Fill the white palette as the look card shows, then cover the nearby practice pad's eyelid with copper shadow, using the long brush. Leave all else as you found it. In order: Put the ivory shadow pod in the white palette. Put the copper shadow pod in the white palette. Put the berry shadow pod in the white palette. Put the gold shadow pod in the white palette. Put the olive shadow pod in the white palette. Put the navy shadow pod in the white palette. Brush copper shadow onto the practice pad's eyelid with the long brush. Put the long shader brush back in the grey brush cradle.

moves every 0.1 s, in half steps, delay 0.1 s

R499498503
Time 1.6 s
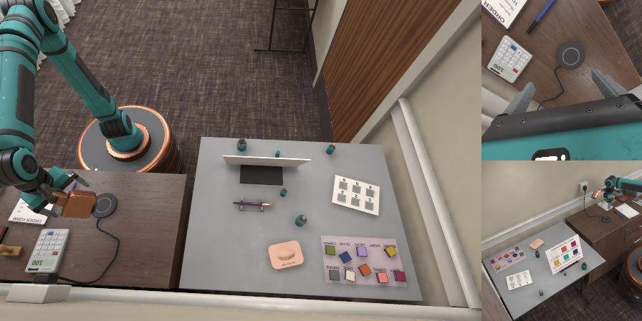C562 R367687311500600500555500583110

E494509
E480533
E460566
E439601
E423628
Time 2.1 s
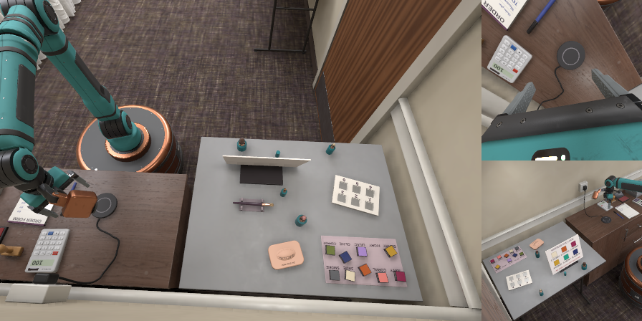C562 R367687311500600500555500583110

E415642
E415641
E425625
E442595
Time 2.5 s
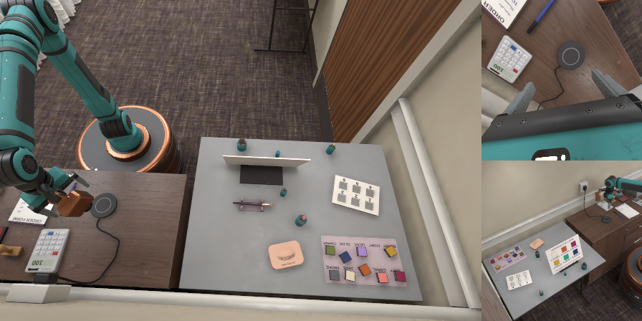C562 R367687311500600500555500583110

E465558
hold
hold
hold
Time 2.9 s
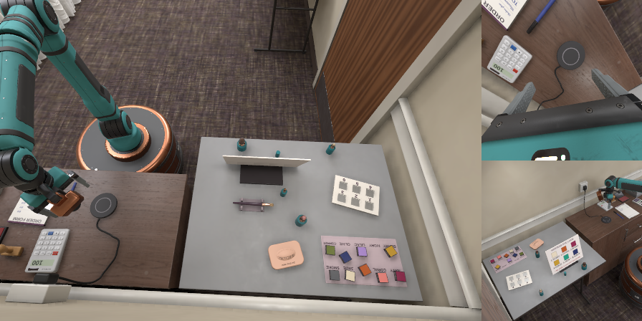C562 R367687311500600500555500583110

hold
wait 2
R507484522499500498500
R517470544497500495500
R535456578492500488500
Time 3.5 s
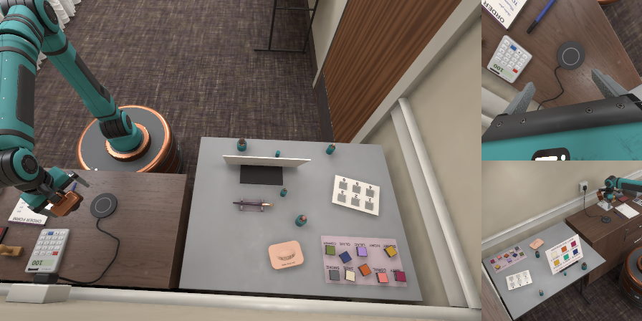C562 R367687311500600500555500583110

R551450601489500483497
R563450619487498480500
R570452629486498478496
R573454634486498478500
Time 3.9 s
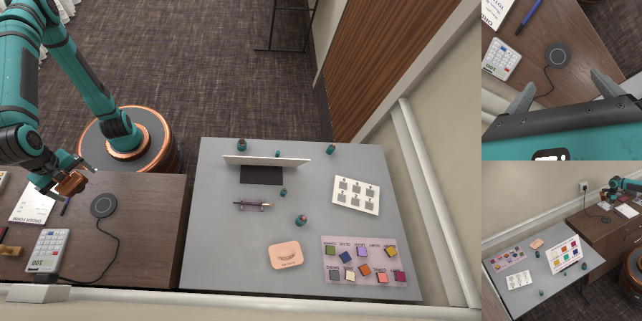C562 R373681324507600496555500583107

R575458635486500478495
R576460637487500477500
R576462637487498477496
R574464638487498477500
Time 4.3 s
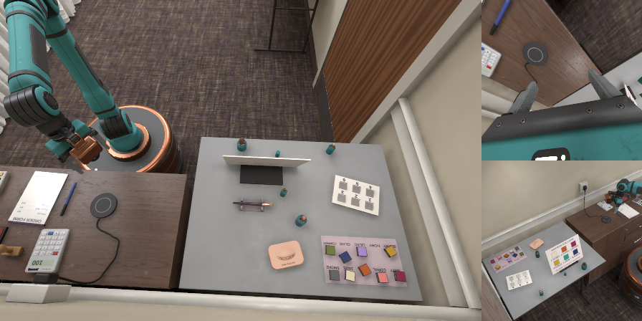C562 R385674344517598488555501584098

R574466638487498477495
R575468637489500479500
R575468637489498479496
R573470634489498479500
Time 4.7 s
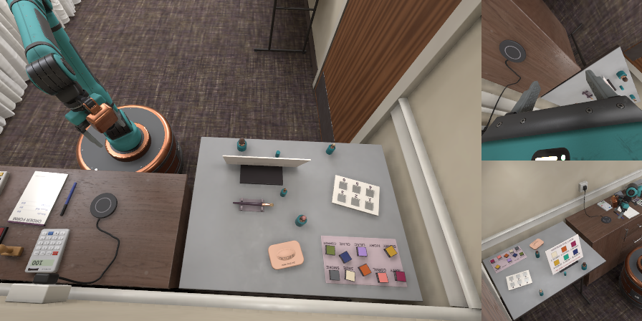C562 R396669364528594481554501584089

R570472629489498479497
R565474622490498480500
R562476615491498482500
R561478609491498482500
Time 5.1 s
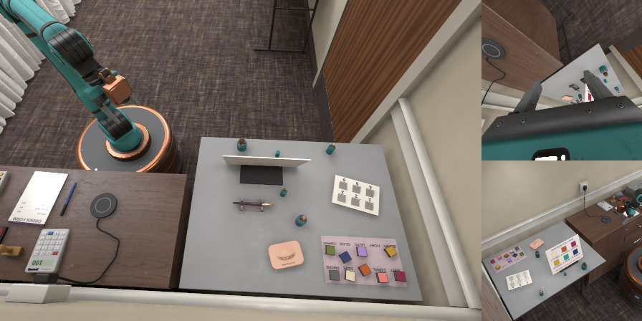C562 R407665384537590475554501584082

R558480605491498482500
R557482604492498484500
R556482602492500484500
R556482599492500484500
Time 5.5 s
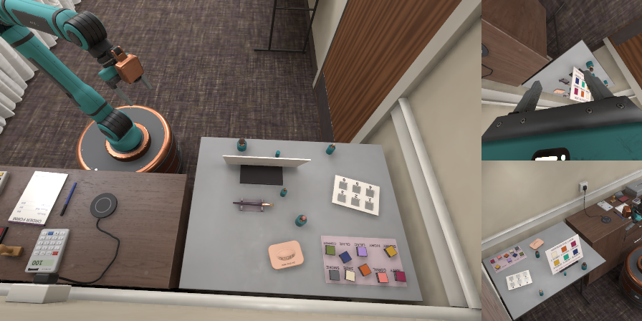C562 R416662400544585471554501584082

R556484599491498482500
R558484601491498482500
R557484604491498482500
R560484604491498482500
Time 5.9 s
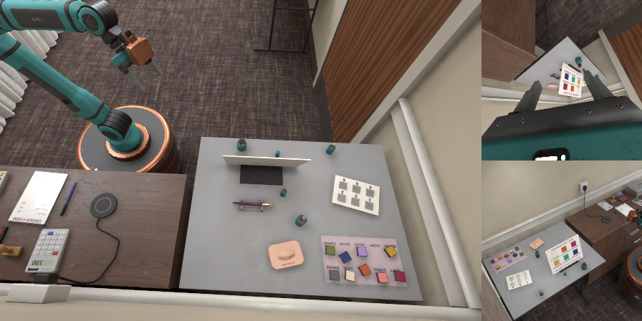C562 R424660414551579467554501584082

R561484606491498482500
R563484609490498480500
R558486603491498482500
R550488589493498485500
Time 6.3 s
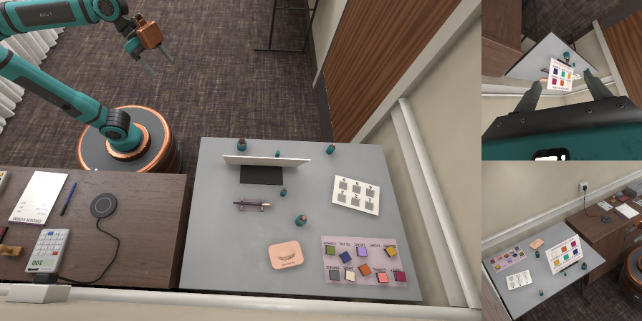C562 R433658430558573463553500585082

R536490567494498490500
hold
hold
hold
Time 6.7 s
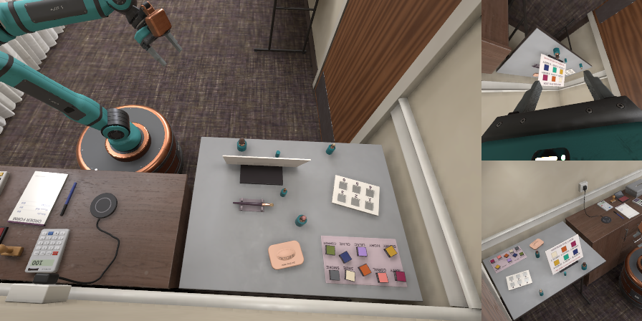C562 R439656441563567461553500585082

R500498504
hold
hold
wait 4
B500501499
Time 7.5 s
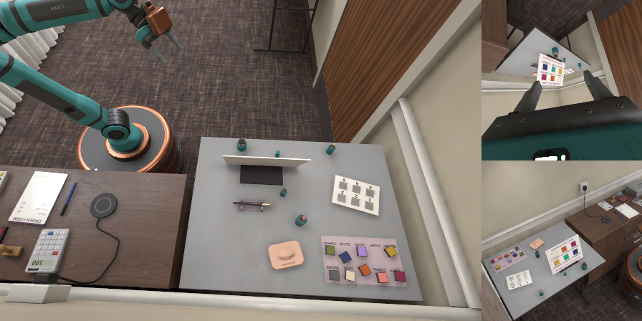C562 R439656442563567461553500585082

B501504497
R499498503 B503510494
B506515490
B508521487
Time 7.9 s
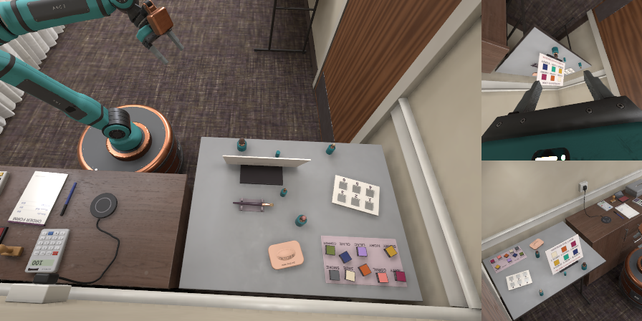C562 R441656442563567460553500585082

B509525483
B510531480
B512535476
B514540474
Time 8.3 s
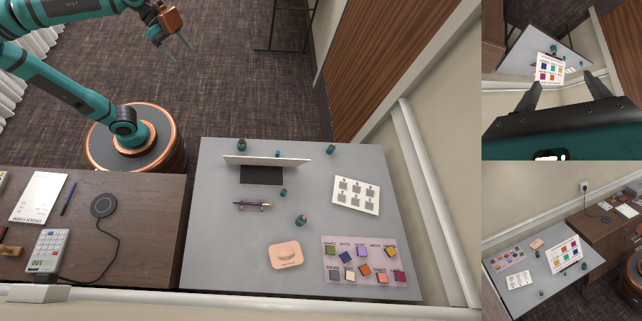C562 R450656443561567457558500582082

B516544471
B518548468
B520552465
B521556462
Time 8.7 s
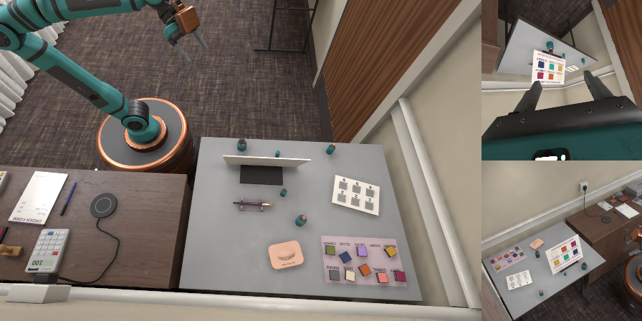C562 R464656444557567452564500577082

B522559460
B523562458
B524565457
B525568455
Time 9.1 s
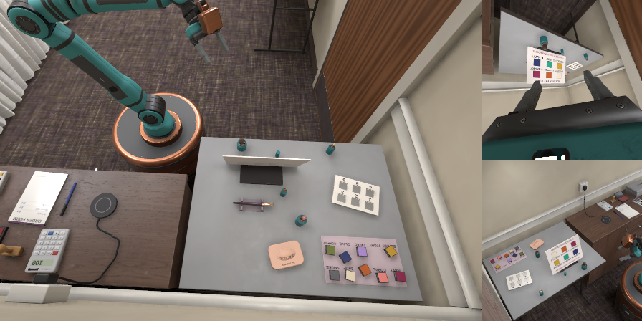C562 R484656442551567446573500569082

B527570453
B528571452
B528572451
B528573451
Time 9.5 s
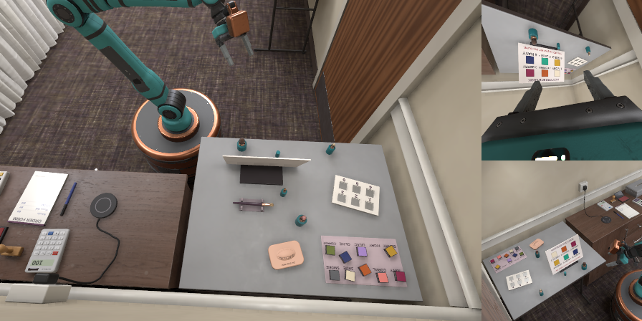C562 R507656437543567439581500558082

B528574450
B528575450
B529575450
B529574451
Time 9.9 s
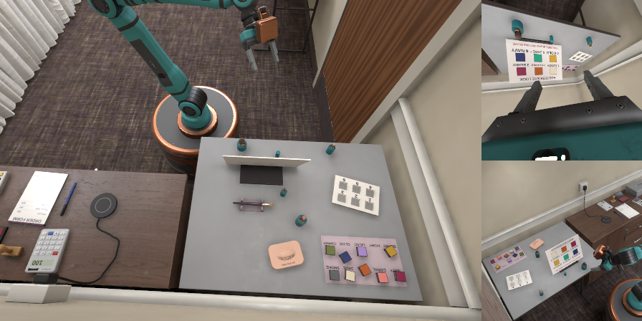C562 R529656429534567434589500546082

B528573451
B527571452
B527570453
B526568454
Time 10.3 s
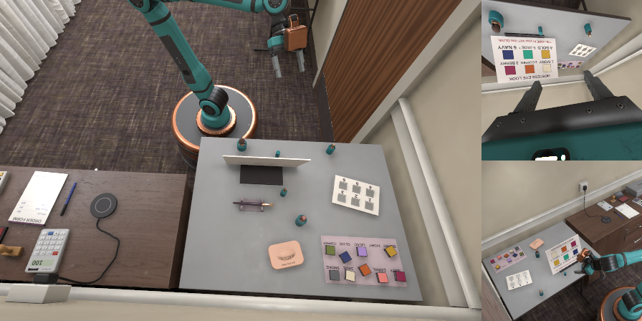C562 R551656418525567430594500534082

B525566455
B524564457
B523561460
B521557462
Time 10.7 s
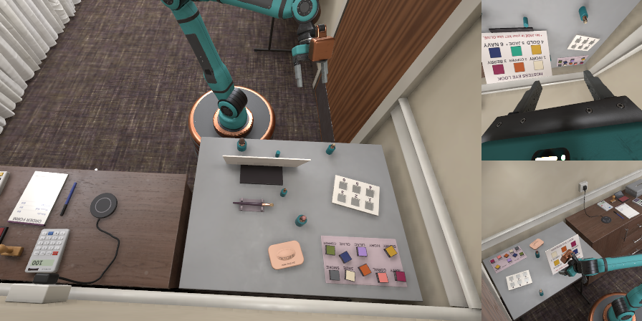C562 R568656405516567427598500521082

B520553464
B518550466
B517546469
B515542472
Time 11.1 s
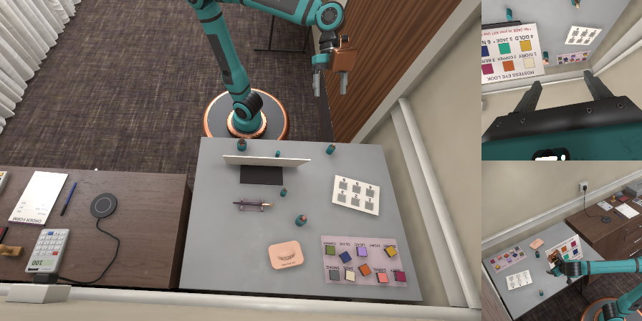C562 R581656394508567426599500511082

B513537475
B511533478
B510528482
B508523485
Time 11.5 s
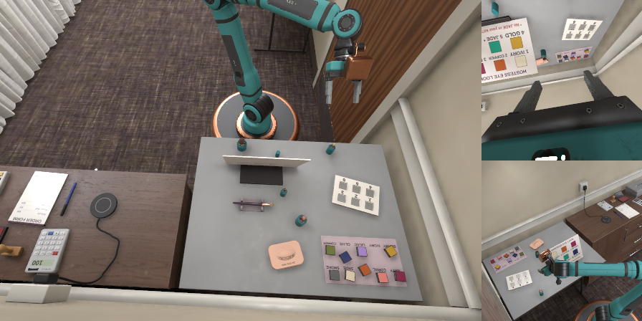C562 R589656385503567426600500505082

B506517489
B504512492
B503507495
hold
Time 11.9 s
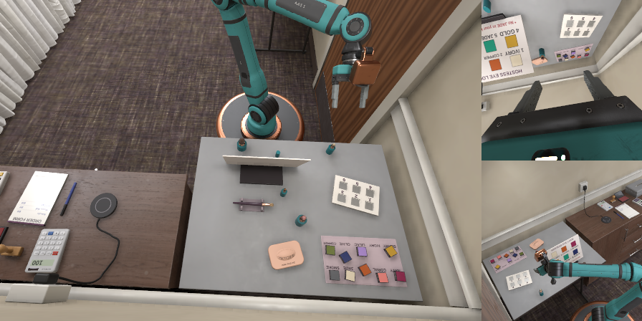C562 R592656381501567426600500502082

hold
hold
hold
hold
R502510480500502500500
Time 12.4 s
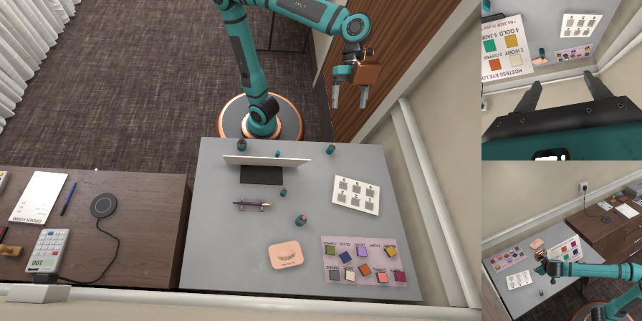C562 R592656381501567426600500501082

R505522456500504500496
R509542422498506500500
R511554398498508500495
R512564380496510500500
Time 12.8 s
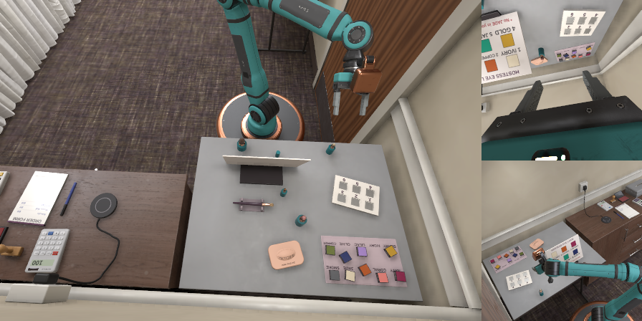C562 R593660374500567425600500499073

R510568370496510500494
R511570366496510500500
R510570363496510500494
R509568361496510500500
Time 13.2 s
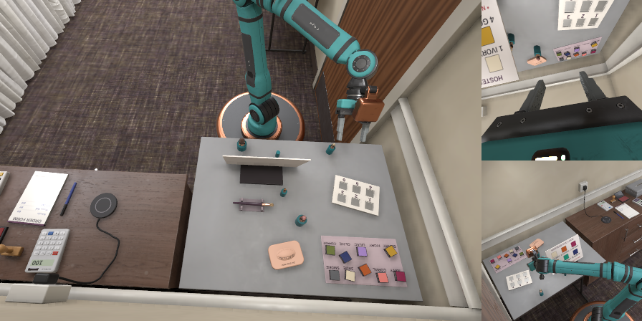C562 R595670354496566425600500494061

R509568361496508500495
R509566361496508500500
R508566363496508500496
R506566363498508500500
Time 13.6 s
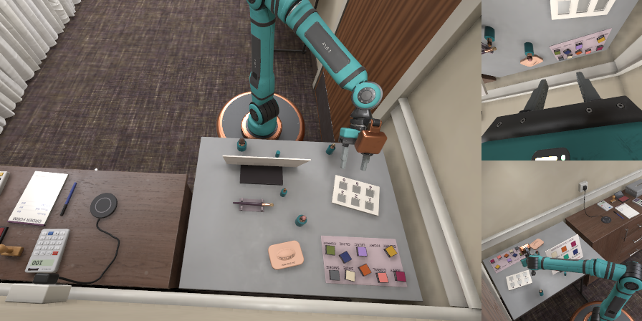C562 R596681333492565424599500490052

R507564362498508500497
R507562360498508500500
R506564360496508501500
R506564362496508501500
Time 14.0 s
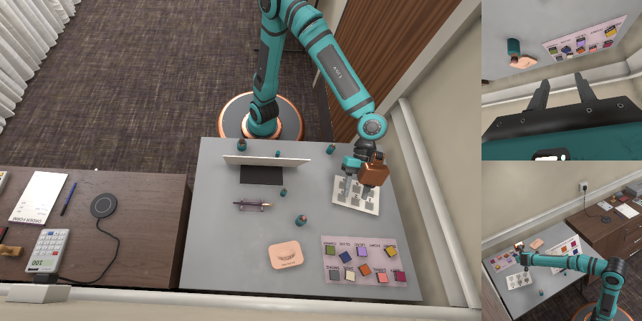C562 R598691312489564424599500485049

R505564362496508501500
R505562361
R504562361496506501500
R503564361496506501500
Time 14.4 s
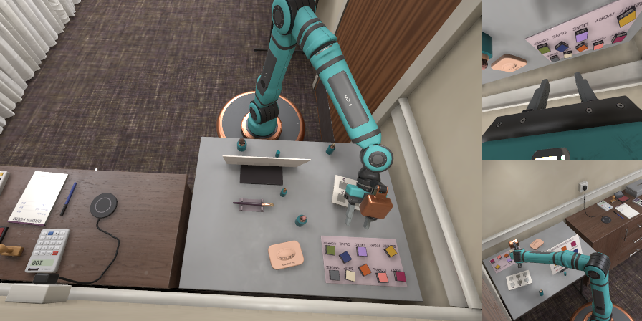C562 R599701291486563424598500482049

R502566363496508501500
R502568367496508501500
R501566377496508501500
R500560402
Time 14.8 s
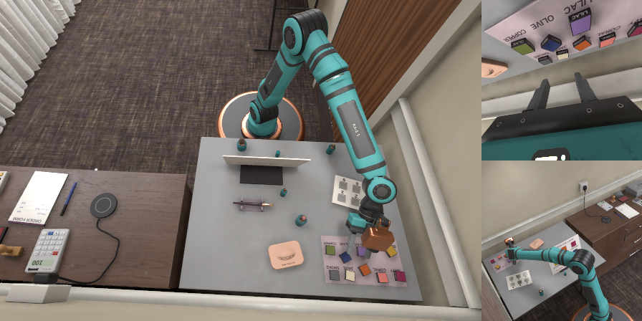C562 R599710272483562424598501478049

R498550429
R496532458
R497516480
hold
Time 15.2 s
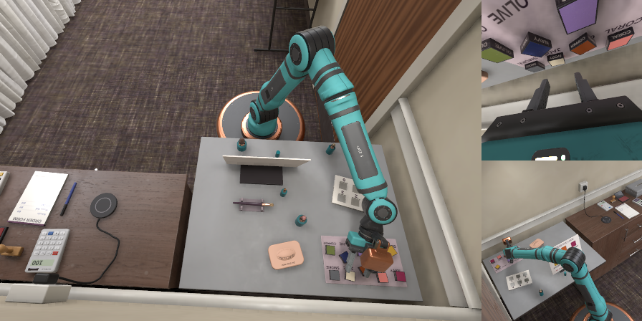C562 R599719258481562424597501476049

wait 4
R499496502
R497494503
hold
hold
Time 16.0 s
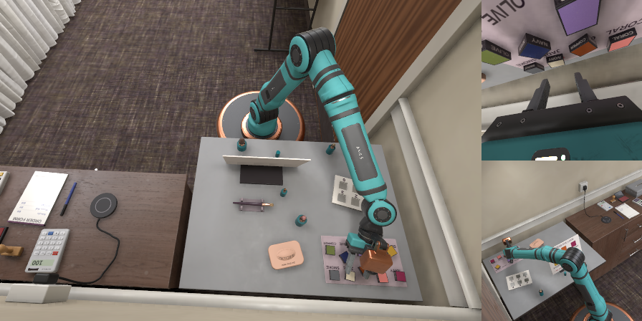C562 R599720258481561423597501476049

hold
hold
R494512493500502500496
R489524488500502498494
R488536486
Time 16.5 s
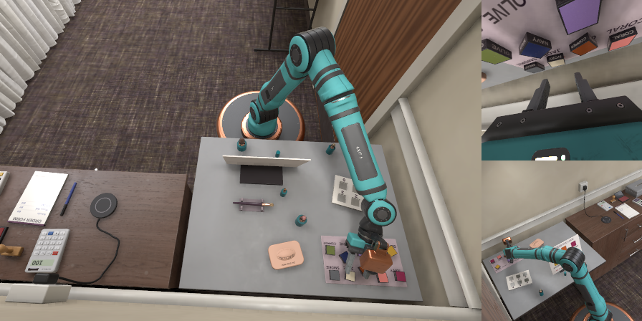C562 R599720258481561423597501476046

R492536492
R495532497500502500500
R496526501
R496518501
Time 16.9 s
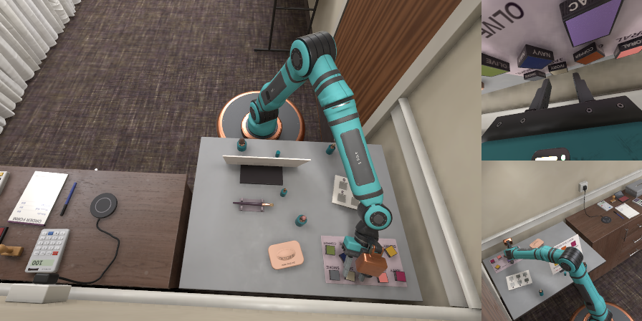C562 R598725256481561424597500475043

R498508501500500500500
hold
hold
R499496502500500500484
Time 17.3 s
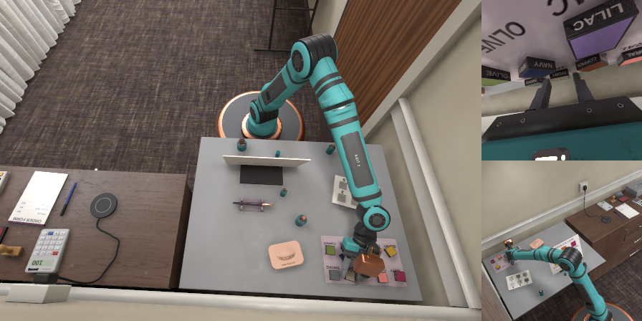C562 R598728256480562424597500475043

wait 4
R498496501500500500495
hold
hold
hold
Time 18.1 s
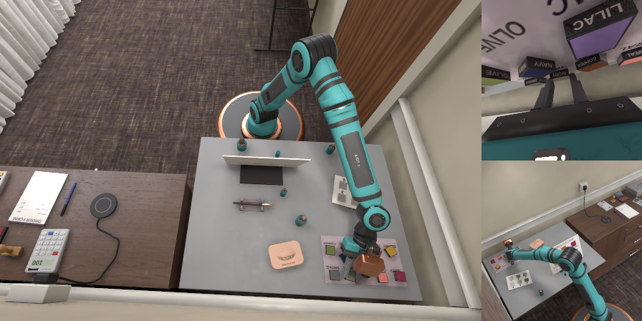C562 R598728256480562424597500475031

R499484502
R499470504
R503452512
R510442524
R526440553
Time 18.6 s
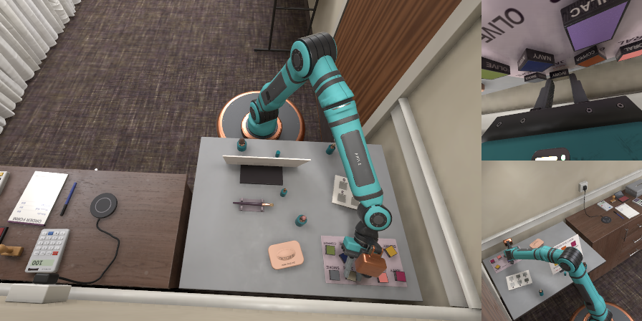C562 R598725256480562424597501475031

R543446584500502500500
R556458611
R562470626
R565482634500502500500
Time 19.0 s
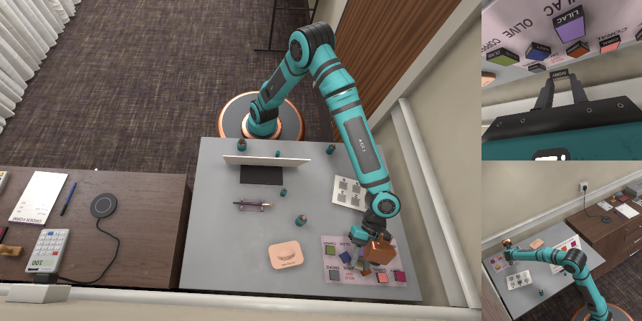C562 R603717266479561424597500474031

R568488635
R569490637499504498500
R569492637
R568494637
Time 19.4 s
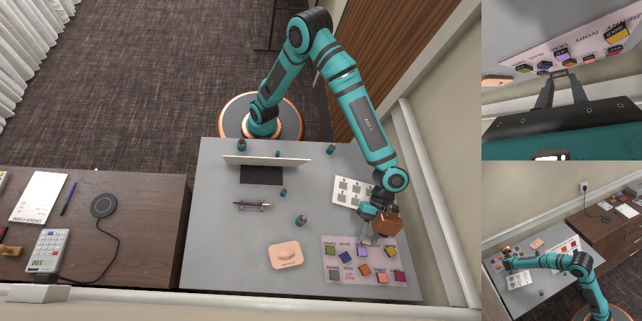C562 R614715286479561424596500473031

R568498636502502499500
R565512631502502499500
R560524620
R546538591
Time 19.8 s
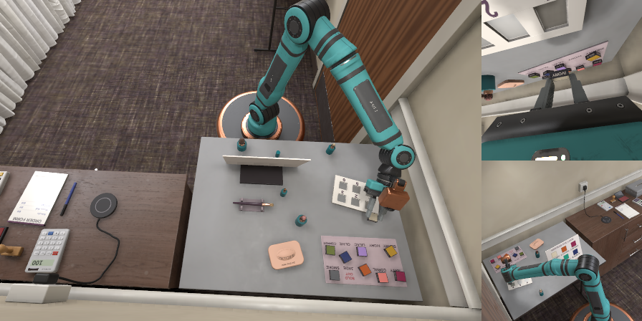C562 R624715306478561424596500472031

R528544560502502499500
R514534531
hold
hold
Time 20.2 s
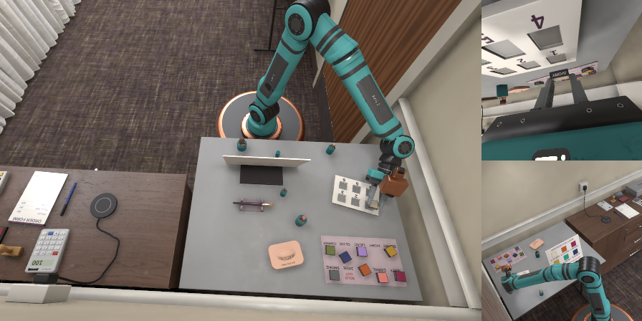C562 R630721318477562425596500471031

hold
hold
R497504503505500503500
R497510503511500507500
R495514506515500508500
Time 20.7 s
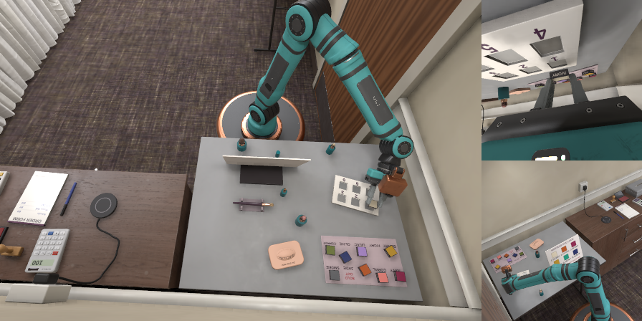C562 R630722318477562425596500471031

R497514503516500510500
R497514503512500507500
R497512503
R499510502
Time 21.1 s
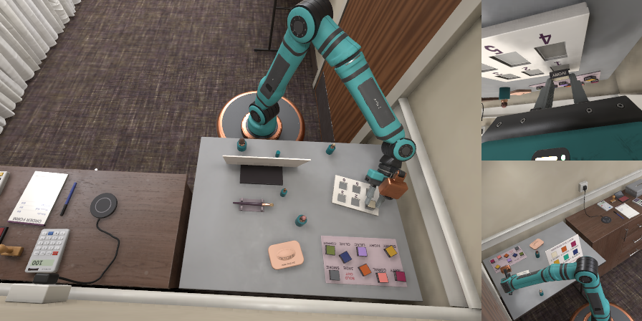C562 R630725319474566430595507471031

R498504501
R501500498
R503498495
R503500495493502496500
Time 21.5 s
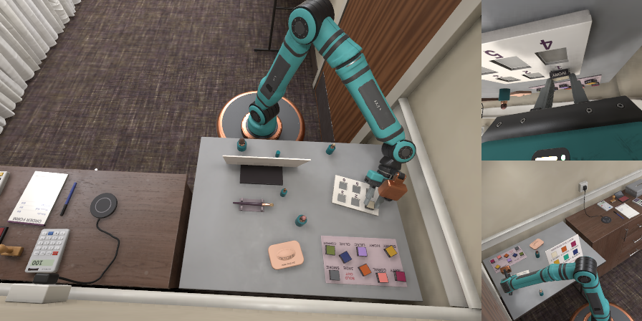C562 R630726318473567431595508471031

R501502498488502493500
R498502501483500491500
R499502503484498490500
R499502503487498493500
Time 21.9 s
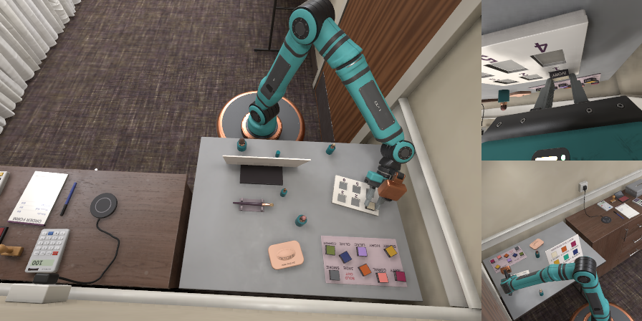C562 R630727318475565428595504470031

hold
hold
hold
hold
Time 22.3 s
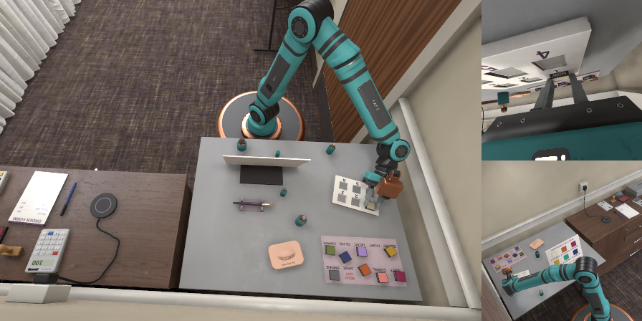C562 R630727318477561425596500471031

hold
R499498502500500500511
hold
R498498501
hold
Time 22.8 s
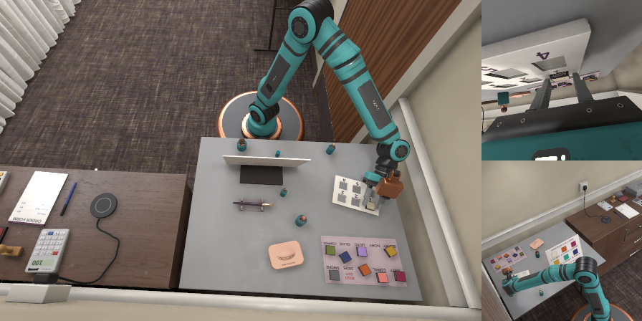C562 R630727318477561425596500471042

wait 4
R499484502
R498470501
R495452491499496498500
R490444476501490498500
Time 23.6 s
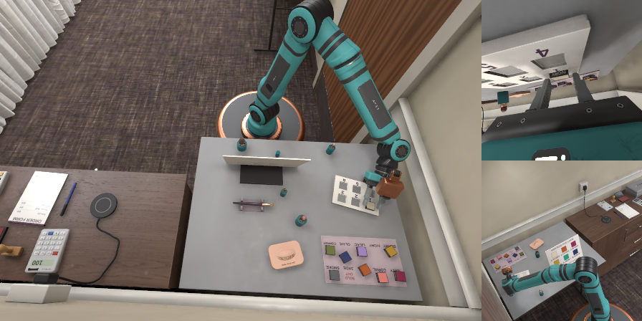C562 R630726318477561425596500471042

R479444446504478499500
R469448413504466499503
R460458388504458499500
R452468373504454499500
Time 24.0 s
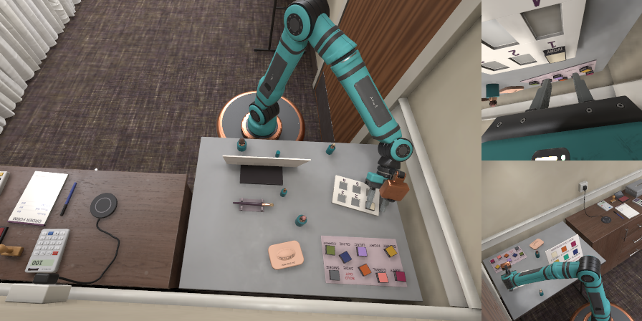C562 R628718311484563424598500479045

R451476370504454499500
R449482370504454500503
R454484382504458500500
R456488395502462500500
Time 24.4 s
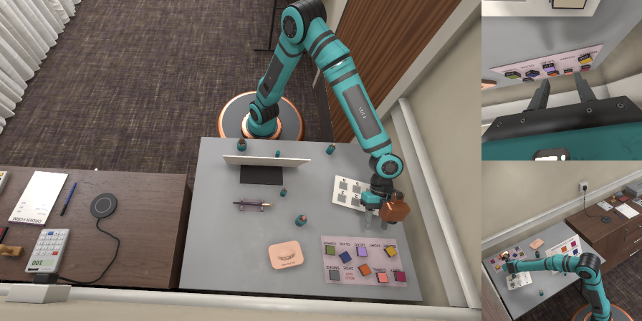C562 R622715292502565424600500502048

R463492409502468500500
R466494421500472500500
R472500430502474500500
R475502435500474500500
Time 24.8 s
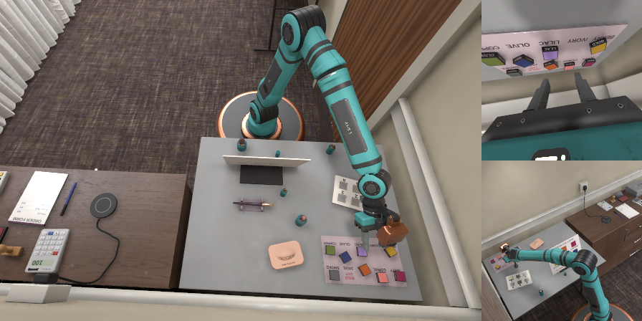C562 R616714277515567427598500521048

R477510441502476500500
R482518445500476500500
R489524455500482500500
R494528464500486500500
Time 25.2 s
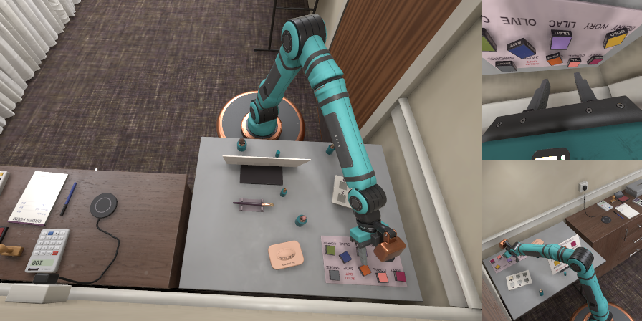C562 R613716267524568431594500533048

R498520478
hold
hold
hold
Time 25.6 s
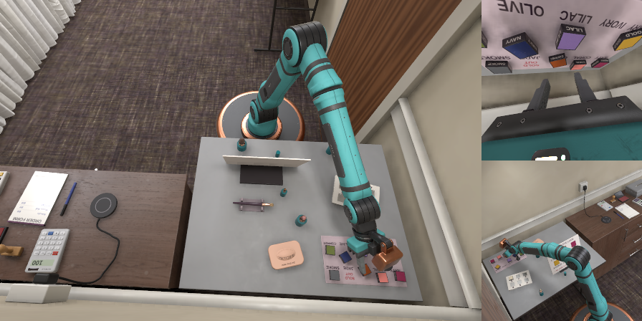C562 R612720263528568432592500539048

hold
hold
R502512494500502500497
R505526489
R505536487
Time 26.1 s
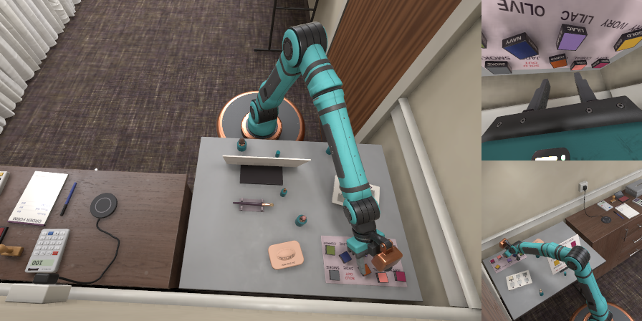C562 R612720262528568432592500539045

R504536491
R502530496
R500526500
R497518501500500500497
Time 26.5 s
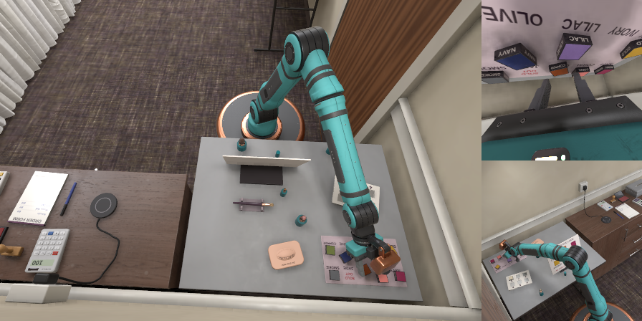C562 R613726260528568432592500538045

R497508501500500500497
hold
hold
R499496502500500500485
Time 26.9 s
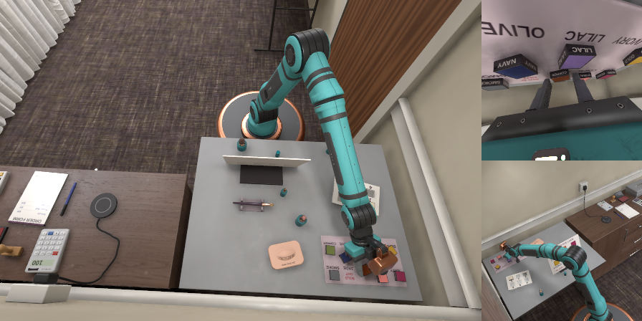C562 R613728260528568432592500538042

hold
hold
hold
R499496502500500500495
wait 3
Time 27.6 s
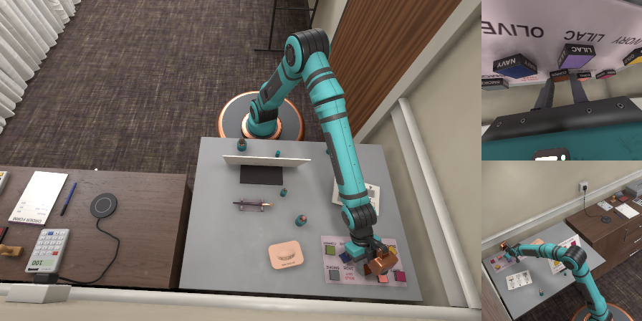C562 R613728260527568433592500538031

R497484501
R497472503
R498456506499502497500
R499448513501506498500
R500448526500512500500
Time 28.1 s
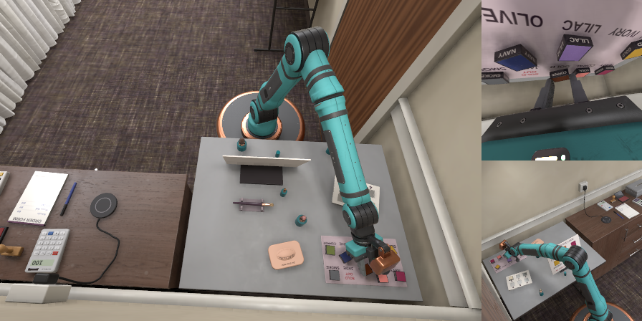C562 R613725261528568432593500538031

R501452541500516500500
R503460559500522500500
R504468572498524499500
R505476582500528500500
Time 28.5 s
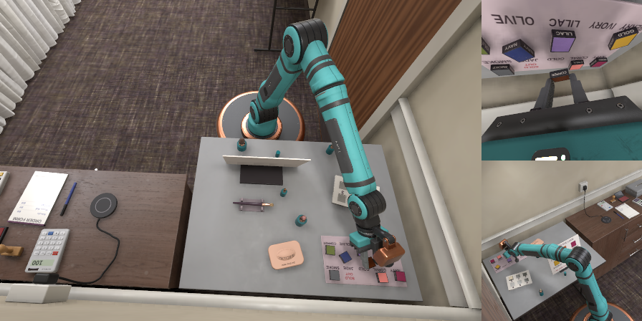C562 R613718267522568431595500530031

R505482591500528500500
R506486607500532500500
R507488620500536500500
R509488632498538500500
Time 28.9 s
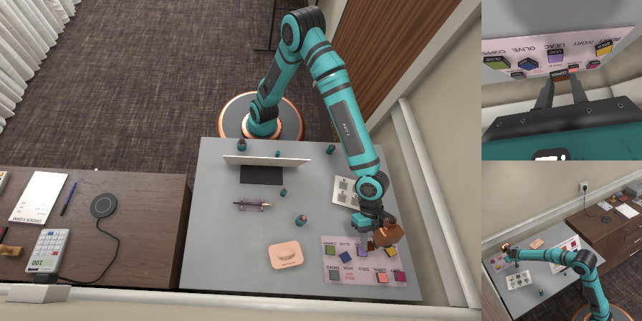C562 R614716280511568428599500515031

R508490640500540500500
R509492645500542500500
R508498646500544500500
R508510640500544500500
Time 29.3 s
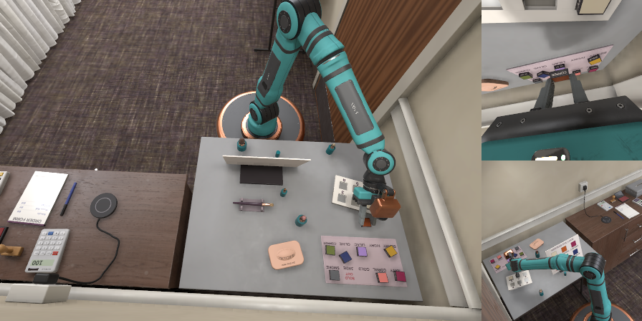C562 R616715301496568427600500495031

R507524626500544500500
R503538594500534500500
R502544563502524500500
R500534533
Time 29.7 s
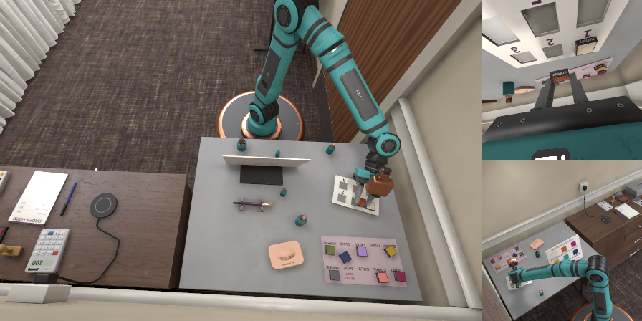C562 R617718319481568429597500474031

hold
R498506507500502500500
hold
hold
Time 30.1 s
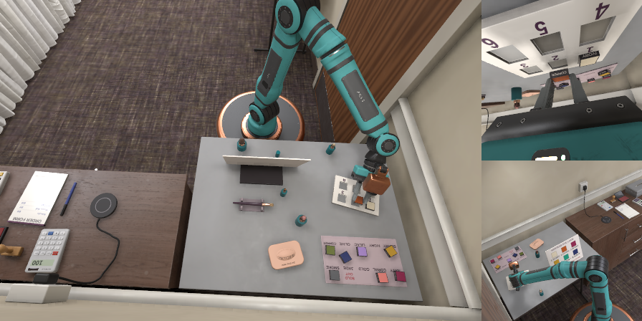C562 R617722322478568430596500470031

hold
R499504503507500502500
R497510503513498507500
R497514505517498507500
R497516505518498509500
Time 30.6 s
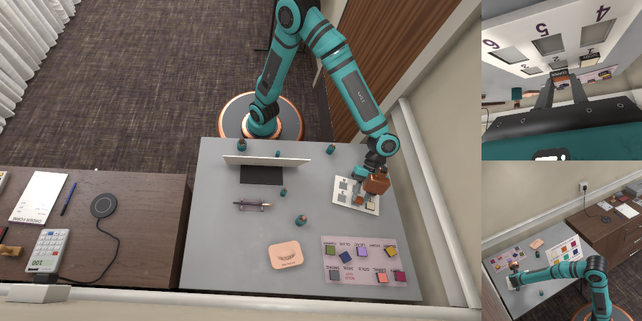C562 R617723322478569431596502471031

R497514505
R497514503
R498510501
hold
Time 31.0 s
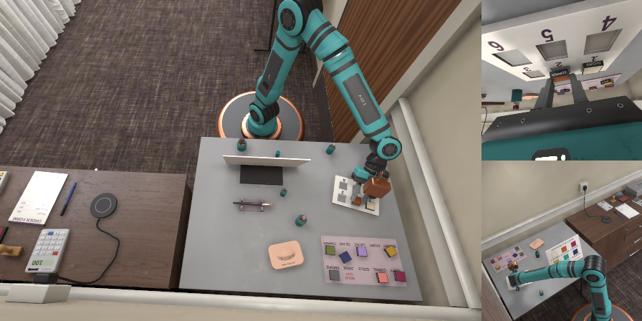C562 R617726322476573437596507472031

R501500498
R503498495
R503500495493502496500
R501502496488502493500
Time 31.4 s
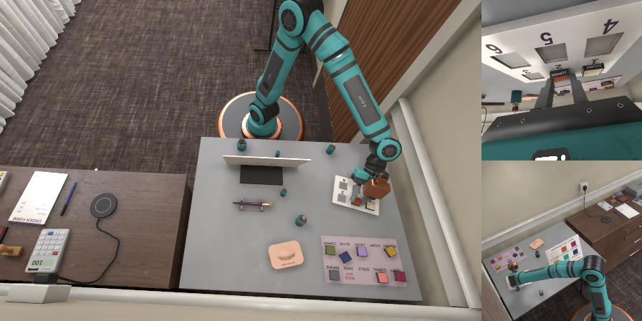C562 R617727322475574437596508472031

R500502500483500491500
R499502502484500490500
R499502502488498493500
hold
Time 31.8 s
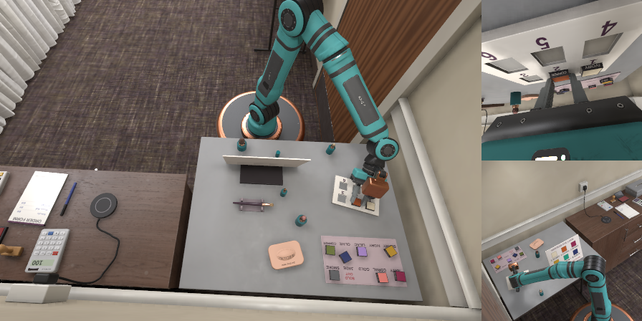C562 R617727321478570432596502471031

R499500502498500499500
hold
hold
hold
R499500502500500500511
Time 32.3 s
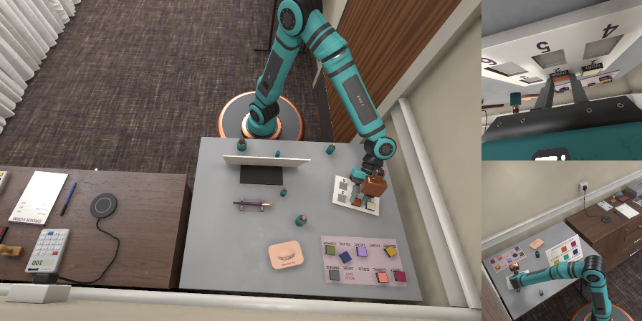C562 R617727321479568430596500471031

hold
R498498501
hold
hold
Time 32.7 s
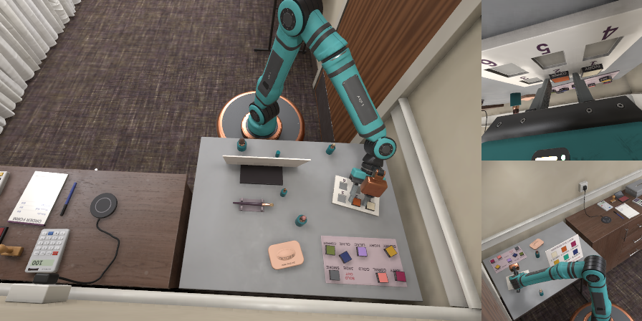C562 R618728322479568430596500471042

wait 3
R499484502
R498472501
R499456498499494498500
R503448491499486498500
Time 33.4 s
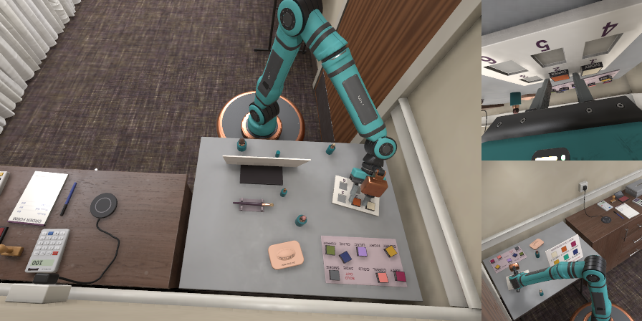C562 R618726321479568430596500471042

R508438479502474499500
R514432467504462499500
R520430454506454499500
R520432445506450499503
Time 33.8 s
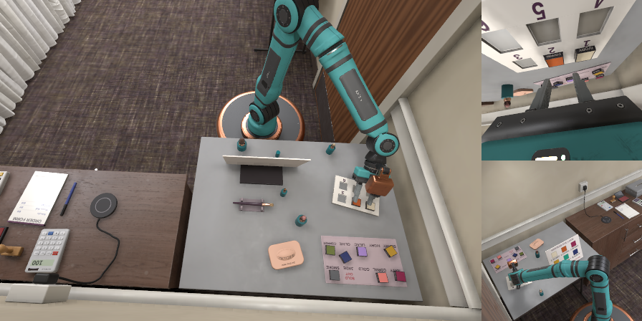C562 R619718319486569429598500481042

R522436439506450499500
R522442434504450500500
R522452434504452500500
R522458435504452500503
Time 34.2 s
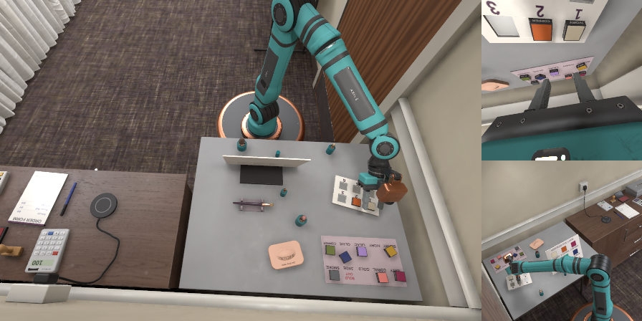C562 R622709310504572431600500507045

R520466438504454501500
R520470439502456500500
R519474441500456500500
R519480439498456499504
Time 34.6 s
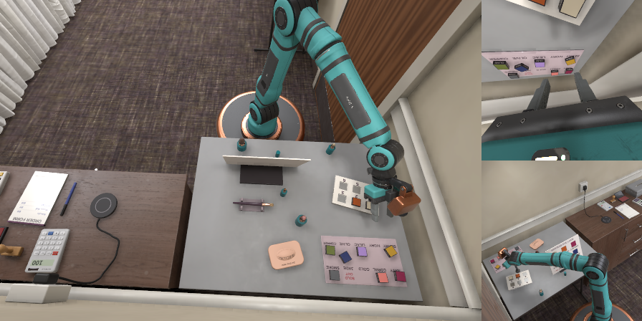C562 R626704300520574436595500530048

R519486439498456499500
R519488438499456497500
R520494436497454496500
R521496433496450495503
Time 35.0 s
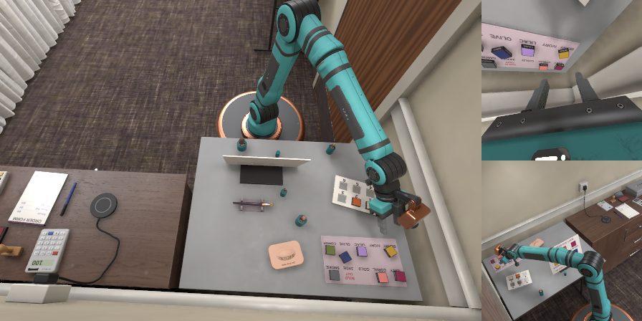C562 R629702291534574442586500551052

R521502432493448496500
R521508433492448494500
R521516433492448493500
R522520436493448490500
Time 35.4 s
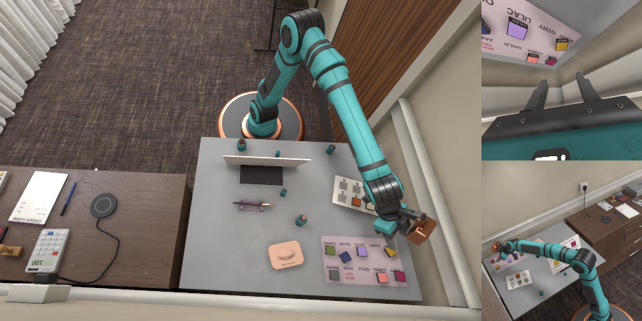C562 R632703281549572451570500571055

R520526438494448490500
R518532441493448488500
R519540445494448487500
R518546446495448487500
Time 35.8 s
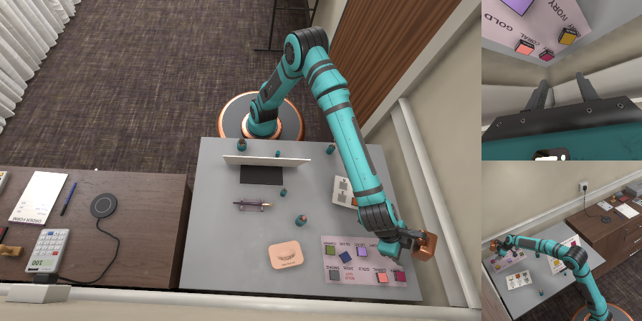C562 R635707271564568465549500587055

R519550451494450487500
R517552457496452489500
R515546468497460490500
R513538476499470494500
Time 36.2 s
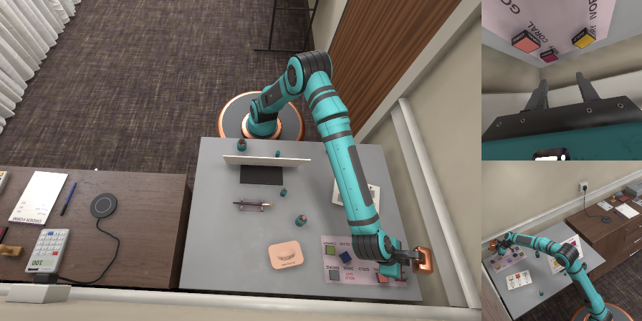C562 R638715263575564481524500597055

R508524486499482496500
R503510493500490498500
R500502500
hold
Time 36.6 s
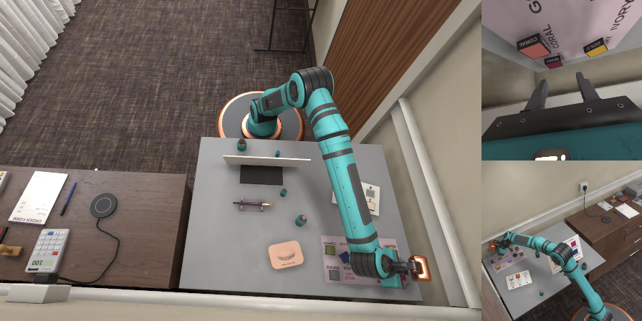C562 R640720260578561491511500599055

hold
R510508497
R521520492500500500497
R523532492
R517536494
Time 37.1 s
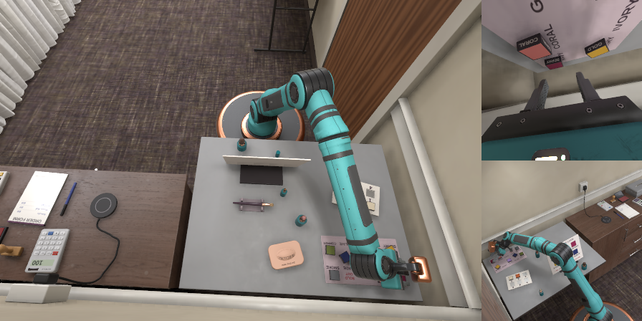C562 R641721259579561492510500599054

R508534499
R504526502
R500518502
hold
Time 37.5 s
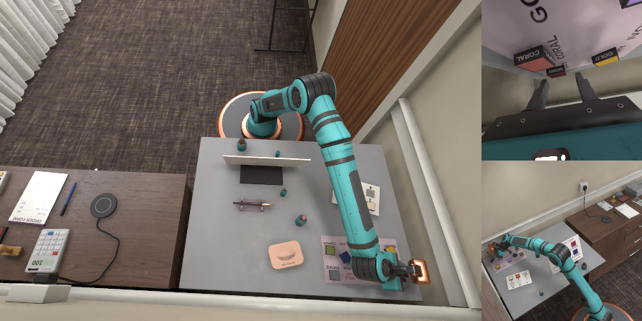C562 R644727258578561492510500599052

hold
hold
R498496502500500500475
hold
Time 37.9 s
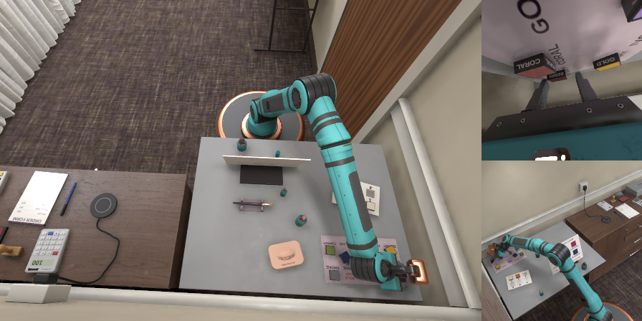C562 R644728258578561492510500599052

hold
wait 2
R500496500500500500495
hold
hold
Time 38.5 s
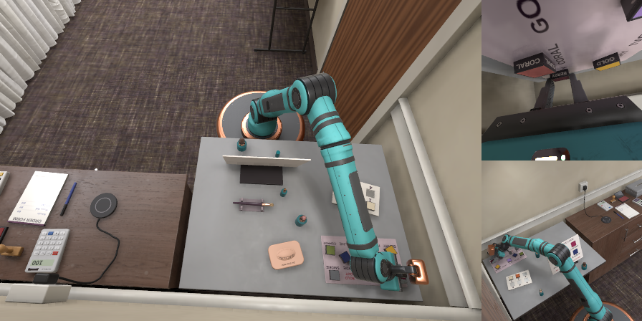C562 R644728258578562492510500599031

R498498502
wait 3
R498484502
R498470502
R496454504500508500500
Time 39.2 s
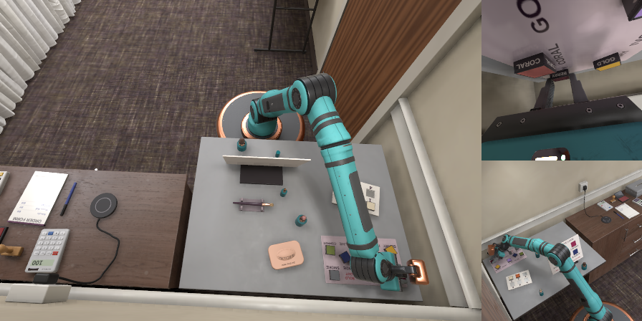C562 R644728258578562492510500599031

R495444507500518502500
R488436517500530504500
R482428529501542506500
R473428543501548508500
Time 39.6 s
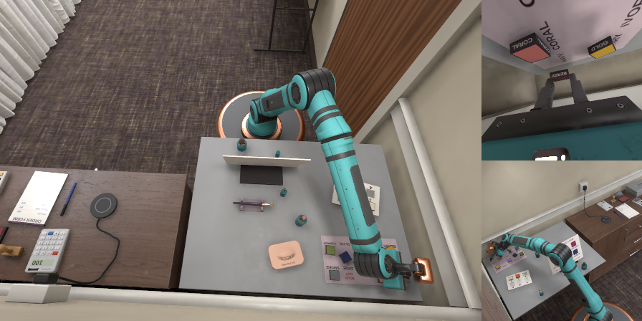C562 R643721259577562487517499599031

R467430553502552508500
R462436561503552510500
R459444569504554509500
R457450575504554509500
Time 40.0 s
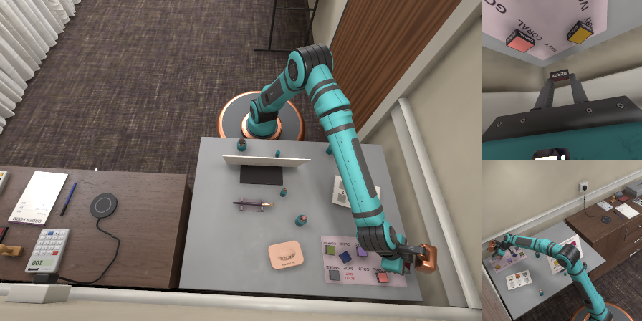C562 R639711265569565469541499591031

R454456579505554509500
R451462583504554507500
R452470586504554505500
R452476586503552503500
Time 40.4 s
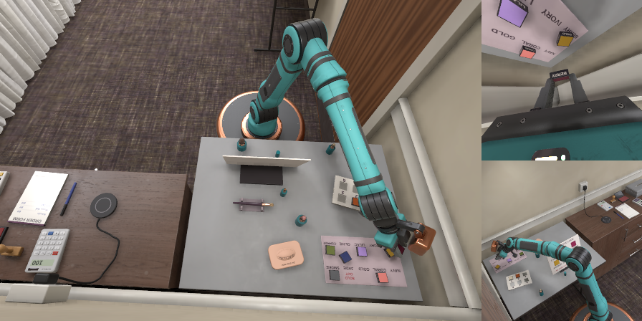C562 R633705277555569453565500576031

R453482583503550503500
R454488580502548501500
R457494575502546501500
R459498571498544499500
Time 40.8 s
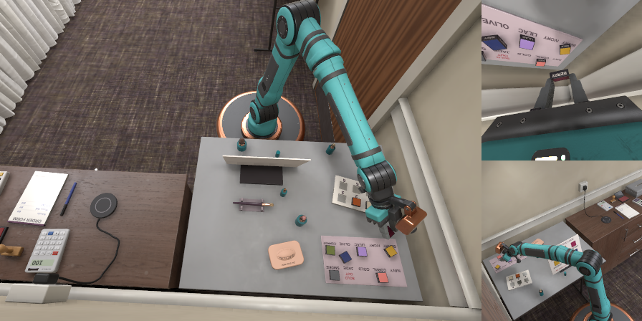C562 R626702289540571442583500556031

R459502569498542499500
R461504567496542498500
R462508566496540498500
R462512565494540500500
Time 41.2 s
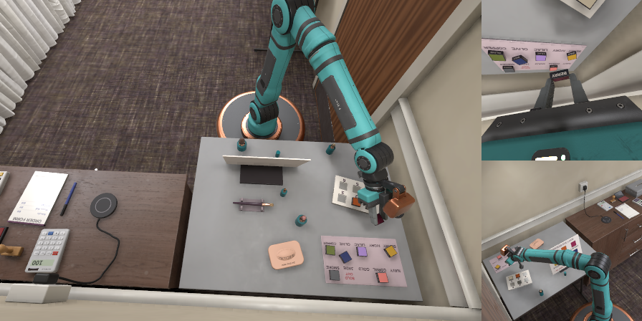C562 R620703300526570434593500536031

R462518565494542500500
R461524568492544500500
R458528571490546498500
R456538572488550498500
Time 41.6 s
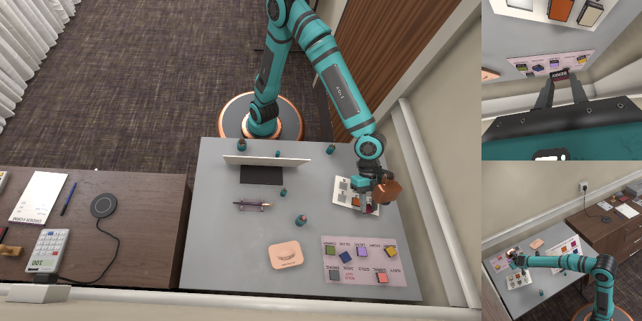C562 R614706310511569428599500516031

R457546570488552499500
R460554565488552502500
R464560557490550502500
R472560543492540501500
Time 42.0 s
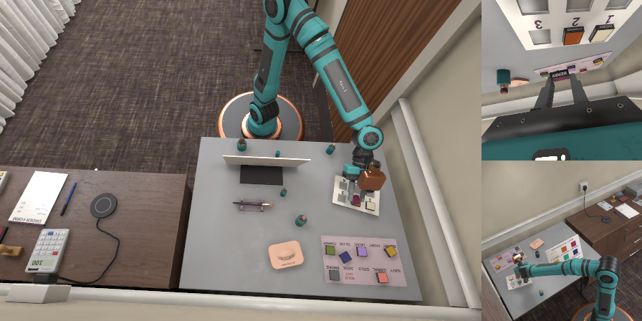C562 R608712320492564424599500490031

R480554528496530501500
R487536515
hold
R497506505
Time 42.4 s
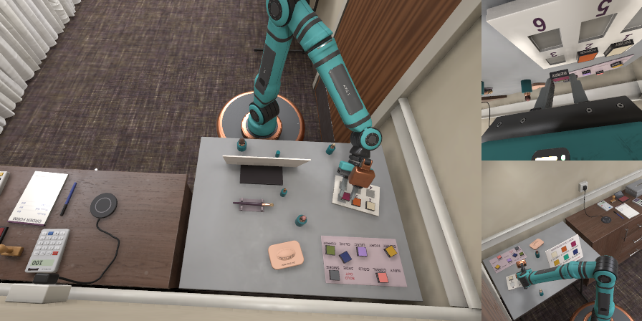C562 R605721325478562424596500472031

hold
hold
hold
R499504503502500493500
R501510504505500488500
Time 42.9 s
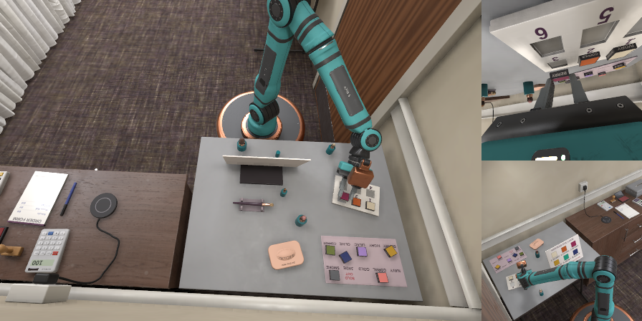C562 R605722326477562425596500471031

R501514504507500483500
R503514503507500483500
R501512504507500487500
R501512502
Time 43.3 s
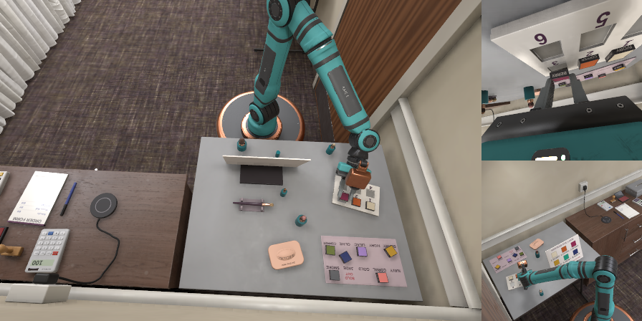C562 R605724326481565427595495471031

R498508501
R496506501
R494502500
R491500499
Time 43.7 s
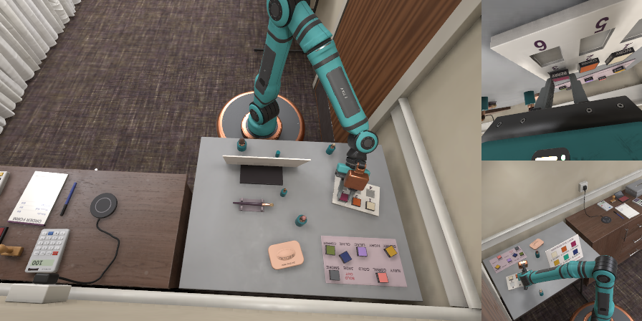C562 R605726326483567428595492470031

R491500499497500505500
R494502500493500513500
R496502501490500516500
R499504503491500518500
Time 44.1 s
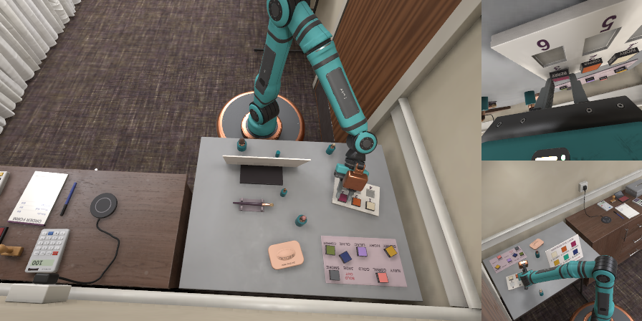C562 R604727326482566427595494471031

hold
hold
hold
R498498501500500500500
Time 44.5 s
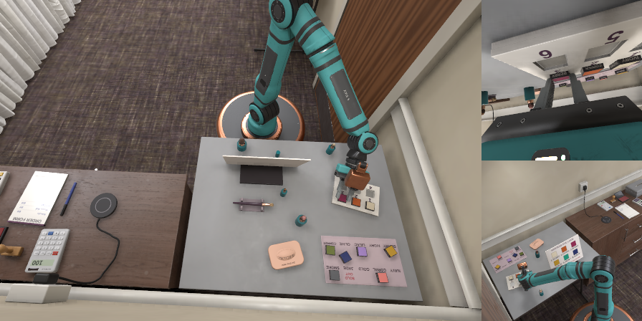C562 R604727326477562425596500471031

hold
hold
R498498501500500500511
hold
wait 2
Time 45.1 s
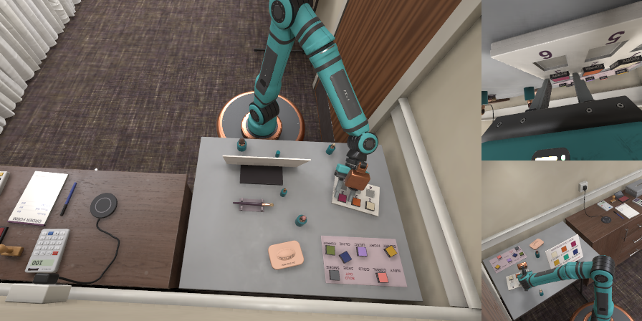C562 R604727326477562425596500471042

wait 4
R499486502
R500472500
R505456494500496500500
R512446484500490500500
R530444460502478499500
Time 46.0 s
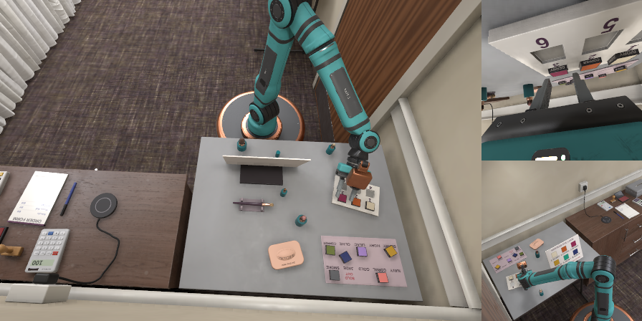C562 R605724325478562424596500472042

R549448434504466499503
R567458408506456498500
R577468393506452499500
R583476386504450499500
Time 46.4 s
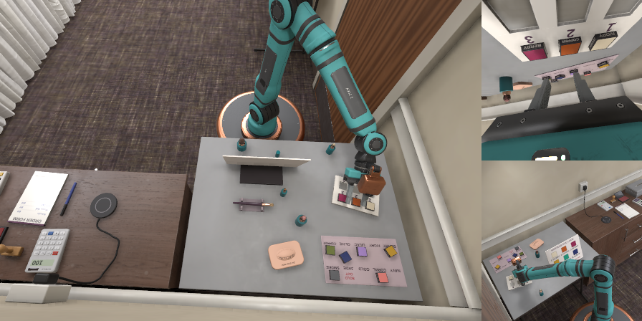C562 R612717315490564424599500488045

R586482384504450500503
R583486388504450500500
R578490395504452498500
R570496407502456498500
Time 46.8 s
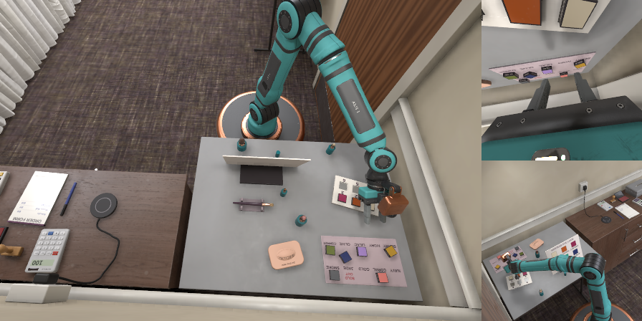C562 R625715298510566426599501513048

R562500417502460498500
R553510430502466500500
R546516440502470501500
R535526452500476500500
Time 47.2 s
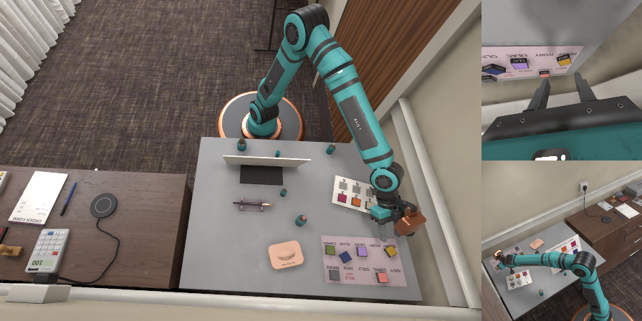C562 R634715285524568431594500533048

R524528464501484498500
R513522479
hold
R501504498500498500500
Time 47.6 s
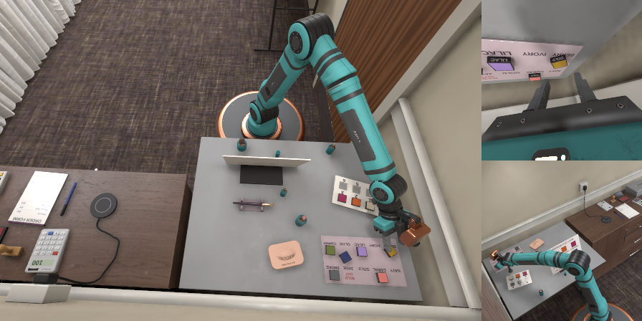C562 R638720280530568433591500541048

hold
hold
hold
R504508491500500500497
R509520480500500500495
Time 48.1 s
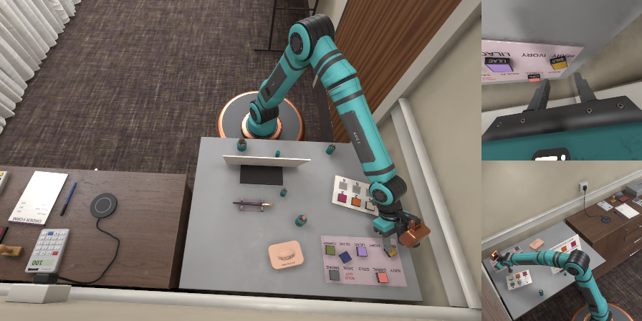C562 R639720279531568434591500542048

R510532478
R508536484
R503534493
R501526498
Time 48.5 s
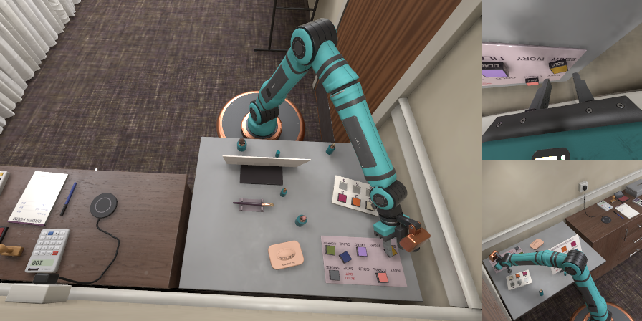C562 R640724276531569434591500542043

R500518500
hold
hold
hold
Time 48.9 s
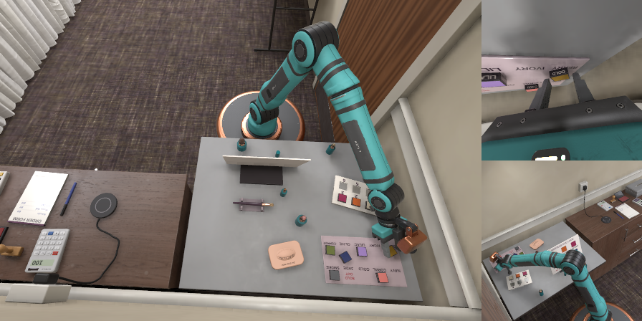C562 R640728276531568434591500542043

R497498501500500500484
hold
hold
hold
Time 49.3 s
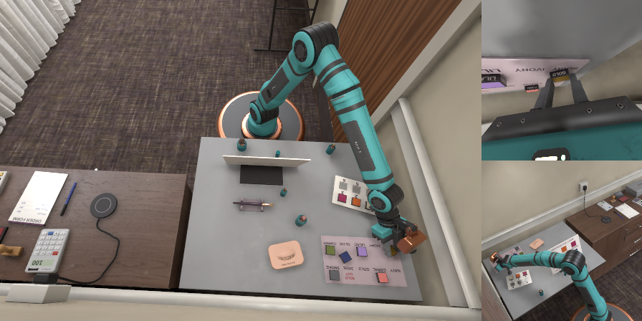C562 R640728276531568434591500542031

hold
R499496502500500500495
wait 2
R499484502
R498472504
R498456510498498499500
R498450519498494499500
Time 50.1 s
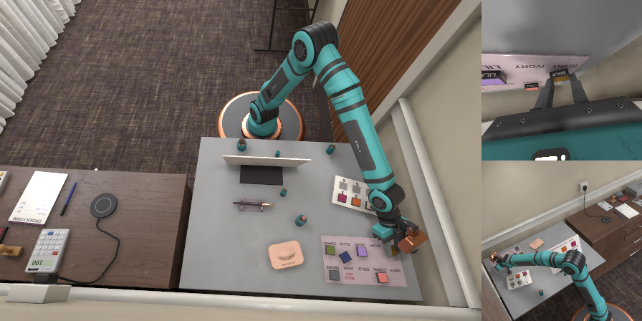C562 R640727276531568434591500542031

R499450541498486499500
R500454562500478500500
R499464584500472500500
R498472598500468500500
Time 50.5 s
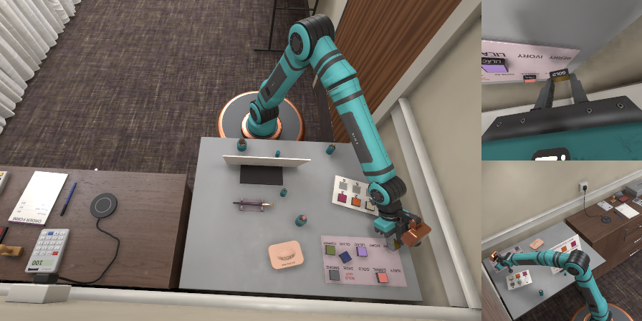C562 R640720282535568436588500548031

R496482611501464498500
R495486617501462498500
R494490625501458498500
R493490631500454500500
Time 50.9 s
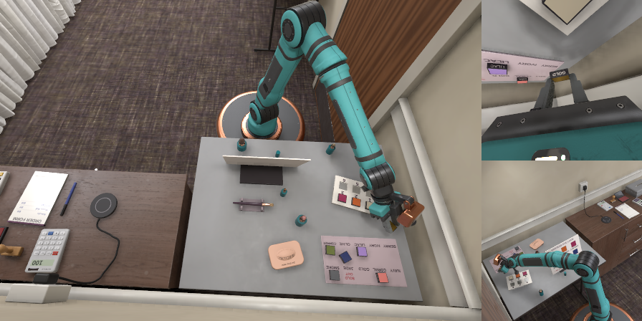C562 R640717298546568443578500563031

R492490633500452500500
R491490627500450500500
R488490617500448500500
R488494602502448499500
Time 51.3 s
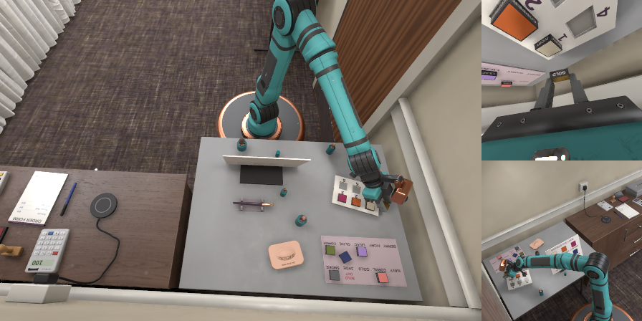C562 R639716317558568456560500580031

R487504585502448499500
R488516568502452499500
R490530546500462500500
R492538527500474500500
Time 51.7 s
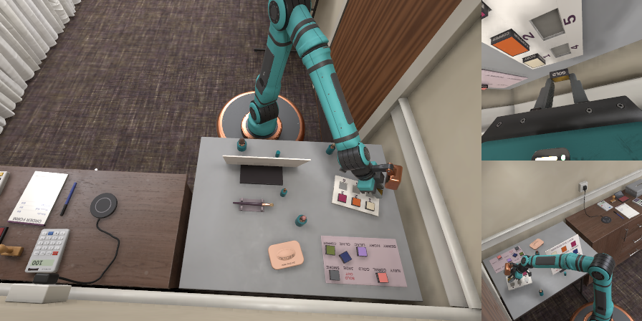C562 R637717330568568472538500593031

R497530514
hold
R497506505
hold
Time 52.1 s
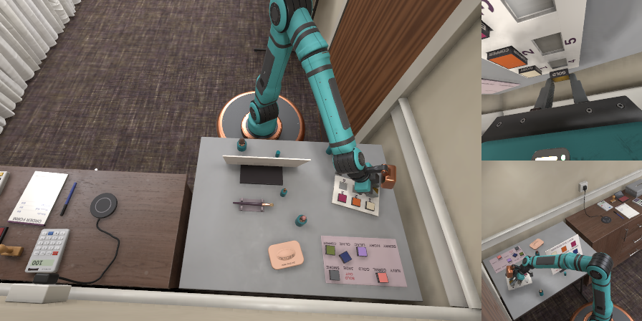C562 R637722332570568478530500596031

hold
hold
R498504501497500505500
R496508499493500513500
R496512499490500516500
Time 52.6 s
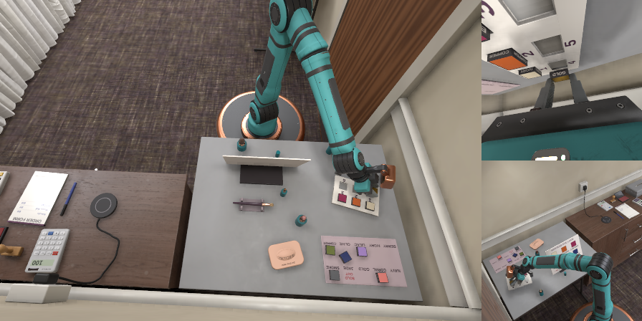C562 R636723332570568478530500596031

R496512499491500518500
R496512501
R498512501
R498510501
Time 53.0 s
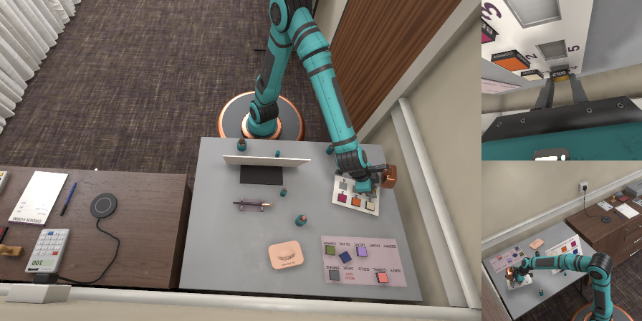C562 R636725332564573475529507595031

R501506502
R503502503
R506500505
R504500505503500495500
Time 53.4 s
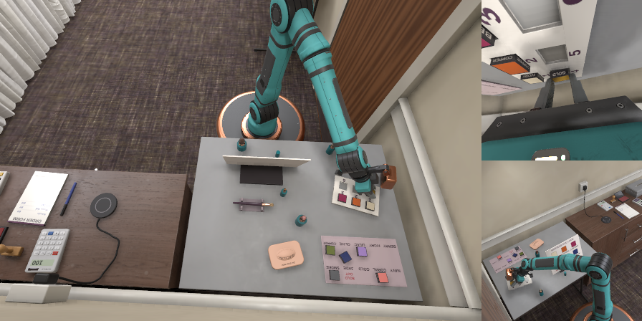C562 R636727332563573475529507595031

R504502505505500488500
R499502504507500483500
R499502503509500482500
hold
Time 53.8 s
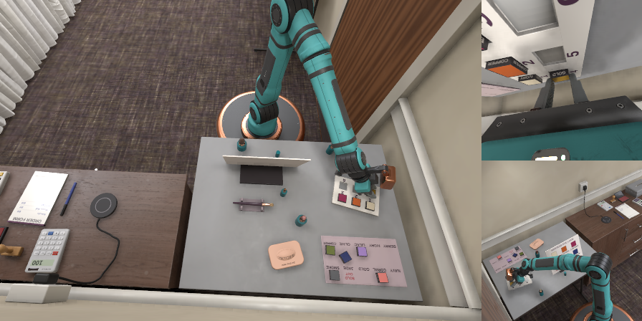C562 R637727332566571476529505595031

R498500501504500492500
hold
hold
hold
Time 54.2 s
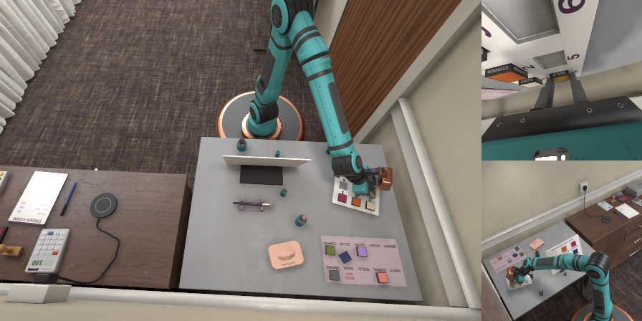C562 R637727332570568478529500596031

hold
R499498503500500500511
hold
hold
hold
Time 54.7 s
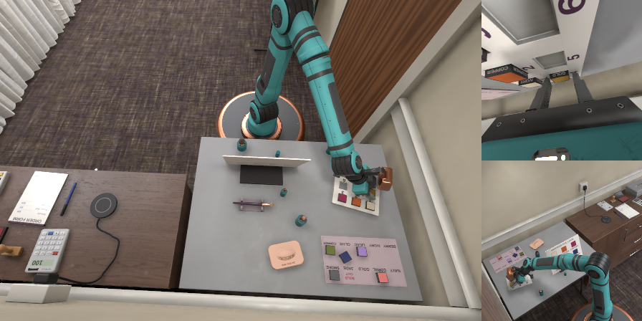C562 R637728333570568479529500596042

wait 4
R498484501
R498470501500502500500
R497458497500508500500
R495452491500516500500
R487456479501528502500
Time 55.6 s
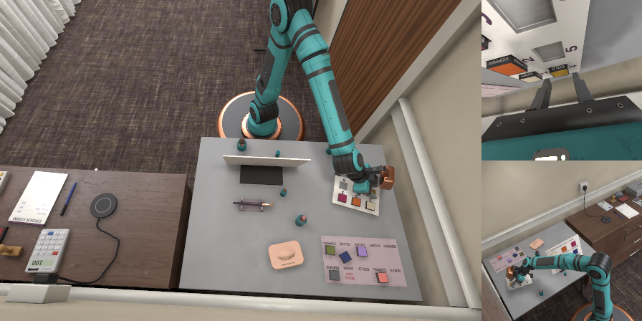C562 R637724332569568477531500595042

R480460467501538504500
R468468456501548504500
R461476447502552504503
R452482442502554504500
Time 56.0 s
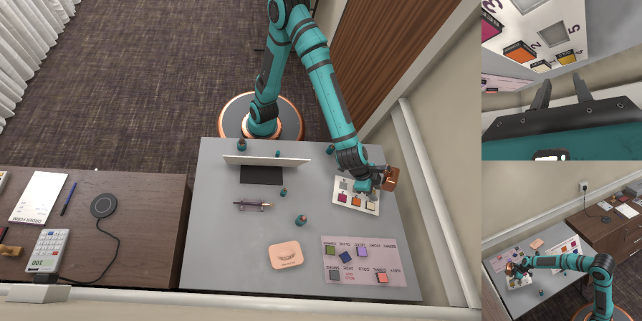C562 R634719327563570465549500587042

R445486437502554503500
R438488434501556502500
R433488431498556501500
R428488427497556500500
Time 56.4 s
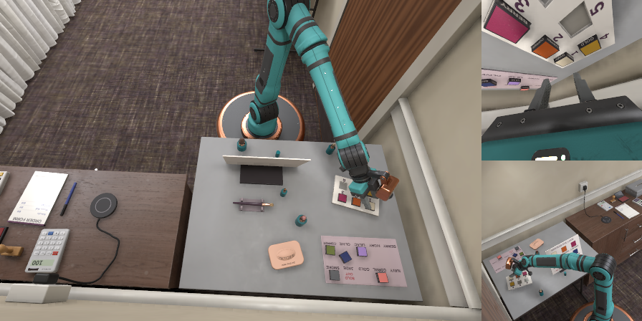C562 R626717318549571451571499570045

R426490427497554500503
R425490431496550499500
R424492434496548499500
R424492437494546499500
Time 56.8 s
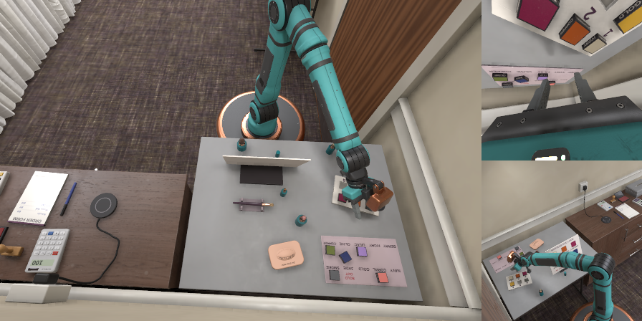C562 R615716307534571438588500548048

R424492437492544498500
R424492439492544499500
R422494439492542499500
R419498437490544499500
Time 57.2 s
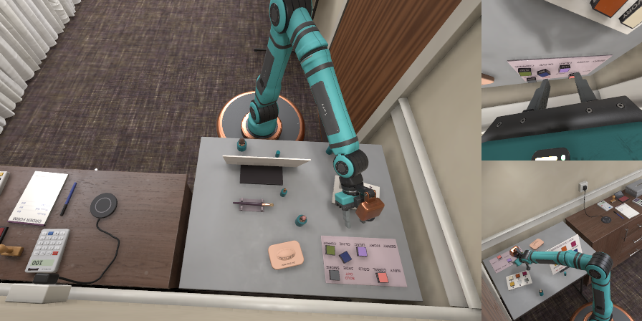C562 R604715297520568430596500527048

R415502436490546500500
R417506435488548500500
R419510437488548500500
R434518445490540501500
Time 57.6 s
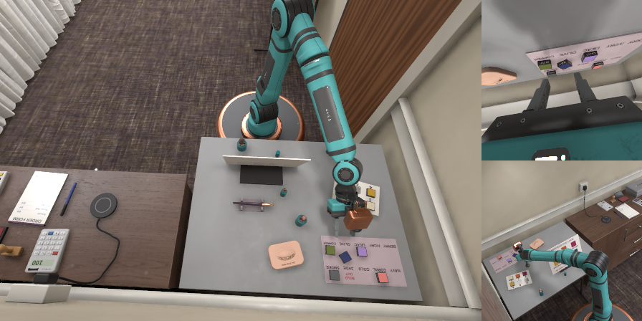C562 R592716288503565424600500504048

R452522458494530500500
R471518475496518500500
hold
hold
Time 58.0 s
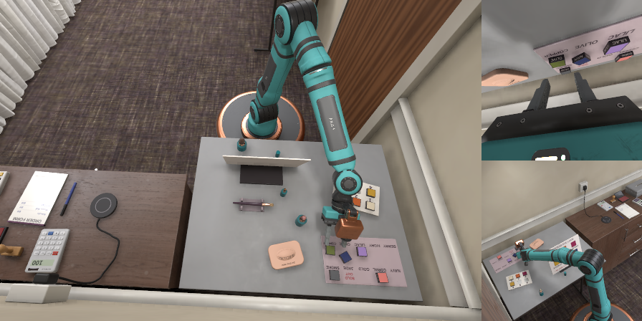C562 R585719281491563422599499489048

hold
hold
hold
R496510488500500500497
R495522476500502500495
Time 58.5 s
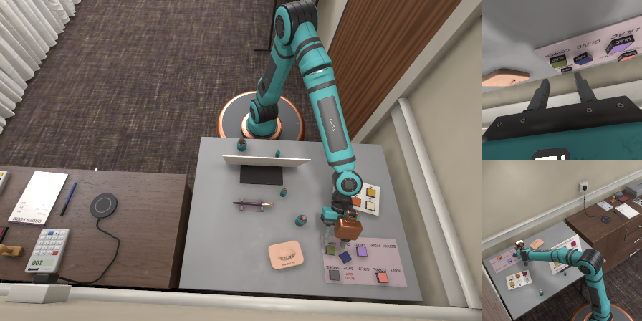C562 R585720281490562422599500487048

R496534472
R497538478
R498534488
R497528496
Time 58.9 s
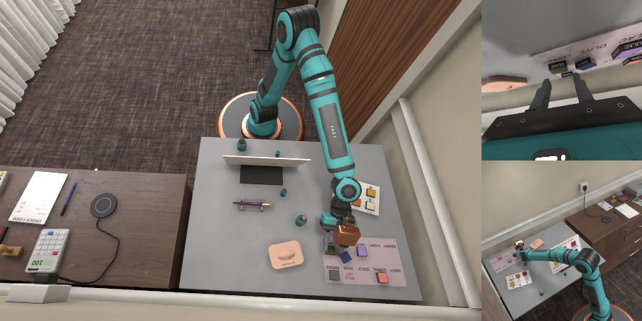C562 R585725277490562422599500487043

R498520500
hold
hold
R498498502
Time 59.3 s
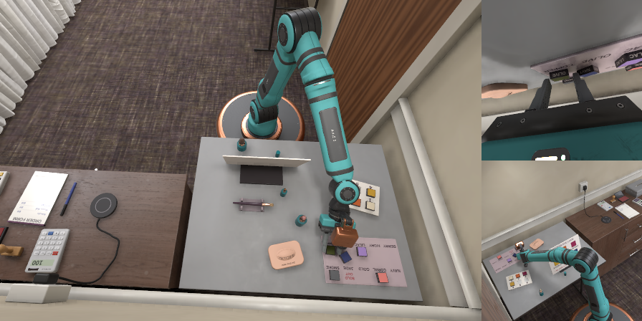C562 R584728276490562422599500487043

hold
R498496502500500500484
hold
hold
hold
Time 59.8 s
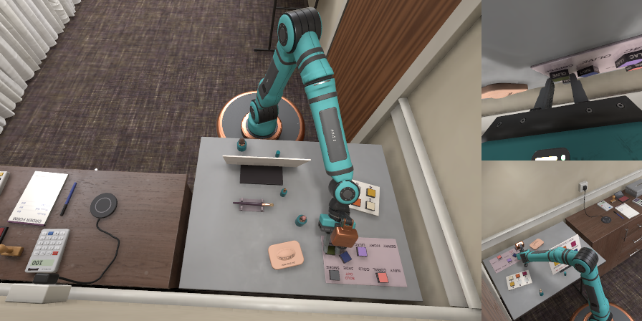C562 R584728277490562422599500487031

R498498502500500500495
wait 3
R498484500
R500470502
R503452510
R511440523500502500500
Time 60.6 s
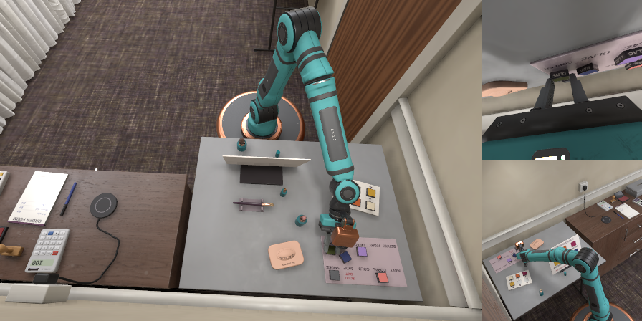C562 R584726277490562423599500487031

R529440551500504500500
R547446578500508500500
R563458604500510500500
R573470618500510500500
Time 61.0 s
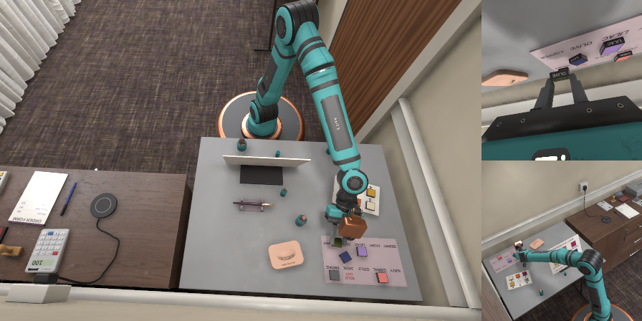C562 R589718284488562423599500484031

R576480625500510500500
R578488628500508500500
R578490629500508500500
R580494630500508500500
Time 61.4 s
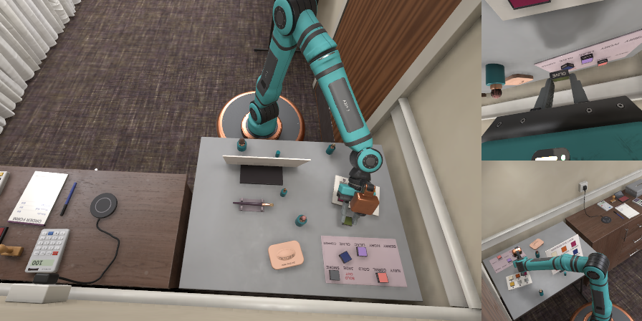C562 R601715302484562423598500479031

R580496630502510500500
R579502628502510500500
R575512624502510500500
R569526614502510499500
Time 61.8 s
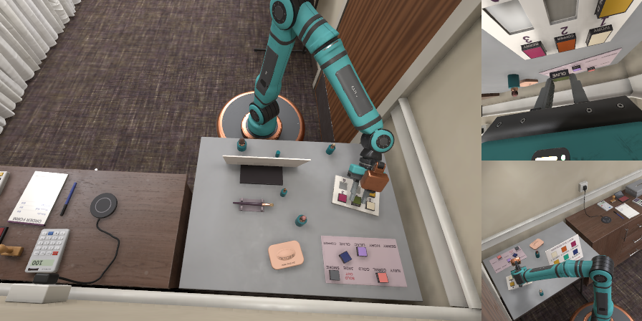C562 R613715321480562424597500475031

R550538586
R533542557
R515534529
hold
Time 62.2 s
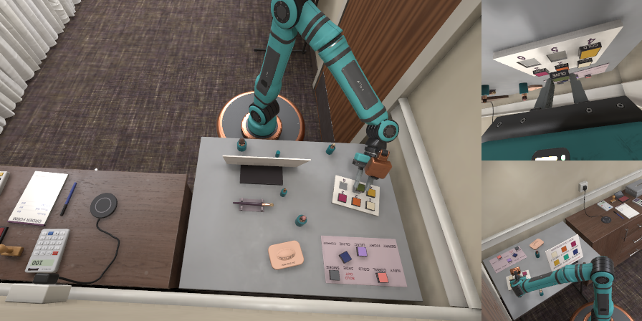C562 R621720334477562425596500471031

hold
R499502502
R499500502
hold
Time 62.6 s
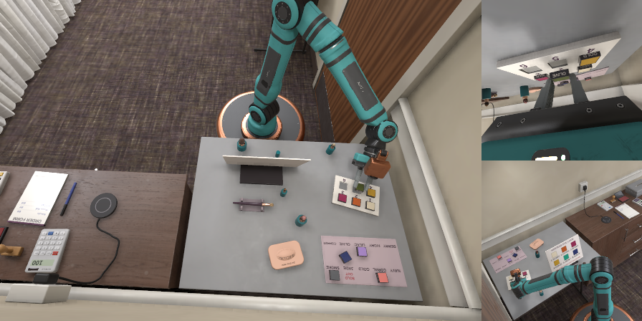C562 R621722335477563425596500471031

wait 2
R499502502505500503500
R499508502512500505500
R497514505515500508500
R497514503515500508500
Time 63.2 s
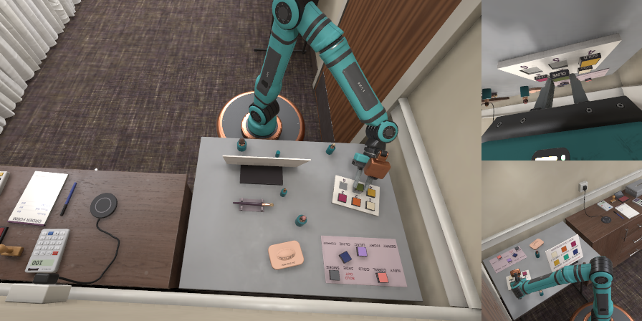C562 R621723335476564427596502471031

R497512503512500507500
R497510503
R498508501
R498506501
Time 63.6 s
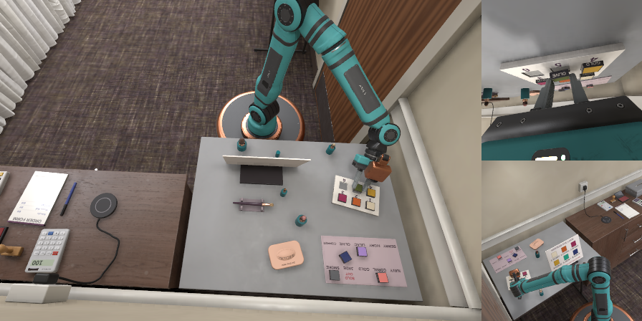C562 R621725336474568431595507471031

R501502498
R503500495498500499500
R503500495493500496500
R501502496488500493500
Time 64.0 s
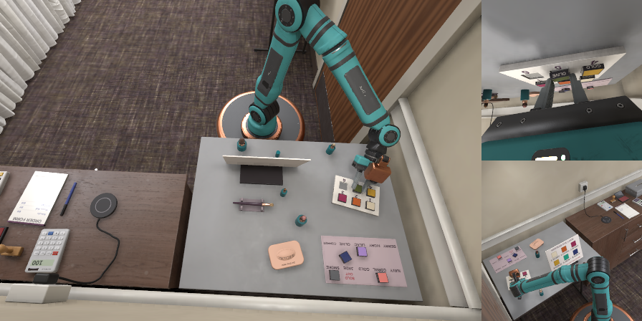C562 R622726335474568432595508471031

R498504501483500493500
R499504502483500491500
hold
hold
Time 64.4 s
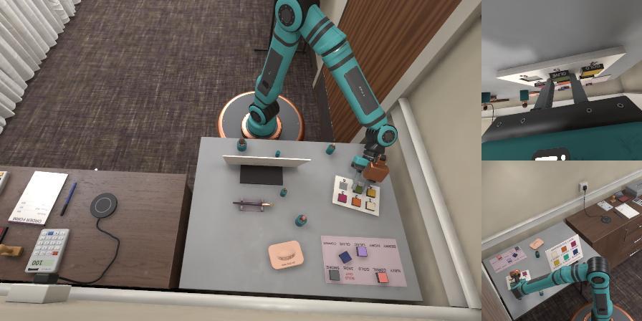C562 R622727335476564427596503471031

hold
hold
hold
R499498503500500500511
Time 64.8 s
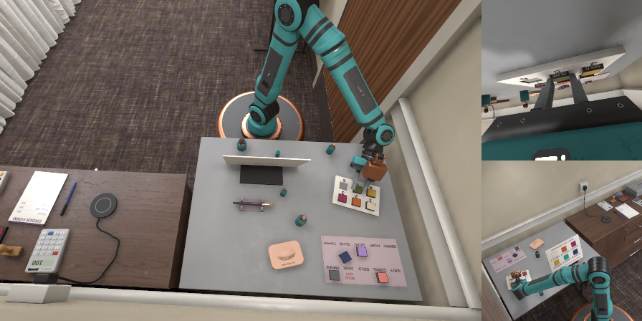C562 R622727335477562425596500471031

hold
hold
hold
R498496501
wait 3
R499484503
R498472501
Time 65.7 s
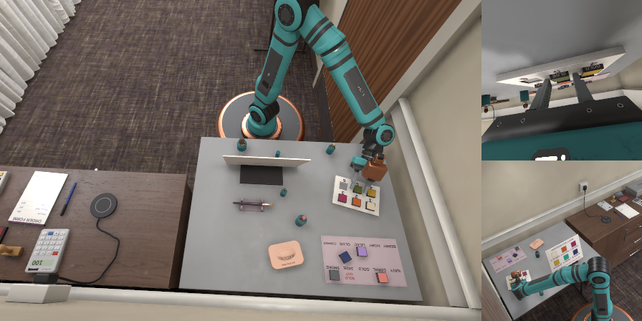C562 R622727335477562425596500471042

R493454492500496500500
R489446476502490499500
R475444445504478499500
R463448415506466498503
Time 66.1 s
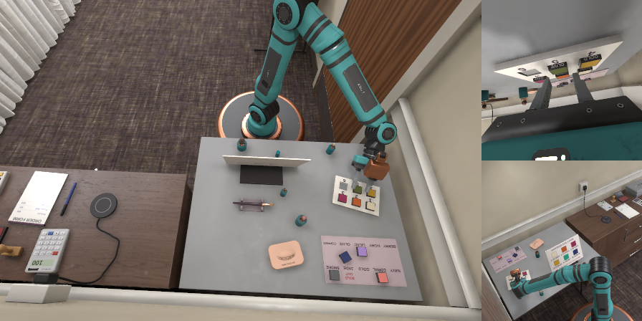C562 R621723334478562425596500472042

R452460391506460498500
R446468377506456499500
R443476373506456499500
R443480375506458499500
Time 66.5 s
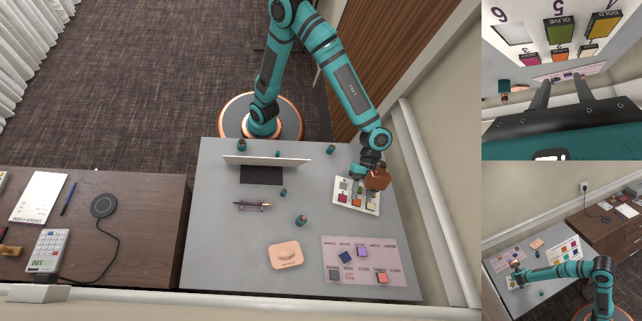C562 R615716319492566425599500490045

R445486386504462500500
R449488397504466500503
R455490411502470500500
R460492419502472500500
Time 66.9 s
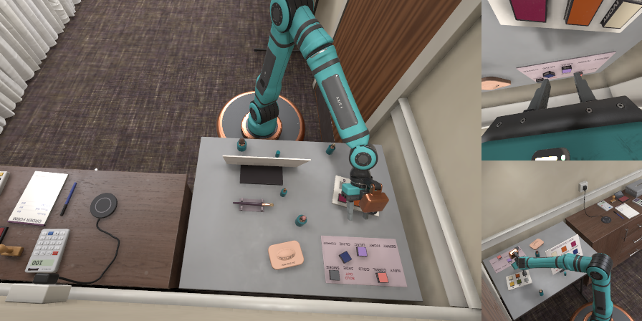C562 R609715303506568427600500509046

R464496426502474500500
R466496431502476500500
R467498434502476500500
R469502436502476500500
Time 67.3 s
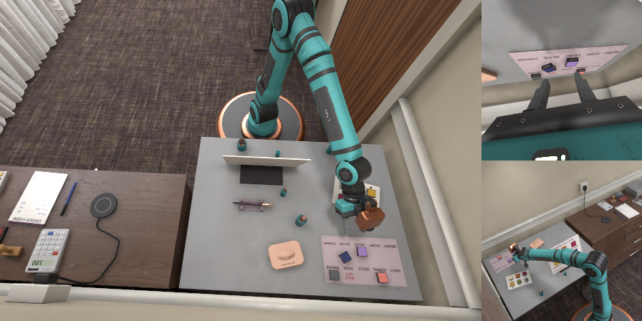C562 R602714289517570431597500524048

R470510437502474501500
R473518439502476501500
R483524447502480501500
R490528460502486501500
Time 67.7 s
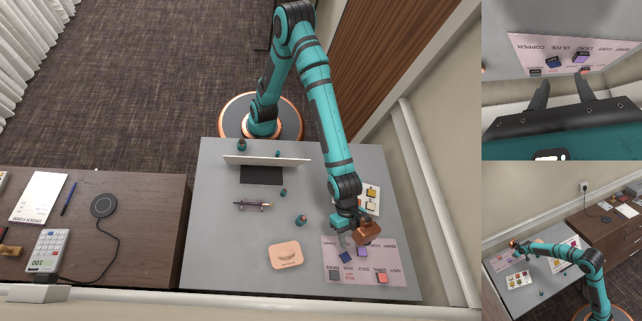C562 R598716280526571435593500537048

R495522476
hold
R499504497500498500500
hold
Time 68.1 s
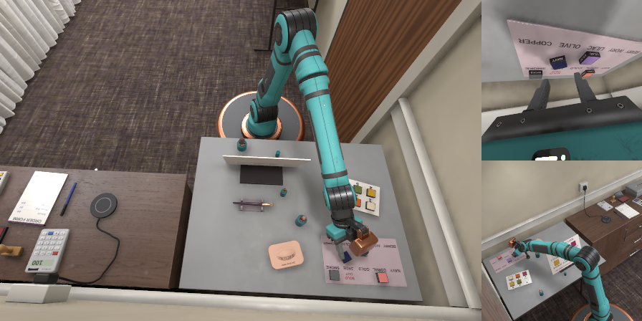C562 R596720274529572437591500542048

hold
hold
R504510491500500500497
R508522482500500500495
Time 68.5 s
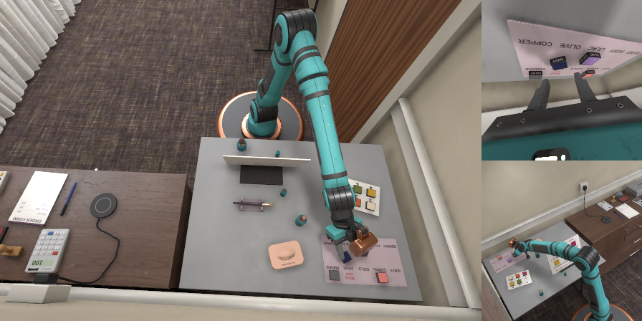C562 R597720274530572437590500543048

R510534478
R508536484
R503534493
R499526497
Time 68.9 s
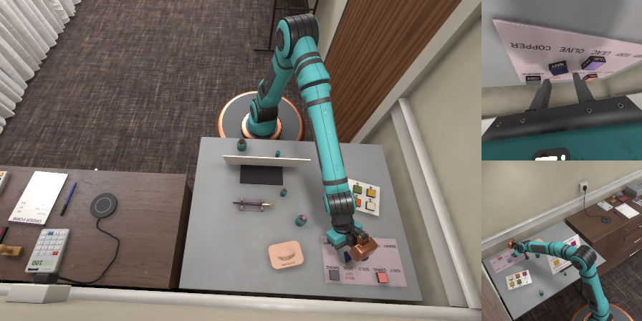C562 R598725271530572437591500543043

R497518501
hold
hold
R499498502
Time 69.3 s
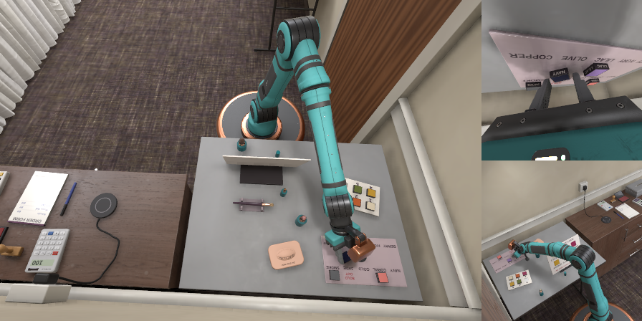C562 R598728271530572437590500543043

hold
R499496502500500500484
hold
hold
hold
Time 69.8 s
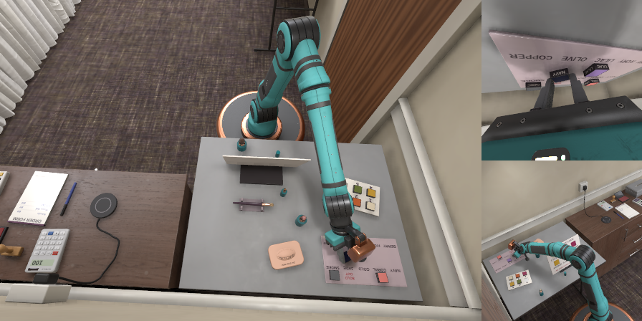C562 R598728271529572437590500543031

hold
R499498502500500500495
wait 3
R499484502
R499470502
R500452509498502499500
R500444520498506499500
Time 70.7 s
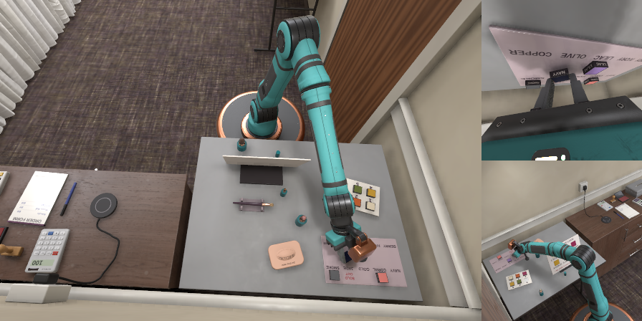C562 R598726271529572437590500543031

R504444539498514499500
R506450558500522500500
R509462574500526500500
R511470584500528500500
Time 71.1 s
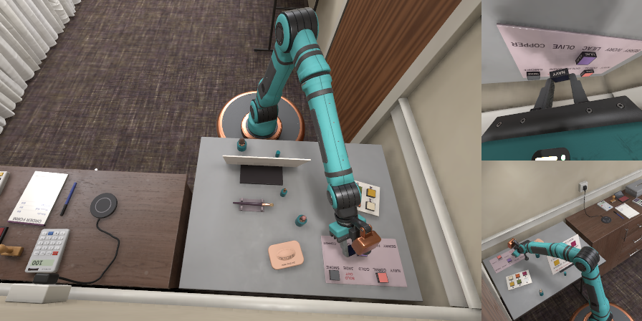C562 R599719277525572435593500536031

R513478592500530500500
R516484600500530500500
R517488611500532500500
R518490622500534500500
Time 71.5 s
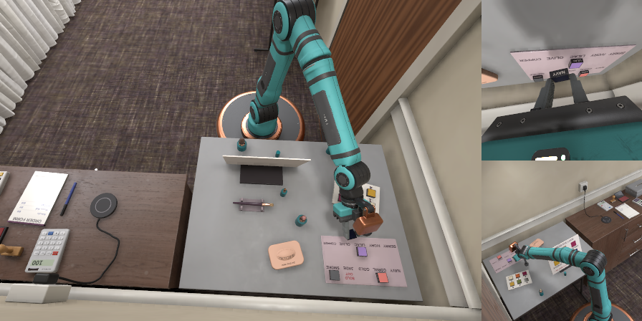C562 R601716290515572432598500522031

R518490634500538500500
R520490645500542500500
R520492651500544500500
R522496653500546500500
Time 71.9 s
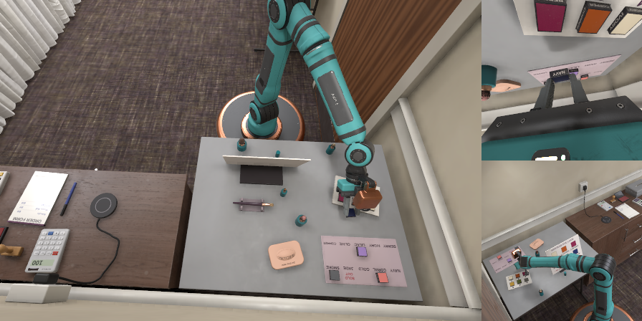C562 R604715310501572431600500502031

R521508650500546500500
R519522639500546500500
R514538607500536500500
R507544572500526500500
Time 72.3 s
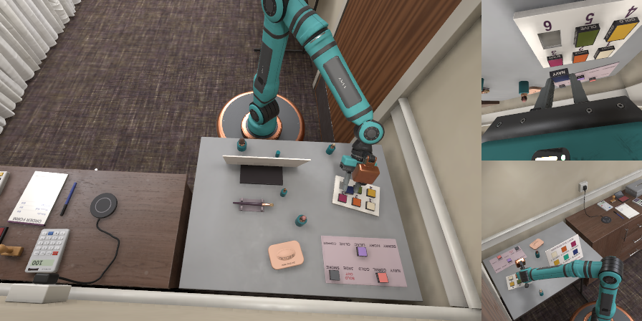C562 R608717332485571432598500479031

R503536538
R501522518
hold
hold
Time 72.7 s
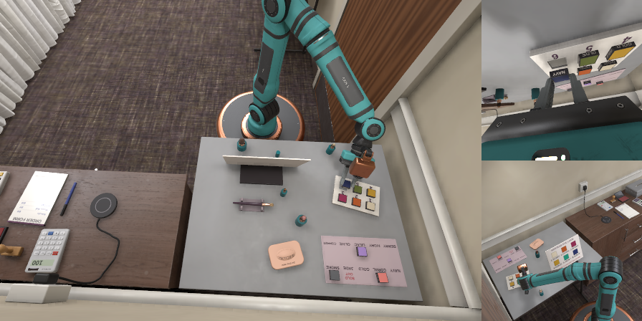C562 R609722339479571433596500471031

hold
hold
R497504503507500502500
R497510505512500505500
R497514505517500507500
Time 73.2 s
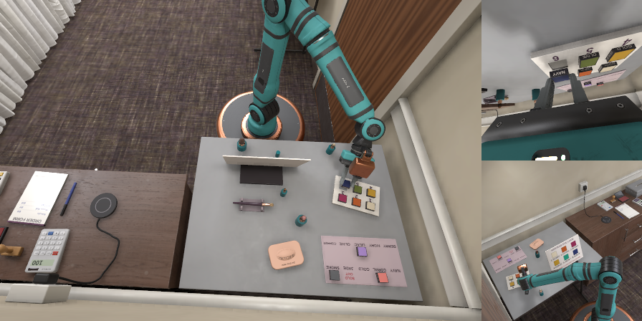C562 R609723339479572434596501471031

R497516505517500507500
R497514503512500507500
R499512502
R498508501
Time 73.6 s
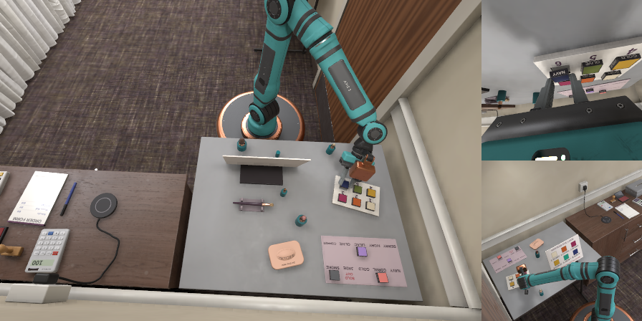C562 R608725339476577440595507471031

hold
R501500498
R503500495
R503500495493500498500
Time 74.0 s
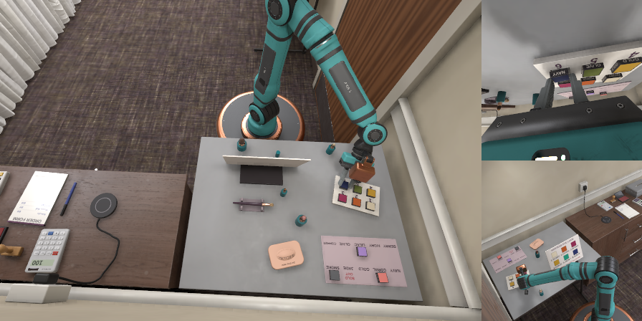C562 R609726339476577441595508471031

R501502498488500493500
R498504501483500491500
R499502502484500490500
R499502503489500493500
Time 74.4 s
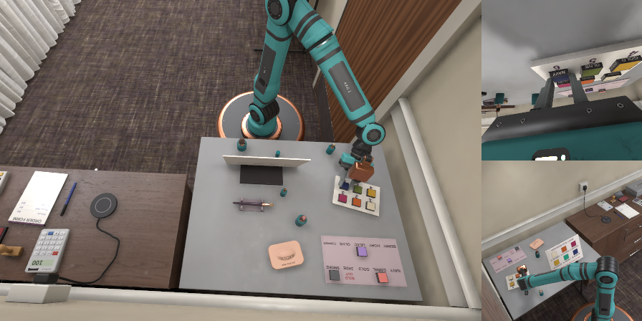C562 R609727338478574436596503471031

hold
hold
hold
hold
R499500503500500500511
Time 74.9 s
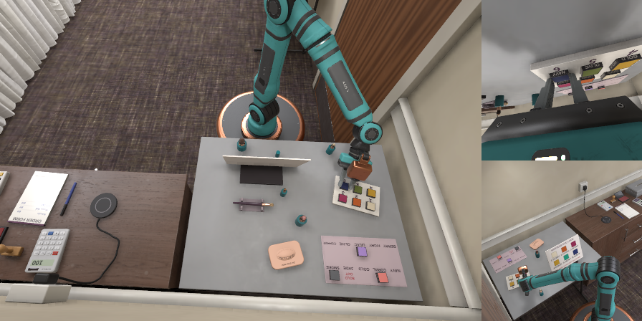C562 R609727339480572434596500471031

hold
R498498501
hold
hold
hold
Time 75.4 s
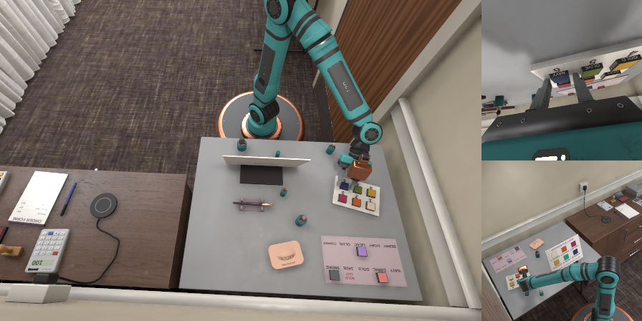C562 R609728338479572434596500471042

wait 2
R499484503
R499470503
R501456497500494500500
R502448493500488500500
R508446485500474500500
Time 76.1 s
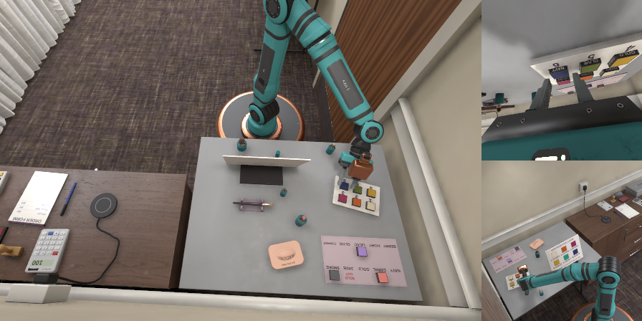C562 R609725338480572434596500471042

R510448478502462499500
R515448471504454499500
R516452466504448499497
R519456465504446497500
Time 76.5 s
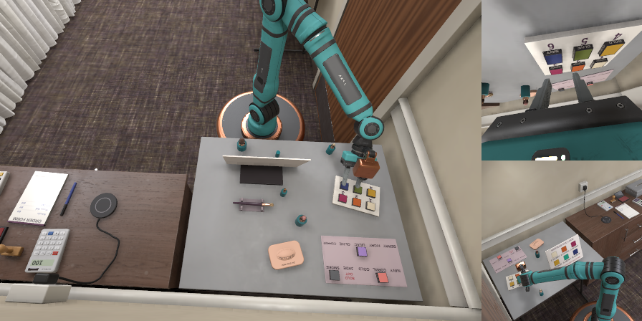C562 R610717336490573432599501487042

R517458463502446498500
R518460464502448498500
R519462463502450500500
R517466464500452500500
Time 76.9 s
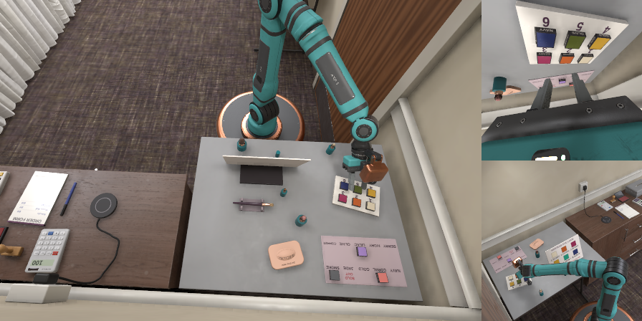C562 R614711330509575434599500514039

R517468467500454500497
R517470467498454499500
R515472469498456499497
R515472467498456499500
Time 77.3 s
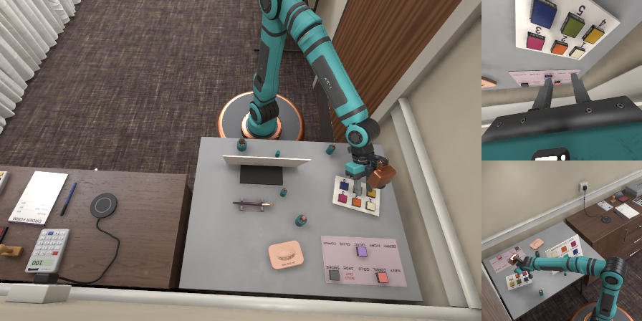C562 R616707325525575439593500538036

R515472467496454498500
R516472466496452498500
R518470467496450495500
R517468466496448495500
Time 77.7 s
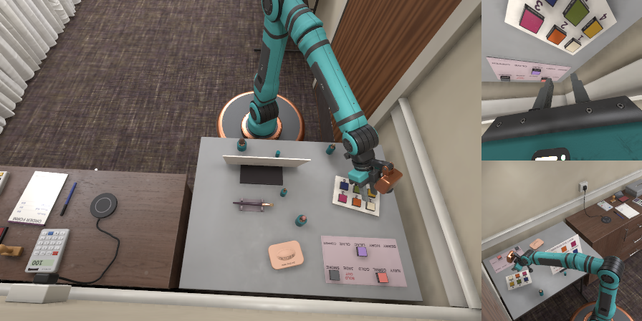C562 R619703319539575446581500558035

R521468465495446493497
R519470465493446493500
R518472467493446493500
R518474468494446492500
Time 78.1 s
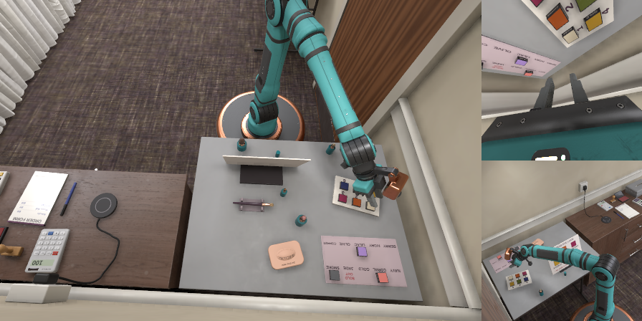C562 R622699314554573457563500578032

R515476470496446491500
R515478470496446489500
R513482473496446488500
R512486477497448488500
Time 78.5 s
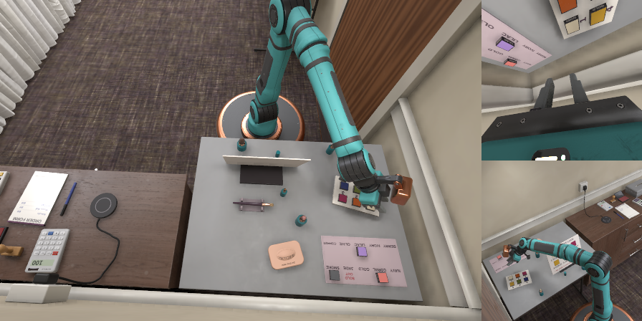C562 R624696309566569472539500592032

R511492482497450491500
R507498486498460492500
R504504491499470494500
R501506496499482496500
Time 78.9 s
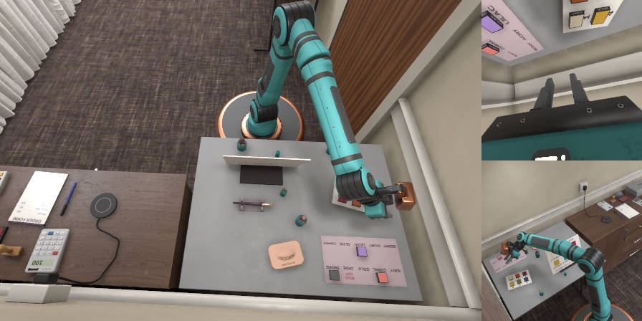C562 R626695305575566490514500599032

hold
hold
R498500502
hold
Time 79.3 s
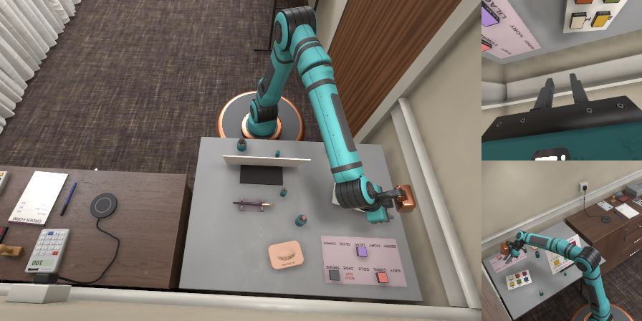C562 R627696305576564495506500600032

hold
hold
hold
B500498500
B500492500
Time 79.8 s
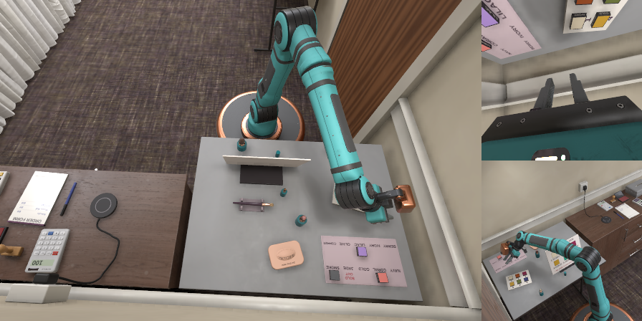C562 R627696305576564496506500600032

B500483500
B500473500
B499463500
B499455500
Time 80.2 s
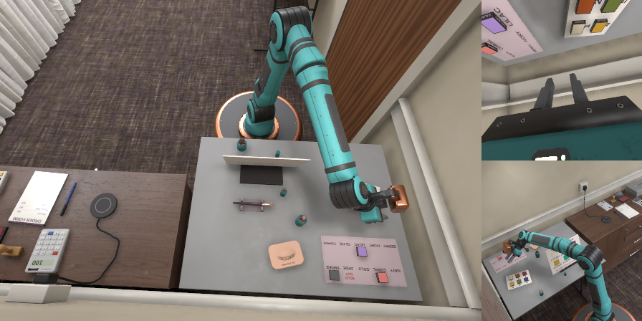C562 R621696305576564495506500600032

B499448500
B499442500
B499436500
B499431500
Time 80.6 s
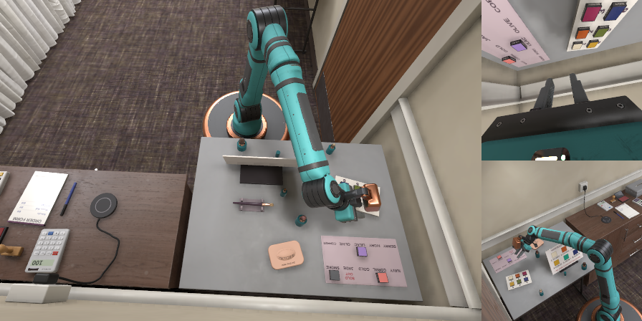C562 R600696306576564495506500600032

B499428499
B499426499
B499425500
B499426500
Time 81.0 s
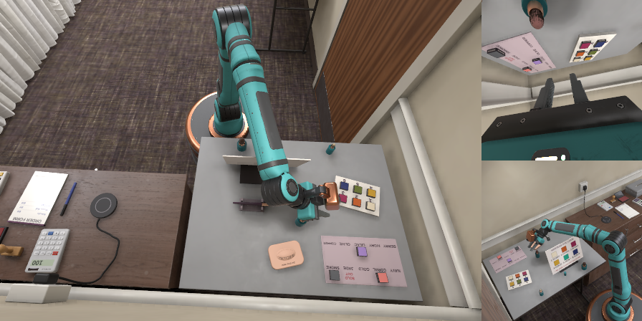C562 R571696307576564495506500600032

B499428500
B499431499
B499435500
B499440500
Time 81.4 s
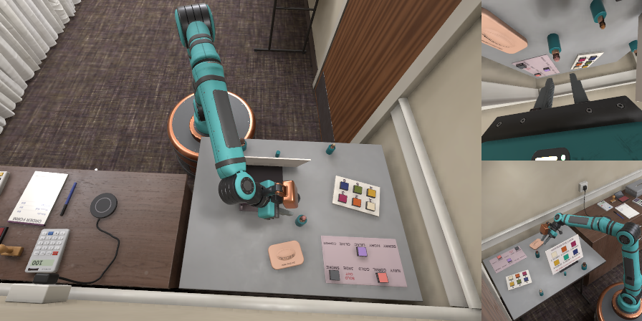C562 R542696308576564495506500600032

B499447500
B499455499
B499463500
B499471500
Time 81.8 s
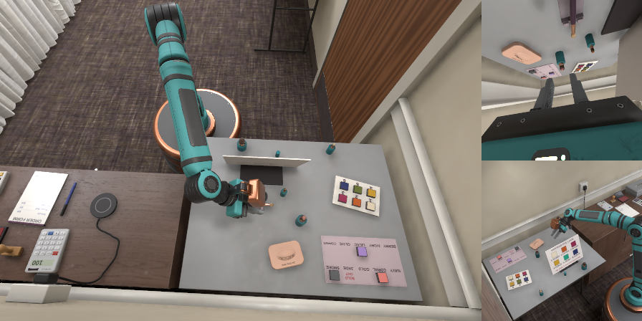C562 R519696309577564495506500600032

B500480500
B500490500
hold
hold
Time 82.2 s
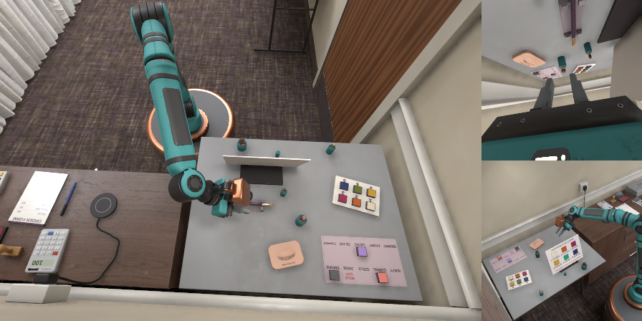C562 R510696309577564495506500600032

hold
R498496502
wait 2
R502484508
R509478513
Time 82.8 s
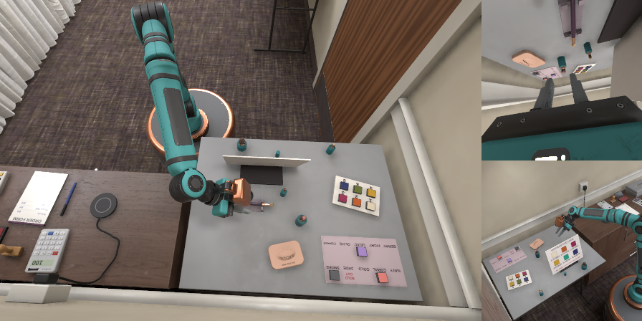C562 R510696309576564495506500600032

R522500529
R535536540
R543574549
R545596551
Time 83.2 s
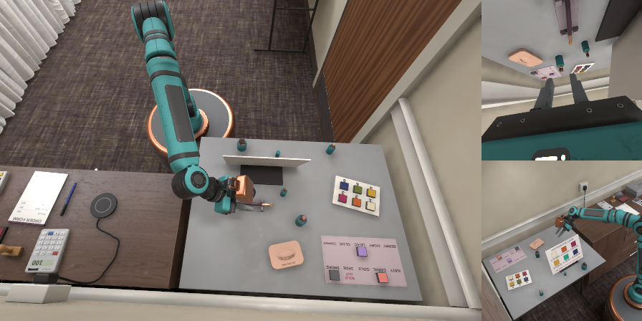C562 R513696312576564495506500600032

R537604546
R530602538
R520588525
R511568515
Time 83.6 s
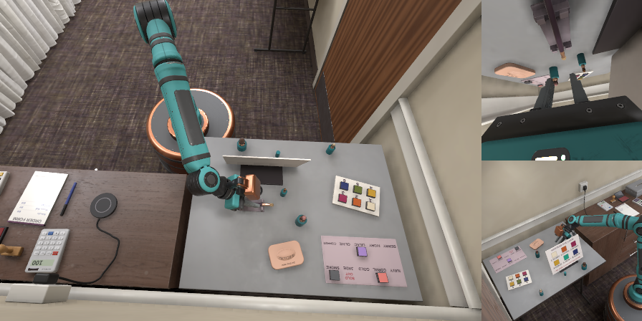C562 R520711319576564495506500600032

R502542508
hold
hold
hold
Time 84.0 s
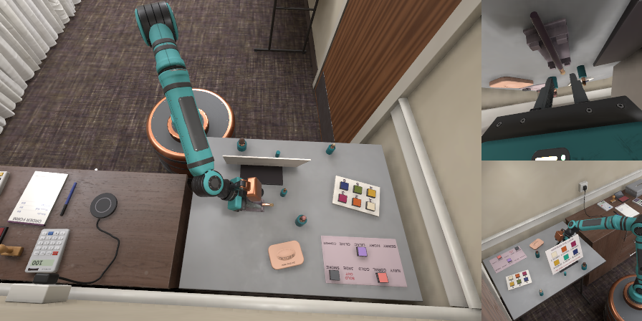C562 R521720320577564495506500600032

hold
R498512502500498500495
R498526502
R498536502
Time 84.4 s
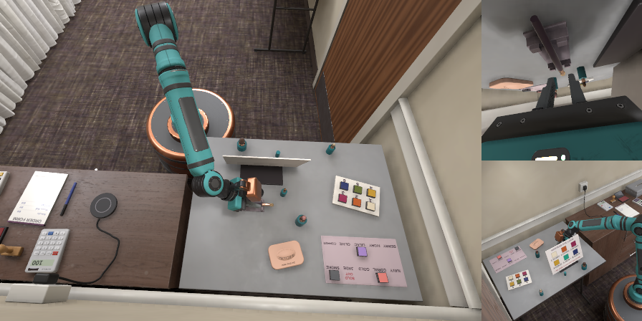C562 R521721321576564496506500600027

R498534502
R498528502
R498524502
hold
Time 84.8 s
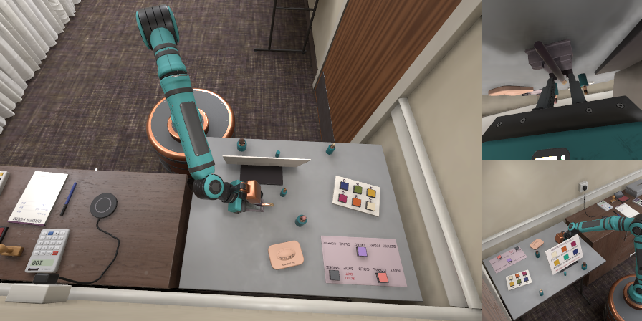C562 R521727321577564496505500600027

hold
R498502500
hold
R498498502500500500474
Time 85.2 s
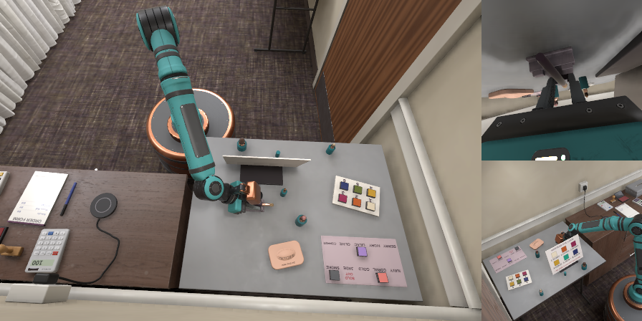C562 R521728321577564496505500600027

hold
hold
hold
hold
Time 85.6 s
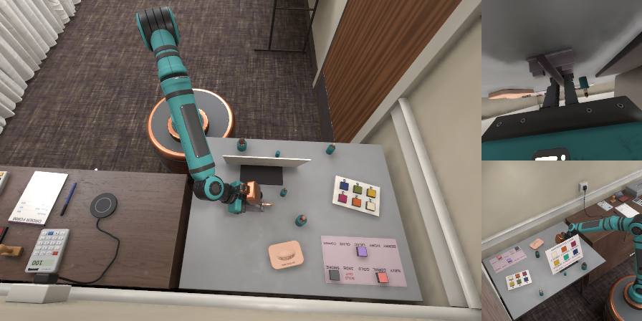C562 R521728321576564496505500600010

hold
R500480500
R500464500
R500452500
R500448500
R506446494500496504500
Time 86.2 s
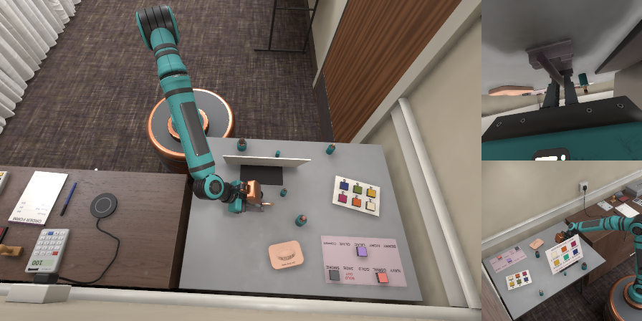C562 R521725320576564496505500600010

R515444485501488510500
R529440475499478518500
R539440467499470526500
R550440460496464530500
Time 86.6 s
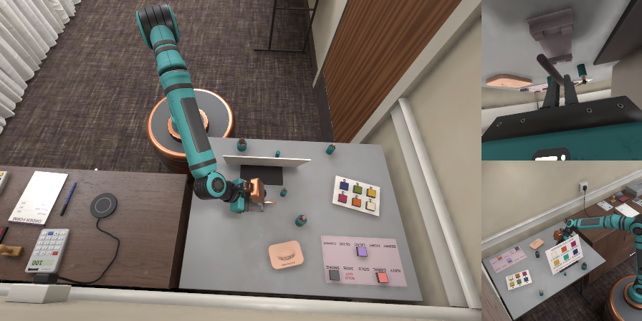C562 R523717319574567500501500600010

R556442456495462532500
R562446457491460533500
R564450458489460533500
R567454460488460532500
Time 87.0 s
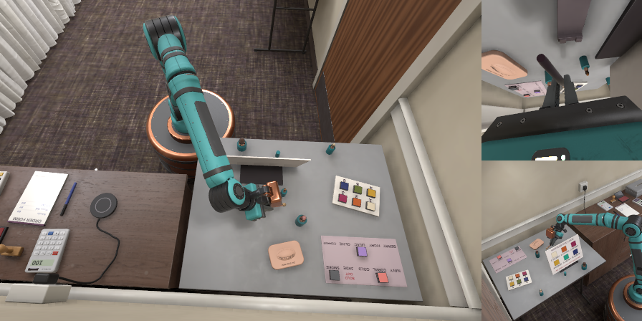C562 R531709312561579511481501598010

R569456461486460532500
R571460465482460530500
R571462468481458529500
R572466474479458528500
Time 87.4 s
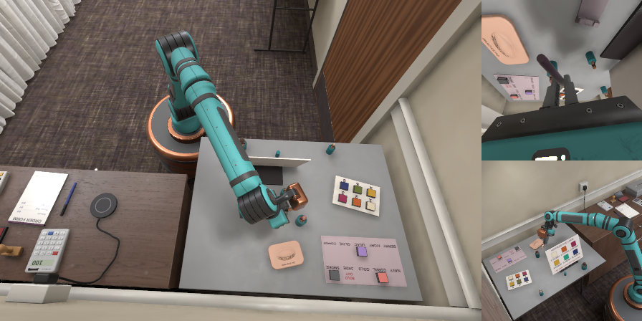C562 R542703306543589516461502592010

R574470476478460527500
R575474481475460523500
R576476485474460521500
R575480488473460520500
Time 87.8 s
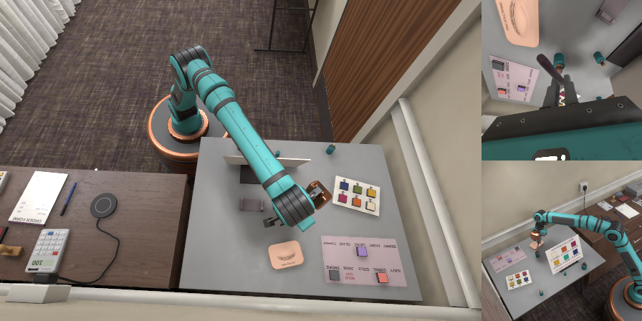C562 R553698302527595514441505581010

R576482492471460520500
R578486495470458518500
R578488499469458517500
R578490504466458513500
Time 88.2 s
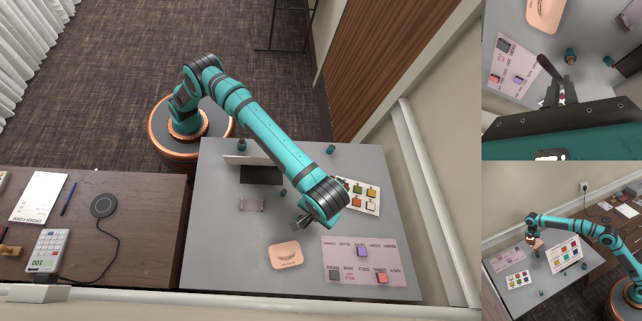C562 R565696300515599504425508565010

R579494507466460511500
R578496512467460508500
R577498517466460506500
R576500521466458504500
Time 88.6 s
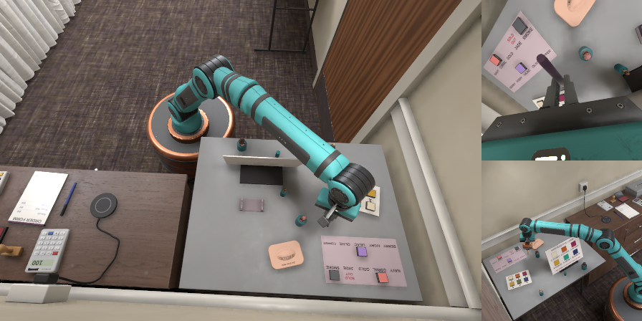C562 R577695300508599489412512546010

R577504525466458502500
R577506529464458501500
R577510533464458499500
R577512537464458496500
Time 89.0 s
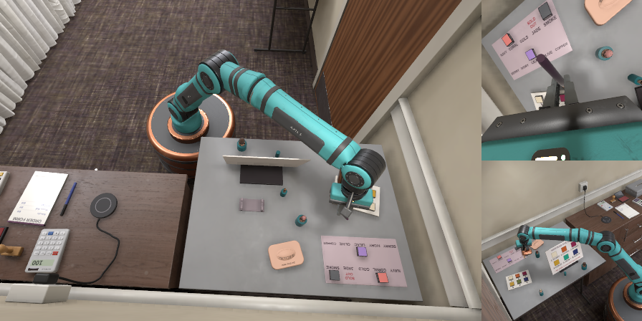C562 R589696303510596474404516523010

R574516540466458494500
R571518544467458492500
R568520547467458490500
R565524549468458489500
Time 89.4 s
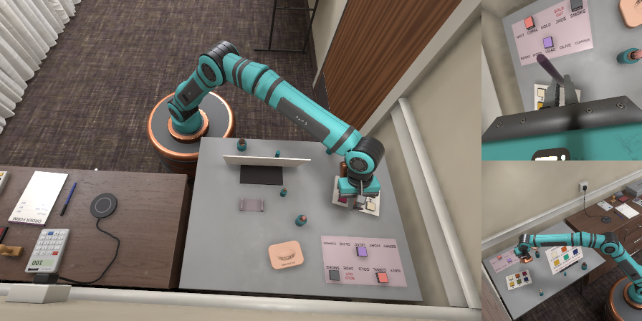C562 R600699309519590460402520498010

R562528549469458487500
R558528549470460485500
R550530545473462484500
R537530537479468486500
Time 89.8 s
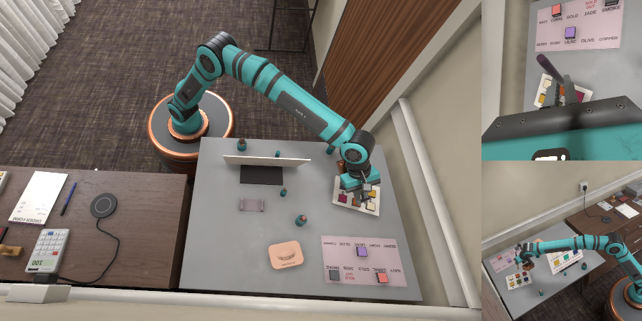C562 R610704316534581452406523474010

R526526530484478490500
R514520519491486494500
hold
hold
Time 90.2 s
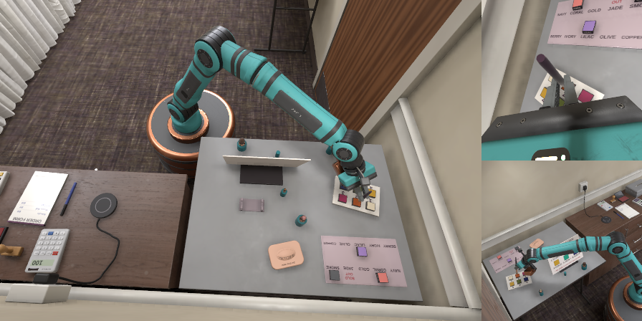C562 R615708320545574450413526458010

hold
hold
R497508501
R497520501
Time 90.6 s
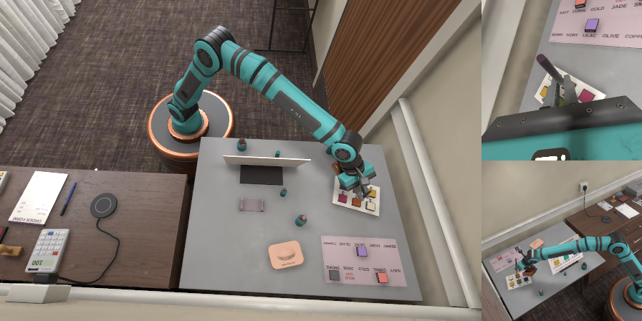C562 R616709321547573450414526457010

R497526501
R497524501
R494514499
R489506499
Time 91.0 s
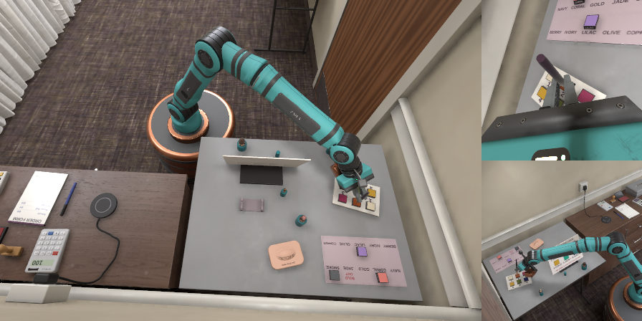C562 R616713321547573450414526457010

R494500499
R501500503
R510500507
R513500509
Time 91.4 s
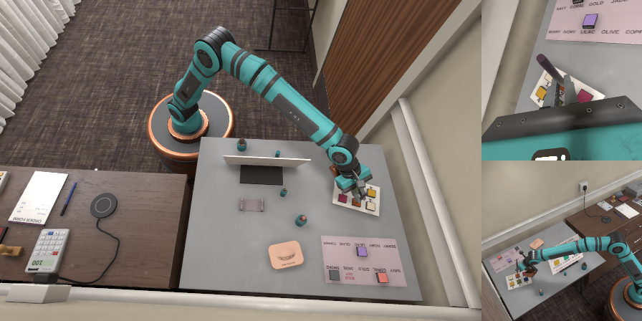C562 R615713320547573450414526457010

R508500506
R497500501
R488500496
R485500495
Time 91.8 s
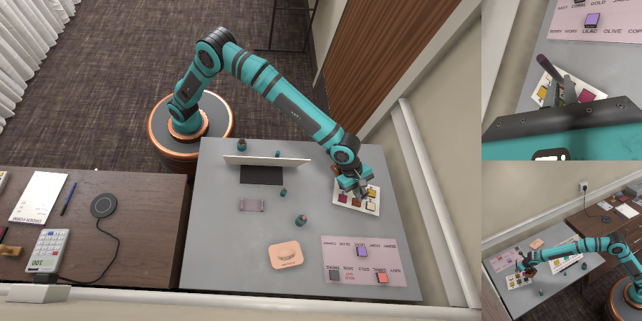C562 R616713321547573450414526457010

R490500497
R499500502
hold
R504500504
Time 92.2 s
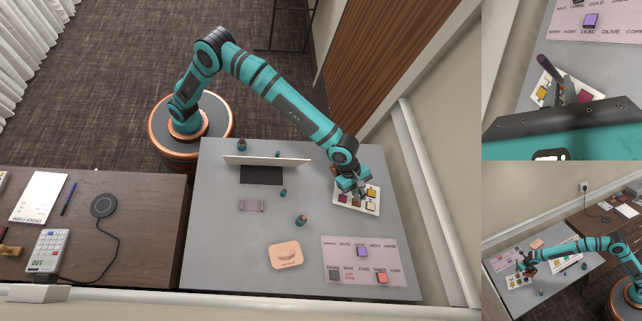C562 R615713321547573450414526457010

hold
hold
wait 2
R499486502
R499472502
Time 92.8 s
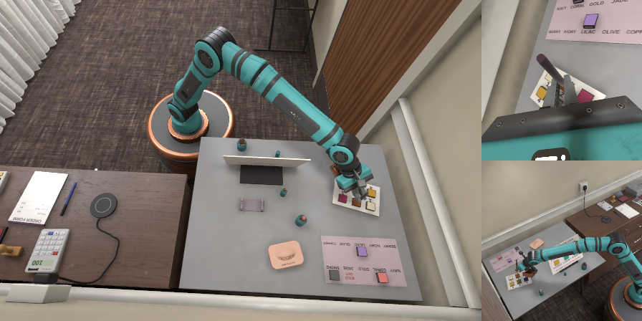C562 R615713321546573450413526457010

R497458501
R494448495
R479446474500504500500
R460450451500508500500
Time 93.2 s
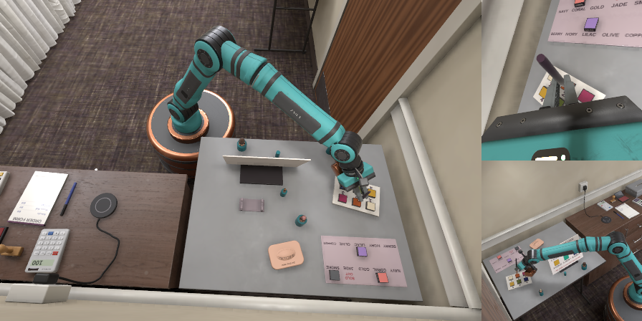C562 R616710321546573450413526457010

R434460425500512500500
R412470410500512500500
R396480402500514500500
R388488403500514500500
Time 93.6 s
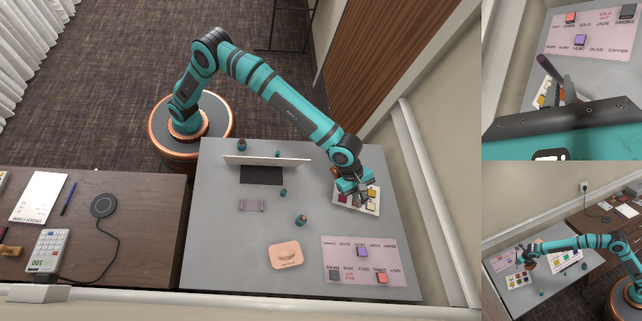C562 R608703311544574449412526461010

R381492407500514500500
R376494412500512500500
R373496418500512500500
R368498423500512500500
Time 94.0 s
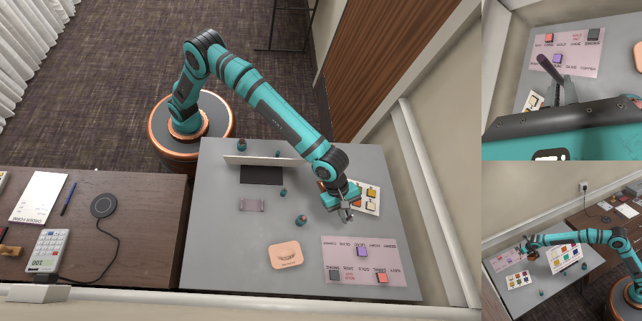C562 R591702297541574446409526467010

R366500428498512499500
R362498432497512501500
R360500438498512499500
R361504442500512500500
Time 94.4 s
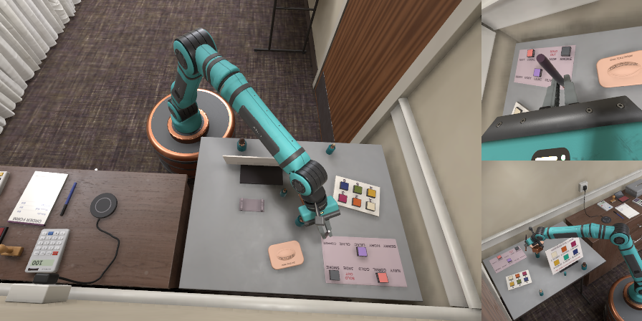C562 R571702285538573443408526472010

R363510449500512500500
R369514455498512501500
R393520467498510501500
R423526478
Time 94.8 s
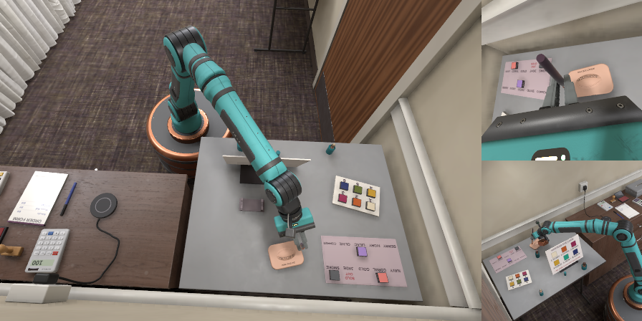C562 R551704276534573441406526478010

R455522490500504500500
hold
R490502500
hold
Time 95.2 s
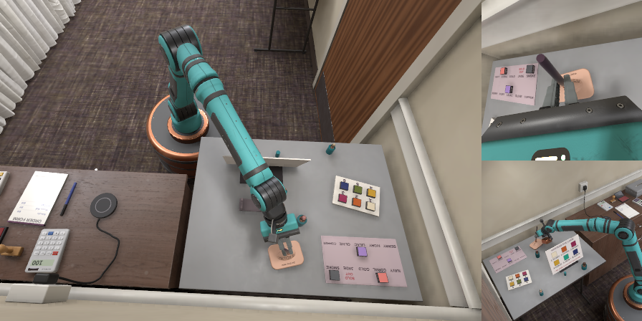C562 R541708273532573440405526480010

hold
hold
R498506502
R498516502
R498522502
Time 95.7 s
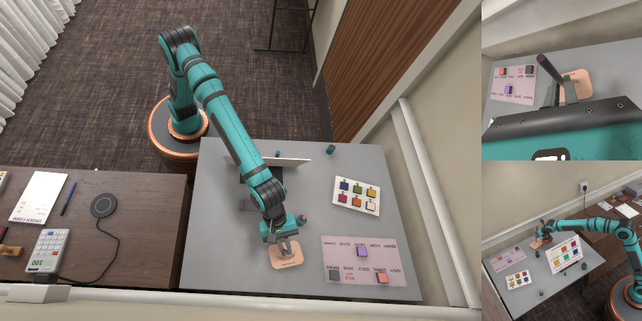C562 R541708273532573440405526481010

R498522502
R502516502
R505512503
R511506504
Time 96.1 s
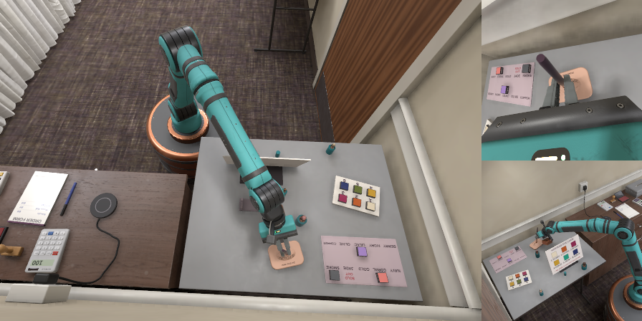C562 R541712273532573440405526481010

R517504506
R523504507
R525506507
R525506507
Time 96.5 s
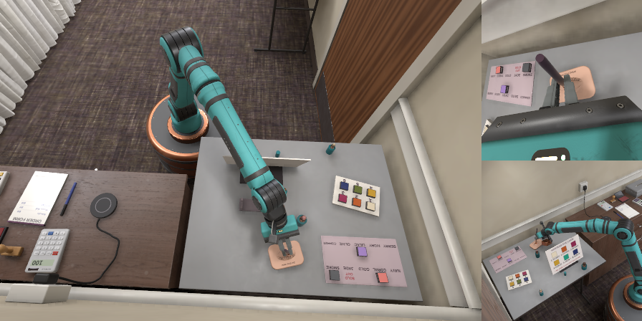C562 R543713274532573440405526481011

R523506507
hold
hold
R505502503
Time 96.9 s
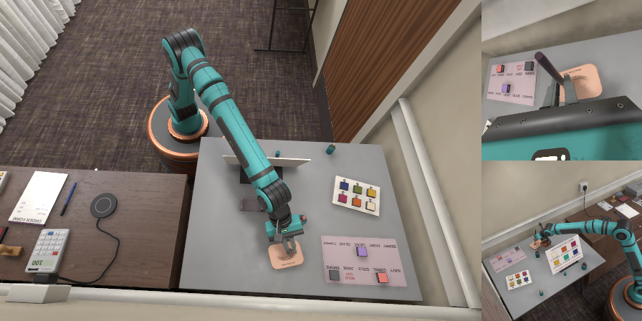C562 R546713274532573439405526481011

hold
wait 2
R498494498
R493486496
R481484494498500500500
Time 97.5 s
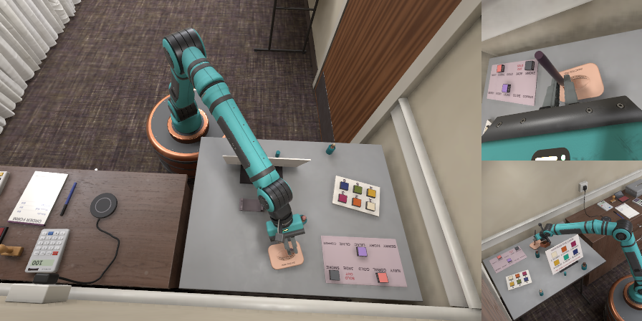C562 R547714275532573440405526481011

R467480493496502499500
R462484496494502499500
R464492497
R472502498
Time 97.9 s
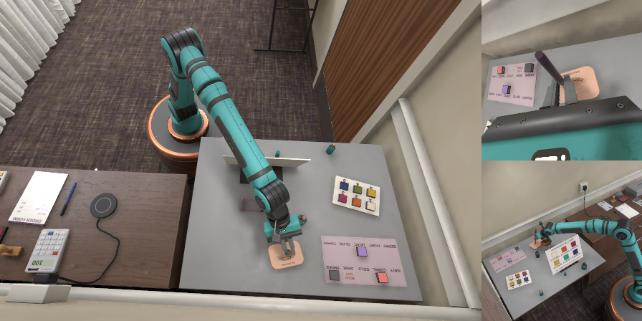C562 R544712274532572439405526481010

R478504498
R480504498
R478504498
R474504497
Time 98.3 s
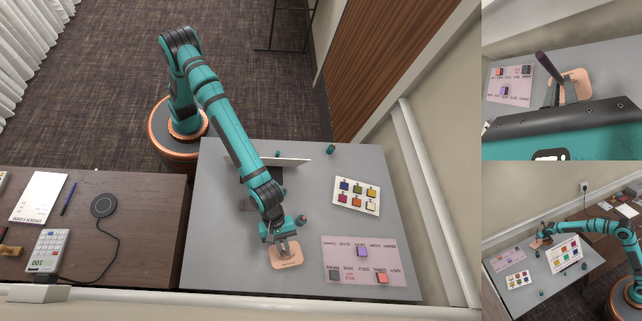C562 R540712273533571438406526481010

R472504496
R472506496
R473506494
R476506495
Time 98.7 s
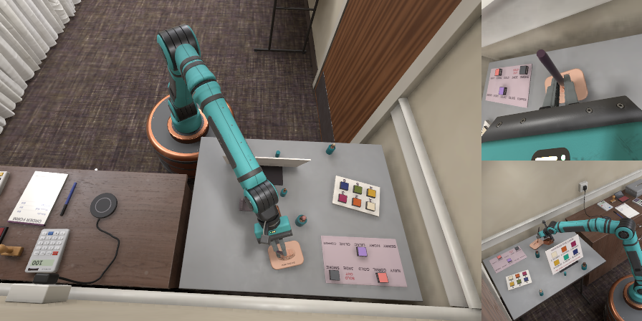C562 R537713273534571438406528480011

hold
hold
hold
hold
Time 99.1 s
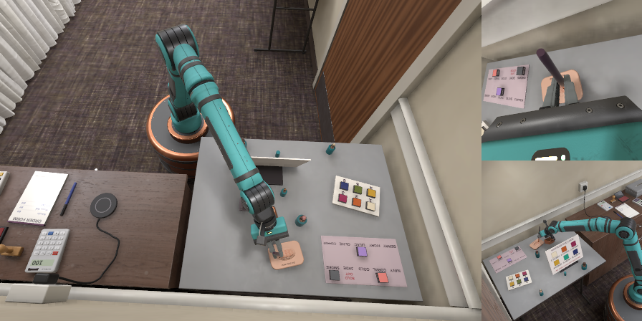C562 R535713272533571438406527481011

hold
R500494500
R506488499
R518484502498500502500
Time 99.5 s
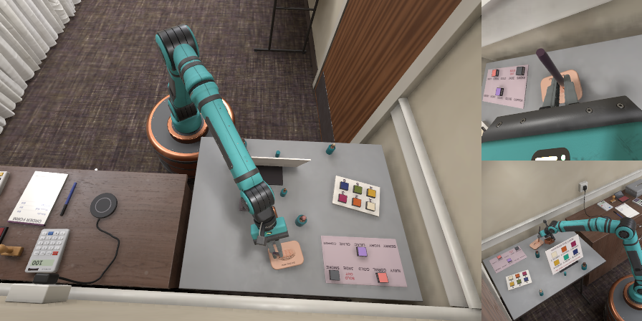C562 R534714272532571438405526481011

R531482506
R535486511496500499500
R531494510
R525502509496500499500
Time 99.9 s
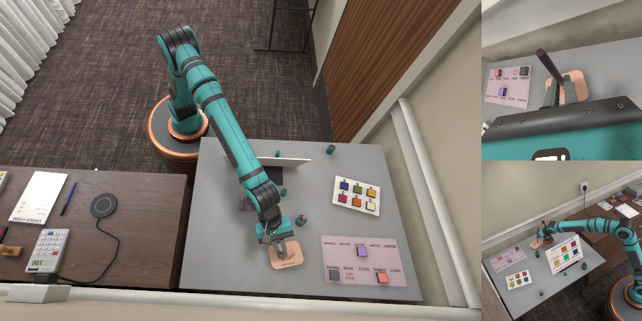C562 R539712272532571437405526481010

R517504507
R517504506
R517504506
R523504507
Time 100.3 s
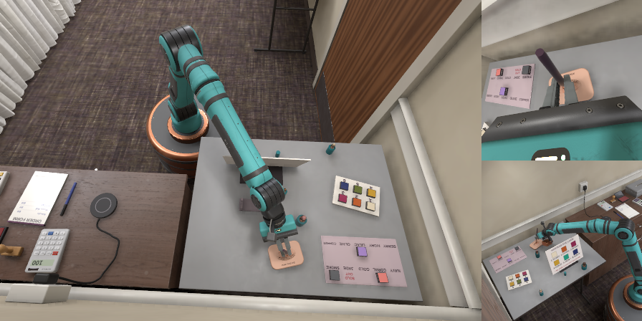C562 R542712273532570436405525480010

R525506507
R525506507
R525508507
R517504506
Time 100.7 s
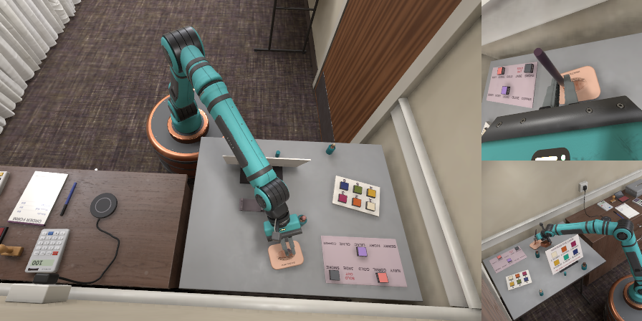C562 R545713274532570436405525481011

hold
hold
hold
R498494500500500498500
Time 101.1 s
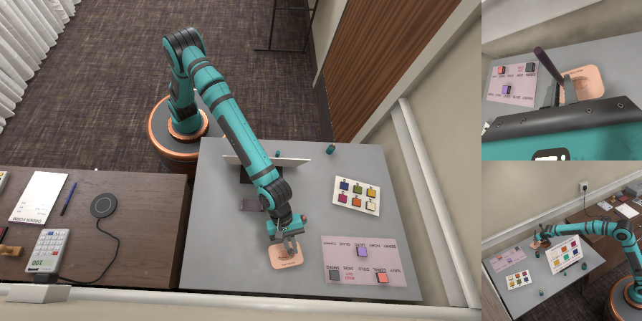C562 R547714274532570436405525480011

R493488496
R479484494
R465482493
R460486496498502500500
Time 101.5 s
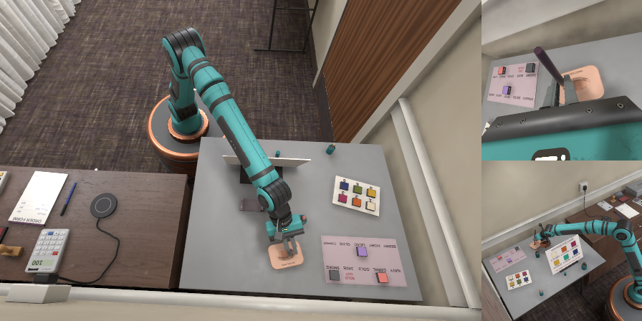C562 R546713274532570436405526480011

R466494497496502499500
R474502499
R480504498
R480502498
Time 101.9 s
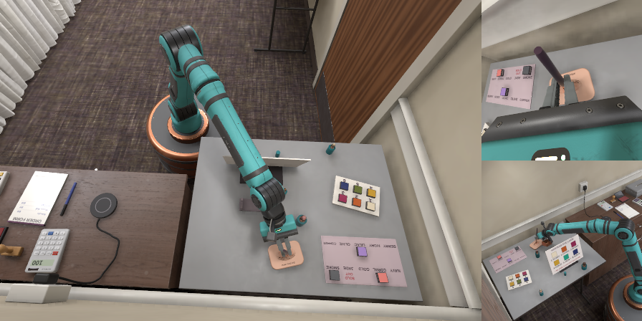C562 R541713273532569435405526481011

R476504497
R472504496
R470506496
R470508496
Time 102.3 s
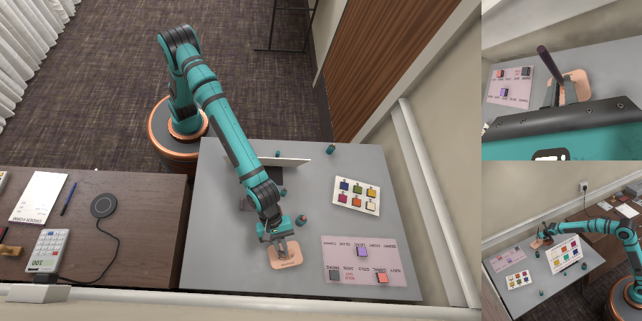C562 R539713273533568435406527481011

R472508496
R476508495
hold
hold
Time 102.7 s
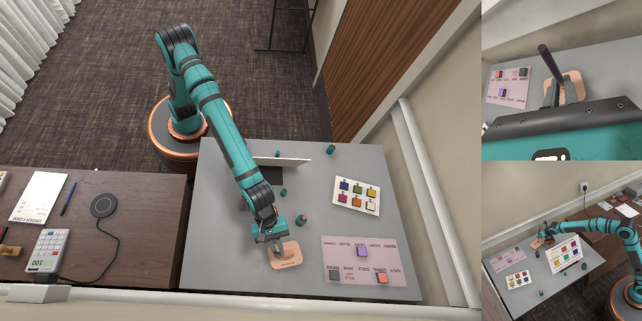C562 R535713272534568435406528481011

hold
hold
hold
R502496488
R508488479
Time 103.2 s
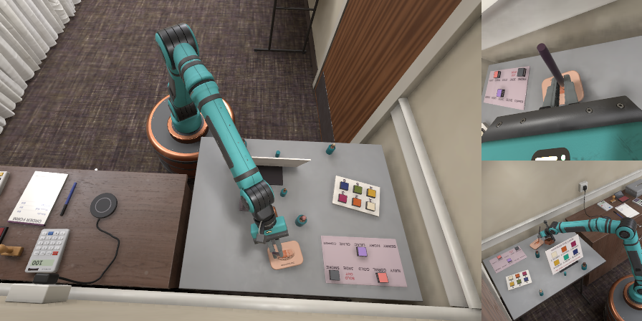C562 R535714272533569435406527481011

R522484482493502503500
R531482498488504498500
R533484511482504497500
R529490516480504496500
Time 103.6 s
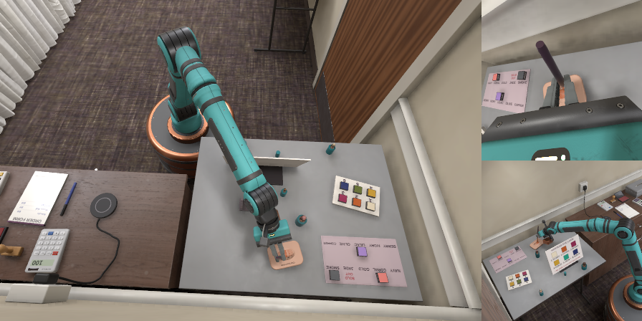C562 R537713269532568434405526481011

R524498513
R518504512
R517504507
R519502508
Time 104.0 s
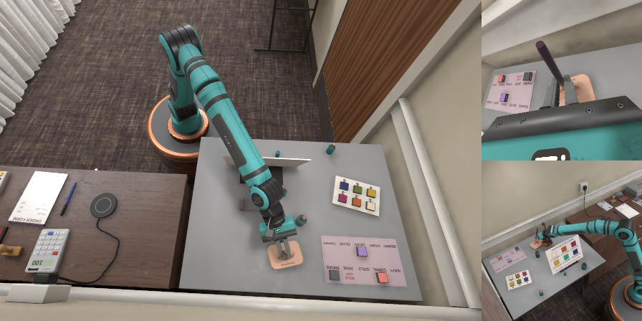C562 R541712271531562428405525481011

R523502507
R523502507
R523502507
R521502506
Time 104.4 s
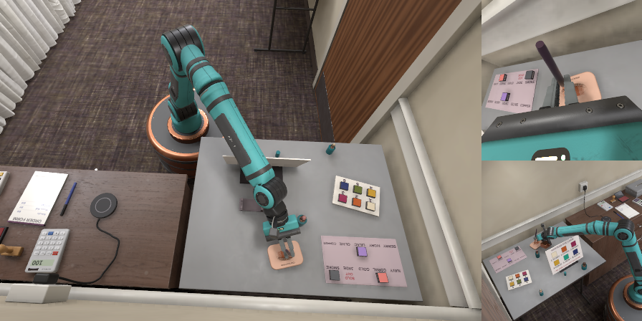C562 R545713272531561428405525481011

R515500505
R509500504
hold
hold
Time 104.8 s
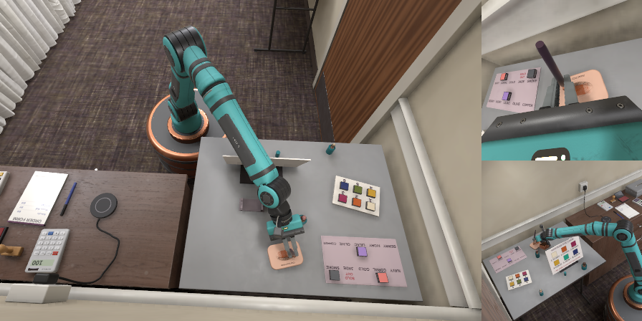C562 R548714272531561428405525481011

hold
R494490511
R486484518
R474480515502500498500
R464482507506498499500
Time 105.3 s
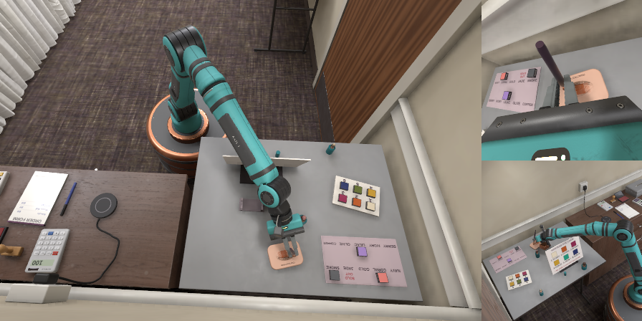C562 R547714273531561428405525481011

R462488496510498502500
R465496493510498502500
R475500493
R482504496
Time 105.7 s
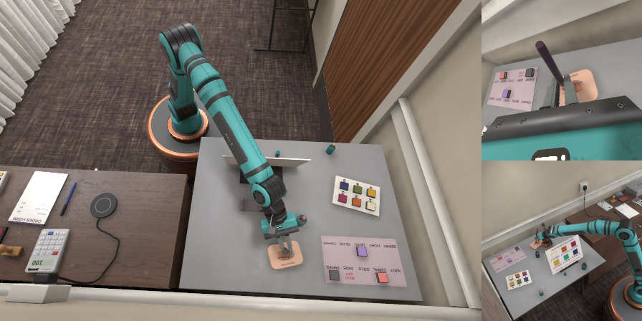C562 R542712273532564430405526481011

R482504498
R478502498
R474502497
R470504496
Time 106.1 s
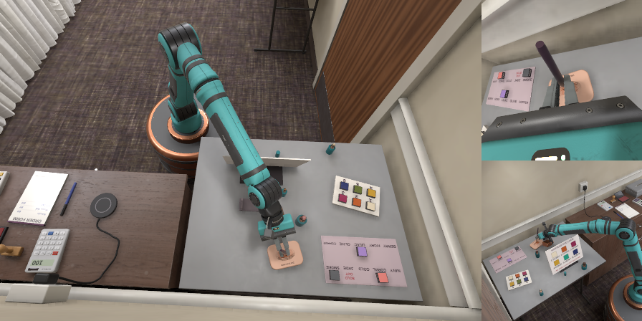C562 R540713273532565431406527481011

R470506496
R474506497
R478506498
hold
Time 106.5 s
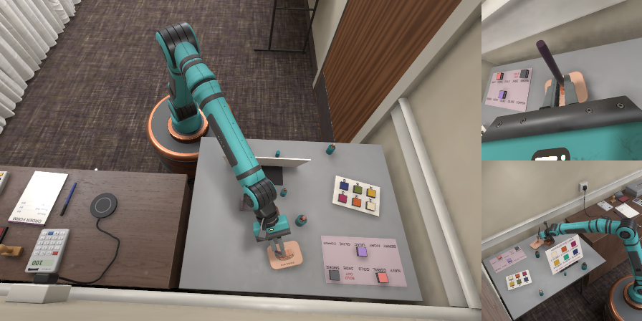C562 R536713272533565431406527480011

hold
hold
hold
hold
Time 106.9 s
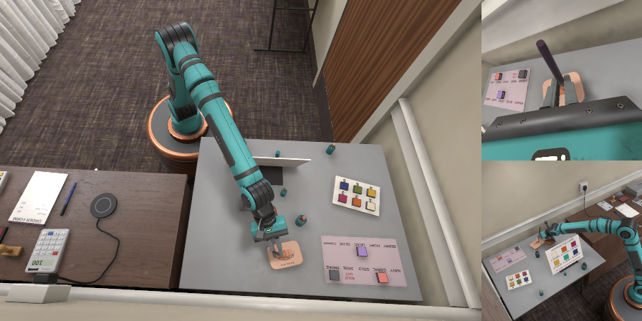C562 R535713272533565431406527481011

R500496500
R504490503
R517486506502500502500
R531484508
R535488509
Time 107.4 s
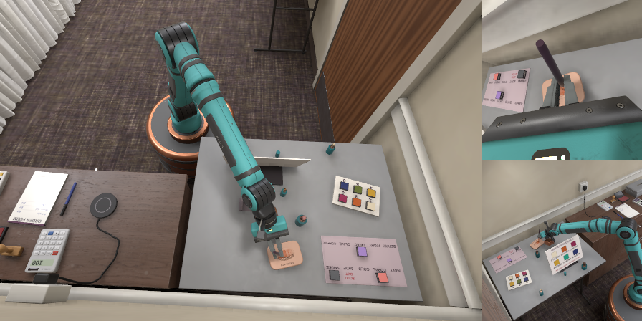C562 R535713272532566431405526481011

R533496509502500500500
R523502507
R517504505
R515504505
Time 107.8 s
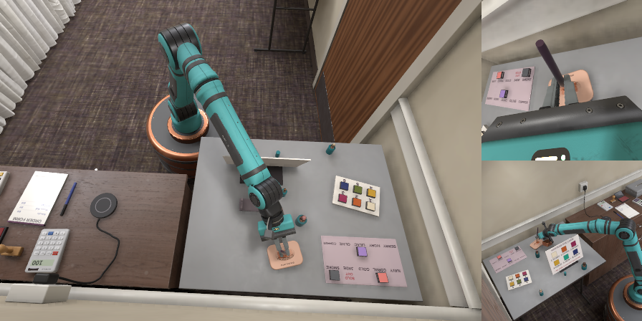C562 R540712273531566432405526481011

R519502506
R523504507
R525504507
R525506507
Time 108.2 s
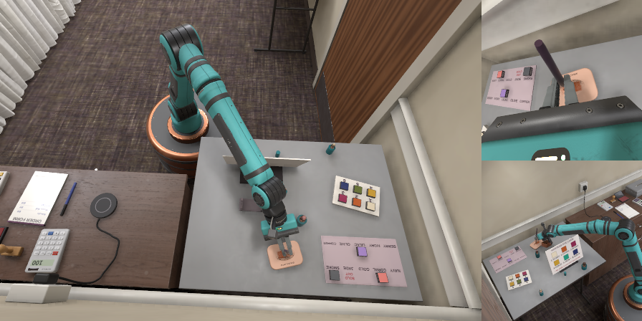C562 R543713273531567432405525481011

R523506507
R517504505
hold
hold
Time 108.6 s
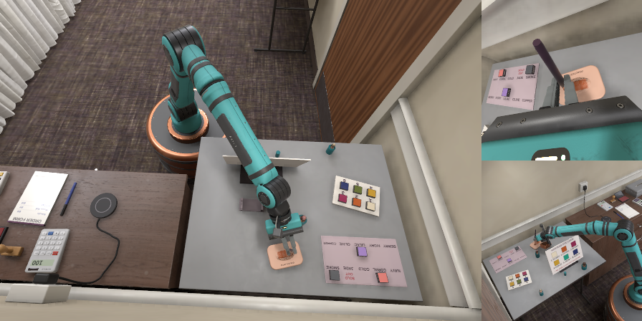C562 R547714274531567432405526481011

hold
R500500500
hold
R500498500
R496492497
R493486495
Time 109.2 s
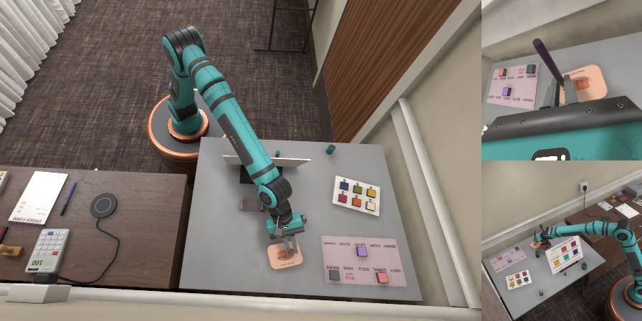C562 R547714275531567432405525481011

R479482492498500500500
R467480493496500499500
R460486496494500499500
R466494497495502497500
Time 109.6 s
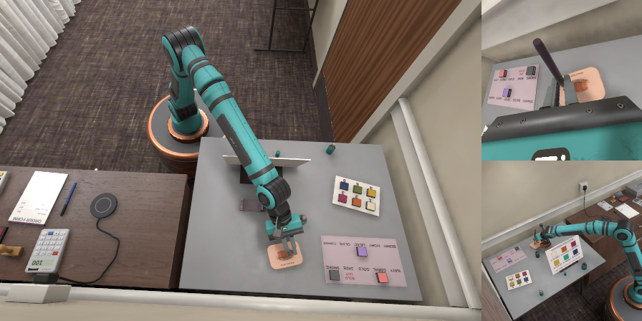C562 R546713273531566432405526481011

R480502500494502499500
R493504503
R505504503498500500500
R515504505
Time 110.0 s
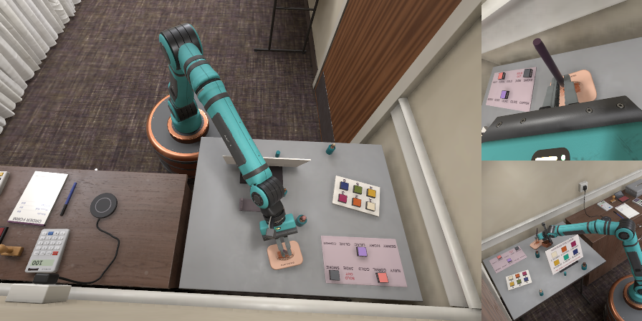C562 R542713273532564430405526481011

R521504506
R525506507
R527506507
R525506507
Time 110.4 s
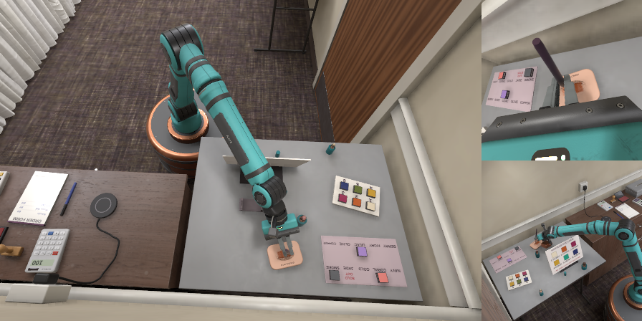C562 R544713273531564430405526481011

R517504506
hold
hold
hold
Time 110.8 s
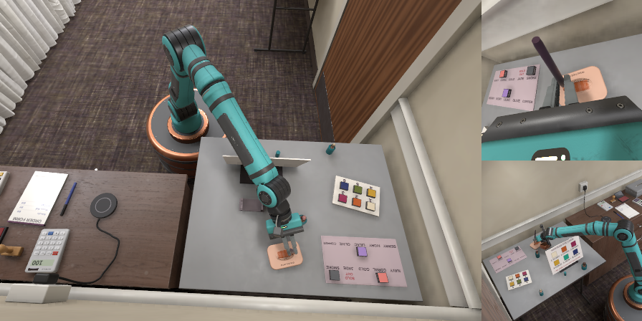C562 R547714274531564430405526481011

hold
hold
R496494499
R492488498
R478484496
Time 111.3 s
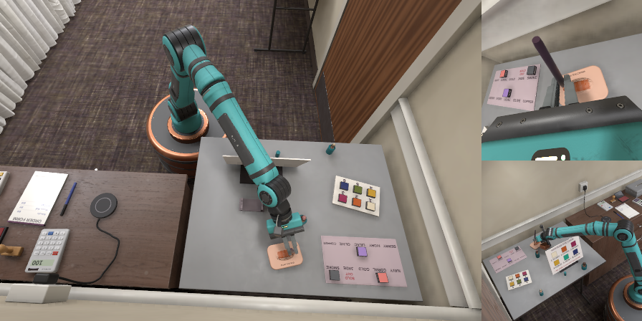C562 R547714274532564430405526481011

R467482493498500500500
R460486494
R464492497496502499500
R480498500
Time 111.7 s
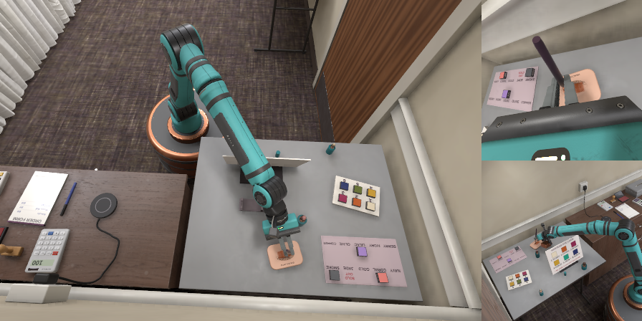C562 R543713273532564430405526481011

R493502503
R507504504
R515504505
R521506506
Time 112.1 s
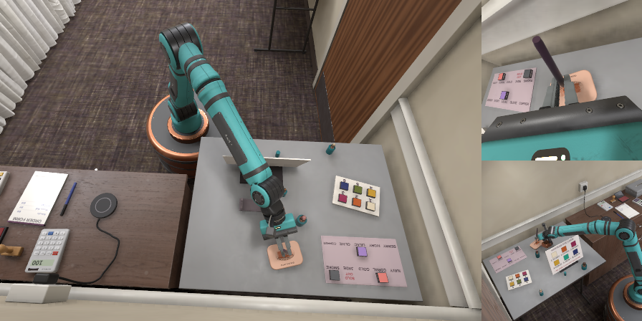C562 R542713273531563429405526481011

R525506507
R525506507
R525508507
R518506503
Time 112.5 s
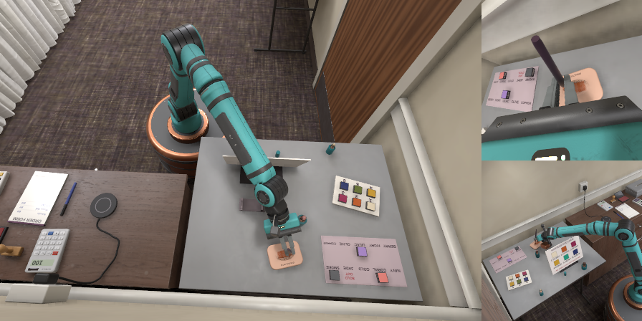C562 R545714274531563428405525481011

hold
hold
hold
R492484498
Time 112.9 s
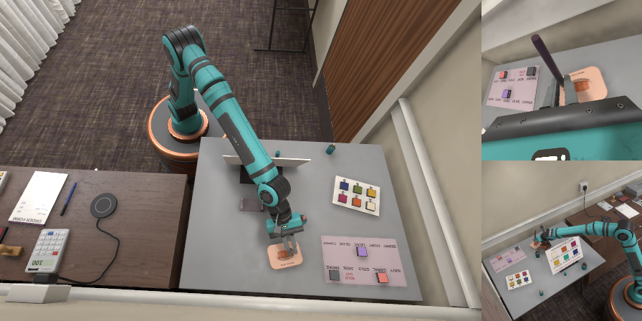C562 R547714274531563429405525481011

R482468497
R466460495
R456458495
R462472497
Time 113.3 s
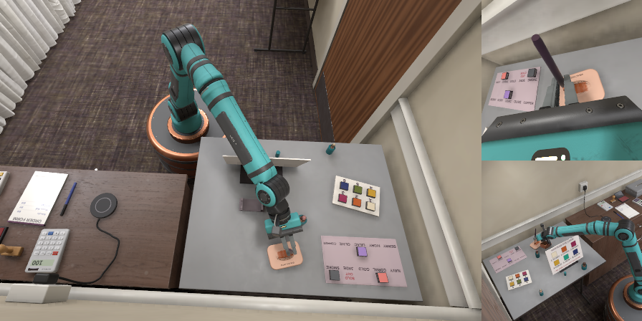C562 R545711273531563429405526481011

hold
hold
hold
hold
hold
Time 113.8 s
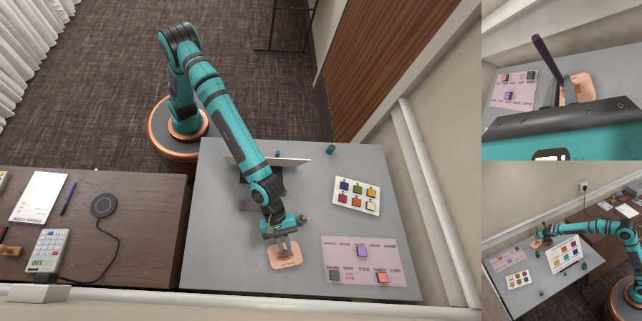C562 R541709273531563429405526481011

hold
R498482502
R498470502
R495460505504504501500
R492460509508508502500
R487468516515518505500
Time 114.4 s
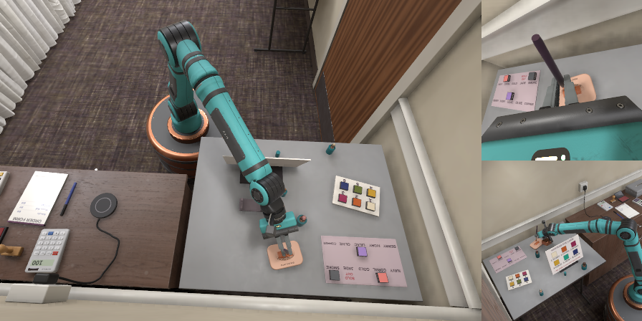C562 R541706273531563429405526481011

R484476521523526506500
R477486529529534509500
R474492531533538508500
R472498536534540506500
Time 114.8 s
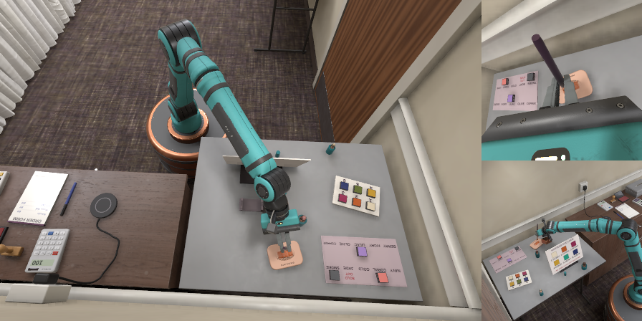C562 R539702275524569432403525492011

R472502538534540504500
R473506542536540502500
R473506542536540499500
R474508544536540499500
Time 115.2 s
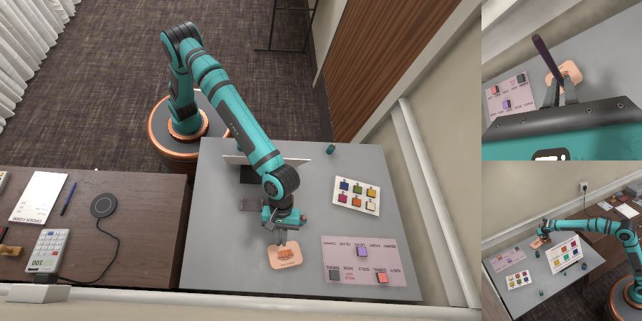C562 R535703281507582443404521519011

R475508546536538497500
R473512547536538494500
R474512549536538492500
R474514548535538490500
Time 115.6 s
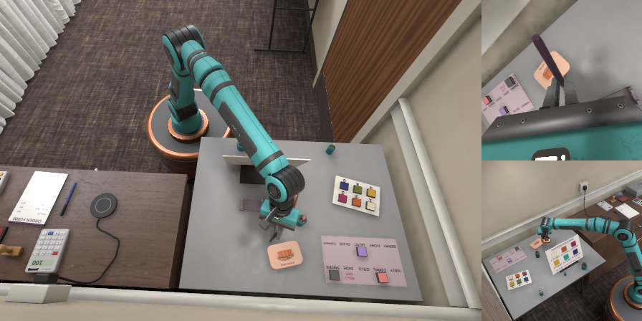C562 R531705287498591460410517541011

R476514549535538488500
R475514548534538486500
R477512548534538482500
R477512548532538480500
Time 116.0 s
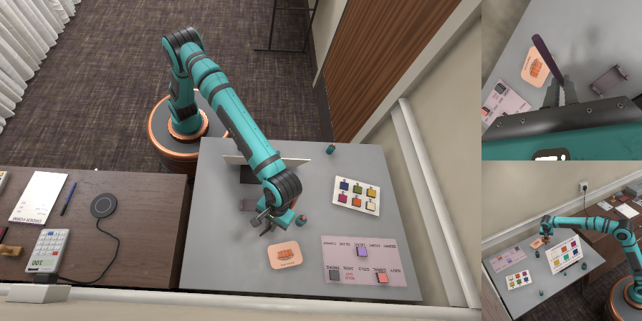C562 R528707294497597477422512561011

R480512550531538478500
R480514548529538478500
R481514548529538478500
R483514546527538473500
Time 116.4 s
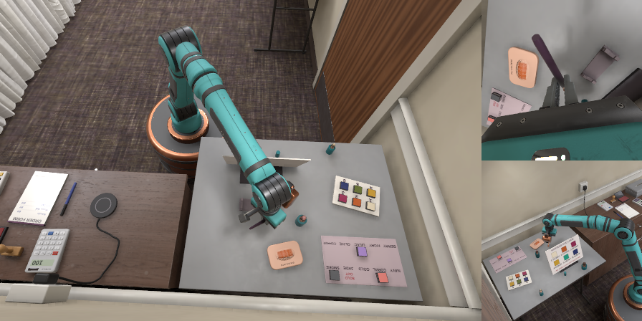C562 R525709300504600491435509575011

R481512546526538472500
R482514546523538469500
R484514544521538468500
R483514541519538467500
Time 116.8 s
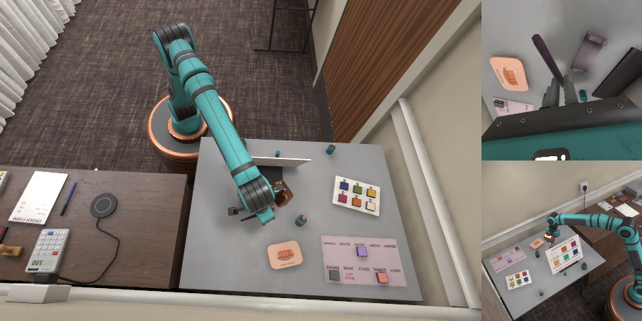C562 R522712308519598505454505589011

R485512539517536466500
R486514537516536465500
R486514535512536464500
R486516534510538465500
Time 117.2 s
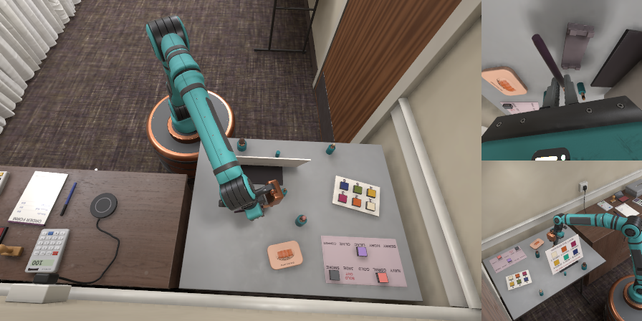C562 R520715314536593508473502596011

R487518532508538465500
R489518529504536464500
R491522523502534466500
R491522517500526472500
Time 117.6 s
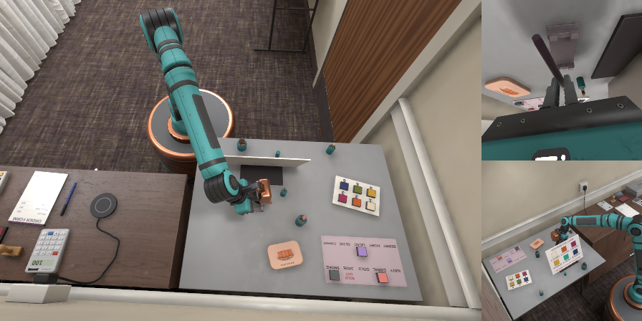C562 R519718318554584504492500600011

R492526512501520480500
R494518508
hold
hold
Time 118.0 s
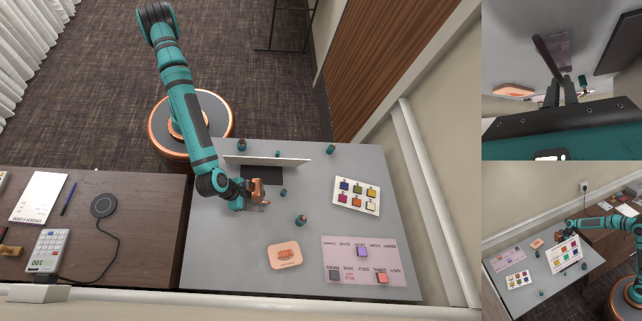C562 R518722320564576497505500600011

hold
hold
R500510502
R500522500
R500530500
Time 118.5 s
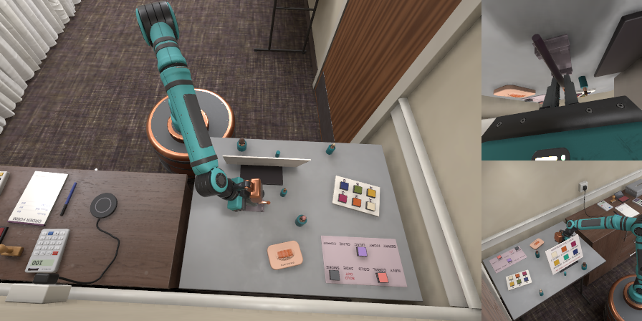C562 R518723321565576496506500600011

R498528500
R498522502
R498516502
R498510502
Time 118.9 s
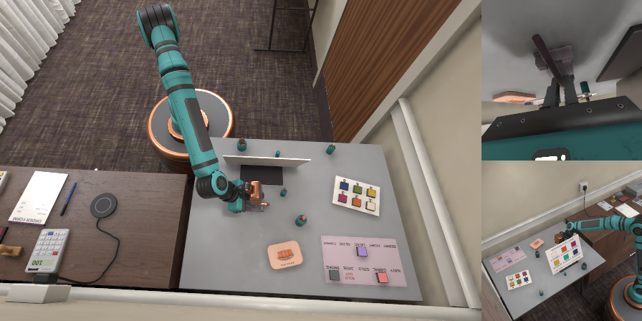C562 R518728320565576496505500600011

hold
hold
hold
R498498502500500500515
hold
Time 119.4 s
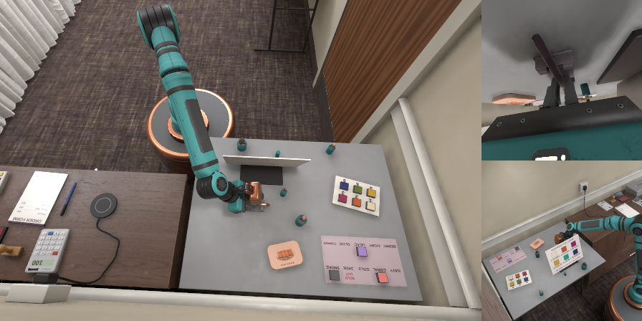C562 R518729320565576496505500600011

hold
hold
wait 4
R500480502
R500460502500500500503
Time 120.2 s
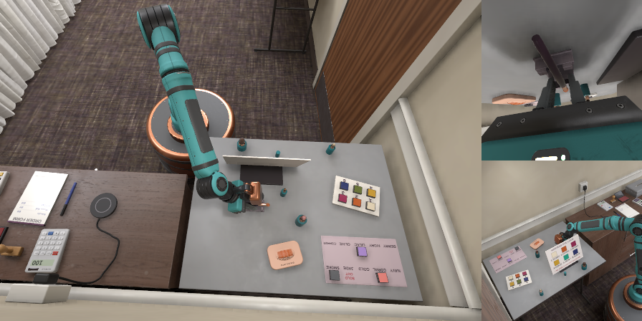C562 R518729321565576497505500600026

R498436502
R498418502500500500528
R498402502
R498388502500500498530
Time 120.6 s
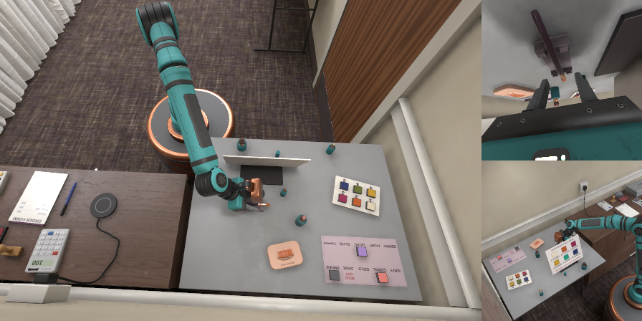C562 R518720321565576497505500600055

R498384502
R498388502
R498404502
R498426500
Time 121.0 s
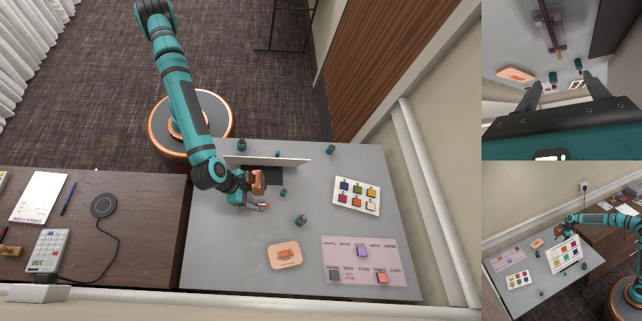C562 R518704321565576496506500600080

R498452500
hold
hold
hold
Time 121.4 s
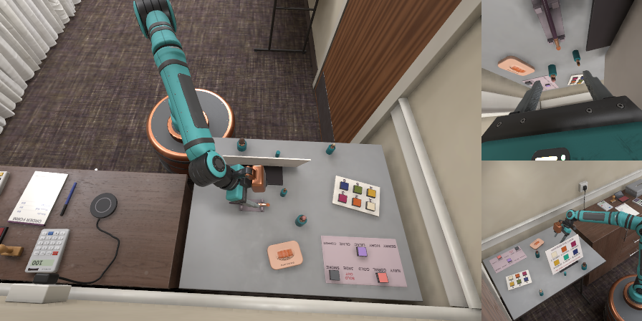C562 R518697320565576497506500600080

hold
hold
hold
hold
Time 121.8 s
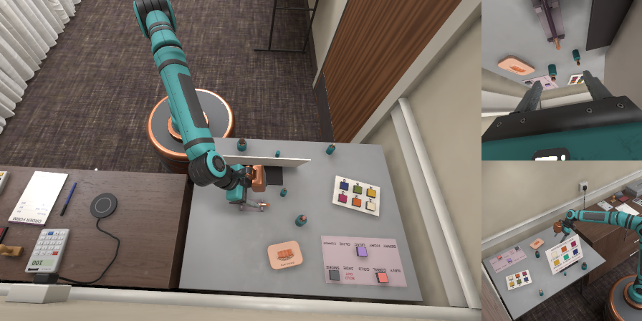C562 R518697320565576497506500600080

hold
hold
hold
hold
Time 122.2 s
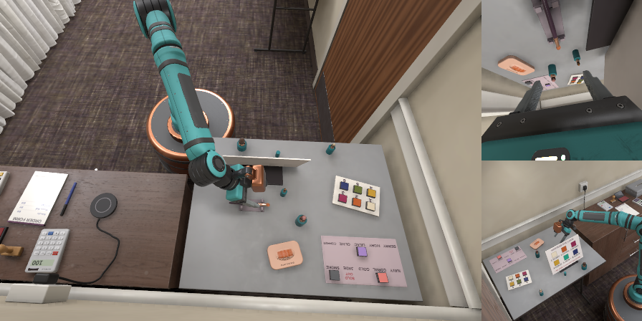C562 R518697320565576497506500600080

done
